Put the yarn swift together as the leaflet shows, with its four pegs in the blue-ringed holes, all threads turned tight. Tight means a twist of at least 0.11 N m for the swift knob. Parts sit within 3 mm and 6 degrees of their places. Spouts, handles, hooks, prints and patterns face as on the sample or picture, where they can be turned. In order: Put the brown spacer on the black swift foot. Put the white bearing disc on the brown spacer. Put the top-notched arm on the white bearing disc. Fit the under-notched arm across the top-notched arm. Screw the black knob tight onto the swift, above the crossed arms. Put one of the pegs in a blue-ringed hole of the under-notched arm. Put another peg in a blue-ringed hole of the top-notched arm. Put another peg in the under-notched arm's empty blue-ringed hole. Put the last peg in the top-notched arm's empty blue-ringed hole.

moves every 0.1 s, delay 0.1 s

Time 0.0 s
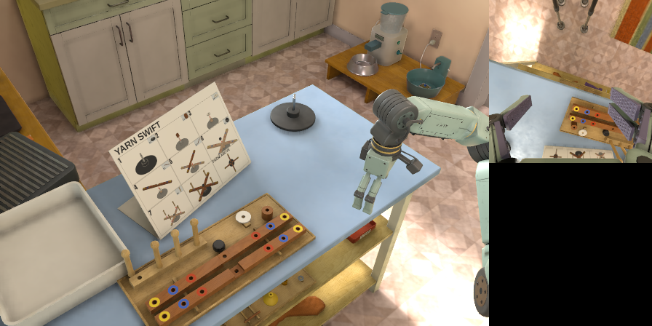C543 R578704448500600500445500417120e654686473

hold
B503500498
B511500493
B523501487
B535501480
B544501475
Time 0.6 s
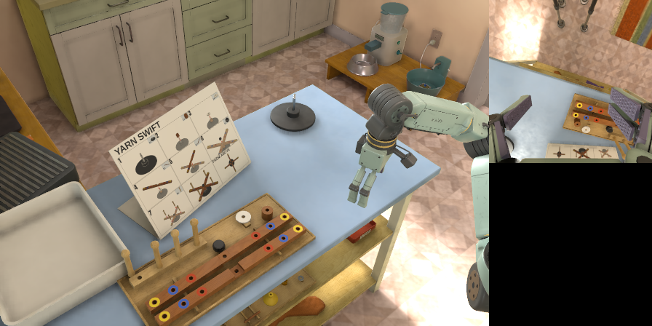C543 R575704454500600500442500418120e652686476

B552501469
B559501465
B563501463
B565500462
B565500461
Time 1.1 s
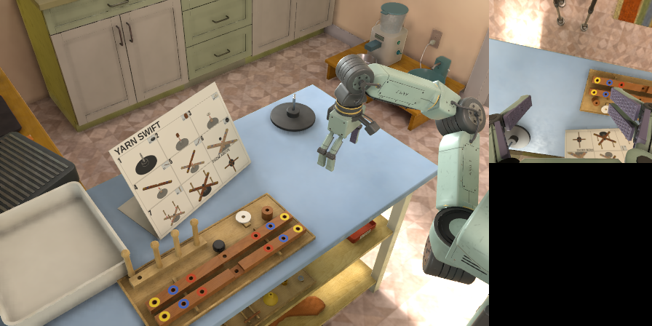C543 R561704490500600500431500427120e640686502

B563500463
B561501464
B556501467
B547501472
B540500477
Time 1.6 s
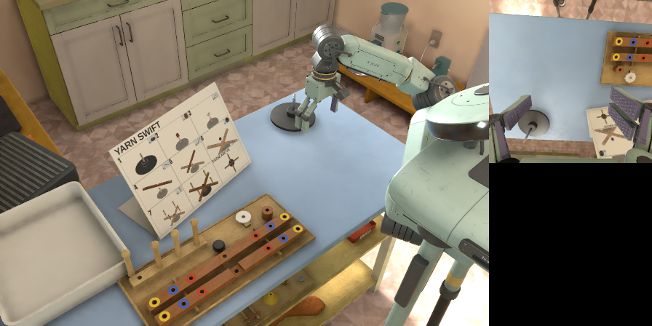C543 R553705522500600500423500436120e633686522

B529500482
B518501489
B507501496
hold
hold
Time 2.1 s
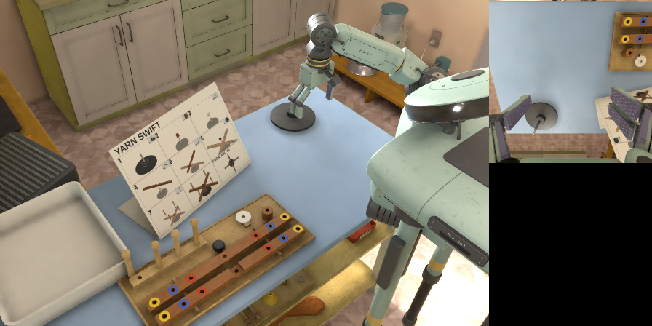C543 R551705534500600500420500440120e631686533

hold
hold
R496505494500501500460
R491510486500503500460
R484517477500505500460
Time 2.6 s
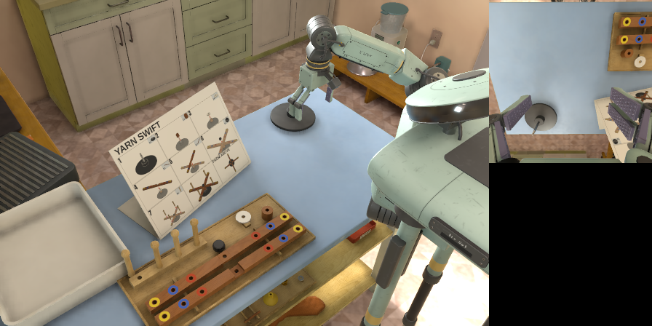C543 R550706532500600500420500440119e631686533

R479523469500506500460
R477526465500507500460e489491499
R477526465500507500460e483497505
R477526465499507501460e475507513
R476527464499507501462e468513518
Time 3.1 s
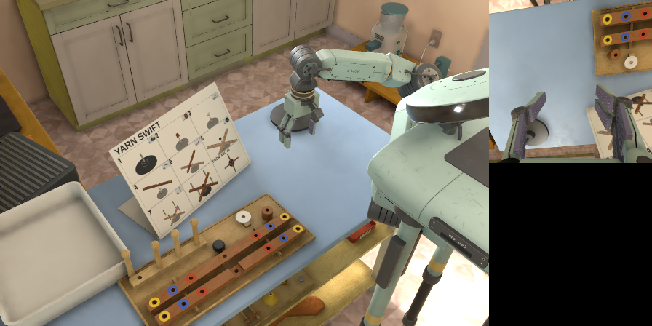C543 R539719515501600501413501451079e624683534

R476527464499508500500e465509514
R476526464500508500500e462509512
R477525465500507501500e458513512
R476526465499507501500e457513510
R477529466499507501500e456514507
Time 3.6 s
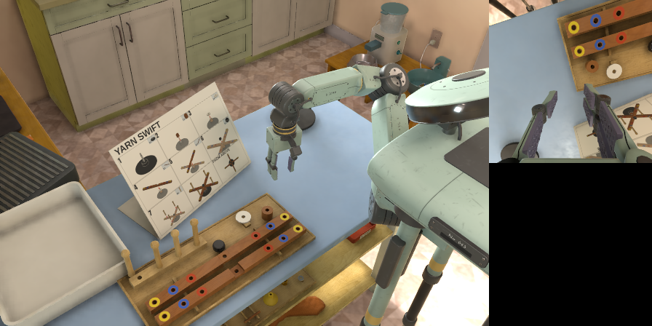C543 R526733495500600500407501464046e604689541

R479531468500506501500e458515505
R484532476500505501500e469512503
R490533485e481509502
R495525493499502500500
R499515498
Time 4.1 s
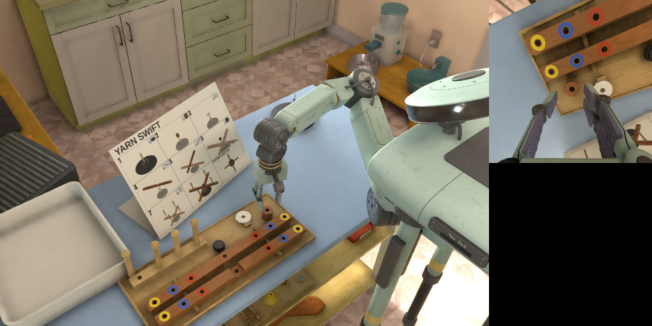C543 R518750482500600501404501472046e585695543

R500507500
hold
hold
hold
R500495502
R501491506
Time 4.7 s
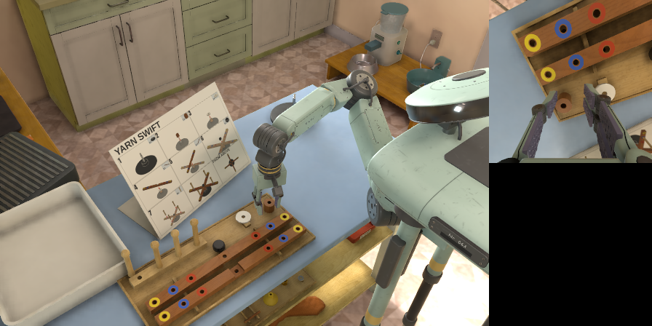C543 R518753482500600500404500473046e584696543

R503495513
R504503519
R503506517
R501507510500499501500
R500509504
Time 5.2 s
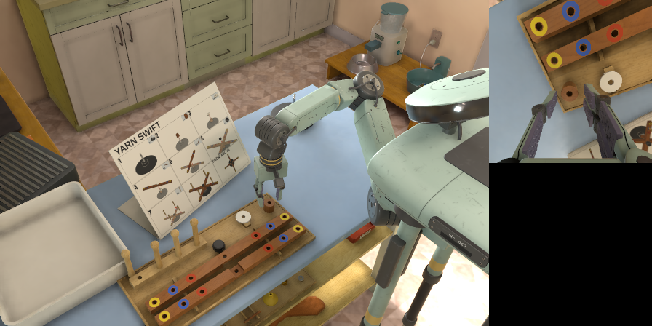C543 R519753489500600499404500472046e590699545

R500513501501500500500
R500513500
R501512500
R500509500
R500506500500500500460
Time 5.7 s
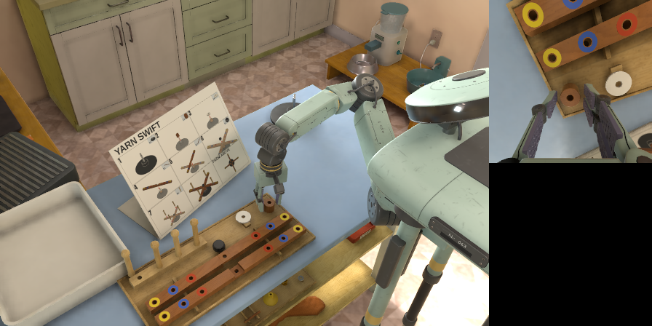C543 R519759490500600500404500472046e590701546

R500503500500500500460
R500501500500500500460
R500501500500500500460
R500501500500500500465
hold
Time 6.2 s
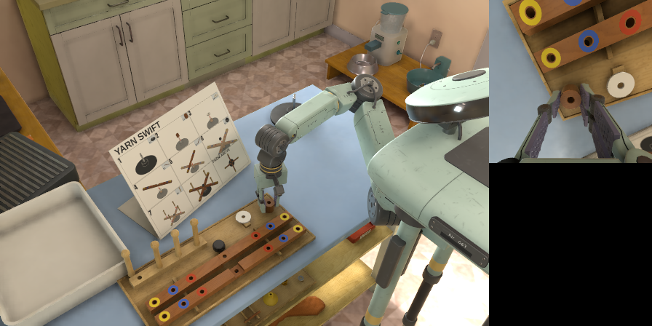C543 R519760490500600500404500472033e589702546

R500499500
R500491501
R501482505
R504473517
R507470530
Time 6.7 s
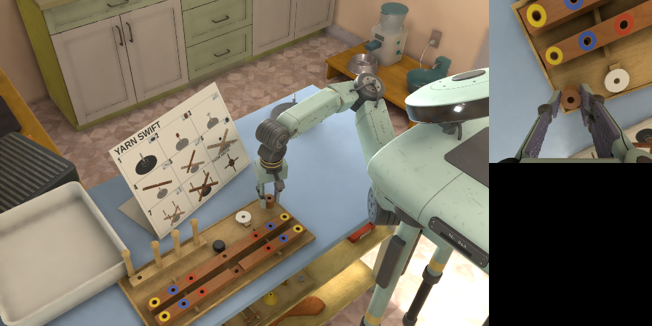C543 R519755491500600500404500472033e591700546

R510476540
R511483546
R511488549
R512490551
R512491550e525504498
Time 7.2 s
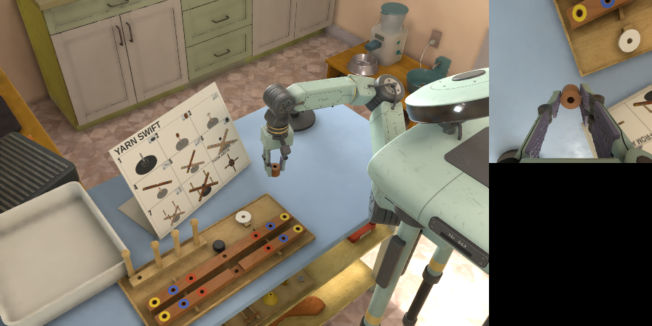C543 R525743518500600499404499472033e608704547

R512491550e525489492
R511491549e521488492
R512491551e515497496
R511492550e510503499
R512491551
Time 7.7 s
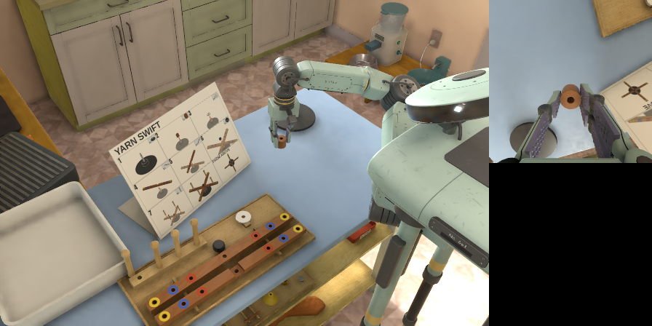C543 R531738545500600499404500472033e618702544

R512491550e505493496
R511491550e503486494
R511490550e499490496
R511490551e494497500
R511491550e490499502
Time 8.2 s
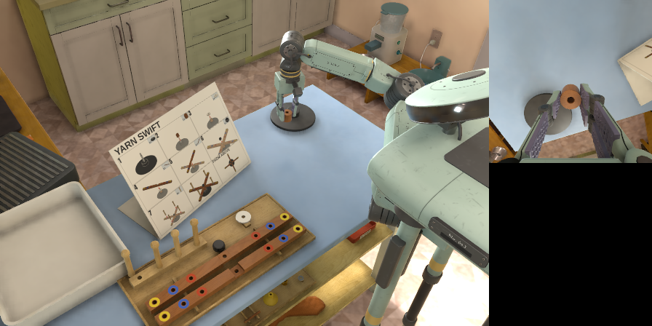C543 R537733572500600499404499472033e619699543

R511491550
R510491549
R510492548
R510496545
R507501537
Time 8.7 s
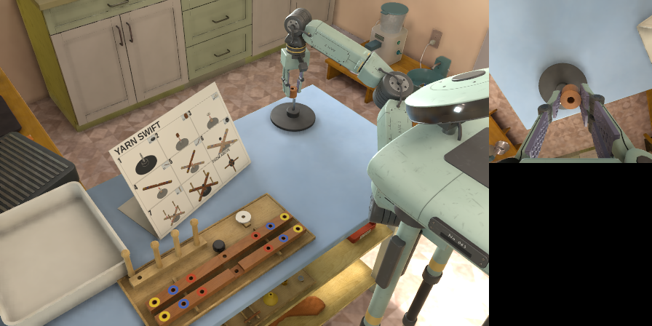C543 R543729596500600499404499472033e611698544

R504507524
R500511510
R499508502
R499503500500500500500
hold
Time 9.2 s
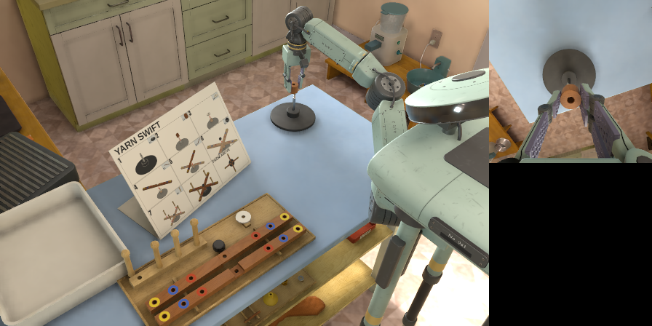C543 R544732605500600500404500472033e606700546

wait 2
R502502500
R504503499
R504506499
R502508498
R501514499
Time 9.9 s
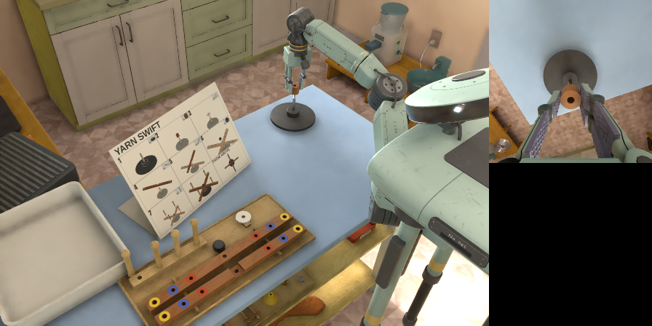C543 R545733605500600500404500472033e608701546

R500519500
R500526501
R500530500
R500529500
R500522500
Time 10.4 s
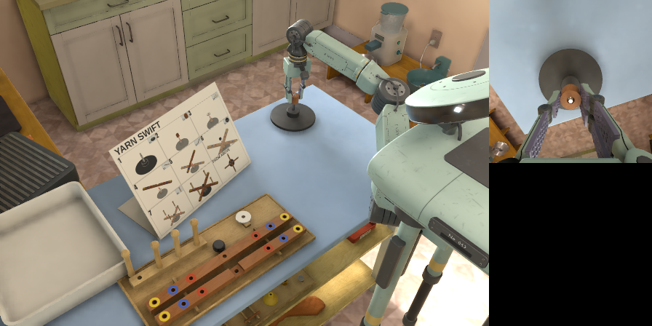C543 R546745604500600500404500472033e612706547

R500514500
R500509500
hold
hold
hold
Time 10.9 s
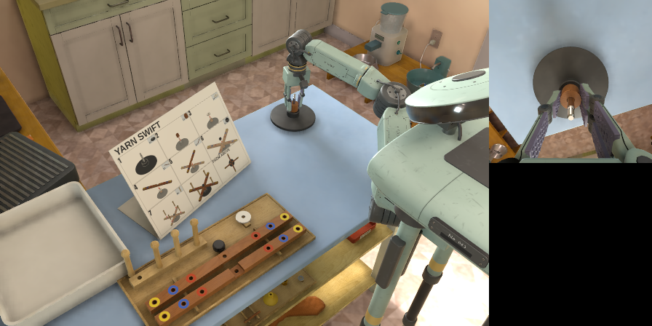C543 R546752604500600500404500472033e614710548

hold
R500501500500500500513
hold
hold
hold
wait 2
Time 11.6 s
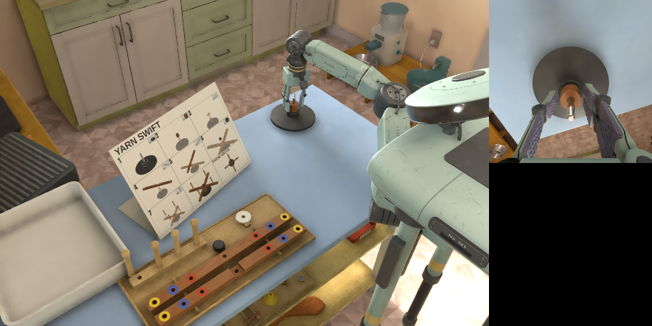C543 R546752604500600500404500472046e614710548

R500495500
R500486500
R499472499
R498458497
R496455488500499500500
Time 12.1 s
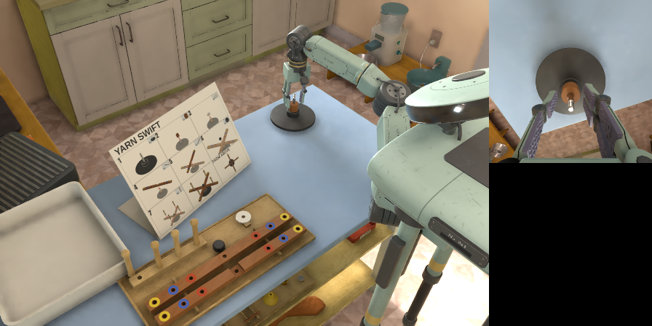C543 R545746604500600500404500472046e612707547

R491458476500498500500
R486470465500497499512
R483483456500496500500
R482494451499496500500
R482502451499496500500
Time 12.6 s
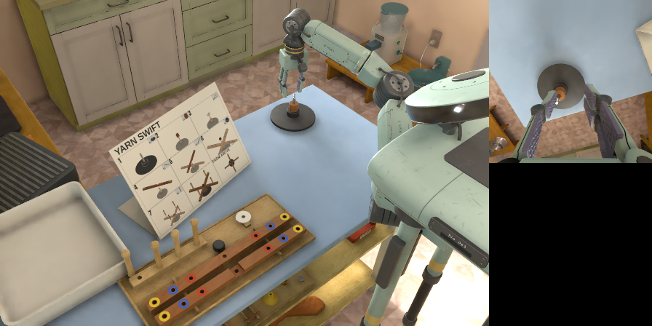C543 R540728590500600501405500468051e612697544

R481507451499495500500
R481511451499495500500
R481513452499496500500
R481514452499496500500
R481514452499496500500
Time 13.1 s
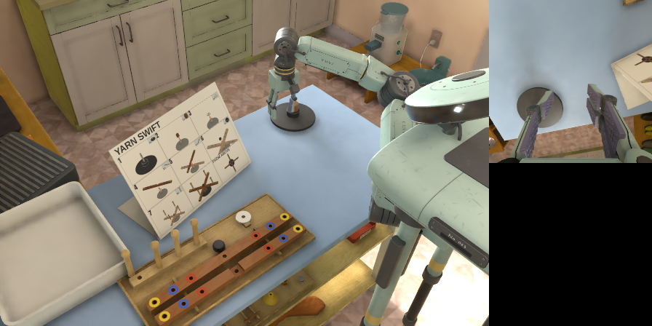C543 R529732561500600501408501460058e614697544

R481514452499496501500
R481514452499496501500e489498501
R482513452499496500500
R482513452499495500500
R481513452499495500500
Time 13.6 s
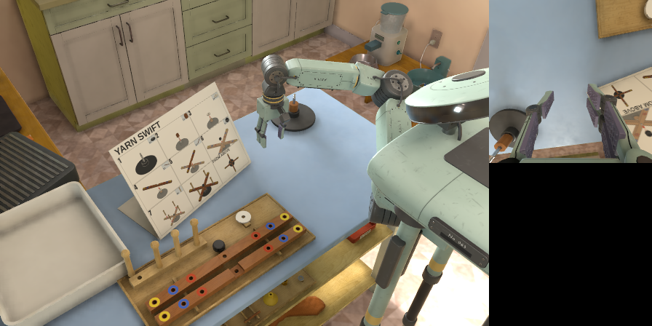C543 R520739534500600501412500453058e607697544

R481513453499496500500
R482513453500496500500
R482513453500496501500
R482513452499496501500
R482513453499496500500e461511501
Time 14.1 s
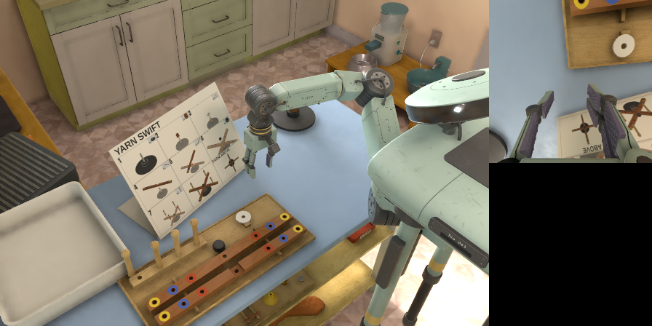C543 R511746510500600501416501446058e594695544

R481513452499495500500e455514499
R482513455499496500500
R484511459500496501500
R487508467500497501500
R491506478499498500500
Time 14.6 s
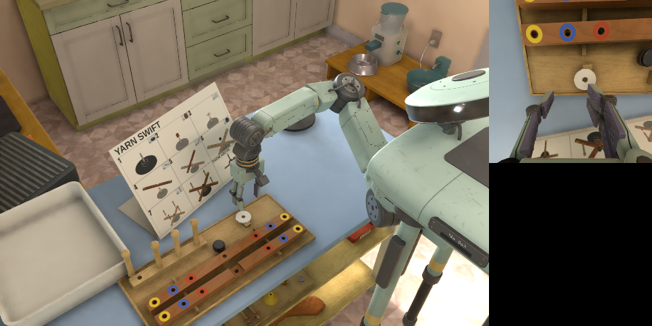C543 R502752485500600501420501440058e573698541

R496503489
hold
hold
R500500500
hold
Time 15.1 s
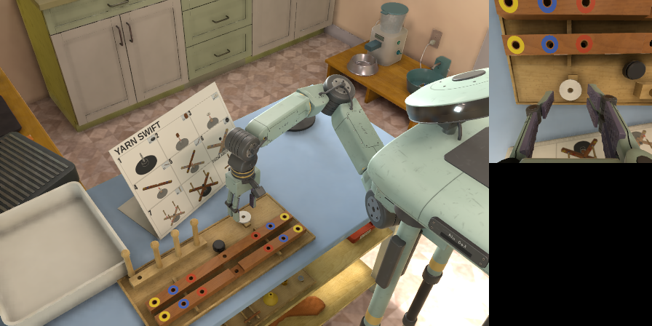C543 R500754479500600500421500438058e567698539

R500504500
R500510500
R500514500
R500514500
R500512500
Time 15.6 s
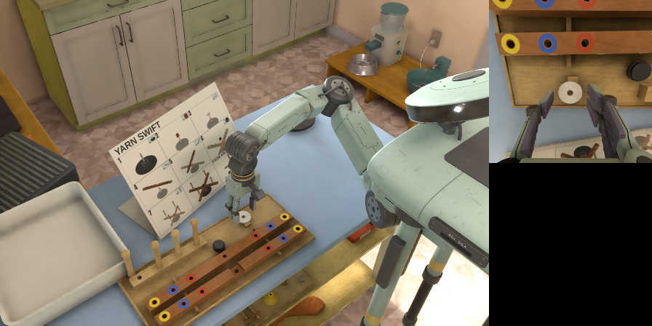C543 R500758479500600500421500438058e567700540

R500508500
R500504500500500501460
R500503500500500501460
R500501500500500500460
R500500500500500500460
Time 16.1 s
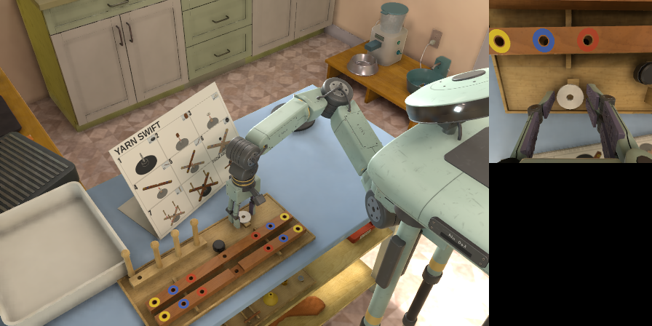C543 R500762479500600500421500438051e567701540

R500500500500500500490
R500500500500500500490
R500495501500500500490
R501486502
R504477511500503500500
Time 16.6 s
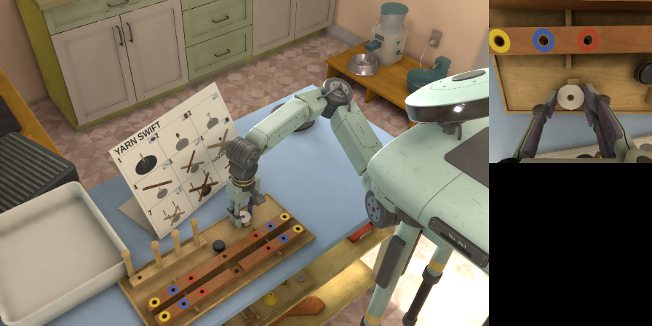C543 R500760479500600500421500438045e567700540

R509472525500506499500
R514473537500509499500
R517480544500511500500
R518487548500512500500
R519492549500512499500
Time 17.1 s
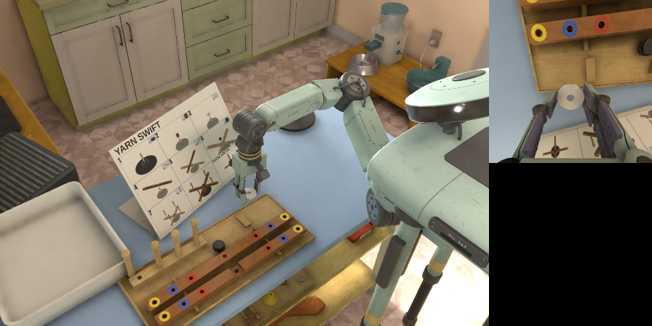C543 R505748494499600500414499449045e581697543

R519493550501513499500
R519493550501513500500
R519492549501512500500
R519492549501512499500
R519493549500512499500
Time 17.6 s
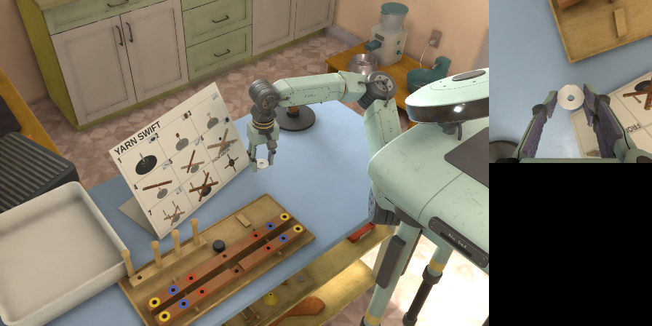C543 R515744521500600500405499470045e601699546

R519493549500512500500e524499497
R519493550501513500500
R519492549501513500500
R518492548501512500500
R518492549501512500500
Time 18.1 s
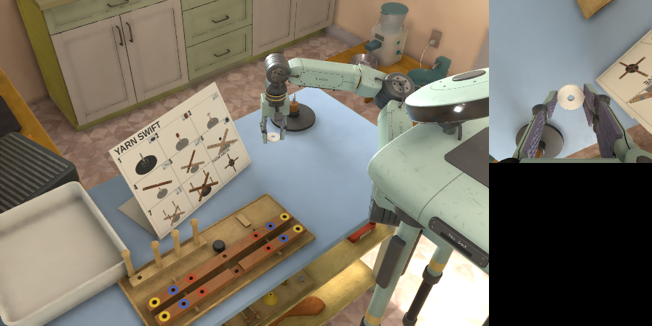C543 R525740548500600499400500493045e613699545

R519493550501512500500
R518493548501512500500
R518493548501512500500
R518492548500512499500
R519492550500513499500
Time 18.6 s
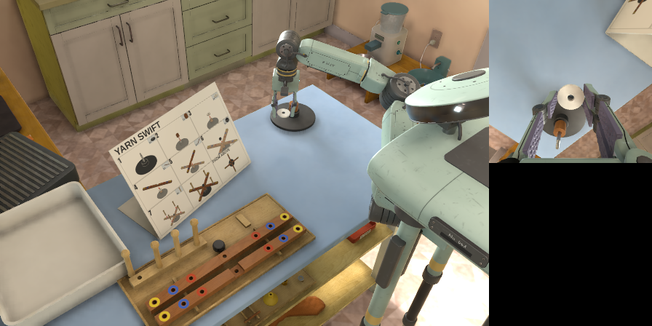C543 R536735577500600499402500518045e615699544

R518493549501512500500
R517495545502511500500
R515499541502510500500
R510505530501508500500
R505510516
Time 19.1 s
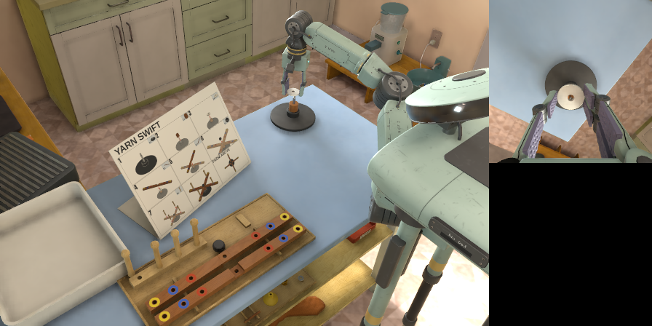C543 R544733600500600499407500537045e610699545

R500510505
hold
hold
hold
hold
R499502499
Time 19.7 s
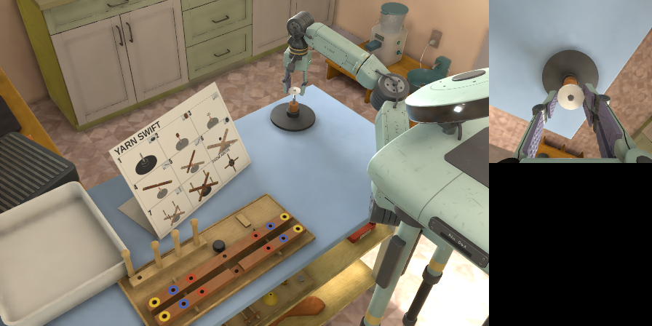C543 R545736604500600500409500540045e609701546

R500505499
R500508499
R500511500
R500515500
R500519500
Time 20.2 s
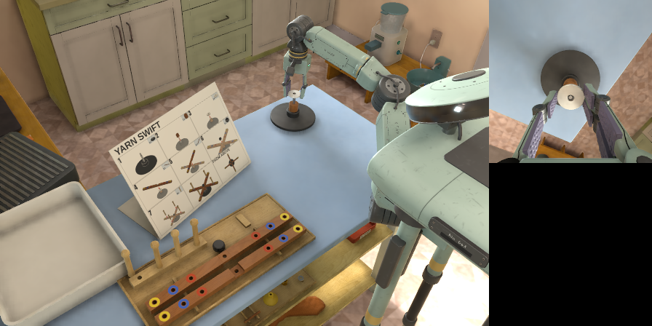C543 R545741604500600500409500540045e611703546

R500518500
R500517500
R500513500
R500507500
R500503500
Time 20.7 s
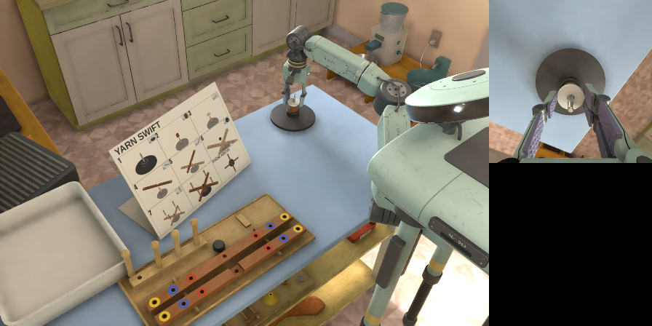C543 R545749604500600500409500540045e613707547

hold
hold
R500501500500500500513
hold
hold
hold
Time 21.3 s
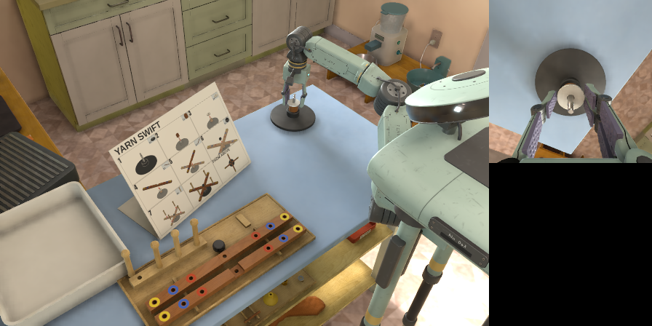C543 R545749604500600500409500540055e613707547

hold
hold
R499495498
R498485496500501500500
R495479484500502500482
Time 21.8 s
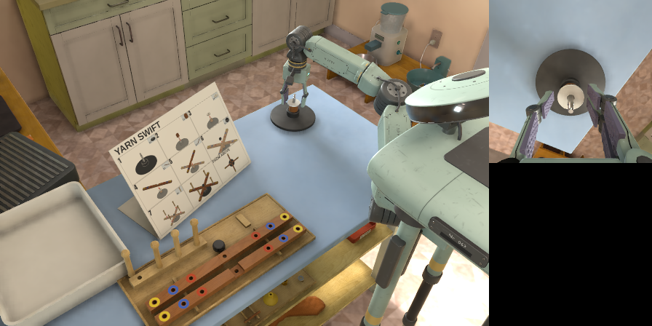C543 R545748603500600500409500541058e613707547

R490478467500503500500
R486484454500503500500
R485492450500504499500
R484498448499505500500
R484500446499505500500
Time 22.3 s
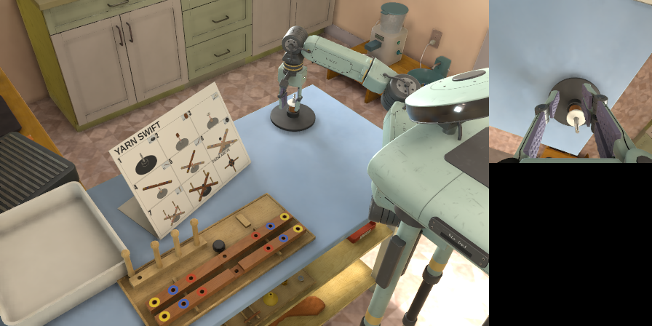C543 R539739583500600501411500546040e617701544

R484500446499504500500
R483501447499504500500
R483501447499505500500e498489496
R483501445499505500500
R484500446499504500500
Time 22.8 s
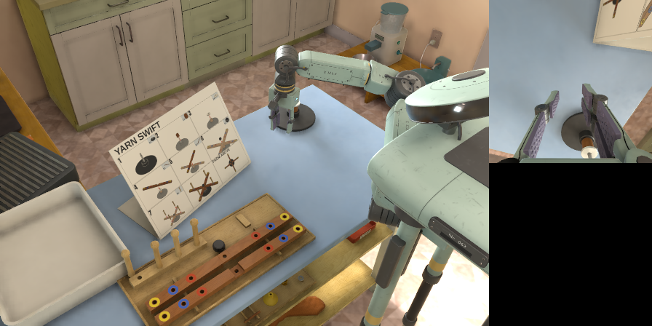C543 R531740554500600501416500554040e619696542

R484501447499504501500
R483501447499504501500e483503505
R483501447499505500500e477504506
R483501447499505500500e474498503
R484500448499504500500e470502505
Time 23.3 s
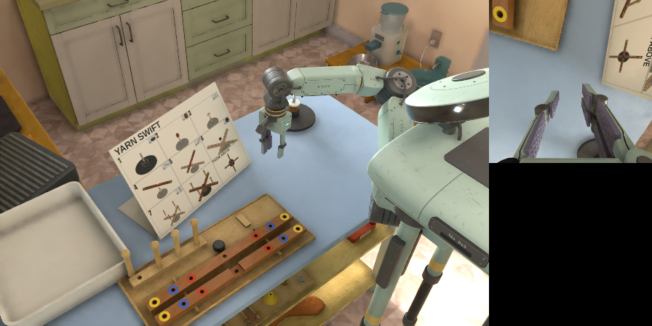C543 R521740522500600501421500561040e608693542

R483501446499504500500e466501504
R483502447499504500500e462502502
R484501447499504500500e459503500
R484500447499504501500e459498496
R483500447500505501500e453501494
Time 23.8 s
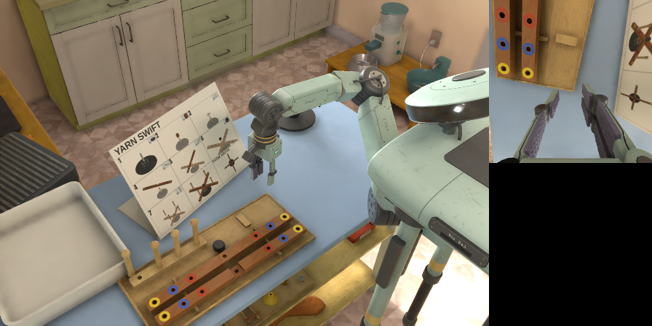C543 R514741495500600500425500566040e592693543

R484501448500505500500e452502491
R483502447499504500500e448506488
R483500447499504500500e451500483
R483500447499504500500e450501479
R484501447500505501500e450504475
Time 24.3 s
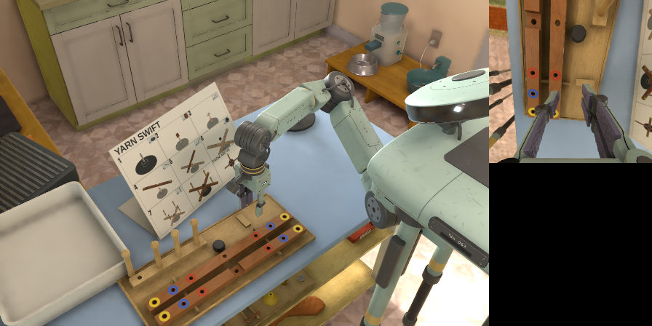C543 R505741466501600500431500572040e565693536

R484501448500505501500
R484501448499504500500e456501468
R484502449499504500500e456507467
R486506455499503501500e465506469
R490510467499503501500
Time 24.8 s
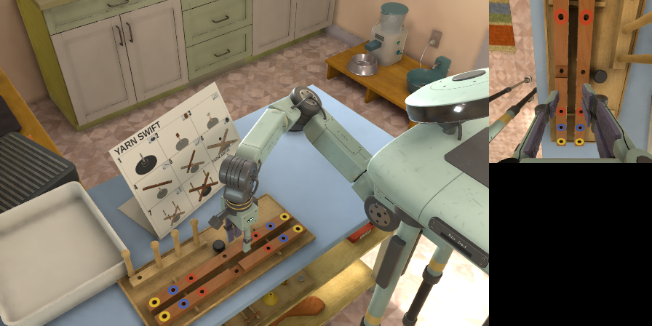C543 R497742438501600500437500578040e540694519

R495512483
R498511495
hold
hold
hold
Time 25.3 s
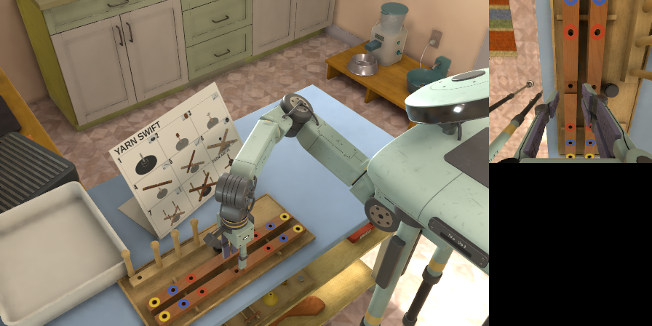C543 R495746431500600500439500579040e533696513

R499507500
R499516500
R500523500
R500526501
R500521500
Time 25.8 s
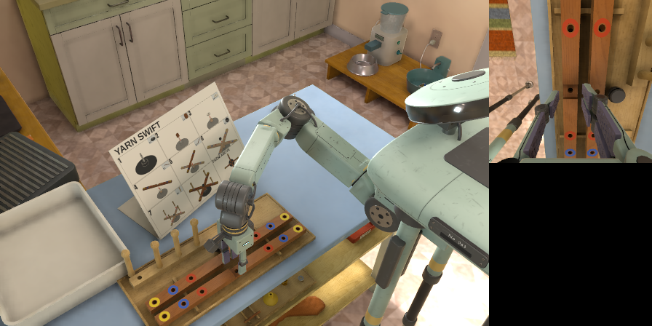C543 R495754431500600500439500579040e533698514

R500514500
R500509500
R500506500
R500503500
hold
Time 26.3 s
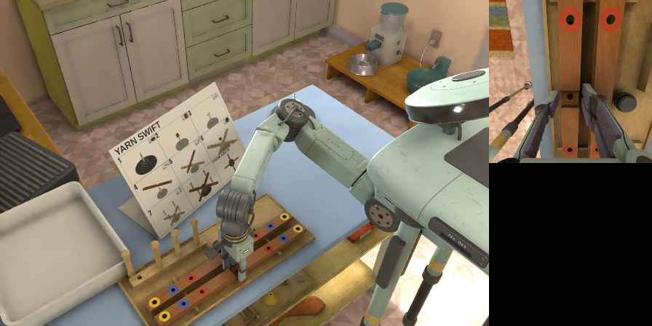C543 R495760431500600500439500579040e532702514

hold
R500500500500500500461
hold
hold
hold
hold
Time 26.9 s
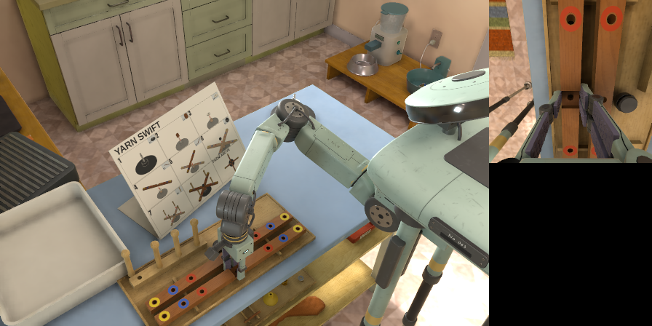C543 R495760431500600500439500579030e532702514

hold
hold
hold
R500495500
R500485500
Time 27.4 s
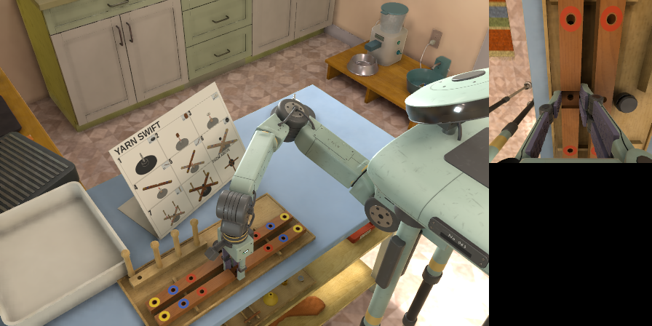C543 R495760431500600500439500579030e532701514

R502472503
R504460508
R511458518
R519468531
R524482541e532501531
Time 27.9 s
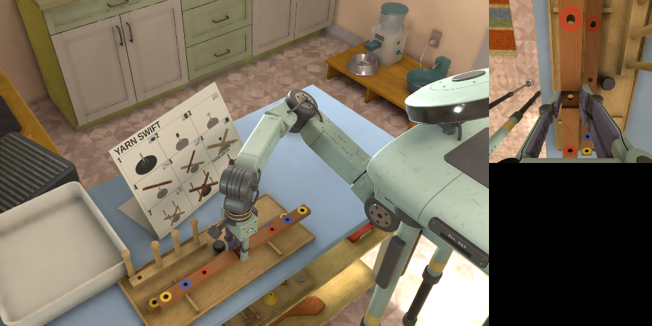C543 R500742439499600499439500579030e540694520

R526491545
R527496545501499499500
R528498546
R528499547
R528499547
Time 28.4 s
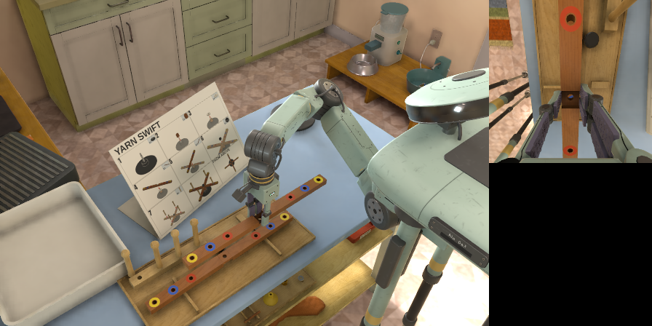C543 R514739464499600500438500578030e563700538

R528498546e556505522
R528498547e561501517
R528498546e563498511
R527498546e565494504
R527498546e563497500
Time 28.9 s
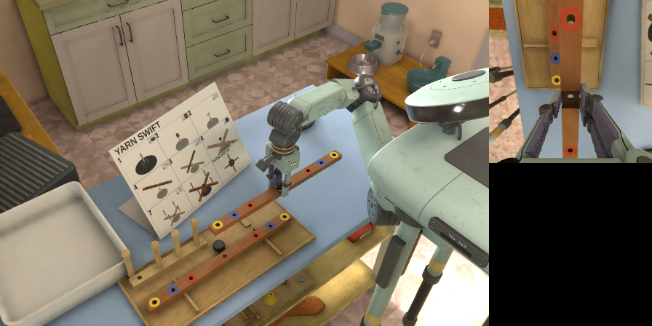C543 R527738487499600500438500578030e588702546

R528498546e559500496
R527498545e557499492
R527498545e555495486
R527498546e549498485
R526497548e545496483
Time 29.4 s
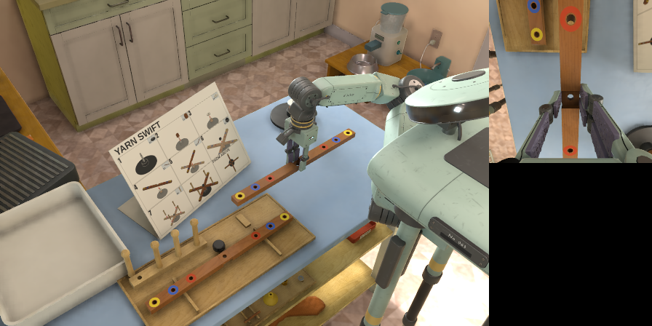C543 R542737512500600500438500578030e621701543

R525497547500502500500e537497483
R524497547501503500500e532493481
R522498548501504499500e524495485
R521497550501506499500e516501491
R518497550501508500500e509504496
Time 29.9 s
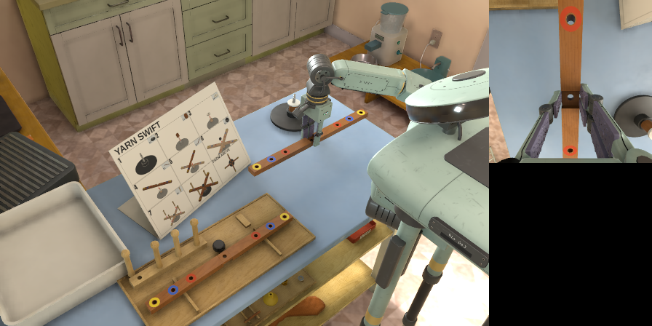C543 R555736539500600499442501581030e641699534

R514496552501510500500
R509496551501513500500
R502497546501516500500
R497496541501518500500
R492496535501519500500
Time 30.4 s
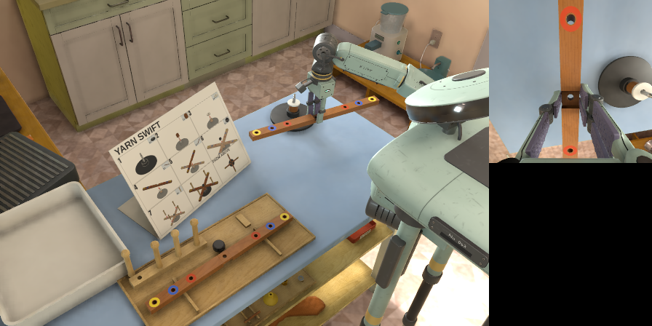C543 R560734566500600499462501593030e641700534

R488496530501519500500
R487497529501518500500
R487497529501518500500
R487497528501519500500
R487496528501519500500
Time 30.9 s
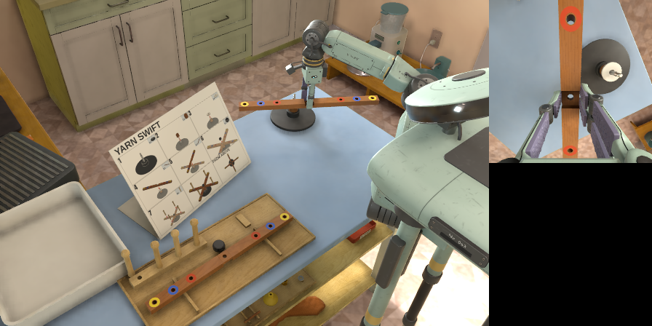C543 R554732584500600500500500600030e628696539

R487496529500519500500
R488497528500518500500
R488497528501518500500
R488498527501518500500
R489502525501516500500
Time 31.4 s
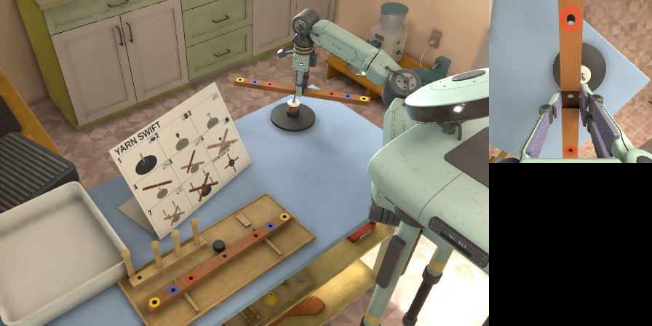C543 R548730598500600499531501595030e616695542

R491507519501512500500
R495512509501506500500
R498510503
R499505500
hold
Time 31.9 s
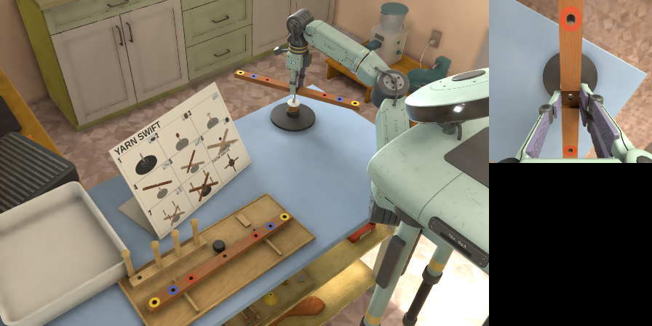C543 R545735604500600500545500589030e609697544

hold
R500499500
R500501500
R500504500
R500508500
R500511500
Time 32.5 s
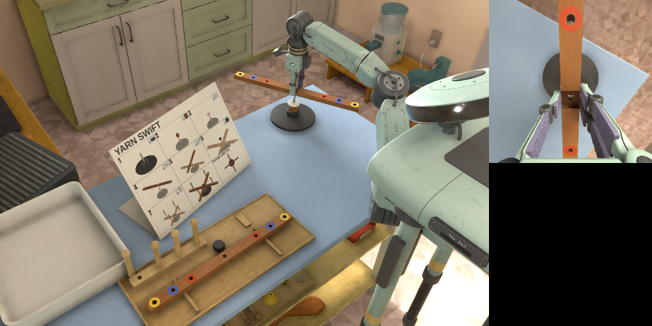C543 R545736604500600500545500589030e609698544

R500515500
R500519500
R500518500
R501511501
R501505501
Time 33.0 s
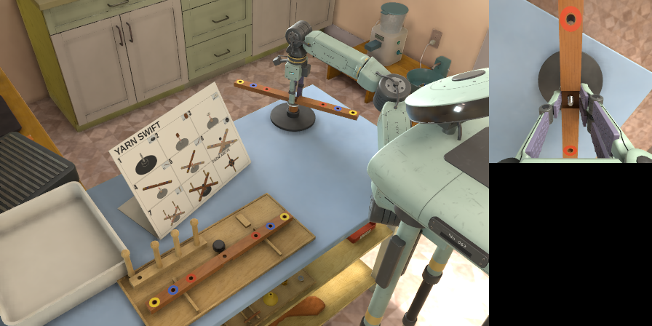C543 R545745605500600500545500589030e612702546

R500503501
hold
hold
R501501500500500500514
hold
hold
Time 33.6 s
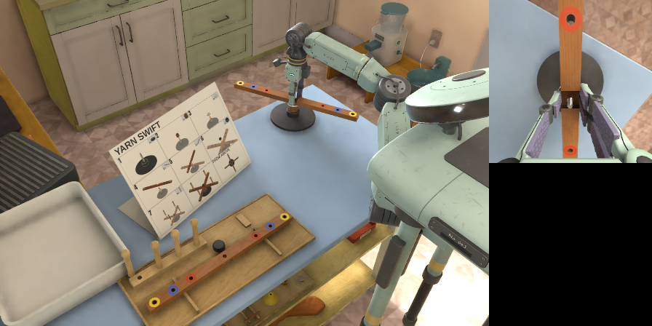C543 R545746605500600500545500589032e612702546

hold
hold
hold
R499498500
R500489500
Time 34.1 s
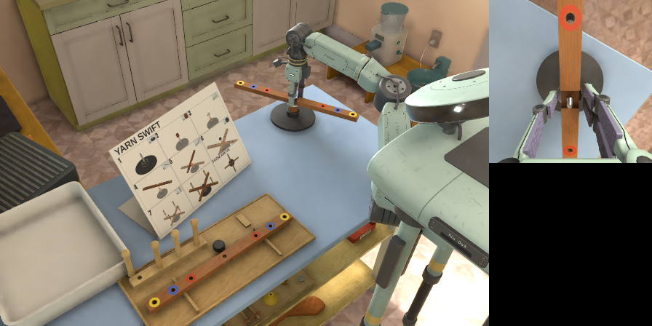C543 R545746605500600500545500589044e612702546

R500477499
R498463495500499500500
R494454488500497500500
R489461473500495500500
R484474460500493500500
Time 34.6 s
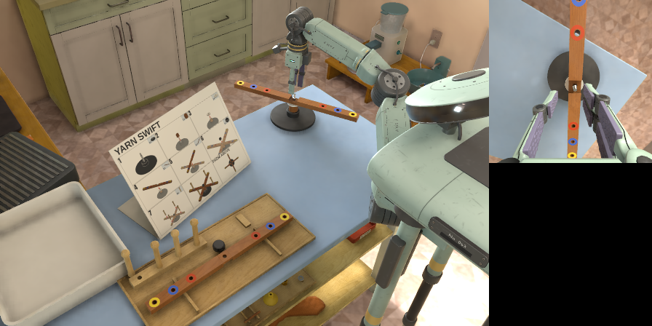C543 R544729601500600500542500591044e608696544

R481487453500491500500
R479496449500490500500
R479503448499490500500
R479506448499490500500
R478507447499489500500
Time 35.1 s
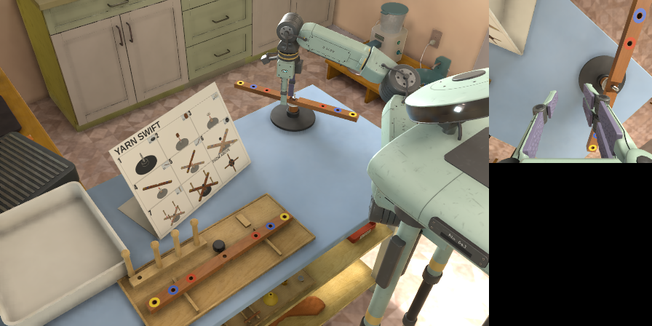C543 R534725574500600501526499597044e613690540

R478507447499489500500
R478507447499490500500
R478507447499490500500
R479507449499490500500
R478507447499490501500
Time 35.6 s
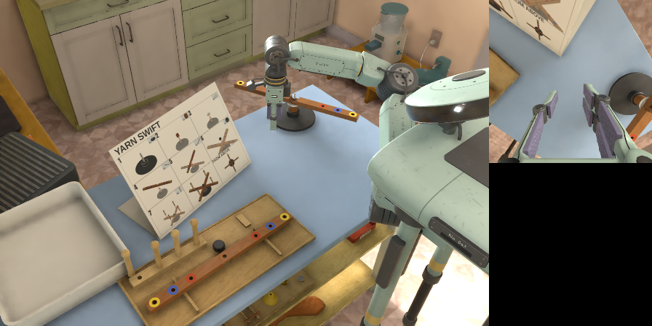C543 R522728546501600501507499600044e611688540

R478506447499490501500e476510508
R479506449499490500500e471513509
R478507449499489500500
R479507448499490500500
R479506448500490500500
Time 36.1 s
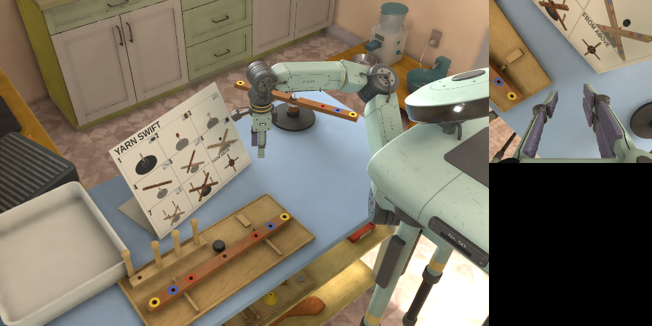C543 R511732517500600500487500599044e598690542

R479506448500490500500e459509500
R479506449499490500500e456513499
R478507449499490501500e457505493
R479506449500490501500
R479506448499490500500
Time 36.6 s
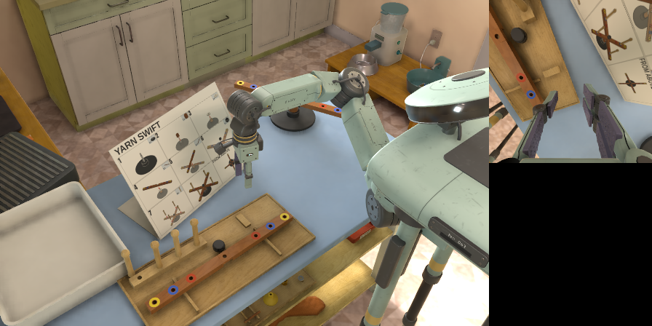C543 R500735489500600501469499595044e576692539

R479507448499490500500e453506483
R478506449499490501500e450513481
R479506449500490501500e454509477
R480506450500490500500
R479506448499490500500
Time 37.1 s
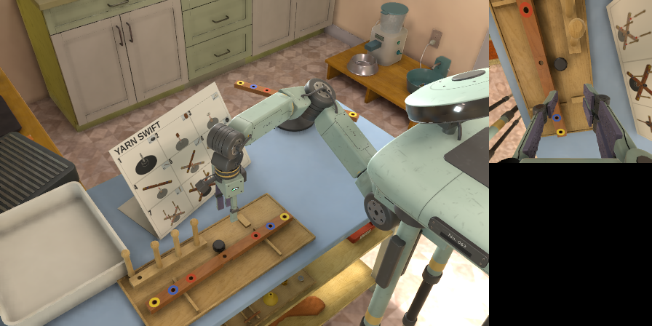C543 R489738461500600501451500587044e551694528

R479507450499490501500
R480509454500491501500
R483511461500493501500
R490513476499495501500
R496514491
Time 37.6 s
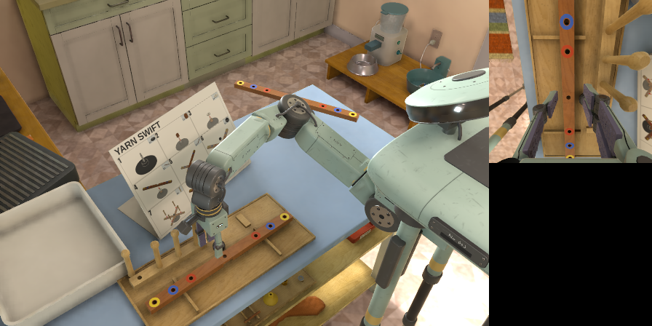C543 R479743436500600501438500578044e532695510

R499509499
R500503500500500500500
hold
hold
R499507501
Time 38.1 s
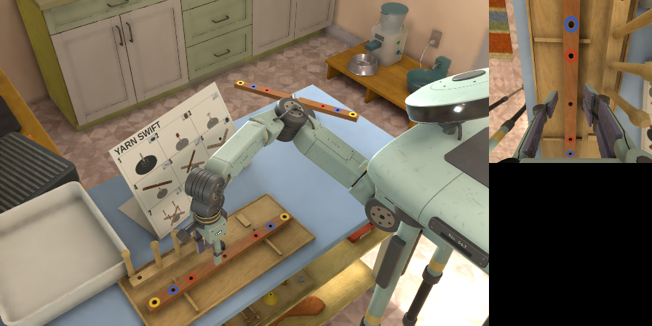C543 R479747435500600500437500578044e530697509

R499515501
R500523501
R500526500
R500521500
R500515500
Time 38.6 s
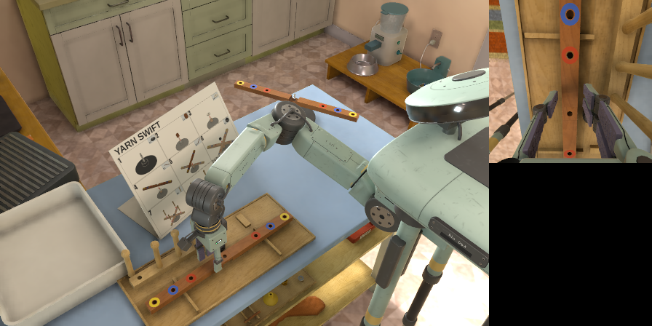C543 R479757435500600500437500578044e529700510

R500509500
R500506500
hold
hold
R500500500500500500460
R500500500500500500460
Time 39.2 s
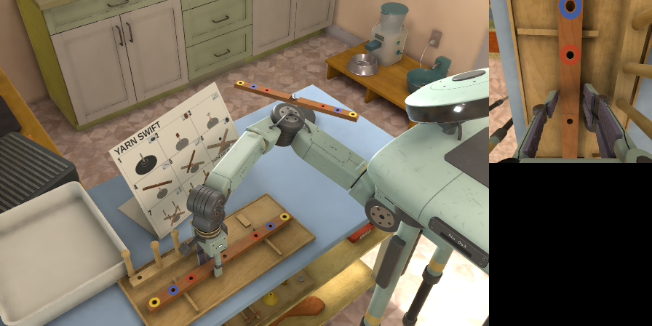C543 R479760435500600500437500578044e528703511

R500500500500500500460
R500500500500500500462
hold
hold
hold
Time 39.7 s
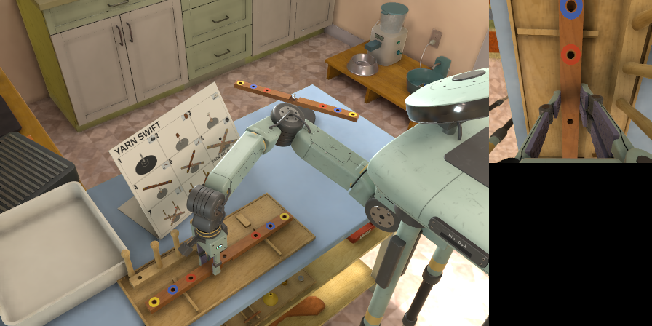C543 R479760435500600500437500578030e528703511

hold
R500499500
R501490501
R503480505
R510473517500499500500
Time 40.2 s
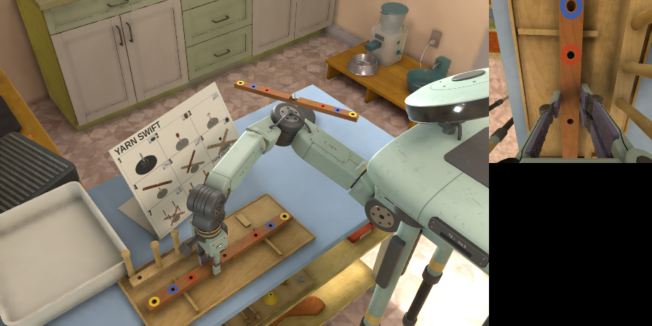C543 R479758435500600500437500578030e530701511

R519471531500497500500
R525478540500496500500
R528486544500496499500
R528491545500497499500e537504533
R529493546501497499500e539507532
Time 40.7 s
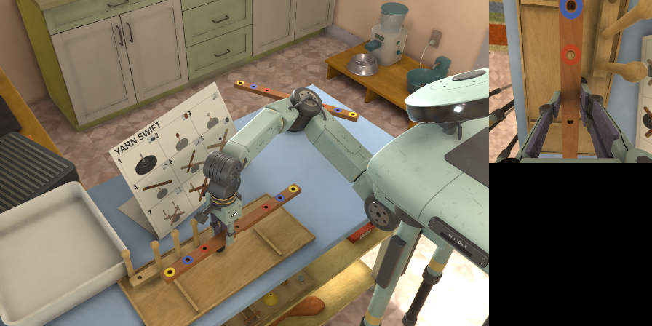C543 R490746454499600499433500574030e547698528

R530494547501496499500
R529494547501496499500
R527494546500496499500
R527494546500496499500
R527494547501496499500e551497514
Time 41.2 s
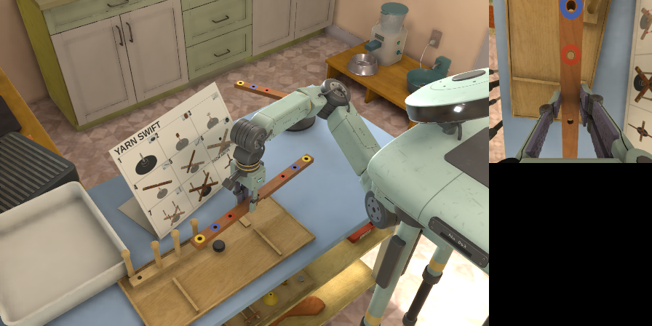C543 R504743477499600499428500569030e567702540

R526494548501496499500e553495511
R524494548501497499500e551495507
R523495549500497499500e548495503
R522494550500496499500e544498501
R520493550501496499500e541494497
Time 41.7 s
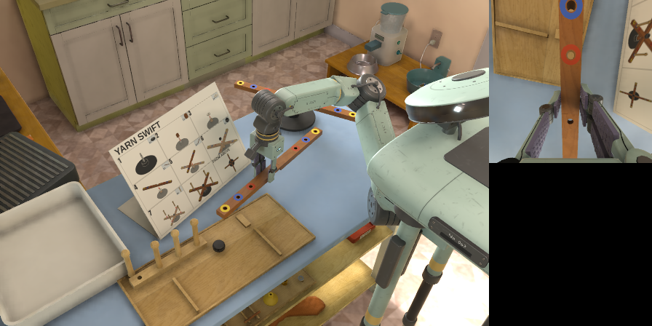C543 R517740503499600499423500564030e594701546

R519493552501497499500e537496496
R518493551501497500500e531501497
R517494552501496500500e528494494
R516494552501496499500e523492493
R515493553501497500500
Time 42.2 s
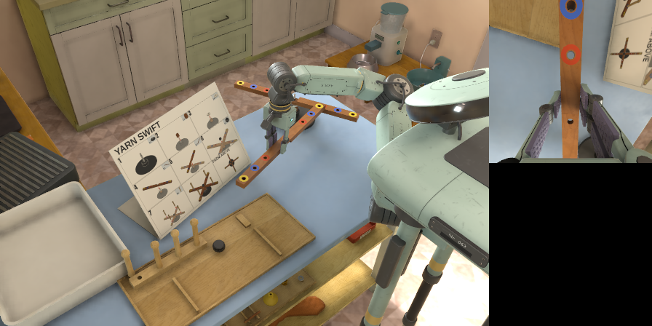C543 R528737534500600499418500557030e616700544

R513494553501497500500
R512494553501497500500e507492495
R511493553501496500500e503488495
R510493552501496500500e497495499
R510494553501497500500
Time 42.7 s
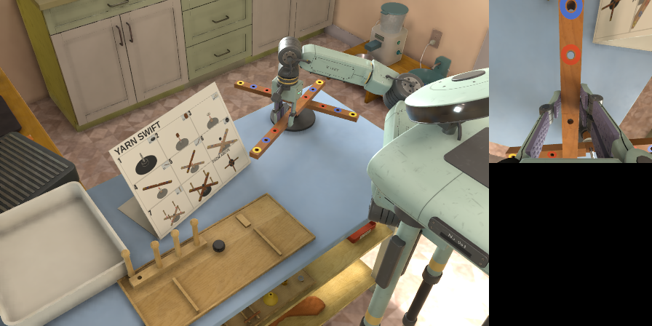C543 R534733560499600499415500552030e619699543

R510494553501497499500
R510494552502496499500
R509497548502497500500
R508502540501498500500
R504508526501498500500
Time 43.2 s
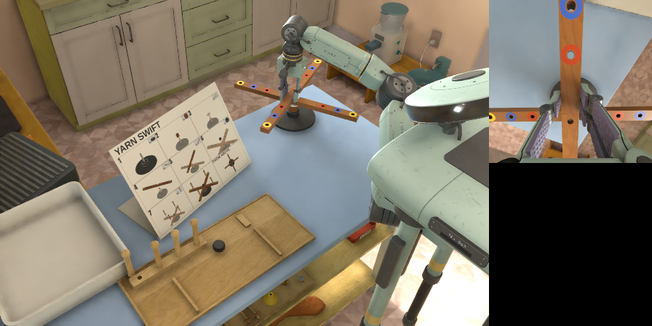C543 R540731590500600499411500546030e612700545

R500511511
R498507502
hold
hold
hold
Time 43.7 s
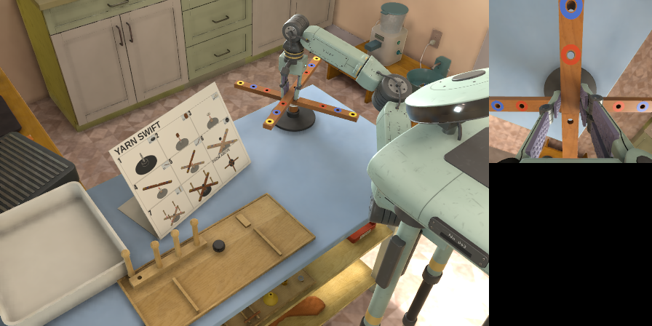C543 R541735595500600500410500544030e611702546

hold
R500500499
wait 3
R500501500
R500504500
R500507500
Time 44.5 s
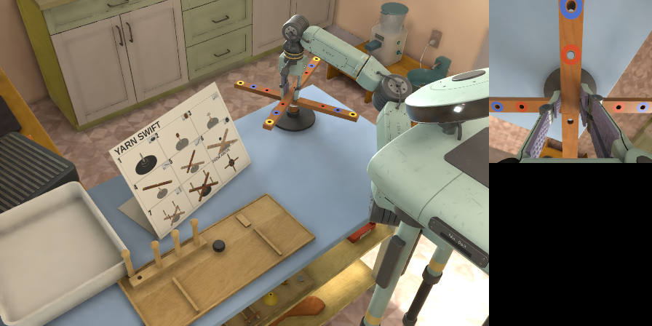C543 R541735595500600500410500544030e612702546

R500509500
R500510500
R500511500
R500509500
R500506500
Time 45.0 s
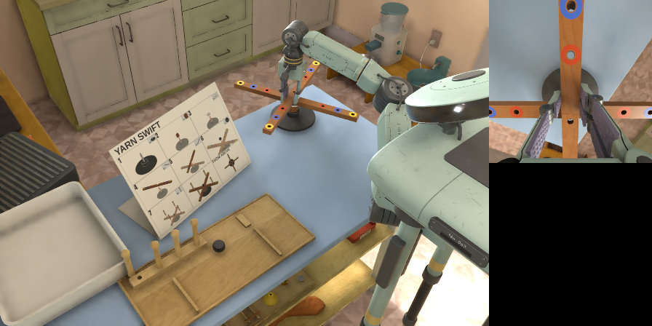C543 R541740595500600500410500544030e613704546

R500503499
hold
hold
hold
R499500501
R499502501
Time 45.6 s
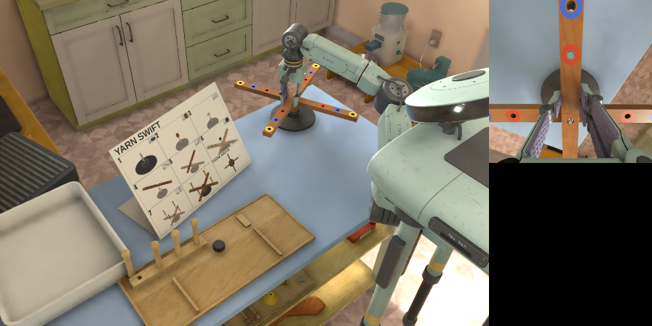C543 R541742595500600500410500545030e613705546

R499504500
R500504500
R501503501
R501503501
R500502501
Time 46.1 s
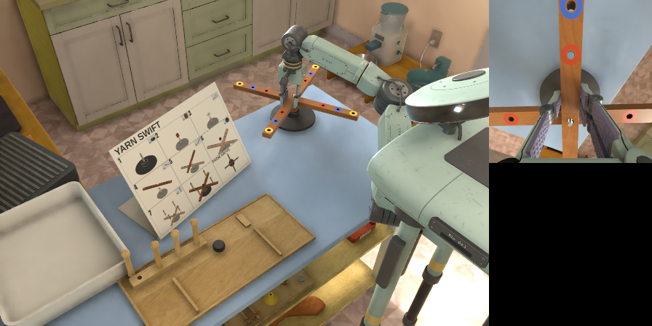C543 R541744595500600500410500545030e614706547

hold
hold
R500498500
R499494500
hold
R499497499
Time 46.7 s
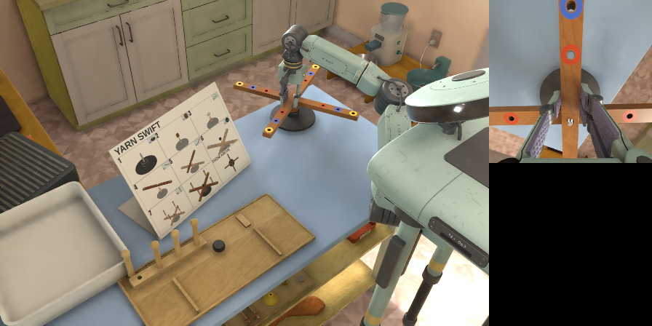C543 R541743595500600500411500545030e613706547

hold
hold
R501500500500501500500
R501501499500502500500
R500503499
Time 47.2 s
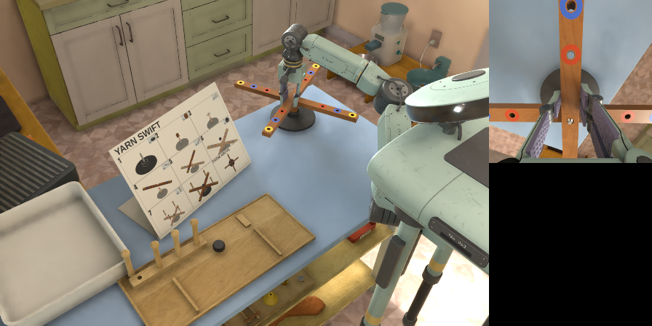C543 R541742595500600500411500545030e613705546

R500504500
R500503501
R501502501
hold
hold
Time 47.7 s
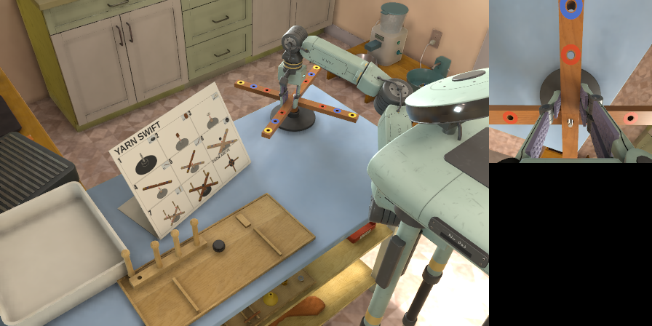C543 R541744595500600500411500546030e614706547

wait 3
R500503500
R499505499
R499504499
R500502500500500500515
hold
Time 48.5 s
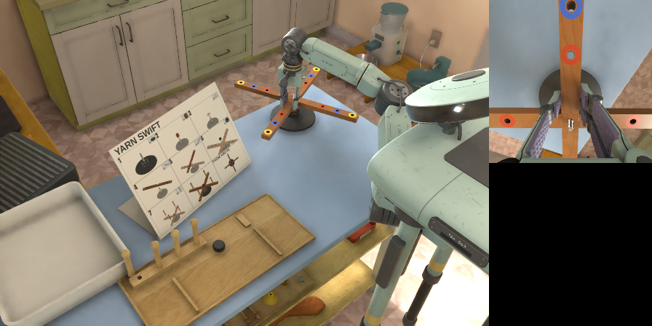C543 R540746595500600500411500546030e614707547

R500500500
hold
hold
hold
R500498500
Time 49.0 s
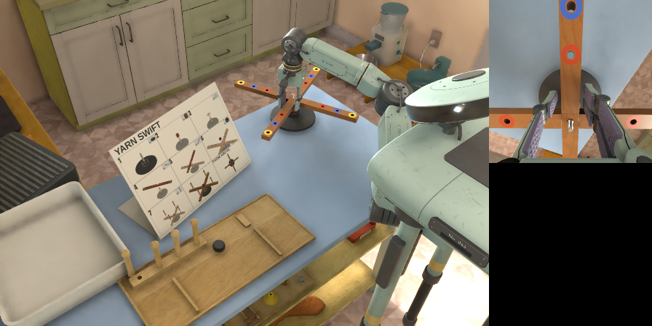C543 R540746595500600500411500546045e614707547

R500489499
R499479497500499500500
R493473484501494500500
R486473469501488500503
R482484458500483499500
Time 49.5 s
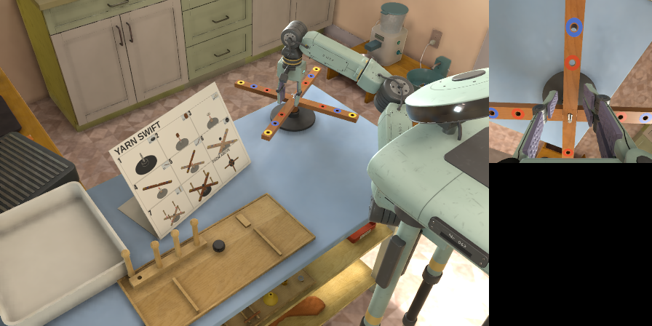C543 R538735588499600501407499538045e613702545

R481496454499481499500
R480503452499481500500
R480505453499482500500
R479506452499481500500
R479506453499480500500e494491498
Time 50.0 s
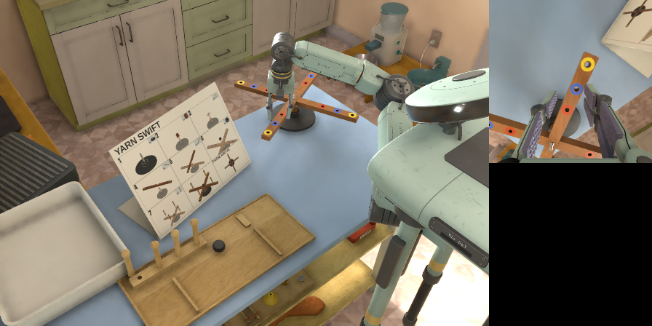C543 R527736562500600501400500503048e612702546

R480506453499480500500e492488497
R480505452499481500500e488495500
R479506451499481501500
R480506453500482500500
R480505453500481500500
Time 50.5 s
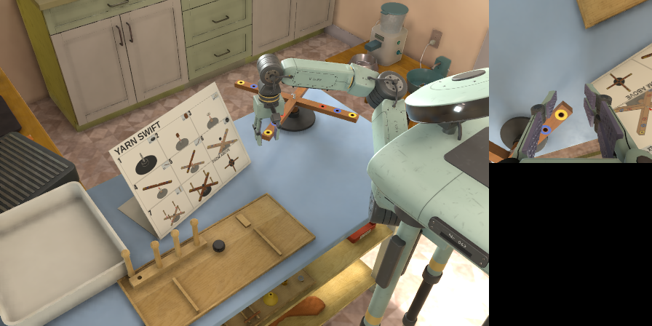C543 R518738538500600500404500471048e607699545

R479505453499481500500
R479506453499481500500
R480506452499481500500
R480505453499481500500
R480505453499481501500
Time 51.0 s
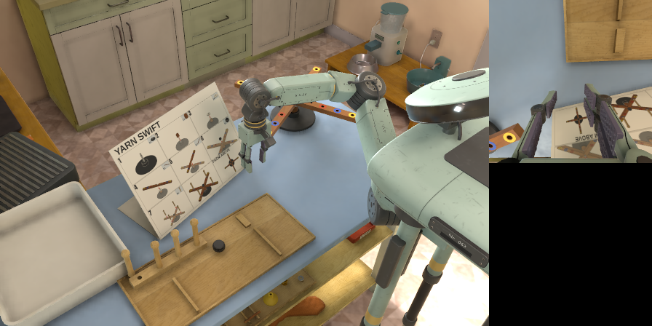C543 R507741512500600500421501439048e591699545

R480505453500481501500
R480505453500481500500
R479505452500481500500
R480506454499481500500
R480506452499480500500
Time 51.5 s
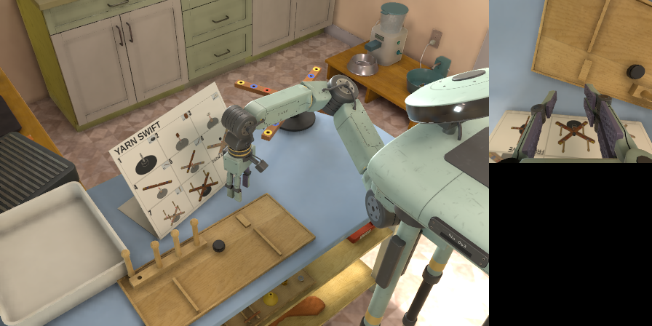C543 R495745484500600500451501413048e565699539

R480505453500481500500
R479505452500481501500e460500477
R480506453499482501500e463500475
R482508458499483501500
R484511464500485500500
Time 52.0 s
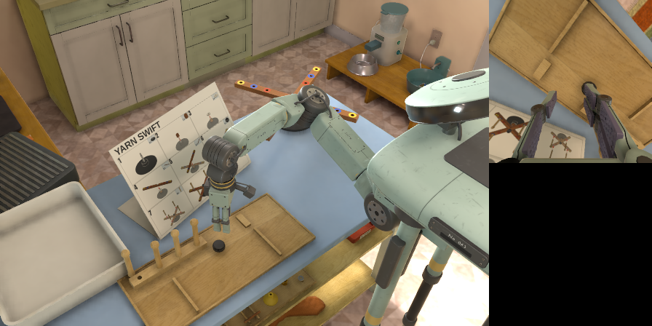C543 R485748458500600500484500401048e544700526

R490513477500491500500
R496514490
R500509499499499501500
R500503500
hold
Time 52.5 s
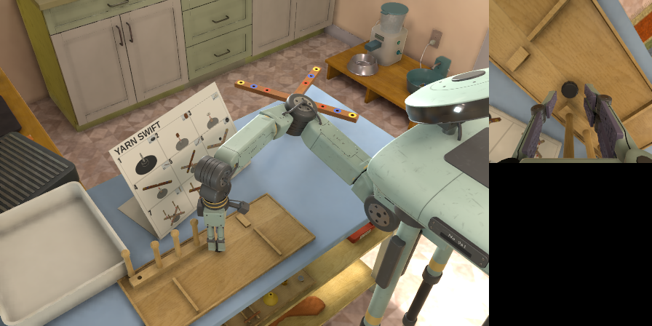C543 R482753452500600500493500400048e539703522

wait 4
R501500501
hold
hold
hold
R500507500
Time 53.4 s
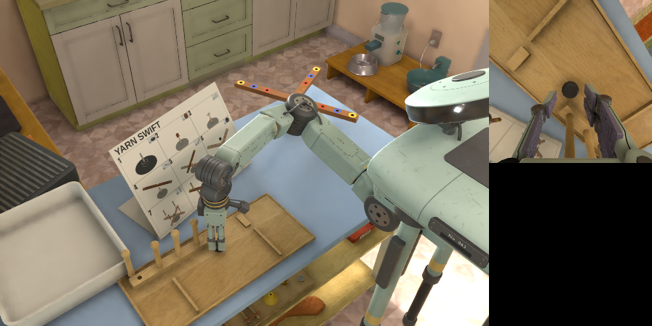C543 R483753452500600500493500400048e539703523

R500514500
R500516500
R500514500
R500510500
R500506500500500500460
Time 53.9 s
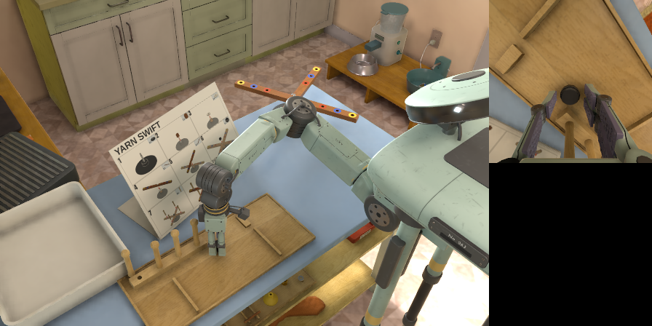C543 R483760452500600500493500400048e538706523

R500503500500500500460
R500502500500500500460
R500501500500500500460
R500500500500500500465
hold
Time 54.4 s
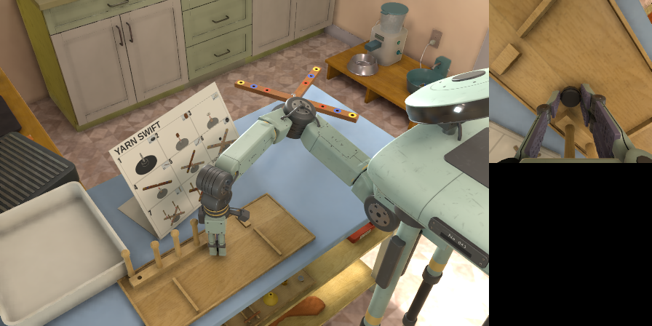C543 R483761452500600500493500400035e538707524

R500499500
R500491501
R501480503500501500500
R505469513500503500500
R510463523500505500500
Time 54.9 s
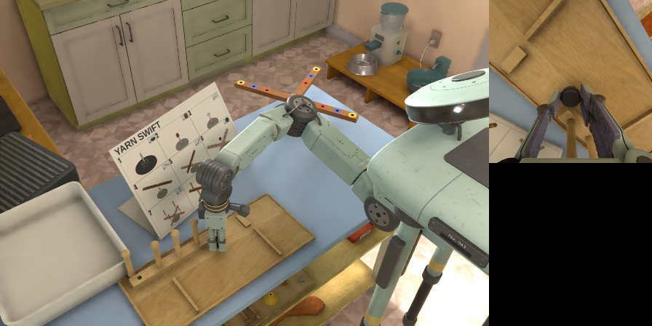C543 R483755453500600500492500400035e539705524

R515467535500507500500
R518477541500508499500
R520484546500509499500
R521489548501509499500
R521493548501509500500
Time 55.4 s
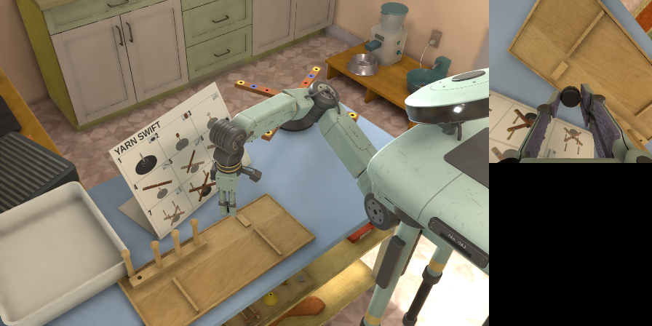C543 R492741474500600500478499402035e555699533

R521495549500510500500
R521496548500510499500
R521496548500510499500
R520495548501509500500
R520495548501509500500e537501508
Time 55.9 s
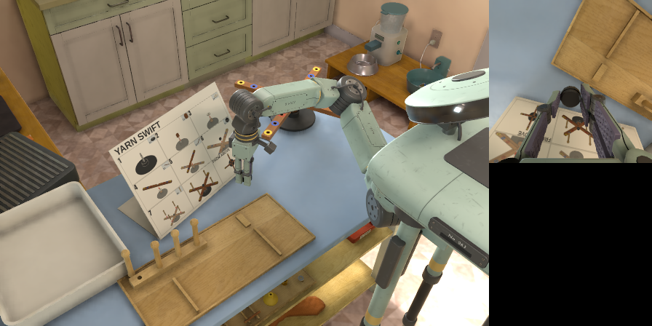C543 R503739501500600499461499408035e577702544

R521495549500510499500e540491503
R520496547500510499500e538485498
R520495547501510500500
R520495547501509500500
R521495549500509500500
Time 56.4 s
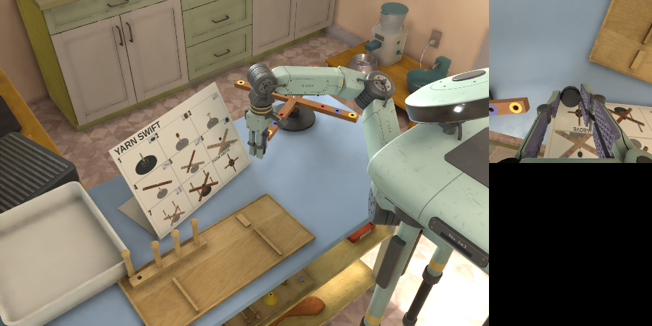C543 R515736530500600500443500418035e600700546

R521495549500510500500
R521495548501510500500
R521495548501510499500
R521495548501510499500
R520495548501509500500
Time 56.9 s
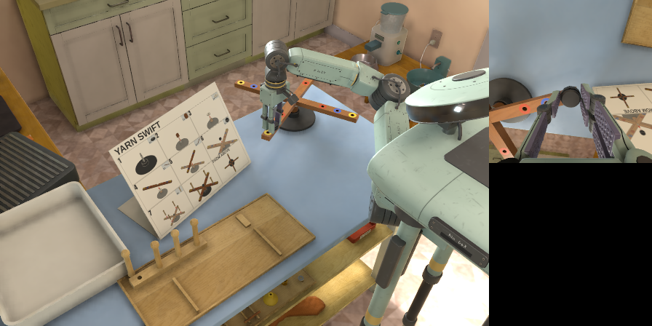C543 R525733554500600499430499428035e609701546

R520495548501509500500
R520495547501510500500
R520495548501510500500
R521495549501509500500
R521495549501509500500
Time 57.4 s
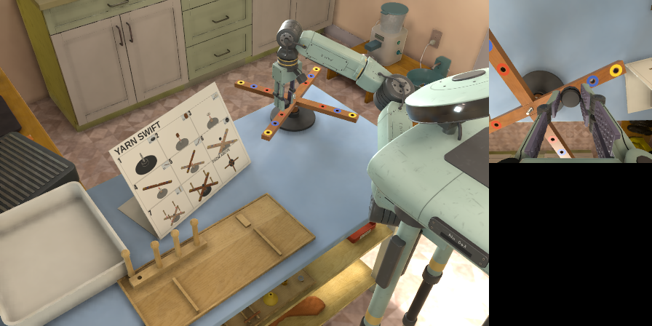C543 R536730581500600499418499442035e613701545

R520496547501510500500
R517499542501509500500
R514504536501507500500
R508509523501504499500
R502511509
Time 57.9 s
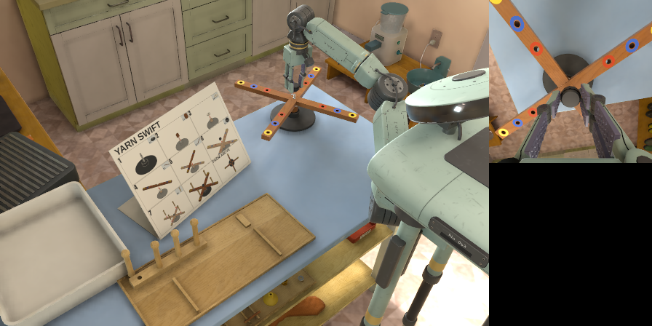C543 R546731604500600499410499456035e607701546

R499508502501500500500
hold
hold
hold
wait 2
R500503500
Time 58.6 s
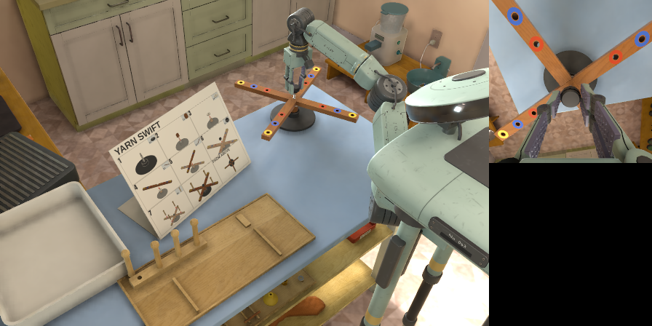C543 R545733604500600500410500456035e608702546

R500506500
R500509500
R500511500
R500510500
R500510500500504500500
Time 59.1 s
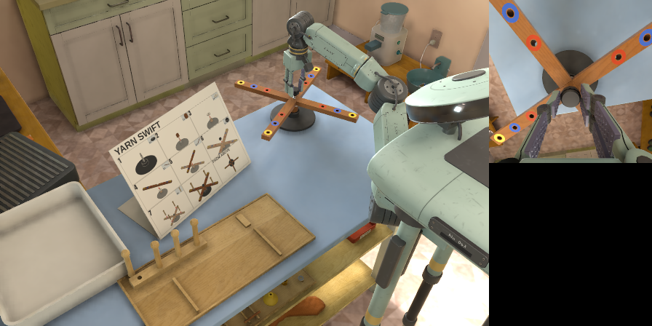C543 R545736604500600500410500456035e609704547

R500505500500522500500
R500502500500542500500
R499502500500551500500
R499502500500553500500
R499502500500555500500
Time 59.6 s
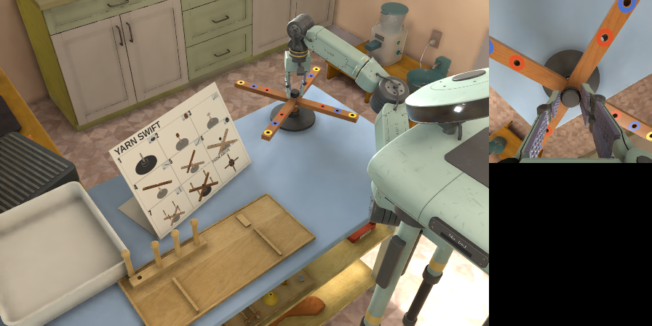C543 R546738604500600500401500516035e610704546

R500502500500554500500
R500502501500553500500
R500502501500554500500
R500502500500554500500
R500502500500554500500
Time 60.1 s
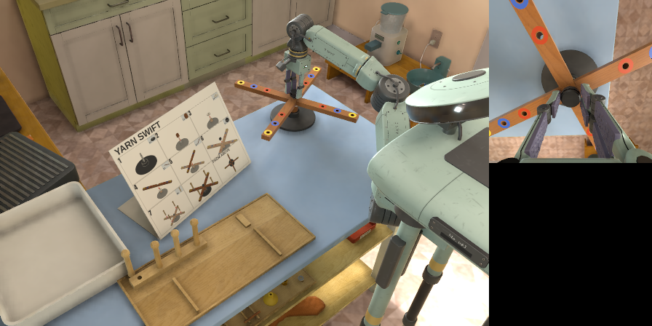C543 R545738604500600500451500587035e610702546

R500502500500553500500
R500502500500554500500
R500502500500555500500
R500502500500555500500
R500502500500555500500
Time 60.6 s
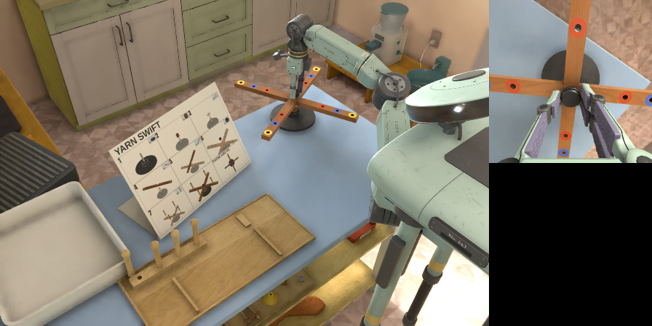C543 R545738604500600500555500583035e610699545

R500502500500553500500
R500502500500554500500e501491496
R500502500500555500500
R500502500500554500500
R500502500500554500500
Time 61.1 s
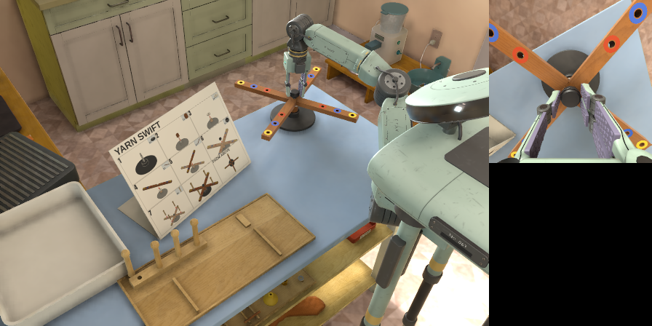C543 R545738604500600500600500509035e610695544

R500502500500554500500
R500502500500553500500
R500502499500554500500
R500502499500553500500e501502501
R500502499500554500500
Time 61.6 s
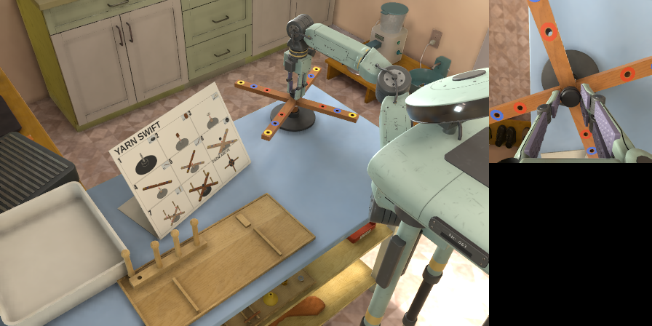C543 R546738604500600500553500415035e609692542

R500502500500553500500
R500502500500554500500
R499502500500551500500
R499502500500532500500
R499502500500512500500
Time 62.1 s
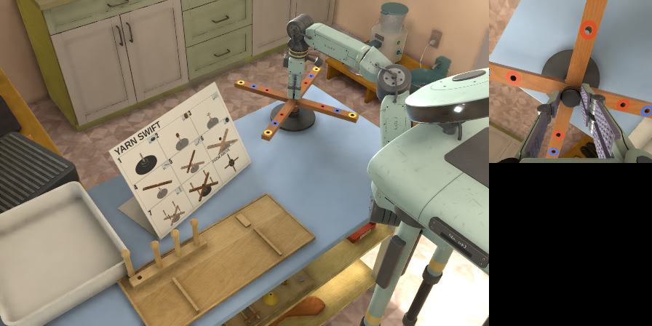C543 R546739604500600500469500405035e609690541

hold
hold
R499502500500498500510
R499502500500493500500
R500501500500476500500
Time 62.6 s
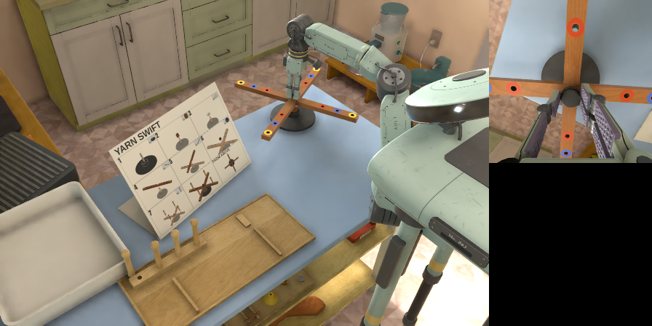C543 R546739604500600500460500408037e609689541

R500499500500458500500
R500500500500449500500
R500501500500447500500
R500500500500448500500
R500500500500448500500
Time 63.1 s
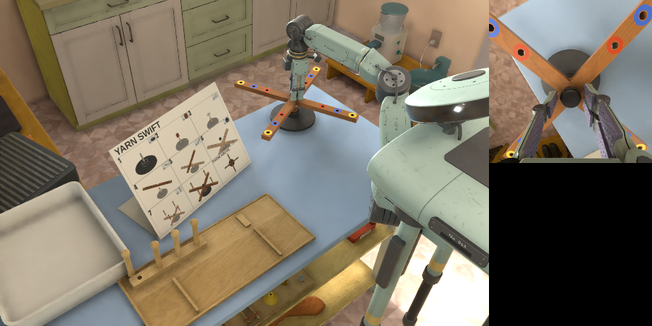C543 R545739604500600500541500409045e610693543

R500500500500447500500
R500500500500448500500
R500500500500447500500
R500500500500448500500
R500500500500448500500
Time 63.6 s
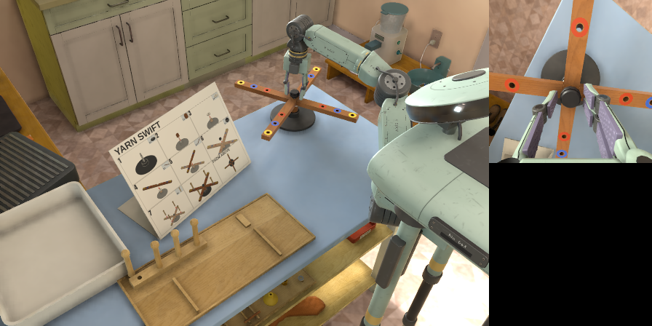C543 R545739604500600500597500475045e610696544

R500501500500448500500
R500501500500448500500
R500500500500447500500
R500499500500447500500
R500500500500448500500
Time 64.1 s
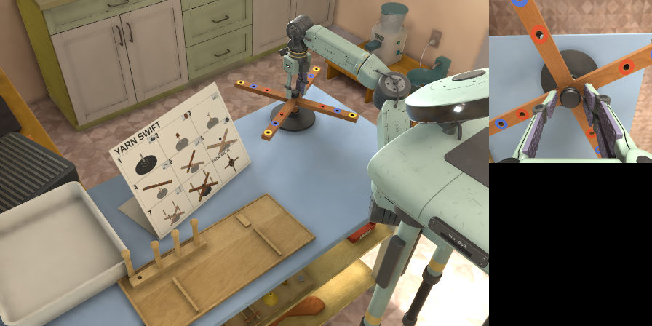C543 R546739604500600500574500567045e610699545

R500501500500448500500
R500500500500447500500
R500500500500447500500
R500500500500448500500
R500500500500448500500
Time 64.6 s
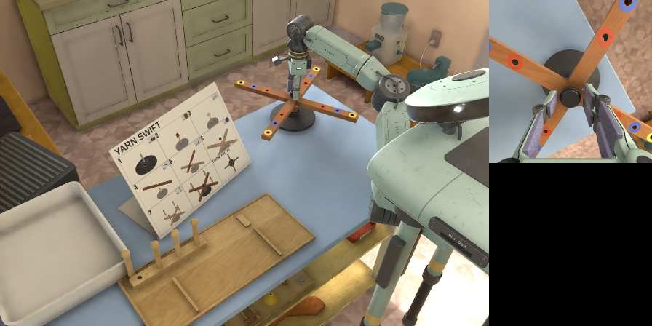C543 R546739604500600500485500599045e610702546

R500500500500447500500
R500500500500448500500
R499500500500451500500
R500500500500462500500
R500500500500475500460
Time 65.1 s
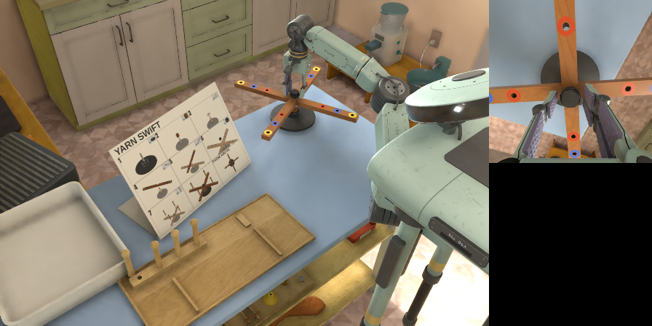C543 R545739604499600500407500538045e610704547

R500500500500486499460
R500500500500493499460
R500500500500497500460
R500500500500503501500
R500500500500523500500
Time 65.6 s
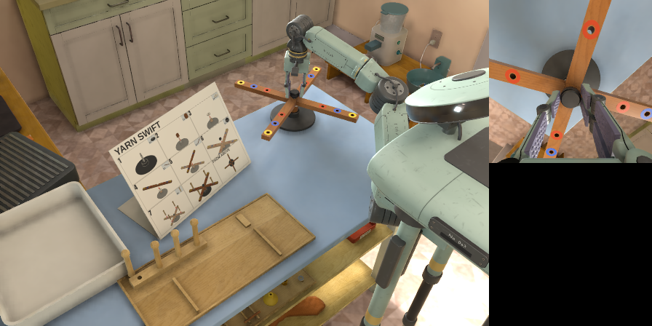C543 R546739604500600500402500519035e610705547

R500500500500544500500
R500500500500554501500
R500500500500556500500
R500500500500557500500
R500500500501555500500
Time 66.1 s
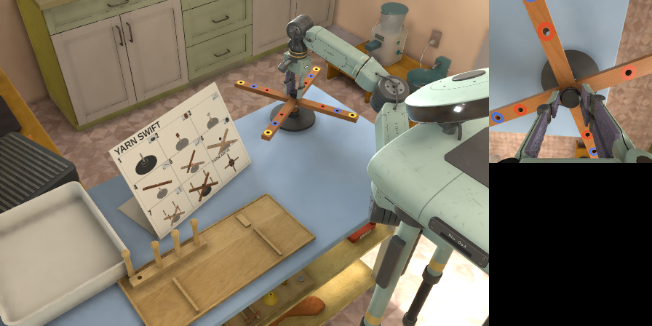C543 R545739604500600500450500586035e610703546

R500500500501556500500
R500500500500557500500
R500500500500556500500
R500500500500556500500
R500500500500555500500
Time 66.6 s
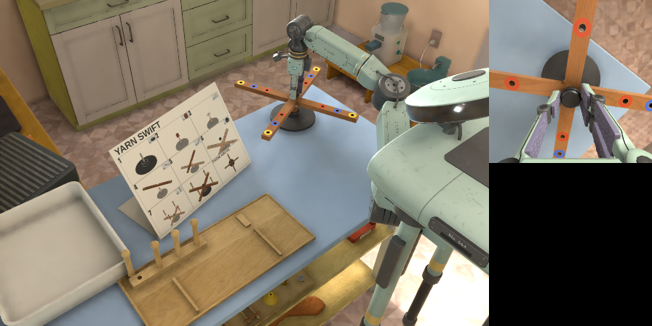C543 R545739604500600500541500591035e610700545

R500500500500556500500
R500500500500556500500
R500500500500555499500
R500500500500556500500e500497499
R500500500500556500500
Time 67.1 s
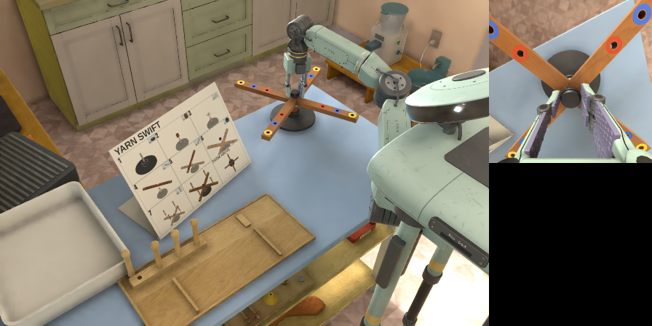C543 R545739604500600500599500511035e610697544

R500500500500555500500
R500500500500556500500
R500500500499557500500
R500500500500556500500
R500500500500556500500
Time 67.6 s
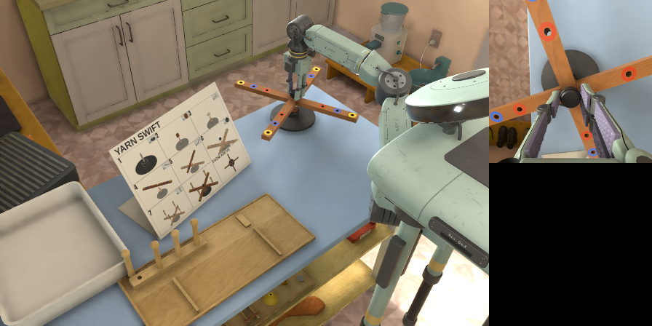C543 R546739604500600500550500414035e610693543

R500500500500555500500
R499500500500555500500
R499500500500551500500
R499500500500532500500
hold
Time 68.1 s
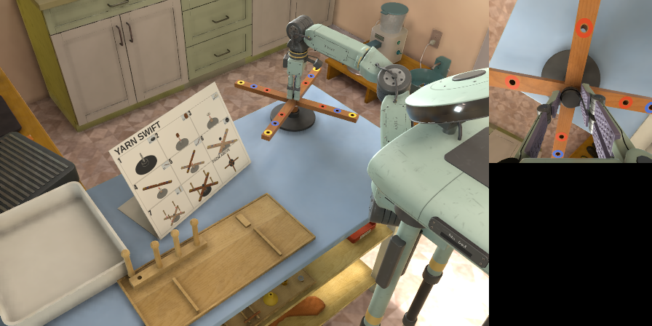C543 R546739604500600500462500407035e609690541

hold
hold
R500500500500498500510
R499500500500493500500
R500500500500475500500
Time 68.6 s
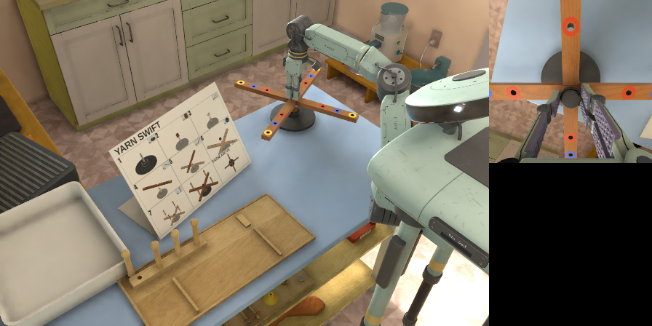C543 R546739604500600500454500411037e609690541

R500500500500456500500
R501500500500448500500
R500501500500446500500
R500500500500446500500
R500500500500447500500
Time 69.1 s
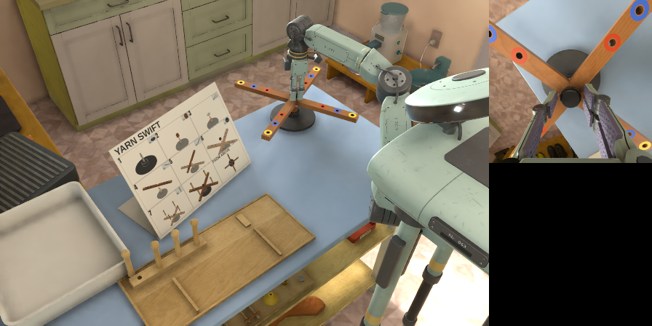C543 R545739604500600500537500407045e610694543

R500500500500447500500
R501500500500447499500
R500500500500447500500
R500500500500447500500
R500500500500448500500
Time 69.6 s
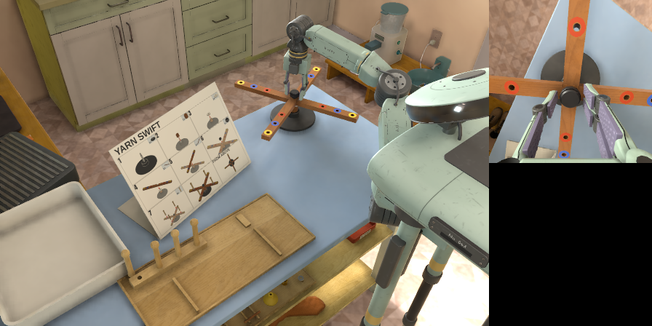C543 R545739604500600500596500471045e610697544

R500501500500447500500
R500500500500446500500
R500500500500446500500
R500500500500446500500
R500501500500447500500
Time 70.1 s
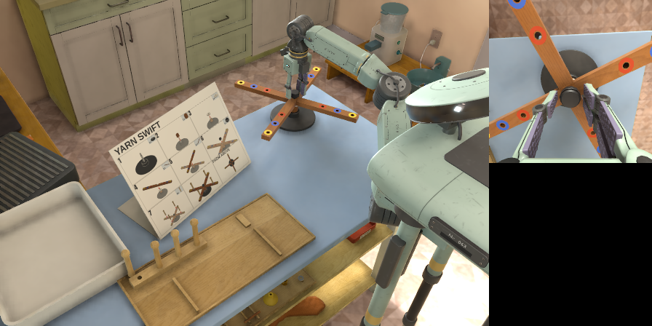C543 R545739604500600500569500572045e611700545

R500500500500447500500
R499500500500447500500
R500500500500446500500
R500500500500447500500
R500500500500447500500
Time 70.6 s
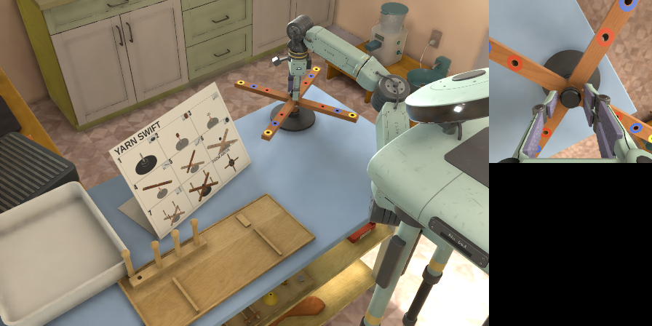C543 R545739604500600500486500599045e610703546

R500500500500447500500
R500500500500446500500
R500500500500449500500
R500500500500462500500
R500500500501476500460
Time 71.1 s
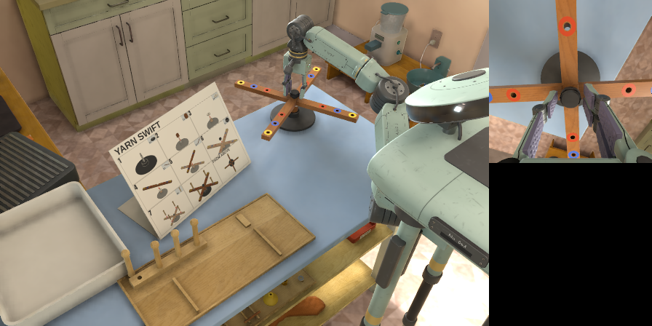C543 R545739604500600500410500543045e610705547

R500500500501486500460
R500500500500493500460
R500500500500497500463
R499500500500503500500
R499500500500523500500
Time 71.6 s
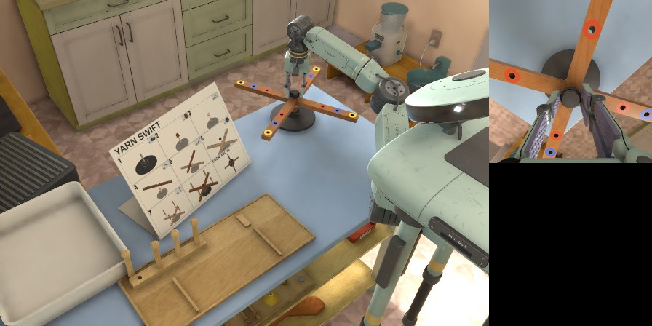C543 R546739604500600500402500518035e610705547

R499500500500544500500
R500500500500554500500
R500500500500555500500
R500500500500557500500
R500500500500557500500
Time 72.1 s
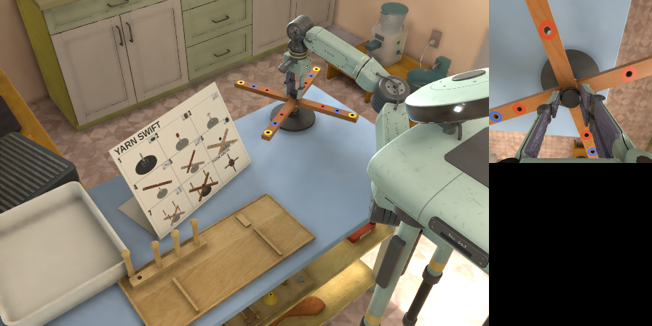C543 R546739604500600500440500580035e611703546

R500500500500556500500
R500500500500556500500
R500500500500556500500
R500500500500555500500
R500500500500555500500
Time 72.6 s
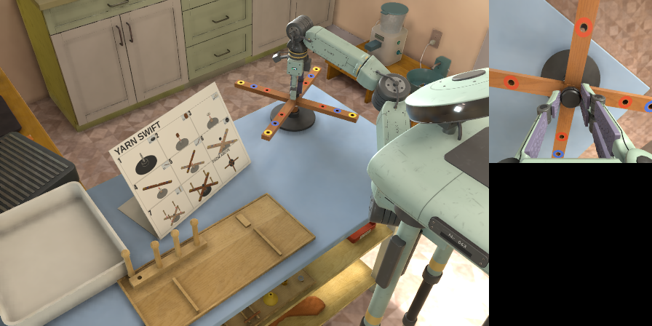C543 R545739604500600500549500587035e610700545

R500500500500555500500
R500500500500556500500
R500500500500556500500
R500500500500557500500
R500500500500555500500
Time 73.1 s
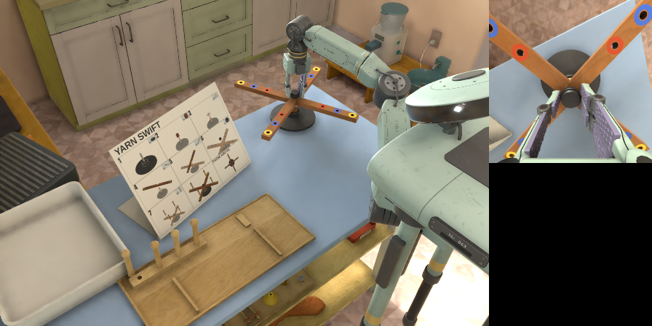C543 R545740604500600500599500512035e610698544

R500500500500556500500e501497498
R500500500500556500500
R500500500500555500500
R500500500500556500500
R500500500500556500500
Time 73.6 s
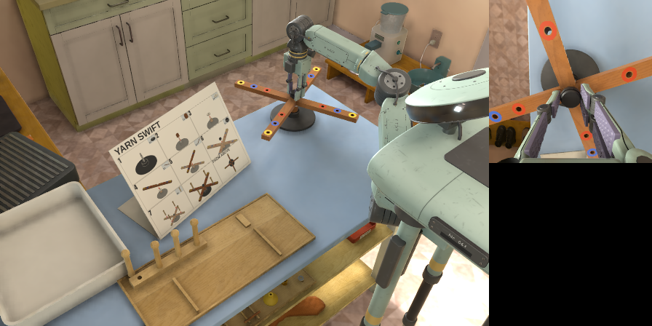C543 R545740604500600500561500421035e610695543

R500500499500556500500
R500500499500555500500
R500500500500552500500
R500500500500533500500
R499500500500512500500
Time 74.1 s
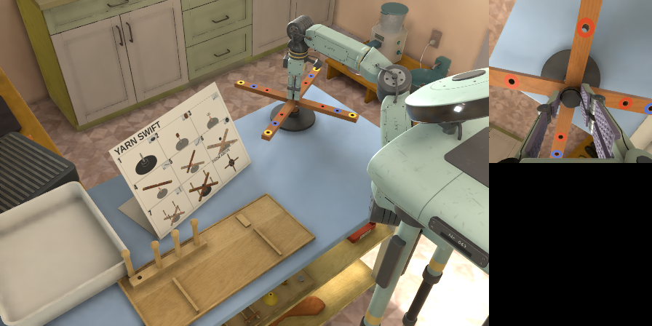C543 R546740604500600500464500407035e610691541

hold
hold
R500500500500498500510
R500500500500492500500
R500500500500475500500
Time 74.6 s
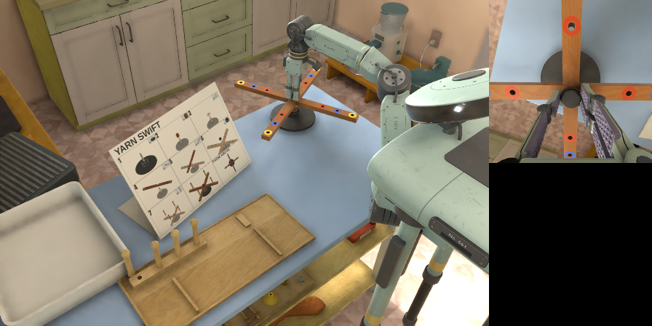C543 R546740604500600500455500411035e609690541

R500500500500457500500
R500500500500448500500
R500500500501447500500
R500500500501447500500
R500500500500448500500
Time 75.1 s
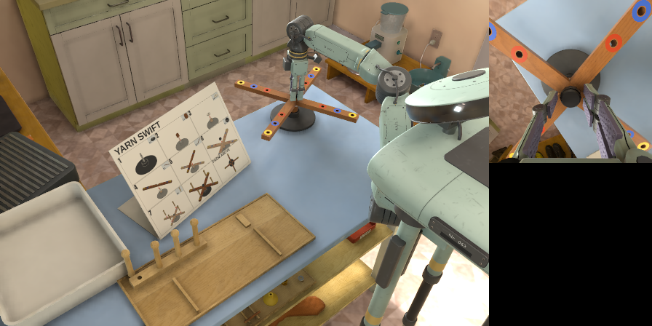C543 R545739604500600500529500404045e610693542

R500500500500447500500
R500501500500446500500
R500500500500446499500
R500500500500447500500
R500500500500446500500
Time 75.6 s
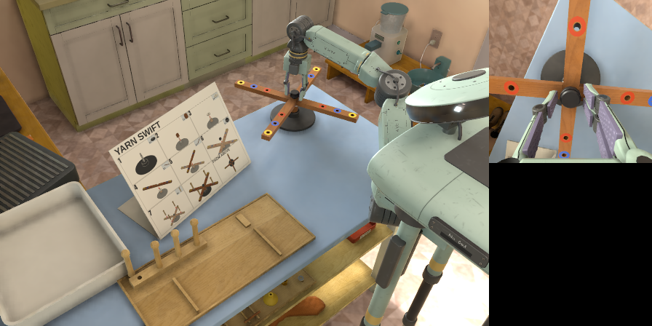C543 R545740604500600500596500471045e610697544

R501501500500447500500
R500500500500447500500
R500500500500447500500
R499500500500447500500
R500500500500447500500
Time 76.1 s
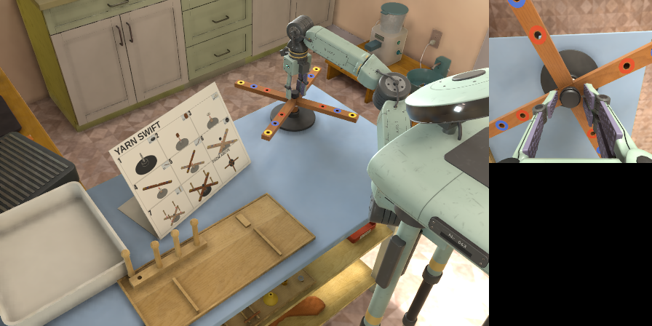C543 R545740604500600500576500565045e611700545

R500500500500446500500
R500500500500447500500
R500500500500446500500
R500500500500447500500
R500500500500446500500
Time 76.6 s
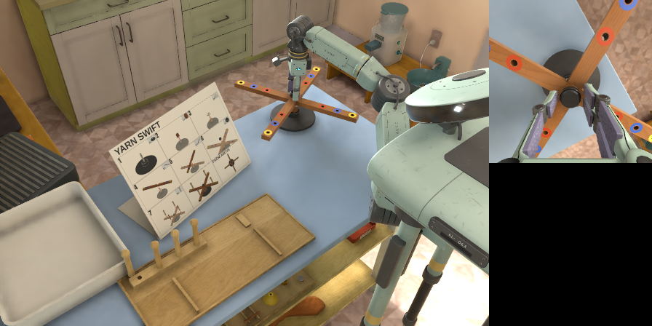C543 R546740604500600500487500599045e610703546

R500500500500447500500
R500500500500446500500
R500500500500449500500
R500500500500462500500
R500500500500475500460
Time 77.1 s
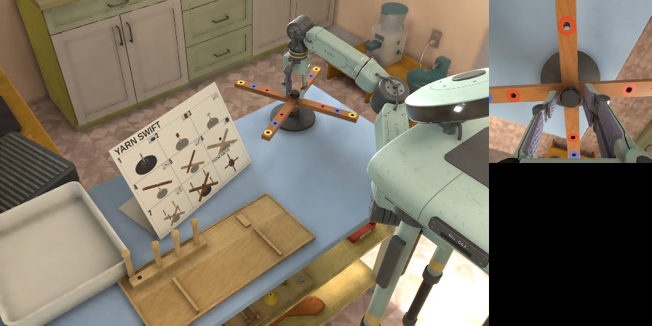C543 R546740604500600500407500537045e610705547

R500500500500486500460
R500500500500493500460
R500500500500497500461
R499500500500503500500
R499500500500523500500
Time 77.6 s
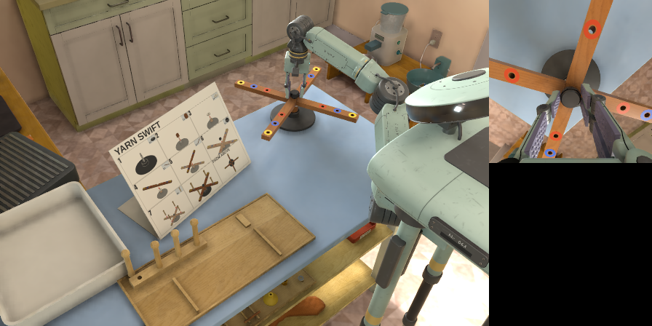C543 R546740604500600500402500518035e610705547

R500500500500544500500
R500500500500554500500
R500500500500556500500
R500500500500554500500
R499500500500556500500
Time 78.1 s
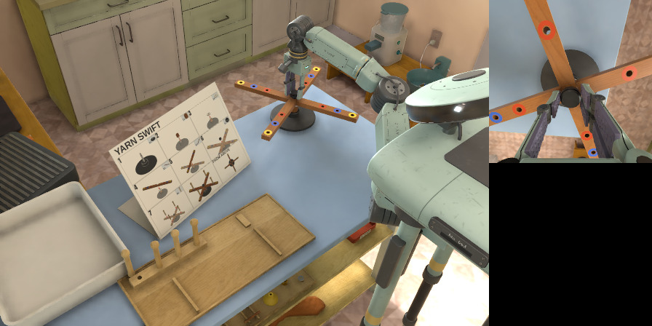C543 R546740604500600500440500580035e610704546

R499500500500555500500
R500500500500556500500
R500500500500556500500
R500500500500557500500
R500500500500555500500
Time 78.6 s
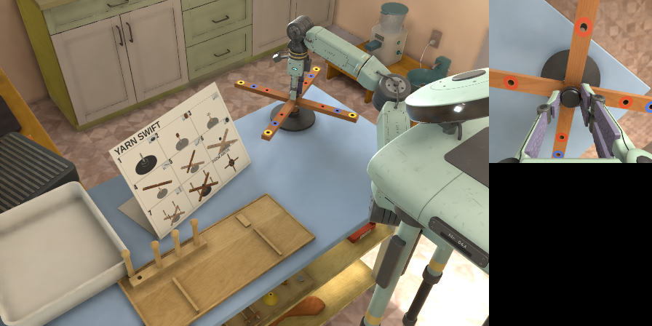C543 R546740604500600500540500592035e611701545

R500500500500555500500
R500500500500555500500e500498499
R500500500500556500500
R500500500500556500500
R500500500500555500500
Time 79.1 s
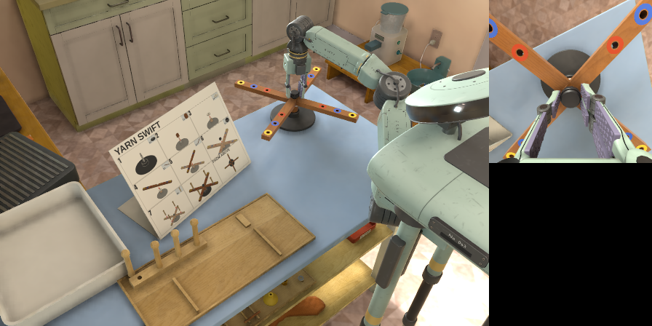C543 R545740604500600500600500502035e611698544

R500500500500555500500
R500500500500555500500
R500500500500555500500
R500500500500556500500
R500500500500555500500
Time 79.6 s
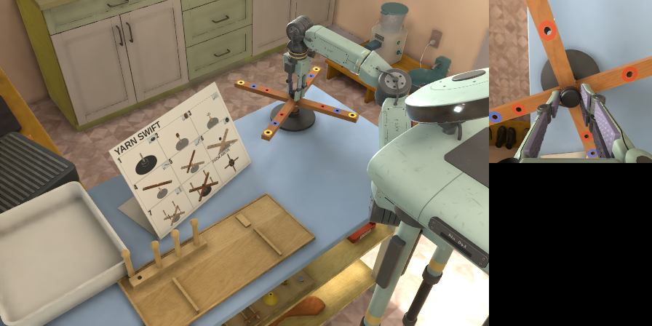C543 R545740604500600500553500415035e610694543

R500500500500557500500
R500500500500556500500
R500500500500551500500
R500500500500532500500
hold
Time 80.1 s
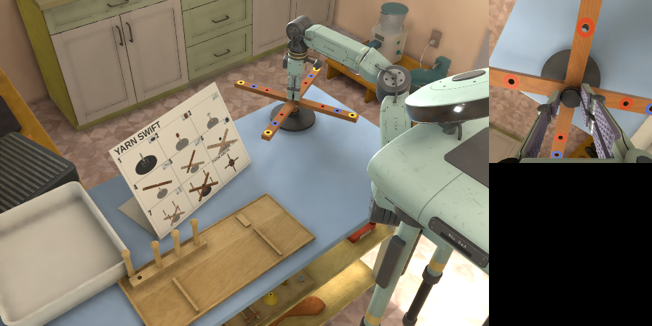C543 R545740604500600500458500409035e609691541

hold
R500500500500500500500
R500500500500500500510
R500500500500498500500
R500500500500493500500
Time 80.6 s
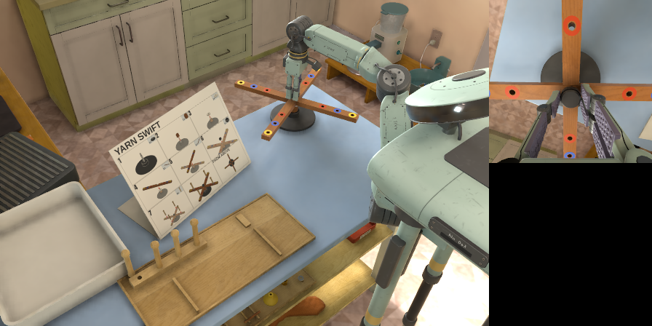C543 R545740604500600500455500411037e609690541

R500500500500476500500
R500500500500457500500
R500500500500448500500
R500500500500447500500
R500500500500448500500
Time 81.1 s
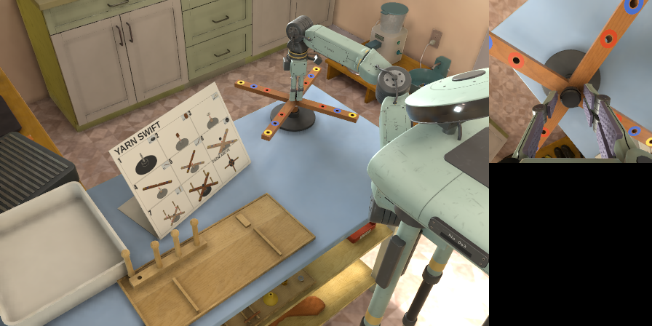C543 R545740604500600500518500402045e610693542

R500501500500447500500
R500500500500447500500
R500500500500447500500
R500500500500446500500
R500500500500447500500
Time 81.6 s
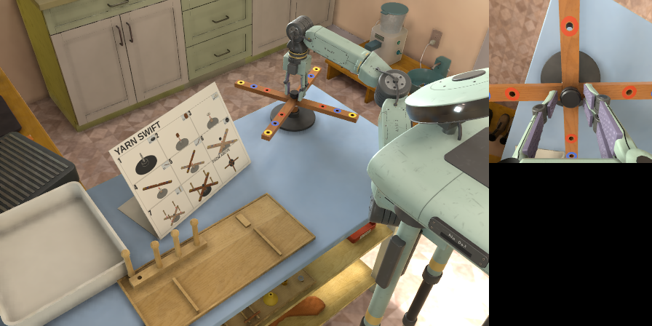C543 R545740604500600500596500471045e610697544

R500500500500447500500
R500500500500446500500
R500500500500447500500
R500500500500448500500
R500500500500446500500
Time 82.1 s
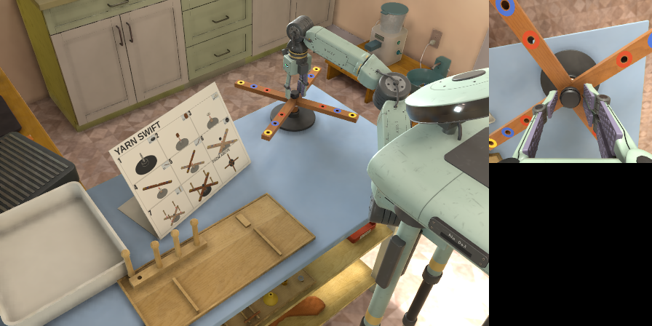C543 R545740604500600500583500556045e611700545

R500500500500447500500
R500500500500447500500
R500500500500448500500
R500501500500447500500
R500500500500447500500
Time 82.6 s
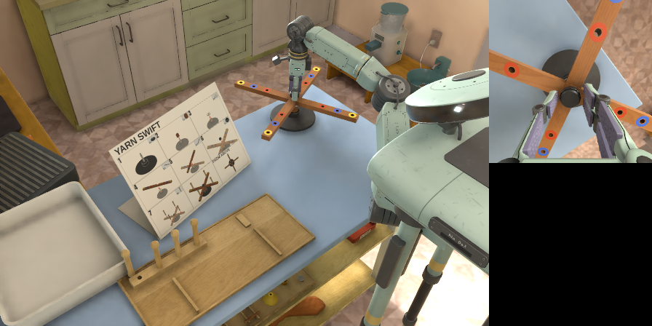C543 R546740604500600500489500599045e611703546

R500500500500447500500
R500500500500448500500
R499500500500447500500
R499500500500446500500
R500500500500446500500
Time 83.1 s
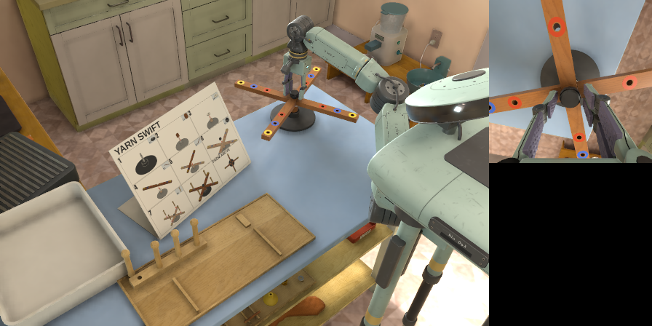C543 R545740604500600500415500553045e610705547

R501500500501448500500e501494499
R500500500501447500500
R500500499500450500500
R500501500500462500500
R500500500500476500460
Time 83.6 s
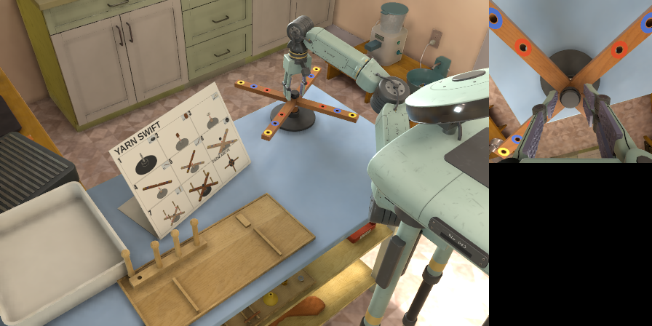C543 R545740604500600500407500462045e611704547

R500499500500486500460
R500500500500492499460
R500501500500497499463
R500501500500503500500
R500501500500522500500
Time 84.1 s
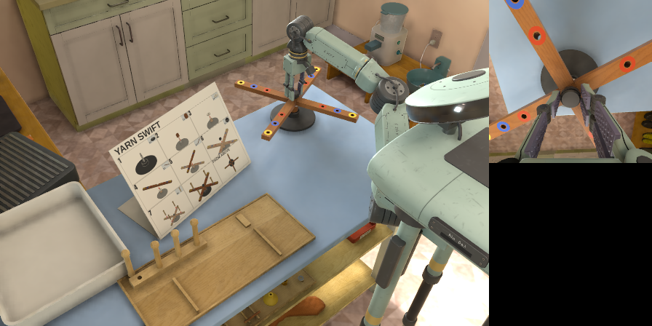C543 R546740604500600500416500446035e610705547

R500501500500542500500
R500501500500551500500
R500501500500552500500
R500501500500553500500
R500501500500552500500
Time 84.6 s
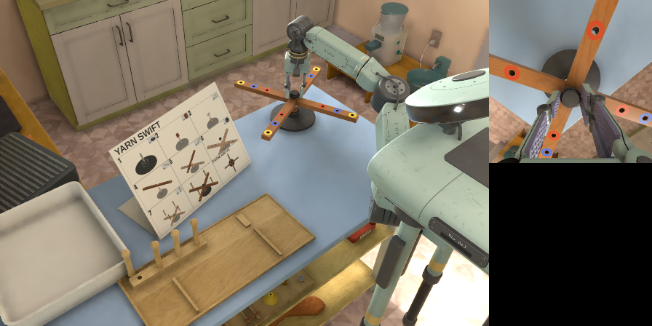C543 R546740604500600500403500523035e610703546

R500501500500553500500
R499501500500554500500
R499501500500552500500
R500501500500553500500
R500501500500553500500
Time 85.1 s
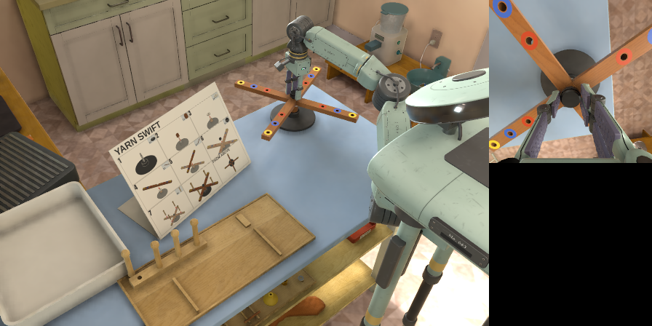C543 R546740604500600500466500594035e611701545

R500501500500552500500
R500501500500552500500
R500501500500552500500
R500501500500552500500
R500501500500552500500
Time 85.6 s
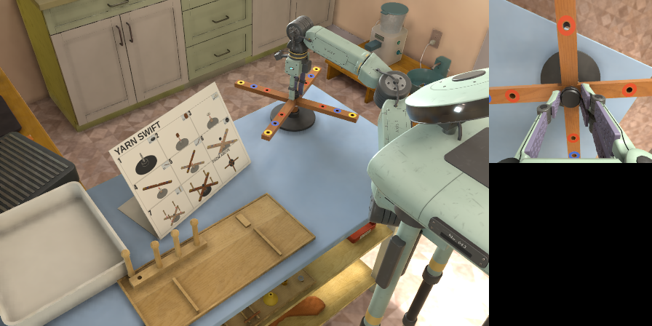C543 R545740604500600500559500581035e611698544

R500501500500554500500
R500501500500553500500
R500501500500553500500
R500501500500552500500
R500501500500554500500
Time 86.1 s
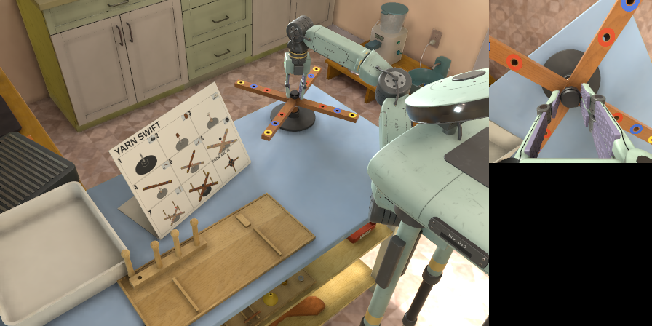C543 R545740604500600500599500485035e610694543

R500501500500552500500e500498499
R500501500500544500500
R500502500500534500500
R500503500500530500500
R500503500500528500500
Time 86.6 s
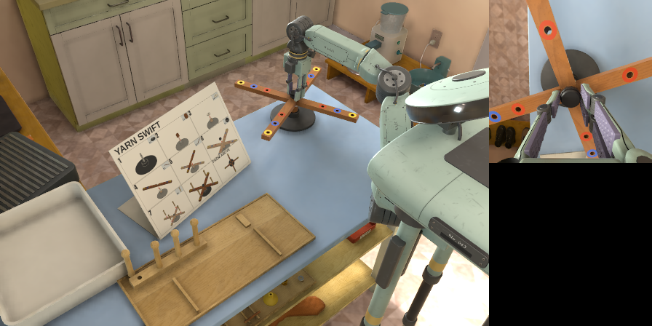C543 R545740604500600500565500424035e610692542

R500504500500518500500
R499504499500509500500
hold
hold
R499502500499503500510
R499501500499502500513
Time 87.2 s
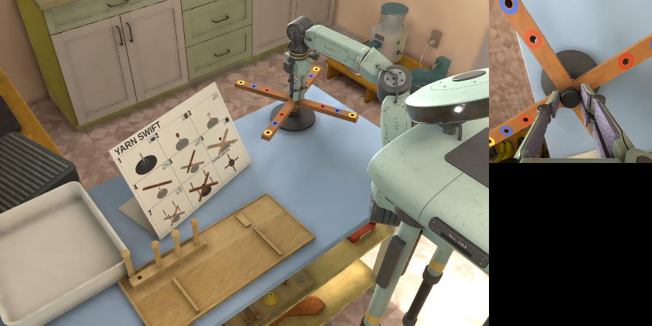C543 R546740604500600501550500413035e610691541

hold
hold
R500499500
R500497500
R500489500
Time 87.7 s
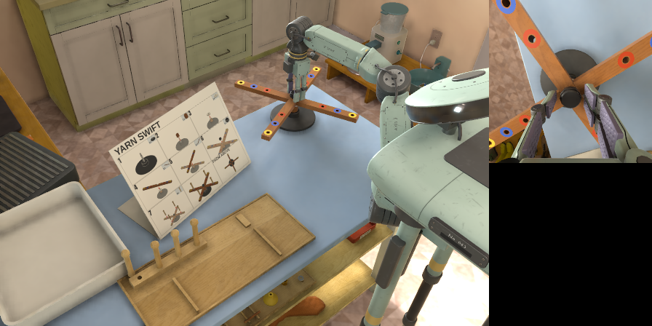C543 R545740604500600500548500412048e609691542

R499479498
R494467489500498500500e495491496
R489462479500495500486e497492496
R483467467500493500500e501490495
R478479459500492500500e504490494
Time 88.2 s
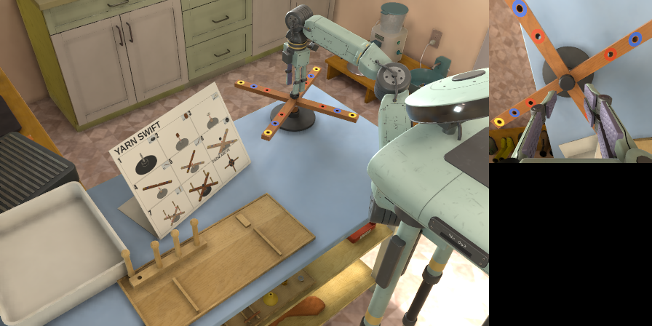C543 R543727600500600500551500414048e608688540

R475490455500492500500e504499499
R473496452500491500500e502502500
R475500453499491500500e500499499
R475501452499491500500e497498500
R474502451499491500500e492506505
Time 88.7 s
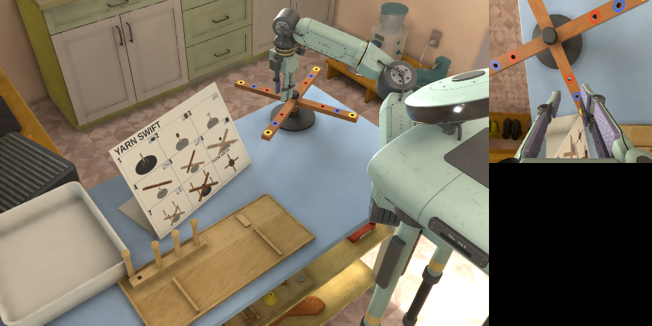C543 R529721573500600500565500424034e609685538

R473502452499491500500e488508506
R473502452499490500500e485503503
R473502451499490500500e483497500
R475502453500491500500e482496499
R475502452500491500500
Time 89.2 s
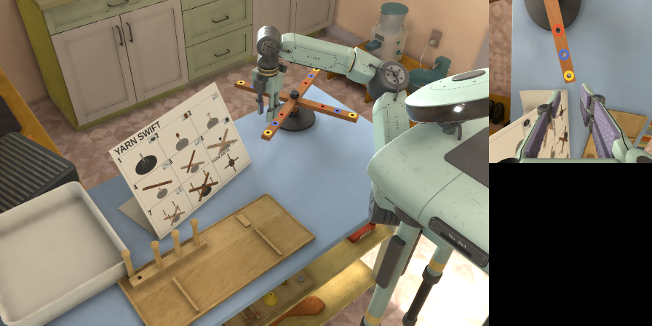C543 R516722549500600500577500436034e603686540

R474502451499491500500e473504502
R473501452499491500500e468510504
R473502453499491500500e467507501
R474502452500490500500
R475502452500491501500
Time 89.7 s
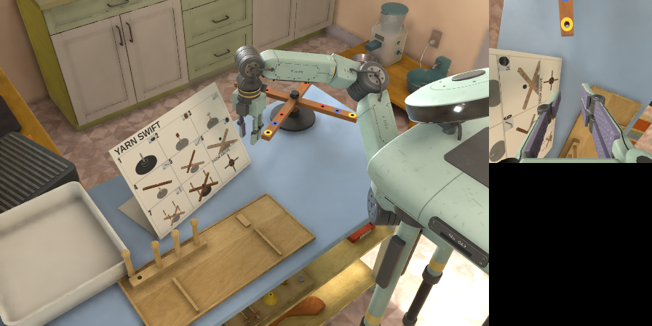C543 R503723522500600500586500450034e587687539

R474501452499491501500
R473501451499491500500
R474502451500491500500e460500486
R475502453500491501500e457512489
R474501453499490501500e456512486
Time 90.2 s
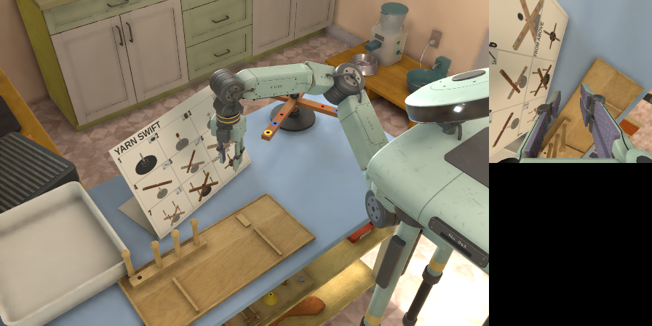C543 R489724496500600501594500465034e568685533

R473502453499491500500e459504479
R474502452500491500500e462500474
R475501452500491501500e464500472
R475502453500491501500
R477505457500492501500
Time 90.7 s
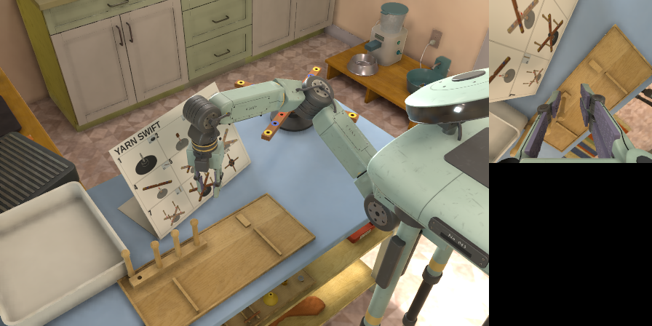C543 R475724469500600500598500483034e546688520

R480509463499493501500
R488512479499496500500
R495513492500498500500
R499508499
hold
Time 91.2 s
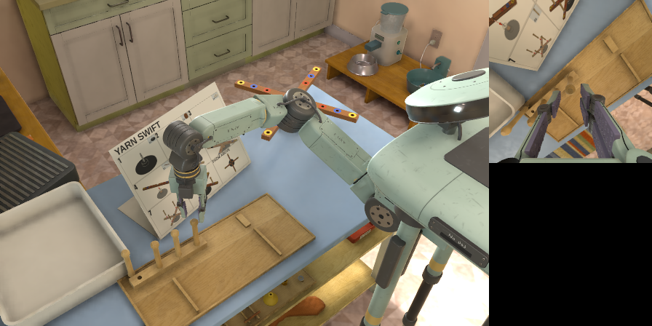C543 R467729454501600500600499493034e534689509

hold
R500507501
R500516501
R500529501
R500539501
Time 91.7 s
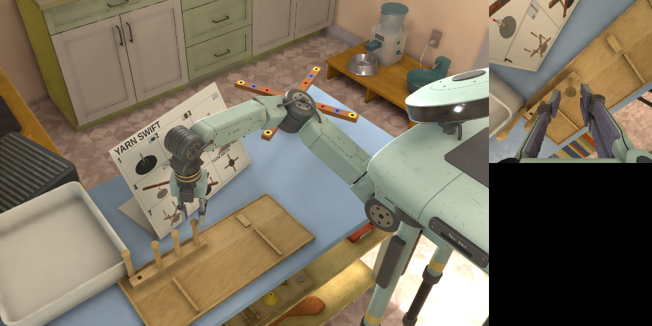C543 R467735454500600500600500493034e534692512

R500540500
R500534500
R500524500e498514506
R500516500
R500509500
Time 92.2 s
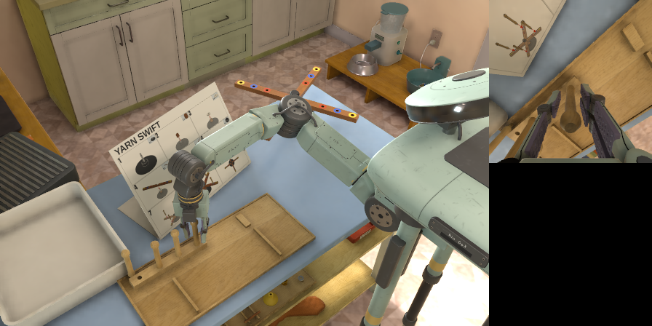C543 R467752454500600500600500493034e533700515

R501506500500500500466
R500503500
R500502500
hold
hold
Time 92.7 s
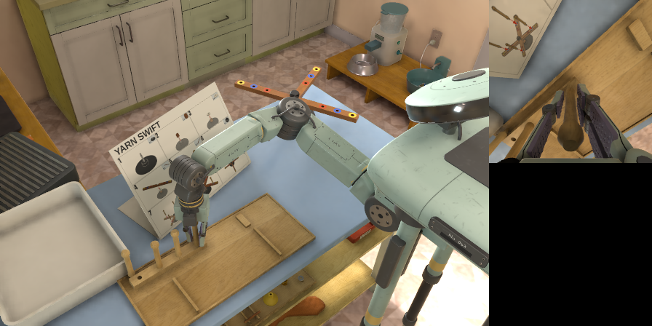C543 R467755454500600500600500493019e533701515

hold
hold
hold
R500498500
R500490500
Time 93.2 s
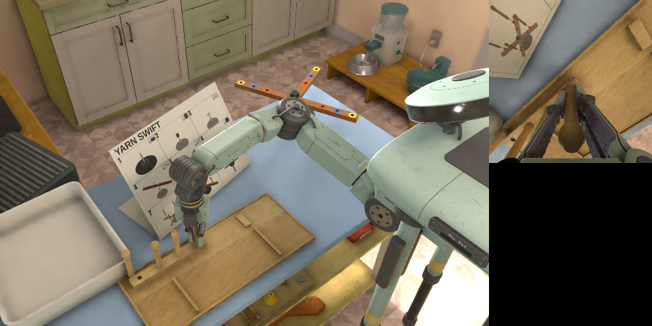C543 R467755454500600500600500493013e533701515

R501481502
R505470510
R511465521
R518471533
R522481541
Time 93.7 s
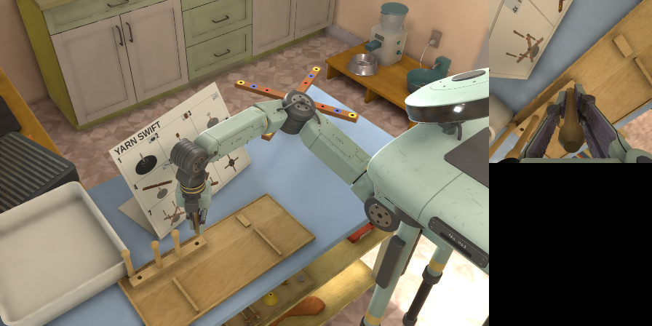C543 R469743458500600500600500493013e537695517

R524490545
R525494545e534504528
R525495546
R524495546
R524495545
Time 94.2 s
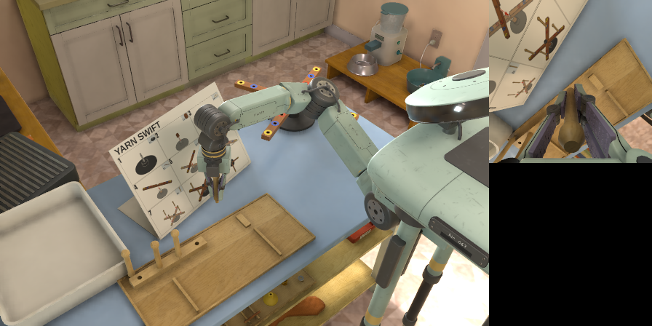C543 R482737483500600500600500493013e556694532

R525495546
R525495547
R524495545e534508514
R525495546
R524495546
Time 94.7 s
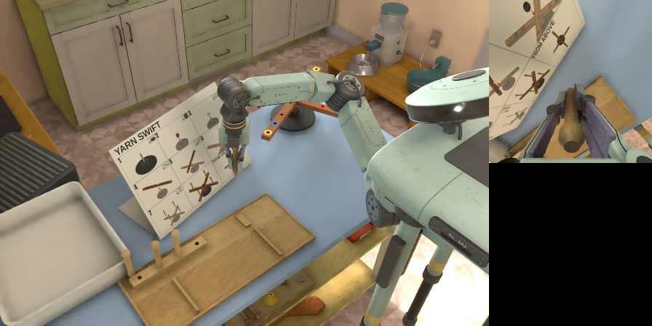C543 R495734507500600500600500493013e576697542

R524495545
R525495545
R525495546e533494500
R524495546e531492498
R525494546
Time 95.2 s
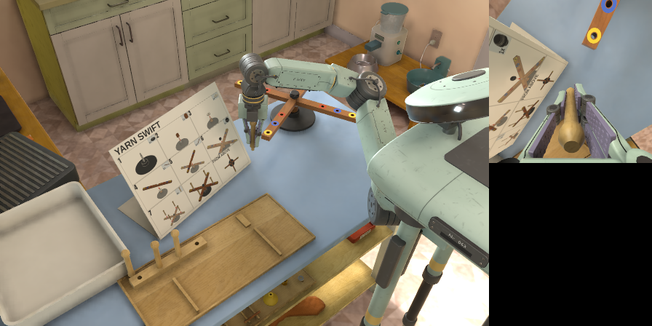C543 R508731533500600500600500493013e593698545

R525494546
R524495545
R524496545
R522500540e516495497
R518504534e514491495
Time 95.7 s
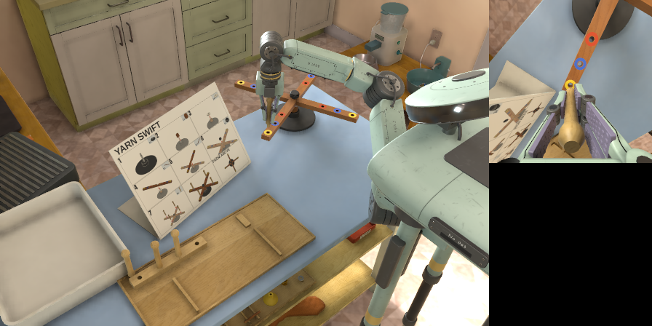C543 R521728558500600500600500493013e605699545

R511508521
R504511509
R501508502
hold
hold
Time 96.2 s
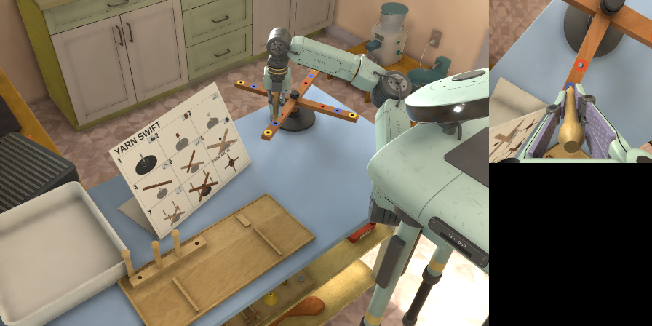C543 R526732568500600500600500493013e610698544

hold
R499502499
R499505499
R499507500
R499508500501500499500
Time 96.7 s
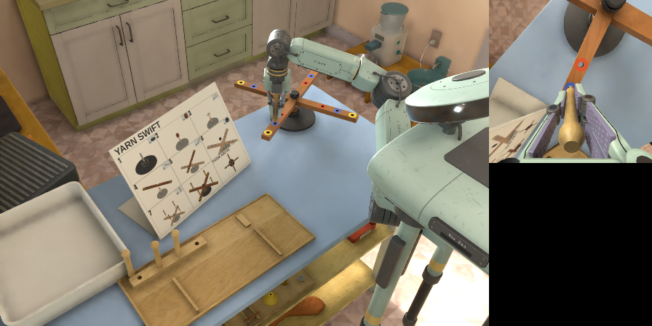C543 R526733568500600500600500493013e610698545

R499509498504500498500
R498510497505500498500
R499509498504500498500
R499509499502499499500
R500512501500492499500
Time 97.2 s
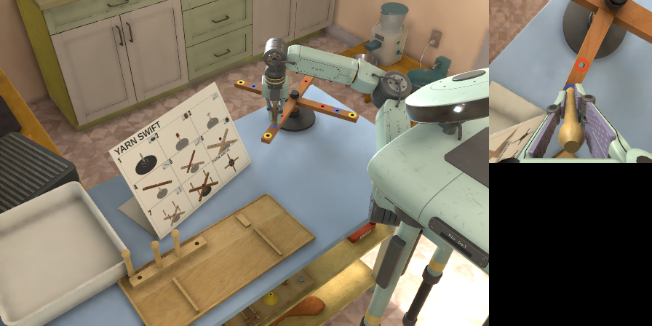C543 R526738567503600507600497493013e610698545

R501516502499482499500
R501514502498467498500
R500510501498454496500
R500508501498447496500e500502501
R500507501498445496500e502500500
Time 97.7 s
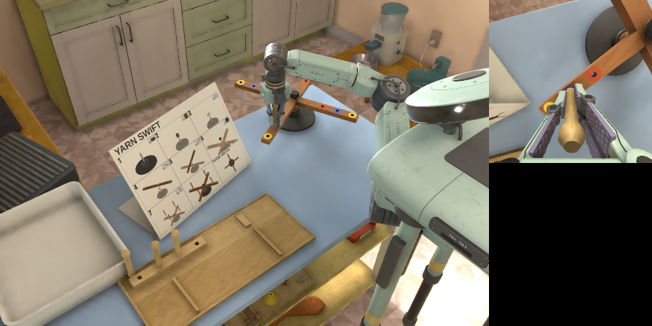C543 R526742567504600507588493547013e610702546

R500507501497445496500
R500508501497444496500
R500509501497444496500e502500499
R500509501498444496500e502499499
R501509502498444495500
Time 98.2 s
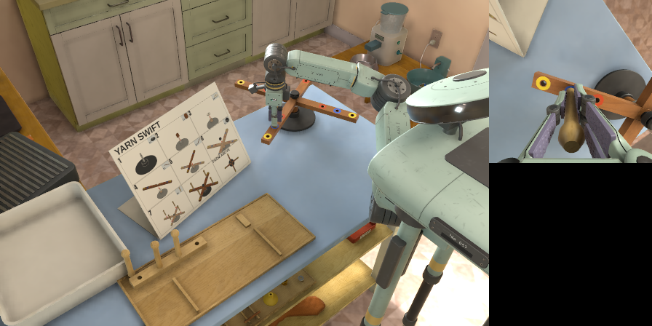C543 R526742567503600508506492600013e610702546

R501510502497448495500e501507502
R501510501498468497500e501502501
R500510501499488499500e502503501
Re501503501
R500509502
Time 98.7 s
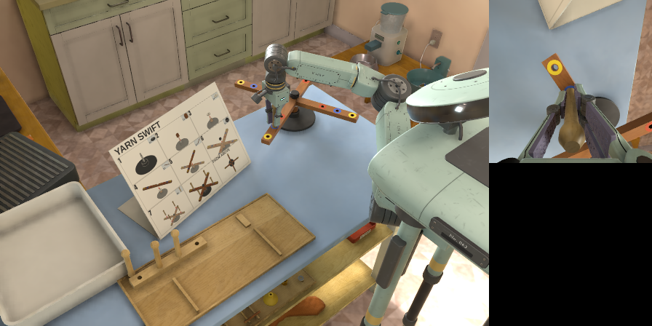C543 R526742567503600508449495586013e611702546

R500508502
R500502501497499500500
R499495500496499501500
R500492501495499502500
R500491501495500503521
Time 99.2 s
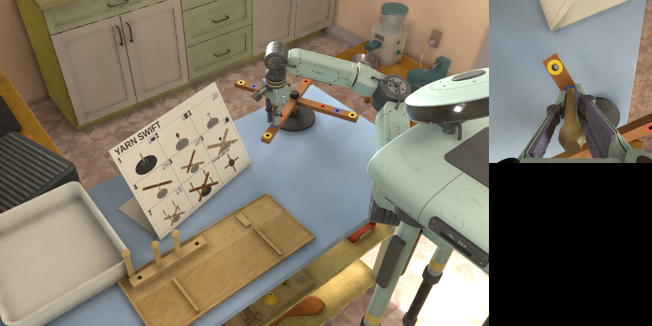C543 R526740567502600503448498585013e610702546

R501495501496500502500
R500498500
hold
hold
hold
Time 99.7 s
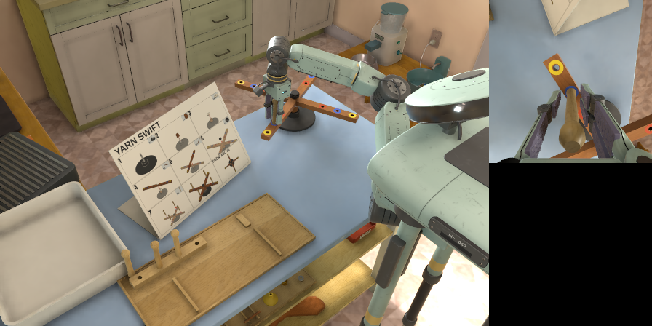C543 R526738567500600500448500585034e610702546

R500499500
R500490500
R500478500
R500462500
R498451498501499500500
R489450492501495499500
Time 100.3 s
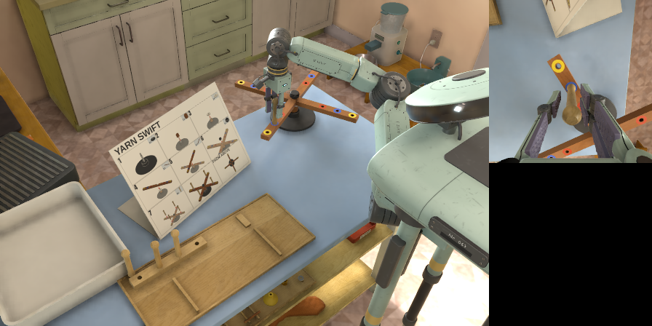C543 R526729567500600500448500585034e608698545

R479457485502490497500
R470472480503485496500
R465486476503483496500
R462496474503482496500
R461501474504481496500
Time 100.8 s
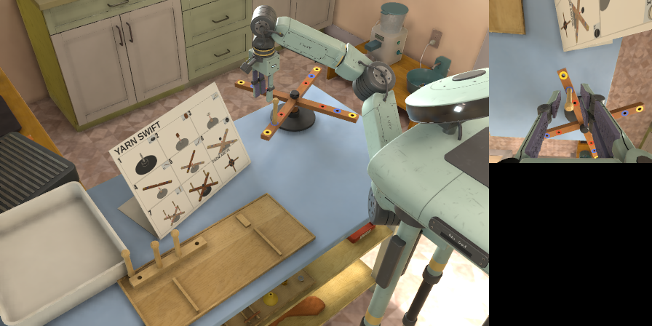C543 R514710559504600504432500573034e592687540

R463503475505481497500
R462504474505481498500
R463505474504482498500
R464505474504482498500
R465505473505482498500
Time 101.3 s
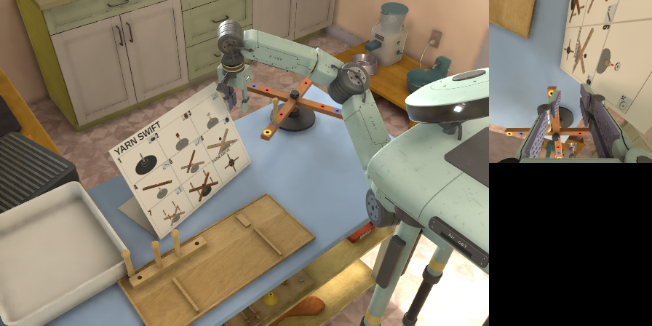C543 R494711544507599514411500545034e573685535

R467505471505482499500
R469504470505482499500
R471504469505481500500
R473505467505481500500
R475505467505482500500
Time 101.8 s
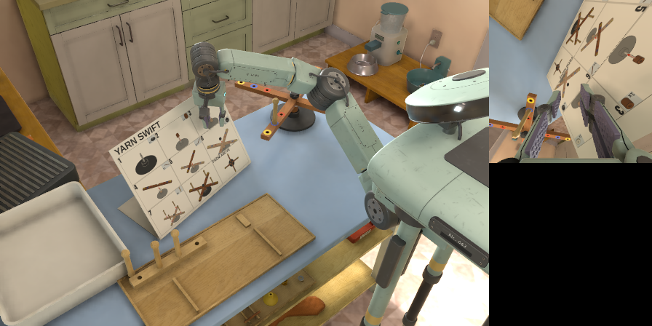C543 R476714528503597525401500511034e558685528

R477504465505482500500
R480504464505482501500
R482505462505481502500
R484504462505482502500
R485504460505481502500
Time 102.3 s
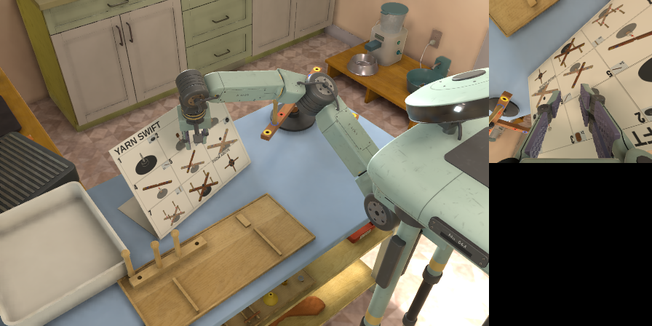C543 R465716509492594534403500477034e550685522

R487504458505481502500
R490504457504482502500
R492504456504482502500
R493505456504482503500e487509494
R494505455503481503500e483515495
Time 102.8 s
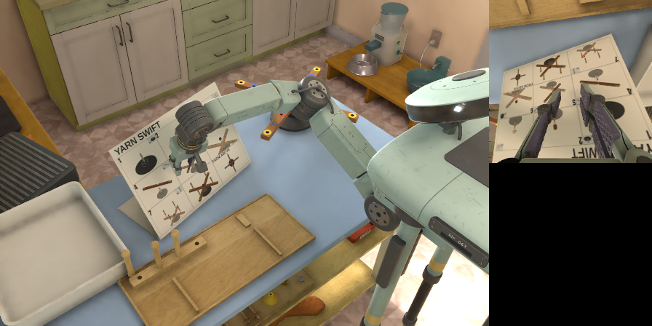C543 R458718486476590537417501445034e544684516

R494505455503481503500e486510493
R494504453503482504500e488504489
R494504454503482504500
R494505456503482504500
R495508458502483504500e487508491
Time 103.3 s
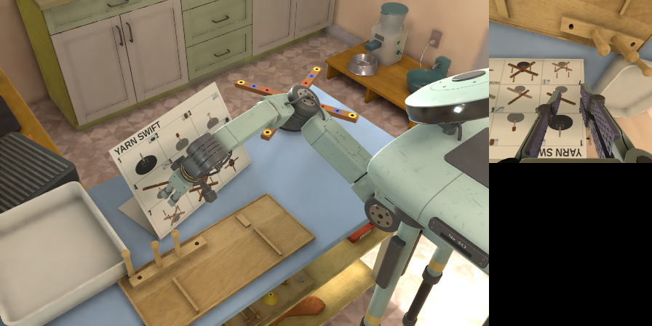C543 R455721461458585531440500420034e536688511

R496511462502485504500e483519494
R497513477501491502500e487519498
R498514490500496501500e494513501
R500509498
hold
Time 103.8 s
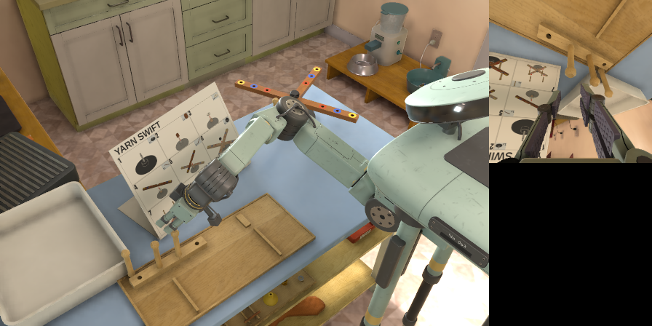C543 R454727445448582524459500409034e530695507

hold
hold
R500507500
R500516500
R500529501
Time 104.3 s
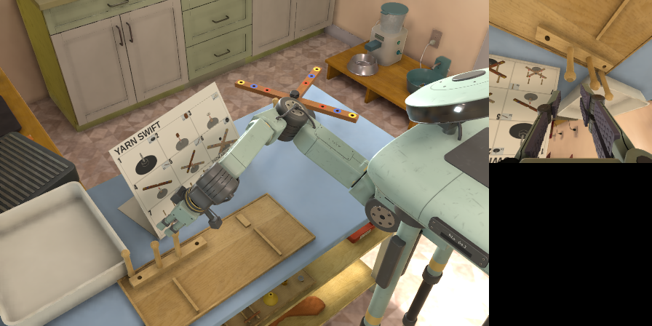C543 R454730445448582523459500409034e530695508

R500538501
R500540500
R500534500
R501525500e497515504
R501517500
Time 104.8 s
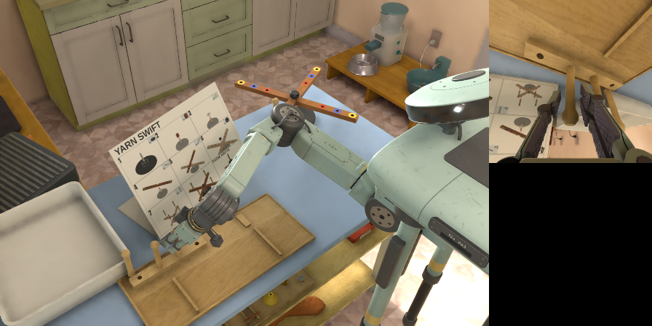C543 R454748445448582524459500409034e528703510

R500510500
R500506500500500500466
R500503500
R500502500
hold
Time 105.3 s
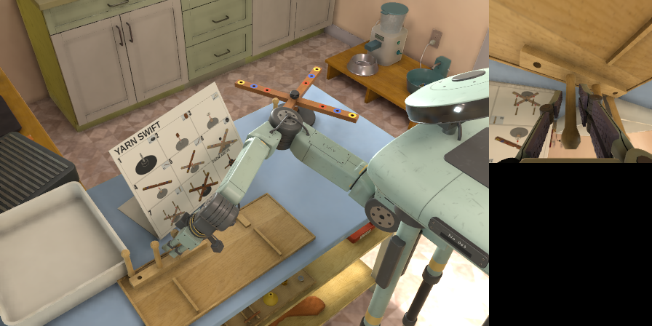C543 R454752445448582524459500409025e528706511

hold
hold
hold
hold
R500498500
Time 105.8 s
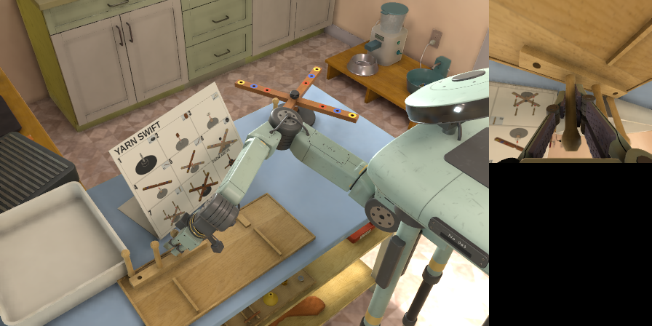C543 R454753445448582524459500409013e528706511

R500489500
R501478501
R504466508500501500500
R508459518500502500500
R515464530500503500500
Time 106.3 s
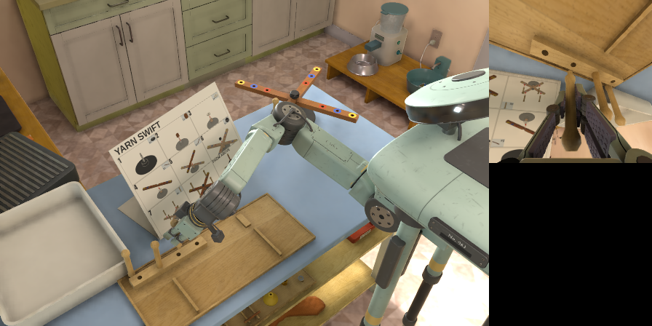C543 R455741448448582524458500409013e529702511

R520473539500505500500e526491525
R522482545500506500500e529497528
R523489548500506499500e532500529
R525494549500506499500e535502529
R524496548500506500500e536504528
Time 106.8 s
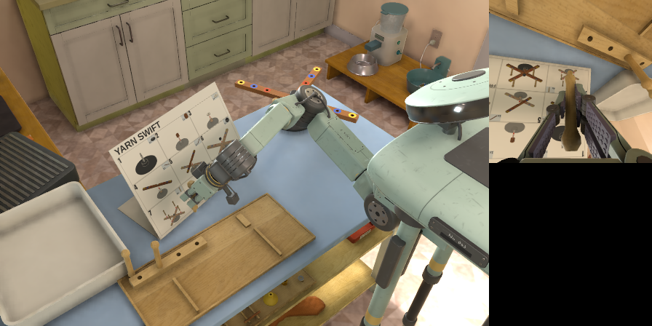C543 R468729473450582529449499414013e548698528

R524497548501506500500e537506526
R524497550501506499500
R524497550500506499500
R523497550500506499500
R522497550500507500500
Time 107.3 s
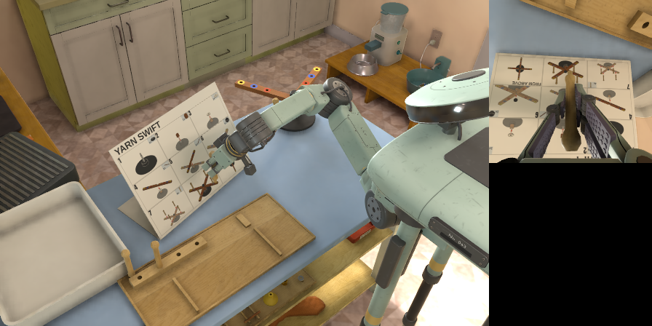C543 R479728497453582533441499419013e565701539

R522497550500507500500e537511514
R520497550501506500500e535512512
R519497552501506500500e534510509
R518496551500506500500e533509507
R517496551500506499500e529508505
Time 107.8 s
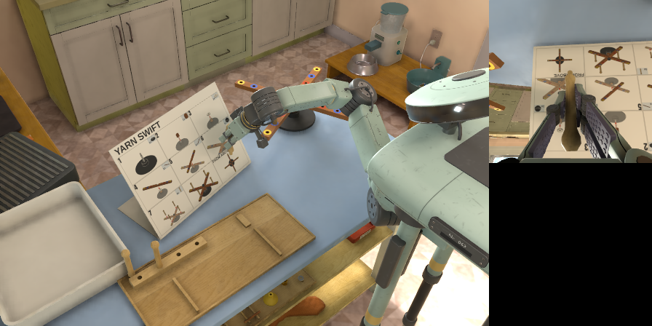C543 R490726525457582539432499426013e586706547

R516497553500506499500
R515497553501506500500
R514497553501506500500
R513496553501506500500
R511497552500506500500
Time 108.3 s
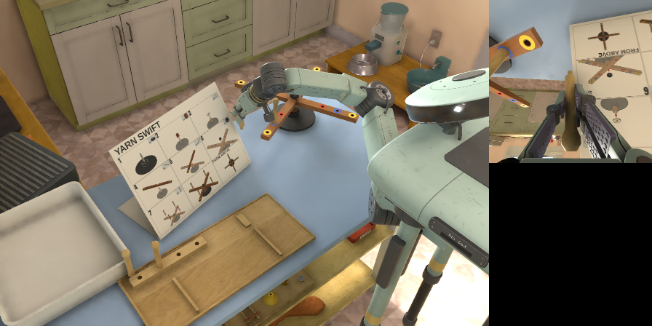C543 R498724554462582543425500434013e600710549

R511497554500506500500e508506501
R510496553501506501500
R508496553501506501500
R508496553501506500500
R508496554501506500500
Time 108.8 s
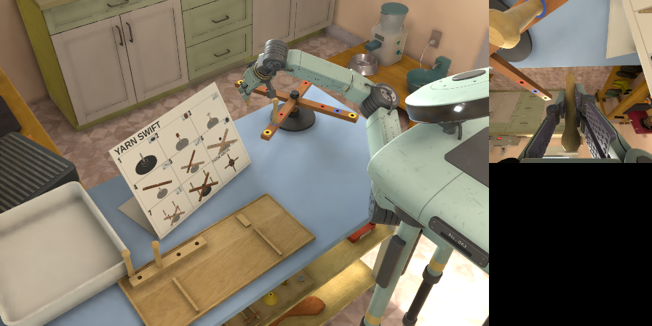C543 R503722583467582546418499443013e604712549

R508496553501506500500
R507496553501506500500
R507497553501506500500
R507499552501506501500e482500500
R506509545501505501500
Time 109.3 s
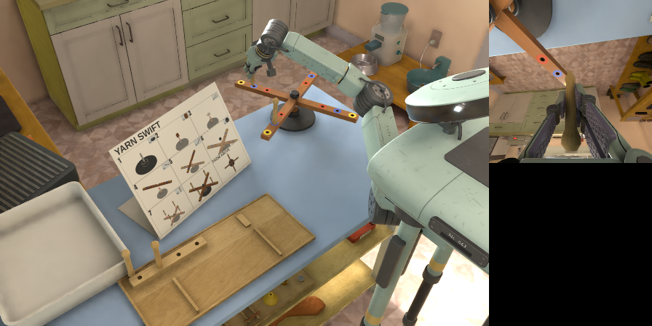C543 R507721613473583550412500452013e599709549

R503520533501503500500
R501521518502502500500
R499517506
R499508500
hold
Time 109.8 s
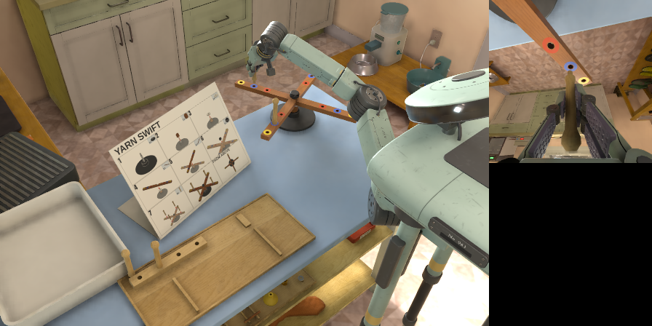C543 R508729625475582552410500456013e596714550

R500500499499500500500
hold
R499500500
hold
R500502500
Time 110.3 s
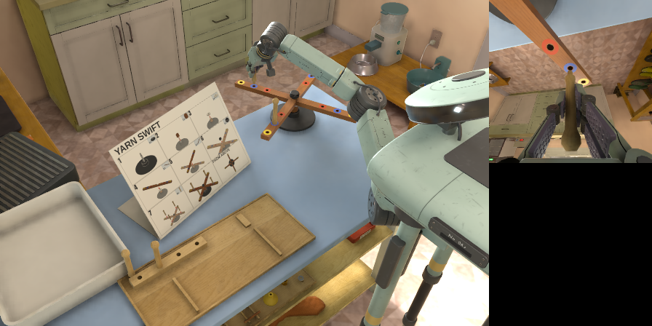C543 R508730625475582551410500456013e595714550

R500505500500500501500
R500507500499500501500
R499508501499500499500
R497509501498500496500
R497511501497500495500
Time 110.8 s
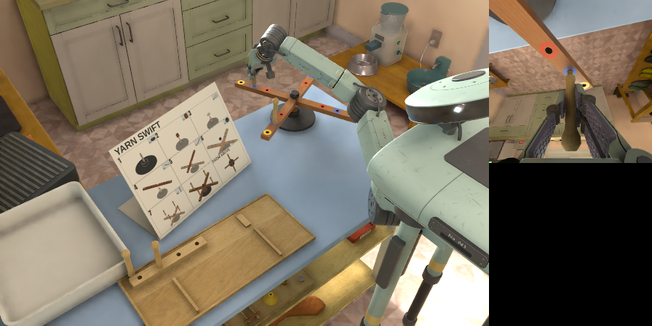C543 R508733625476583550410501456013e594715550

R498510501498500496500
R499509501499499498500
R500509500499492499500
R501512499498485499500
R501512499497482500500
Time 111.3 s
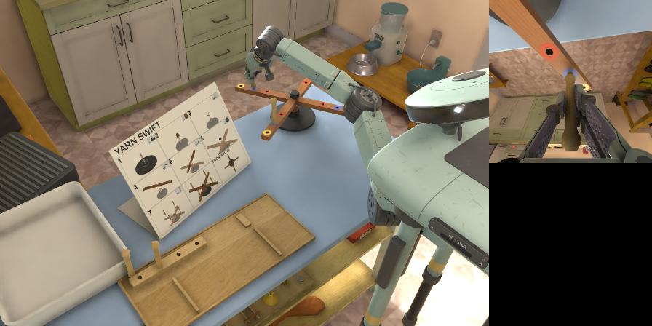C543 R507737625476585546414503449013e592715550

R501512499497482500500
R501511499497482499500
R500509498498484499500e508484498
R501507499498491499500e508475496
Re504487497
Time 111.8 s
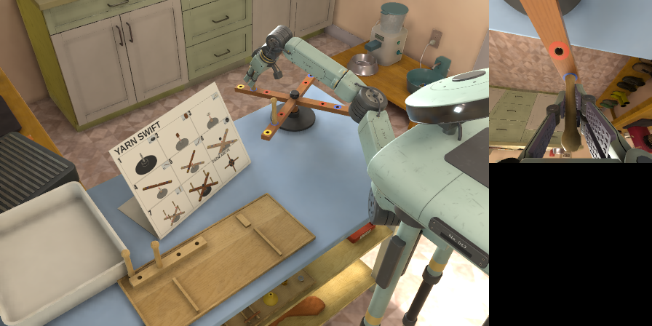C543 R507740624463586535433501426013e597716550

hold
hold
R502500501500500501500
R502494501502500504500
R502492500503500505500
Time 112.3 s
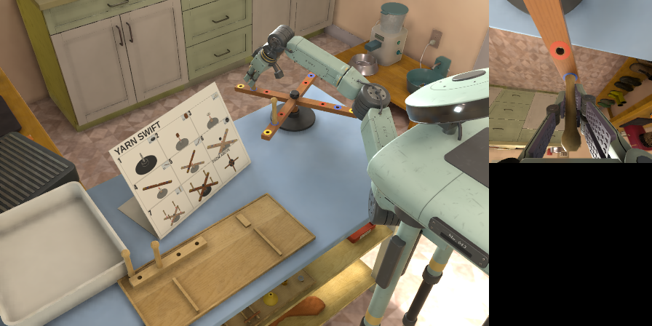C543 R507739625461585534434500425013e598712549

R501491499503499505521
R501494499
R501498500500500501500
R500500500500500501500
hold
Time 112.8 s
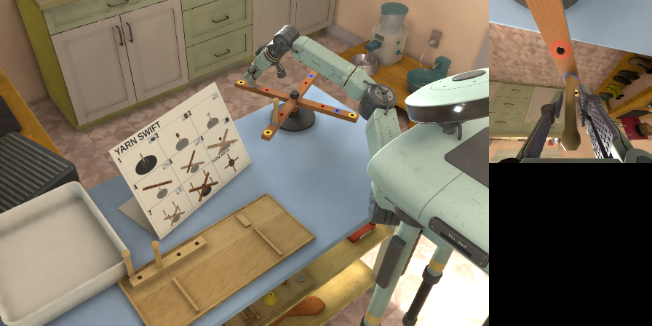C543 R508736625456582537434499425030e603713549

hold
R500499500500501500500
R500491499500504500500
R501480499500508500500
R502466498501513500500
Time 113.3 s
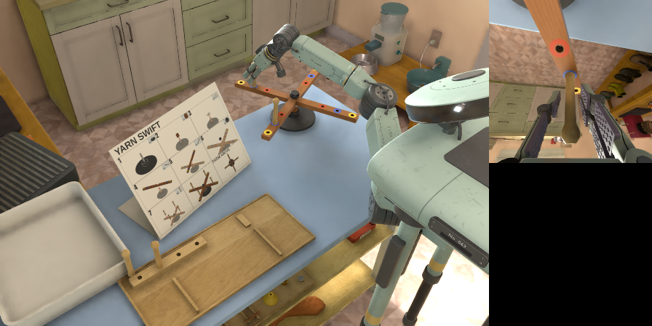C543 R508732624458582540430498429034e603710549

R503456497501517500500
R502453492501518499500
R502456484501517499500
R501469468501511500500e504482493
R500479454502506501500e516493497
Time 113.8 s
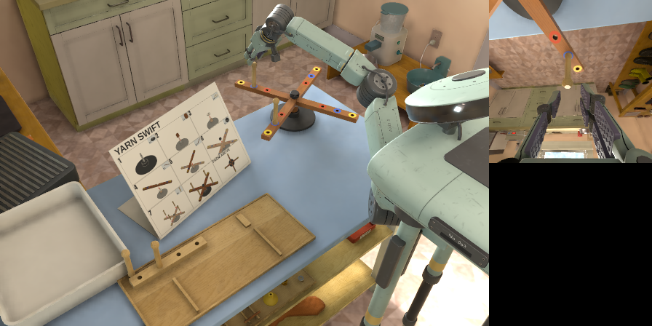C543 R509711619471581551413500451034e599696545

R499490447e519503500
R499496446501499500500e515507502
R499499444500498500500e514504500
R498499444500498500500e512499498
R497499445500497500500e508495497
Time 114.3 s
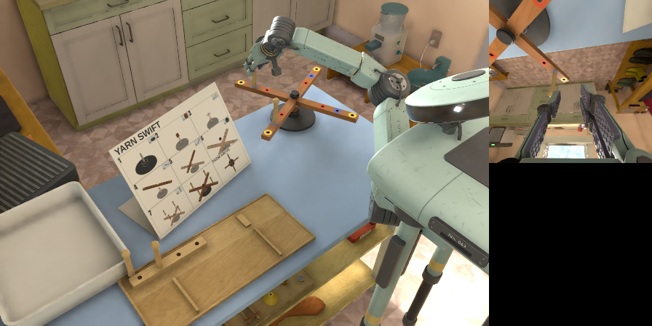C543 R509706590471579554412500452035e608696544

R494500443500497500500
R491501444500497500500
R487502444500497500500
R484503445500496500500
R482503447500496500500
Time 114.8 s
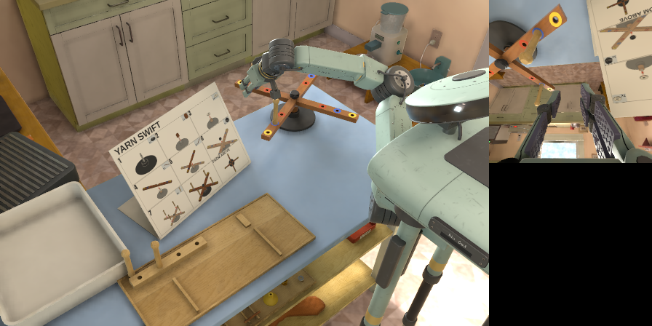C543 R504706557467577554415500448035e607691542

R480504448500497501500
R478504450500497501500e471493497
R475505449500497500500e459502501
R474505450501497500500e456502499
R473505452501497501500e459495493
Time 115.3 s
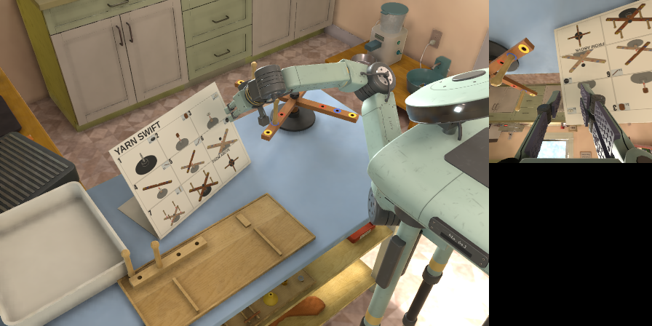C543 R492709529464576553418500443034e590688540

R471505451501496501500
R470505453500496501500
R469506453500497501500e453498485
R469506456501497501500e450507485
R467507454501496501500e451504480
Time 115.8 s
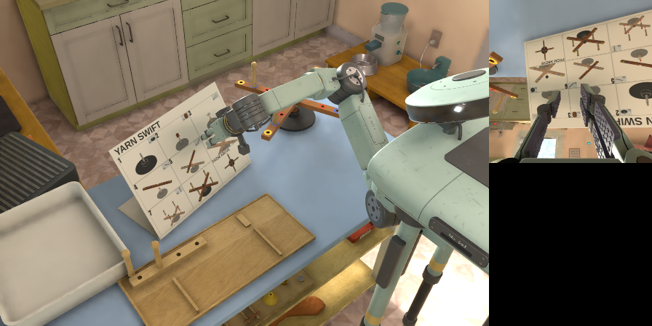C543 R478711506460575552421500439034e571684534

R467506455e457498475
R468505456500497501500e461496472
R467506456501496501500e462499470
R467506457501496501500
R467506456501496501500
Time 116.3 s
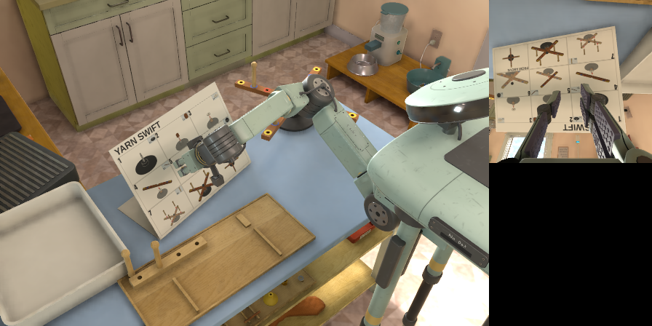C543 R459715479456574551425501434034e543684515

R467506455500496501500
R466506455500497502500
R466507456501497502500
R467507457501496501500
R467506457501496501500e474512459
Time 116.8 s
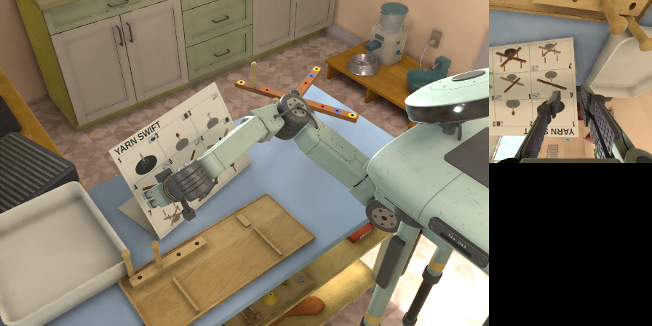C543 R443718456453572550428501431034e529686498

R466506456500496502500
R466508457501496502500
R469511461
R475515468500497501500
R484517481
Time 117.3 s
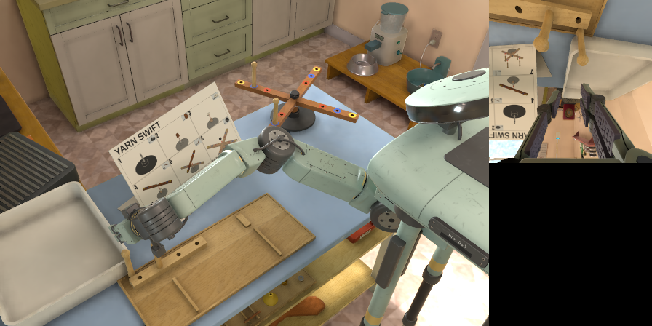C543 R426723433449571549431501427035e518692473

R493516494
R498509501
hold
hold
hold
R504500498
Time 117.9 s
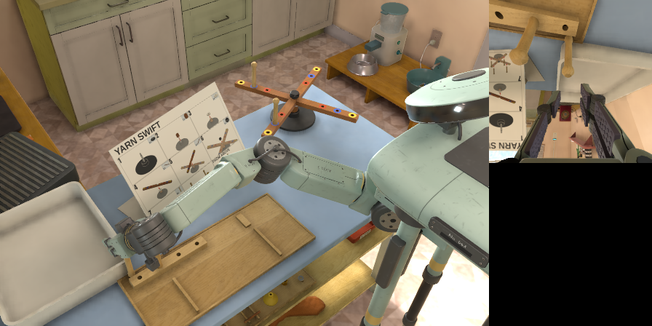C543 R423728430448571547433500426034e515696468

R508500496
R508500496
R506502497501500500500
R504510498
R502519499500500500500
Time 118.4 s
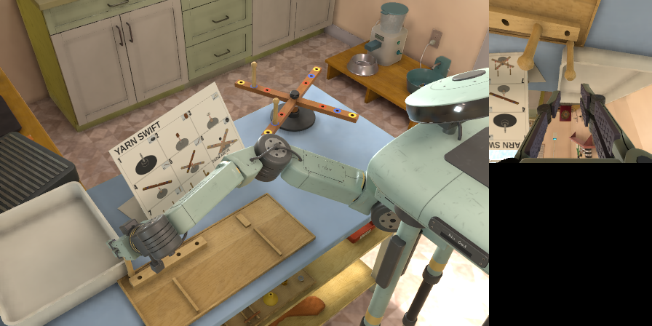C543 R427729428447571548433500426034e516695469

R500532501
R499539500
R499535500
R500523500
R501514500
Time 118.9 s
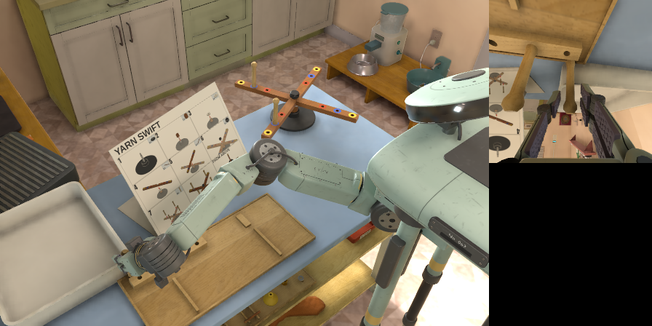C543 R427744428447570548433500426035e514702471

R500508500500500500466
hold
R500502500
hold
hold
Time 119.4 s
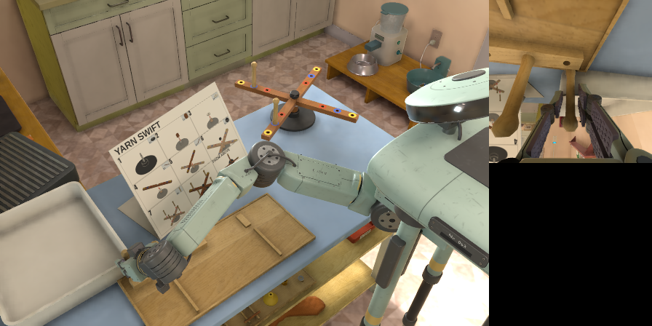C543 R427749428447570548433500426019e513703472

hold
hold
hold
R500498500
R500489500e501499501
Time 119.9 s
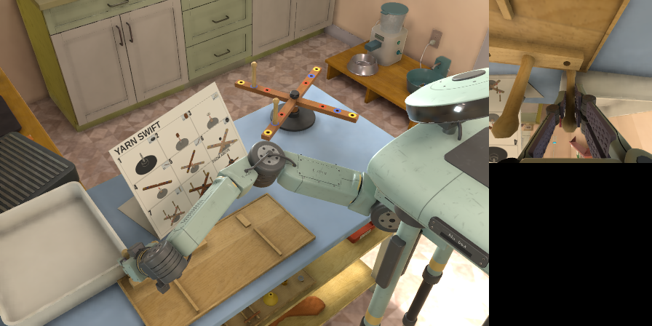C543 R427749428447570548433500426014e513703472

R500477500
R501462501
R502450503
R506447510
R509450518500501500500
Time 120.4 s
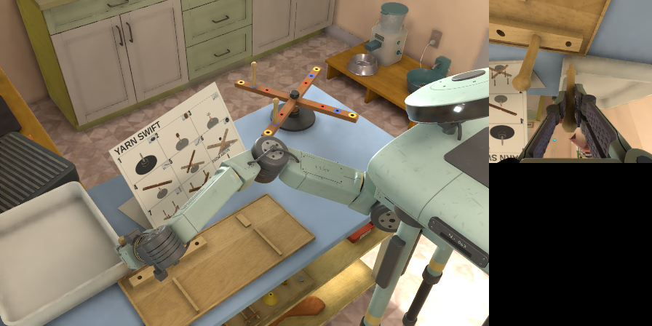C543 R427733429447570548433500426014e515697471

R514456528500502500500
R518462536500503500500
R521472542500504500500
R523479546500504500500e517493539
R525485549500504499500e515503543
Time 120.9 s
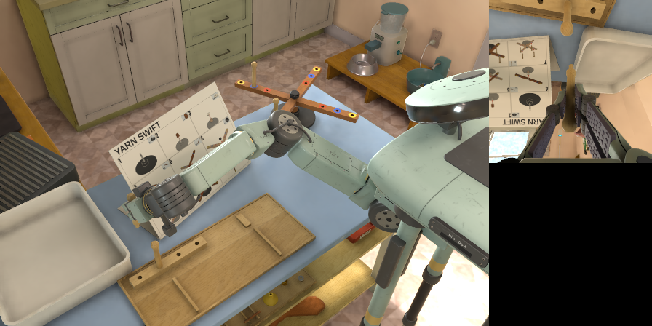C543 R435711445449570549430500428014e524685483

R525491550500504499500e518502542
R525495551501504500500e524498541
R525498550501504500500e527498539
R526500551500504499500e529500539
R525501550500504499500e529502536
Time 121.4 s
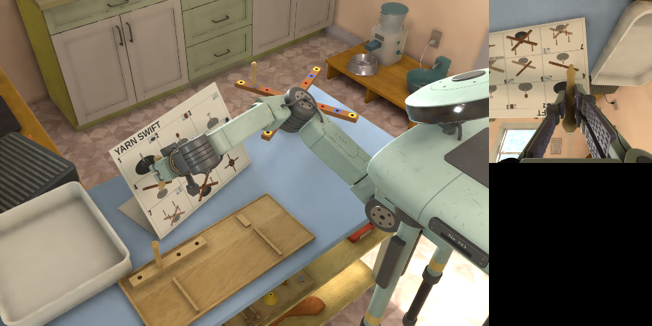C543 R450706475452570553426500433014e539685510

R526503550500504499500e531504535
R526503549500504499500e532505532
R526503549500504500500
R526503548500504500500
R527503549500504500500
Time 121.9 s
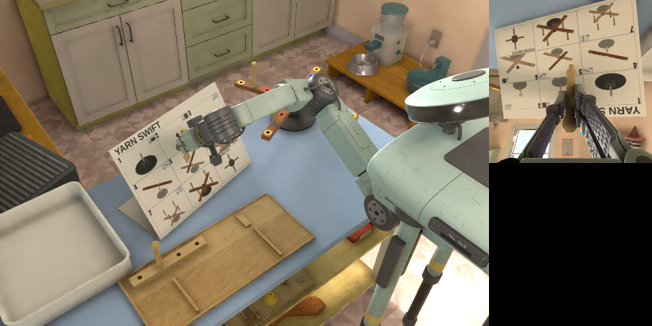C543 R464707502456570556421500438014e557687528

R528502549500504500500e537509524
R528502548500504499500e536511522
R529503548500504499500e537511519
R530503547500504500500e540508516
R531502548500504500500e543504512
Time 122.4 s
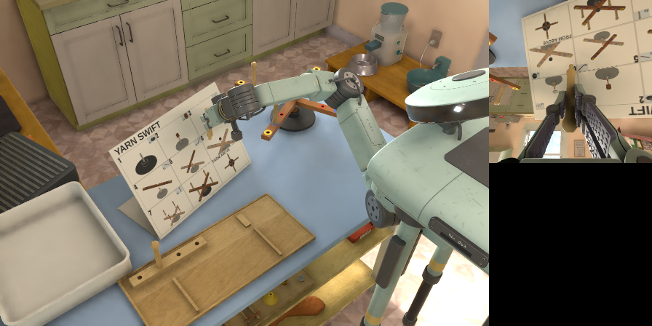C543 R477708526460571558418500443014e573692539

R531502546500504500500
R531502545500504500500
R532503546501504499500
R532503546501504499500e536513506
R533502546500504500500e535515505
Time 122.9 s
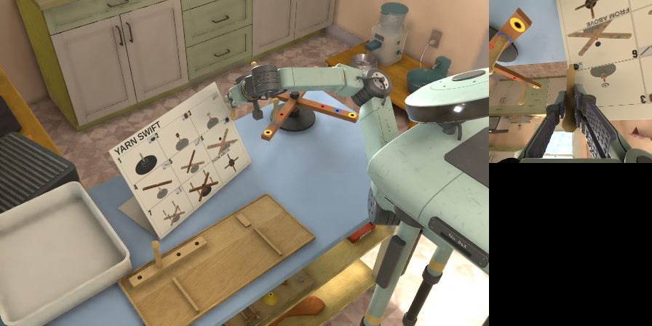C543 R496710554465570562413500450014e600698545

R533502545500504500500e534515503
R534502543500504500500
R535503544500504500500
R535503543500504500500
R536503544501504500500
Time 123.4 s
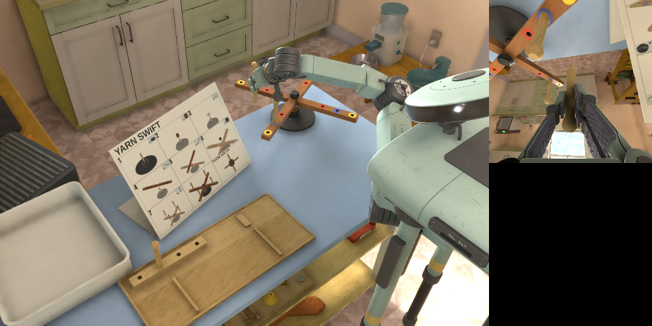C543 R512711576468571563411500455014e614703546

R536502543501504500500e525513497
R535502542500503500500e521513497
R535503541500503500500e520511496
R537502543500504500500e518509496
R537502542501504500500e516508496
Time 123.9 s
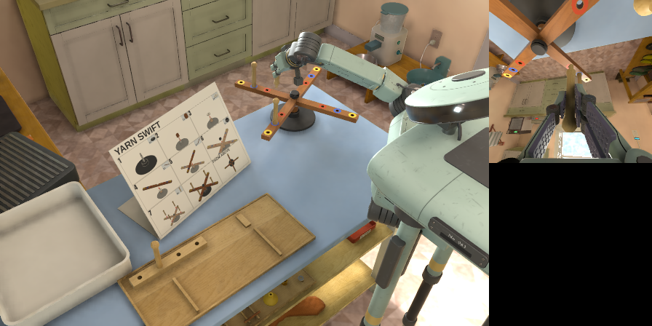C543 R533713602473571565408500462014e629711544

R536502542501504500500e514508496
R536503541500504500500e510506497
R536503542500504500500e507505498
R536503542501504500500e505505499
R535504541501503500500e504505499
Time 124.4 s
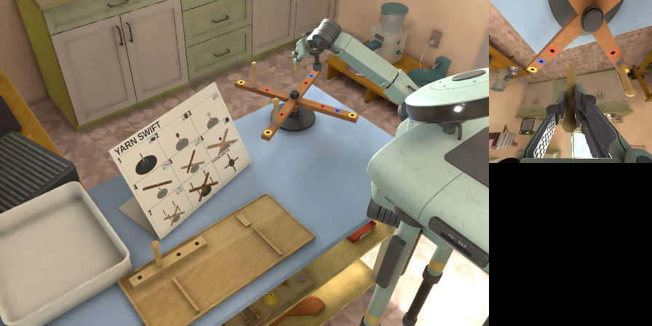C543 R551714623477571567405500468014e634713542

R529514534501503500500e504509500
R522524525e506515500
R513524515
R504517505500501500500
R500508500
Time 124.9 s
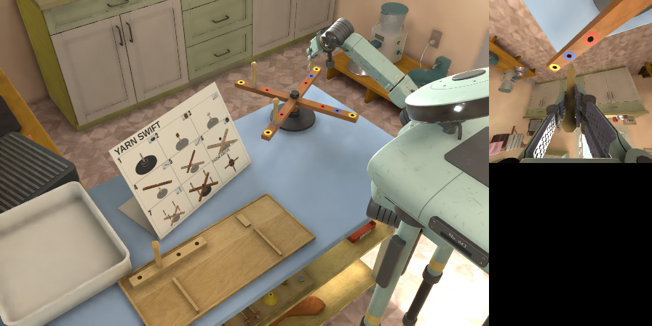C543 R565723640480570568404500472014e636719542

hold
hold
R499500499
R499500499
R500502499500500499500
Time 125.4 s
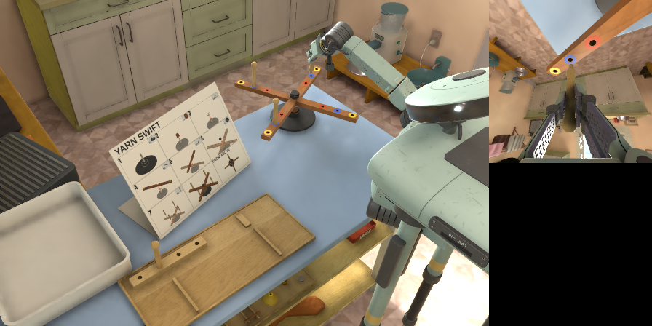C543 R565725640480571568404500473014e637720542

R501505498
R501507498500500499500
R501507500499500499500
R502509502497500501500
R502511503495500503500
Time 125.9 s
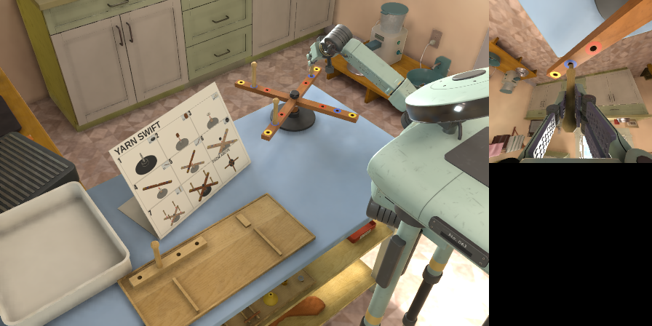C543 R565728639482572567404501473014e637721542

R501511502495499503500
R500509501497501501500
R499510500498508500500
R498511499498515500500
R497511498497518499500
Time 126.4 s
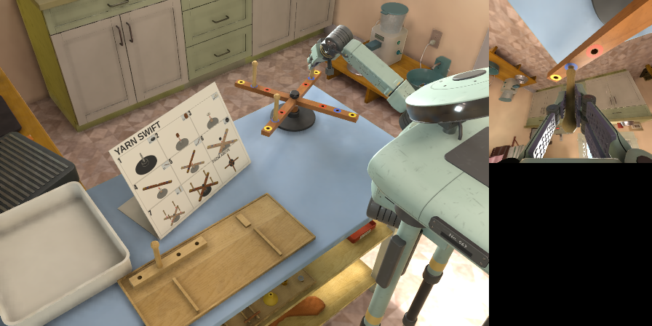C543 R566732640482574564403497477014e636722543

R497512498497518499500
R497511498497518499500e481496507
R497509498497517499500e478497508
R497507499497511500500
R498507499
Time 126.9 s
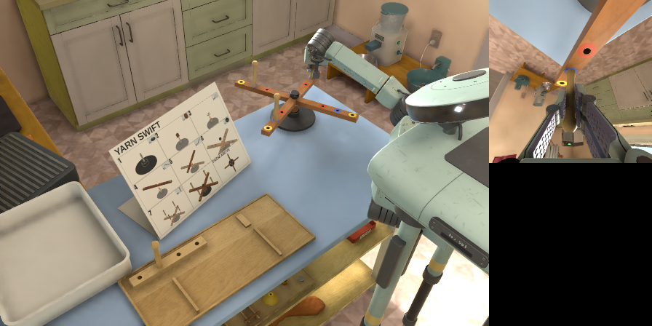C543 R565735640507575566401499512014e627718546

R498507498497501501500
hold
hold
R498501499500500500500
R498496498502500498500
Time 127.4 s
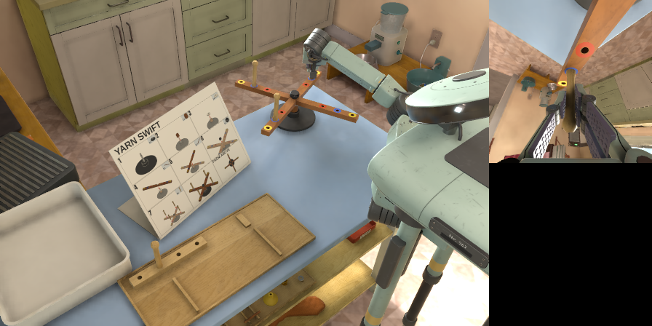C543 R565735640509575565401499514014e626718546

R497493498504500498500
R497492497505500498520
hold
R500498498
hold
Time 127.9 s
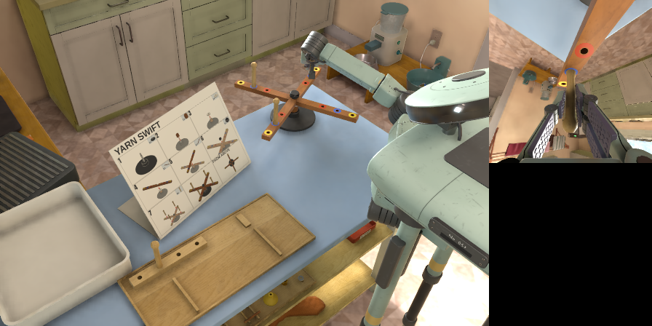C543 R564732639511571570401502514021e627717546

R500500500
hold
R499499499
R498492495
R496485487499500500500
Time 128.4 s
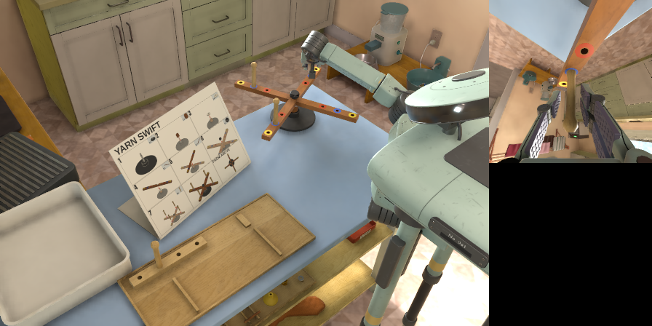C543 R564731638511571570401501514034e627716545

R492486470497500500500
R487492456496500500500
R485496448495499500500e507498497
R485499448494499501500e506491496
R485500448494500501500e506474491
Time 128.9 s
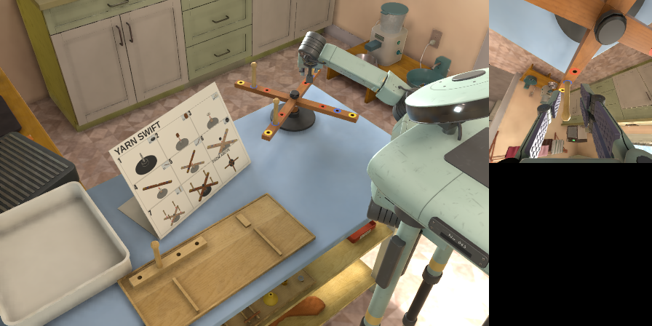C543 R558726615509576565401502512034e631711543

R485500447494500500500e505470489
R485500445494500501500
R484501445494500501500e499482494
R484501447494500501500e497478493
R484500446494500501500
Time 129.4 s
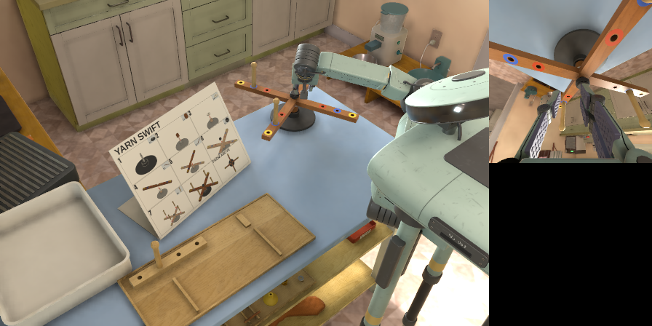C543 R550726586508581558401502512034e632699539

R483500446493500501500
R482501446493500500500
R481500447494500500500
R480500447494499501500
R479500449494500501500
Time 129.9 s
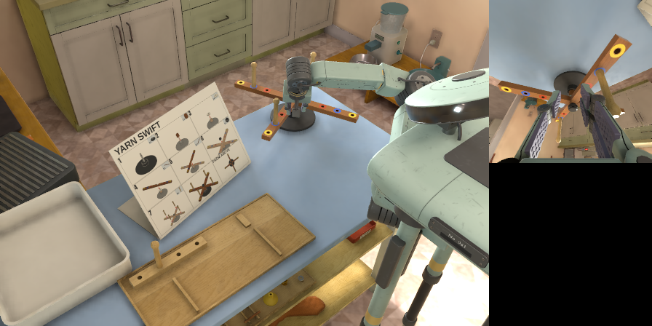C543 R542726560507586550401502511034e626694539

R477500449494500501500
R474500448494500501500
R474500449494500501500
R473500451494500501500
R472500453494499501500
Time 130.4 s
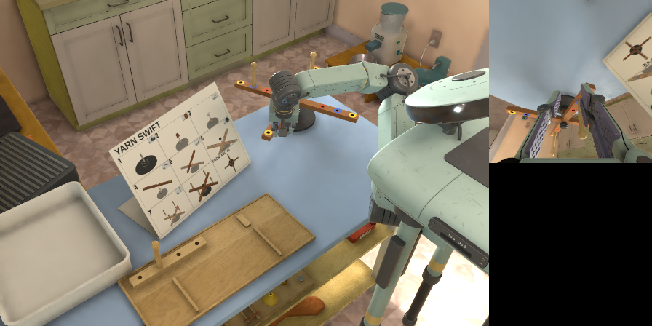C543 R529726532506591542401502511034e610688540

R470500453494499501500
R469500454494500501500e454499499
R467500454494500501500e451502498
R466500456494499501500
R466500456494499501500
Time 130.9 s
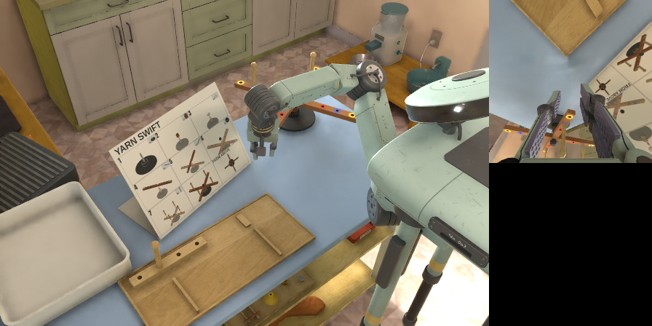C543 R511726504505595531400502509034e581684536

R465500458494500502500
R463500459494500502500
R462499459494499501500
R461499460495499501500
R460500462495499502500
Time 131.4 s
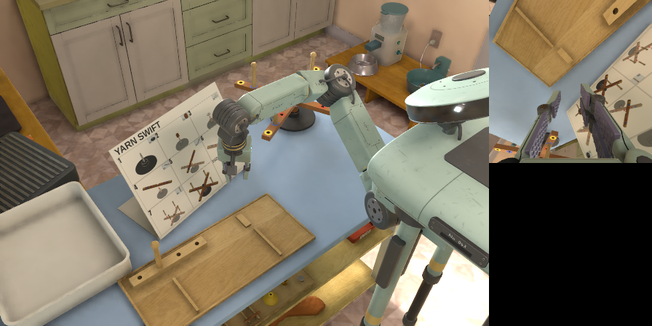C543 R493725483504597522400502509034e563682528

R460500463495500502500
R460500463495500502500
R459500463495499502500
R459500463495499501500
R459500463494500501500
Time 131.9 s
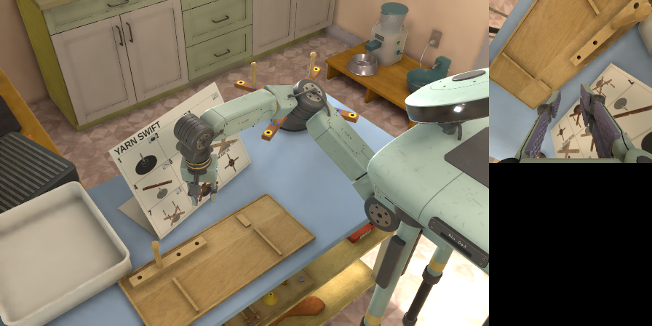C543 R472725462502599513400501508034e541684512

R459500463494500502500
R460500464495499502500
R459500463495499502500
R462504467496500502500
R467508472496500502500
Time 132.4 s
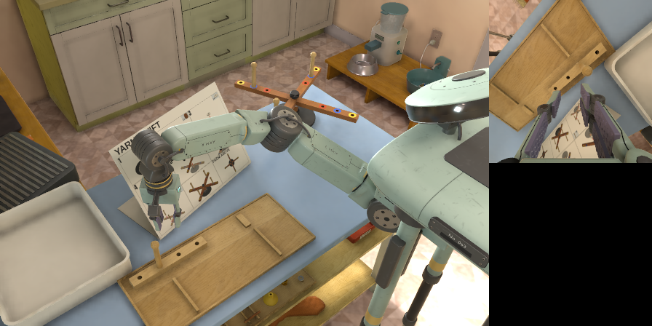C543 R451725441501600503400501507034e524689490

R479511483
R491513495
R497508501
R499503501
hold
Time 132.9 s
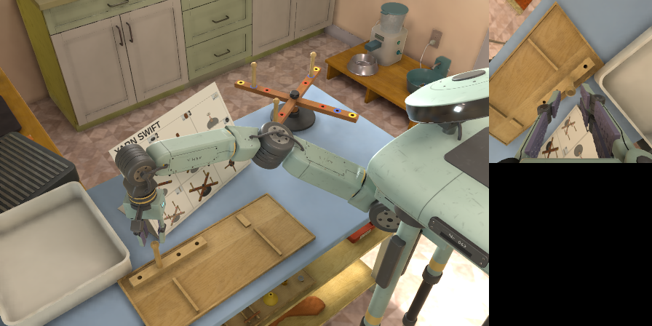C543 R443730435500600500400500507034e518694479

hold
R500507501
R500516501
R500529502
R499538501
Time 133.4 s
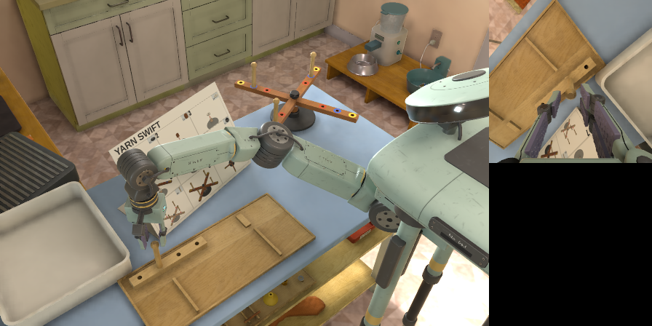C543 R443737435500600500400500507034e518697482

R500540500
R500534500
R500524500
R500516500
R500510500
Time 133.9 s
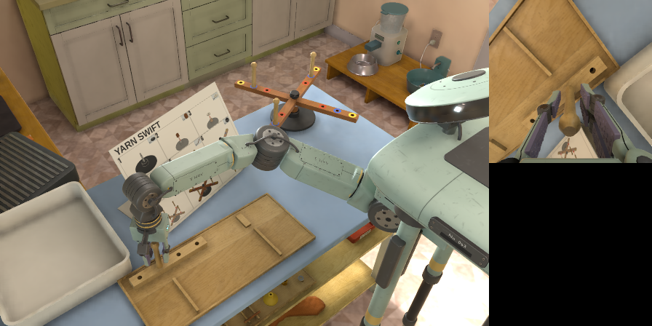C543 R443752435500600500400500507034e517703487

R500506500500500500466
R500503500
R500501501
hold
R500500500
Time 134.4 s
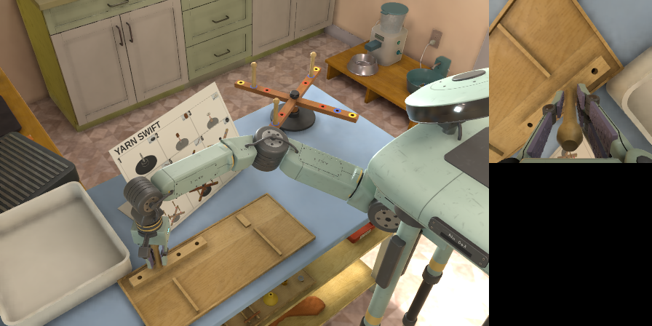C543 R443755435500600500400500507018e516704488

hold
hold
hold
R500499500
R500490500
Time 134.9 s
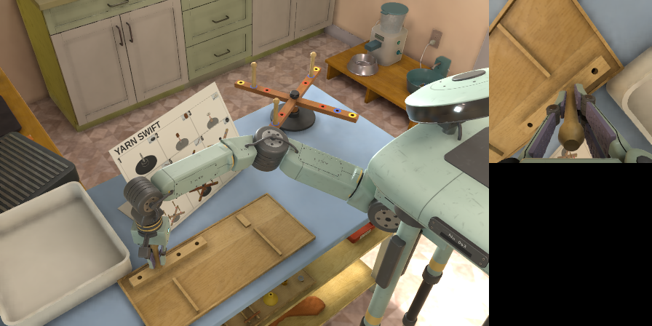C543 R443755435500600500400500507013e516704488

R502480501
R509470509
R518466520
R527472530
R534483536
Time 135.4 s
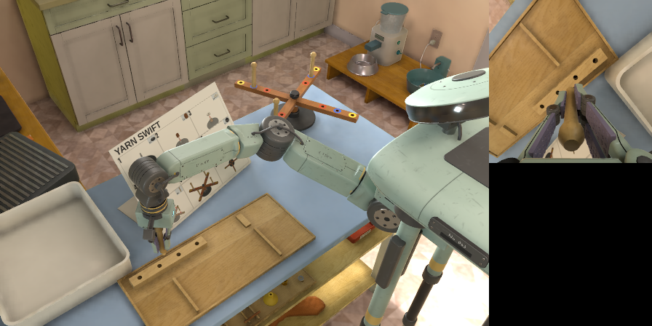C543 R449742441499600500400499507013e520698491

R537492539
R538495539
R538497539
R537497539
R537497539
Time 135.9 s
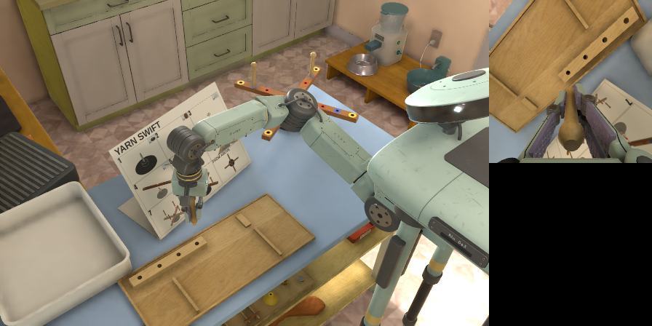C543 R468737462499600500400499507013e537693515

R537497539
R537498539
R538498539
R537497539
R537497539
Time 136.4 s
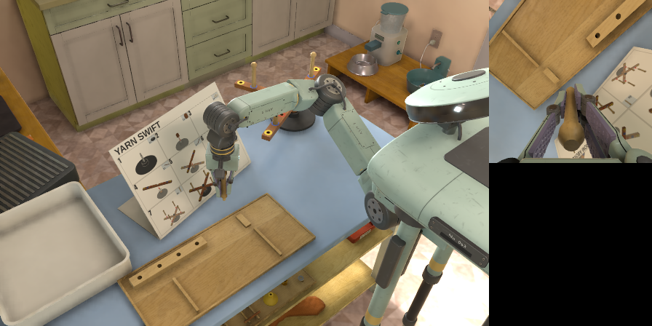C543 R490735486499600500400499507013e563694536

R538497540e547504519
R538497540e548505516
R537497539
R537497540
R537497539
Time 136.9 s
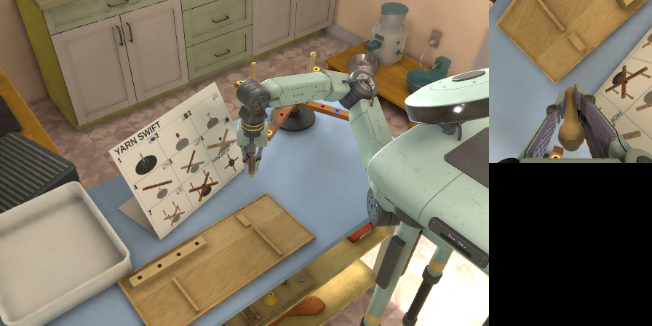C543 R510734508499600500400499507013e589698544

R537497539e548503503
R537497539e550495497
R537496539e547500496
R537496539e544499492
R537497539e544497489
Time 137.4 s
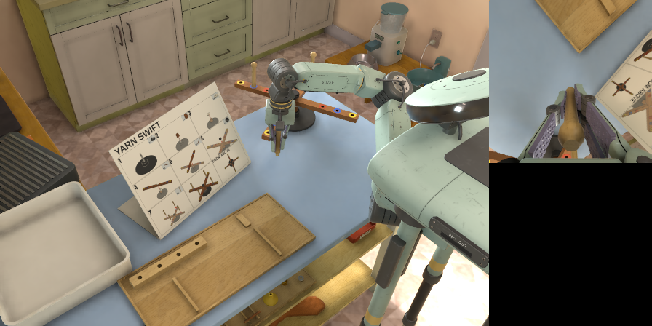C543 R530732529499600500400499507013e615699544

R537497539e539501490
R537497539e536498487
R537497539e534494484
R537496538e529499487
R537496538e523503490
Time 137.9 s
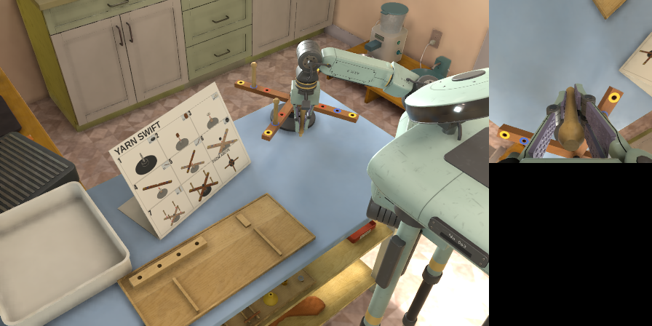C543 R550730551500600500400500507013e635698537

R536497539e523495485
R536497539e519493486
R537496538e515500491
R536497538e511505495
R537498539e509498493
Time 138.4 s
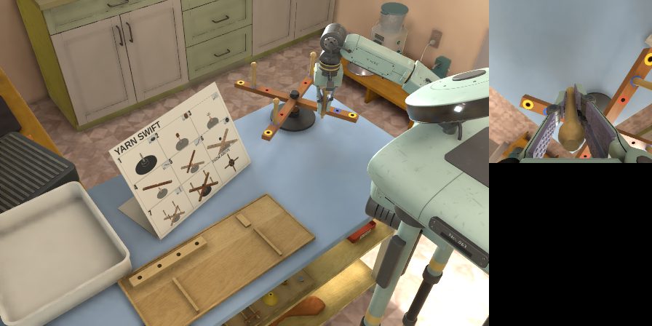C543 R570728572499600500400499507013e645698532

R534500535e507492491
R528504529e505495494
R517509519
R506512509
R501508502
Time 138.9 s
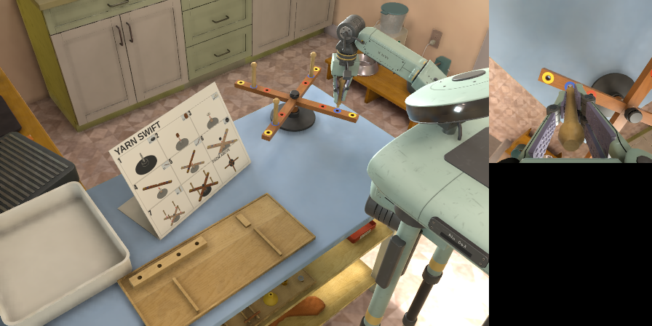C543 R582731585500600500400500507013e648697529

R500503500
hold
hold
R499502499
R500504499
R500506500500500501500
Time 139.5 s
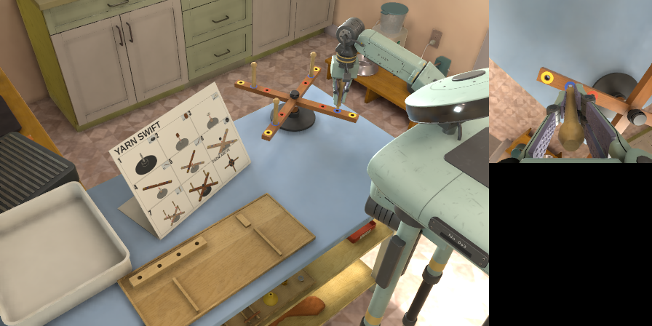C543 R582732585500600500400500507013e648698529

R501508500501500502500
R502510499502500504500
R502510499503500505500
R501510499502500504500
R500509500501501503500
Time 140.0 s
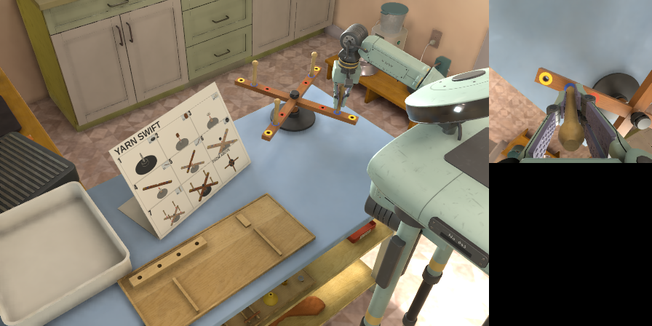C543 R583737585495600503400495507013e653702528

R499512501500507502500
R498515501499517501500
R497513501497533501500
R498509501496547502500
R499506501496554503500
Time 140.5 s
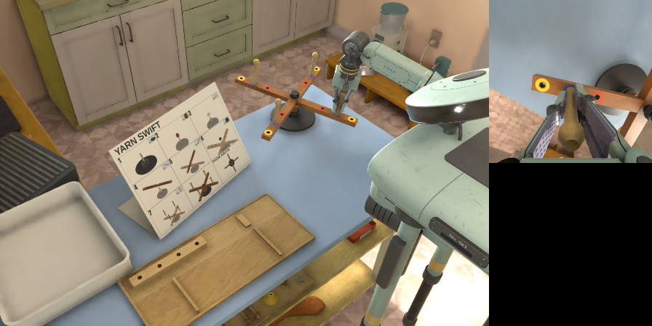C543 R583742585493600504409492542013e654702526

R498507501496556503500
R498507500496555502500
R498508500496555502500e500493497
R498509501496556503500e501499499
R498509501495556503500e500500500
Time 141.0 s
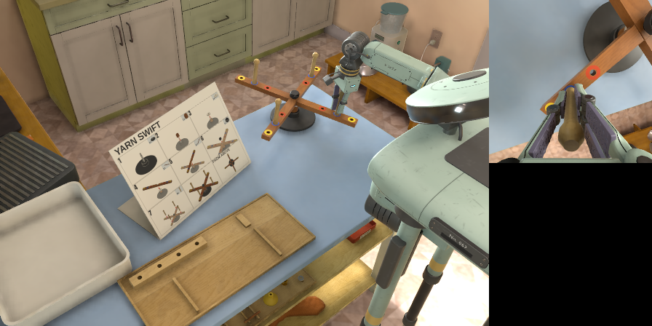C543 R583742584493600504488495599013e655697524

R498509501495556502500e500505502
R498510501496552502500e499501501
R498510501497534501500e499499500
hold
hold
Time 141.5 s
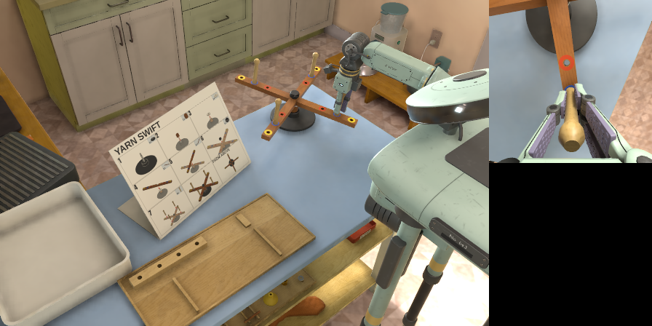C543 R583742584493600505563501578013e654696523

hold
R498501501498501499500
R499494501497501497500
R498492501497500495500
R498491501498500495521
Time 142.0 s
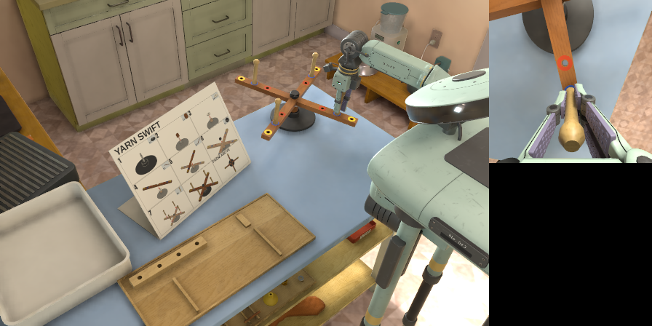C543 R582741584495600502564502577013e653695524

R499494501499500496500
hold
hold
hold
hold
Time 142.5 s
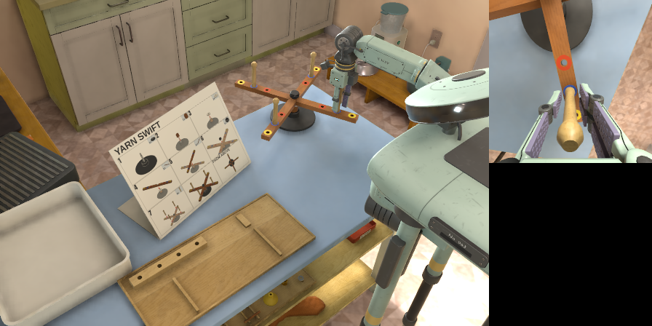C543 R582739585500600500564500577034e649692525

R500499500500500500526
R500492500
R499483500e498502503
R499470499e495502505
R500460500e491495504
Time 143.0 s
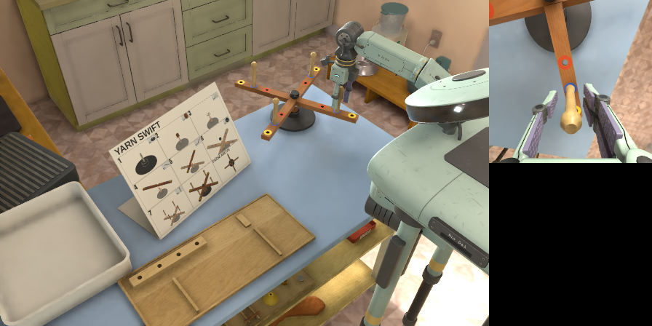C543 R582733584500600500564500577049e648692526

R500454500e487489503
R498455498499500500540e485490504
R490463489499500500540e487492504
R481471480500500500540e488493504
R477483475500500500540
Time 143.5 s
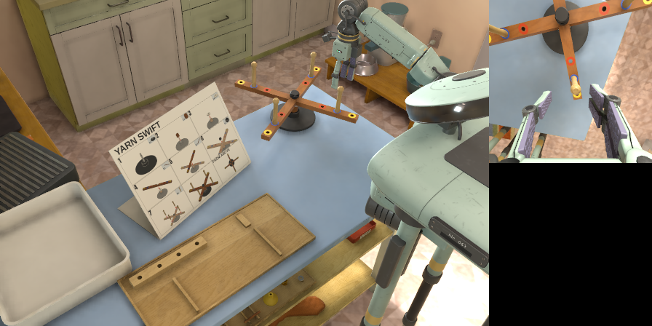C543 R578709580500600500564500577072e641687528

R477492475500500500540
R483498482500500500540
R489500489
R495500495
R498500498
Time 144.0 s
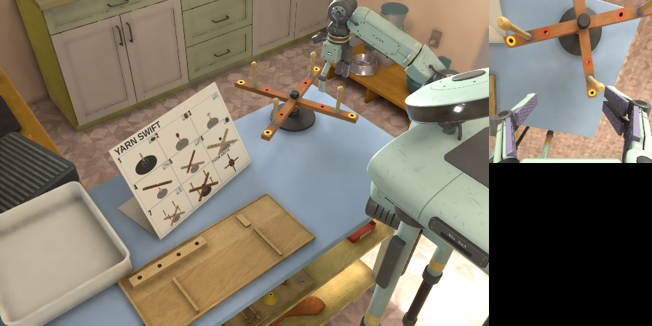C543 R570707572500600500564500577111e639685528

hold
hold
hold
hold
hold
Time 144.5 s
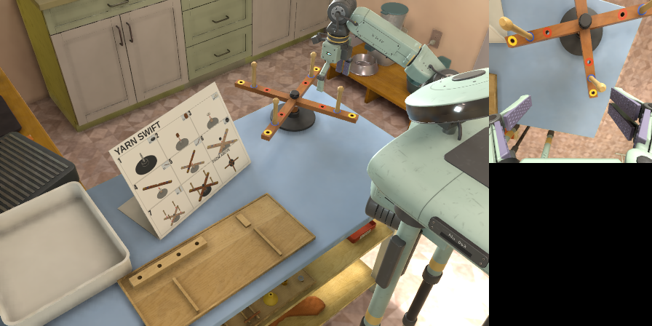C543 R570707571500600500564500577120e639685528

hold
hold
hold
hold
hold
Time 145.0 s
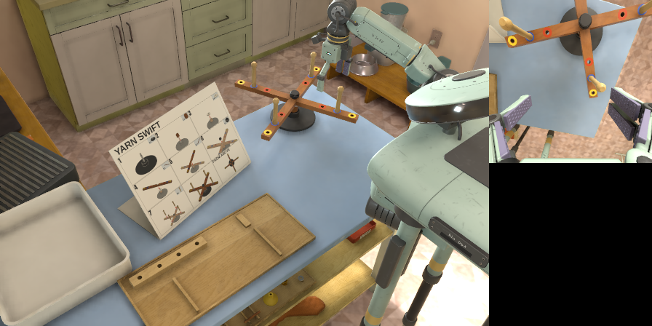C543 R570707571500600500564500577120e639685528

done
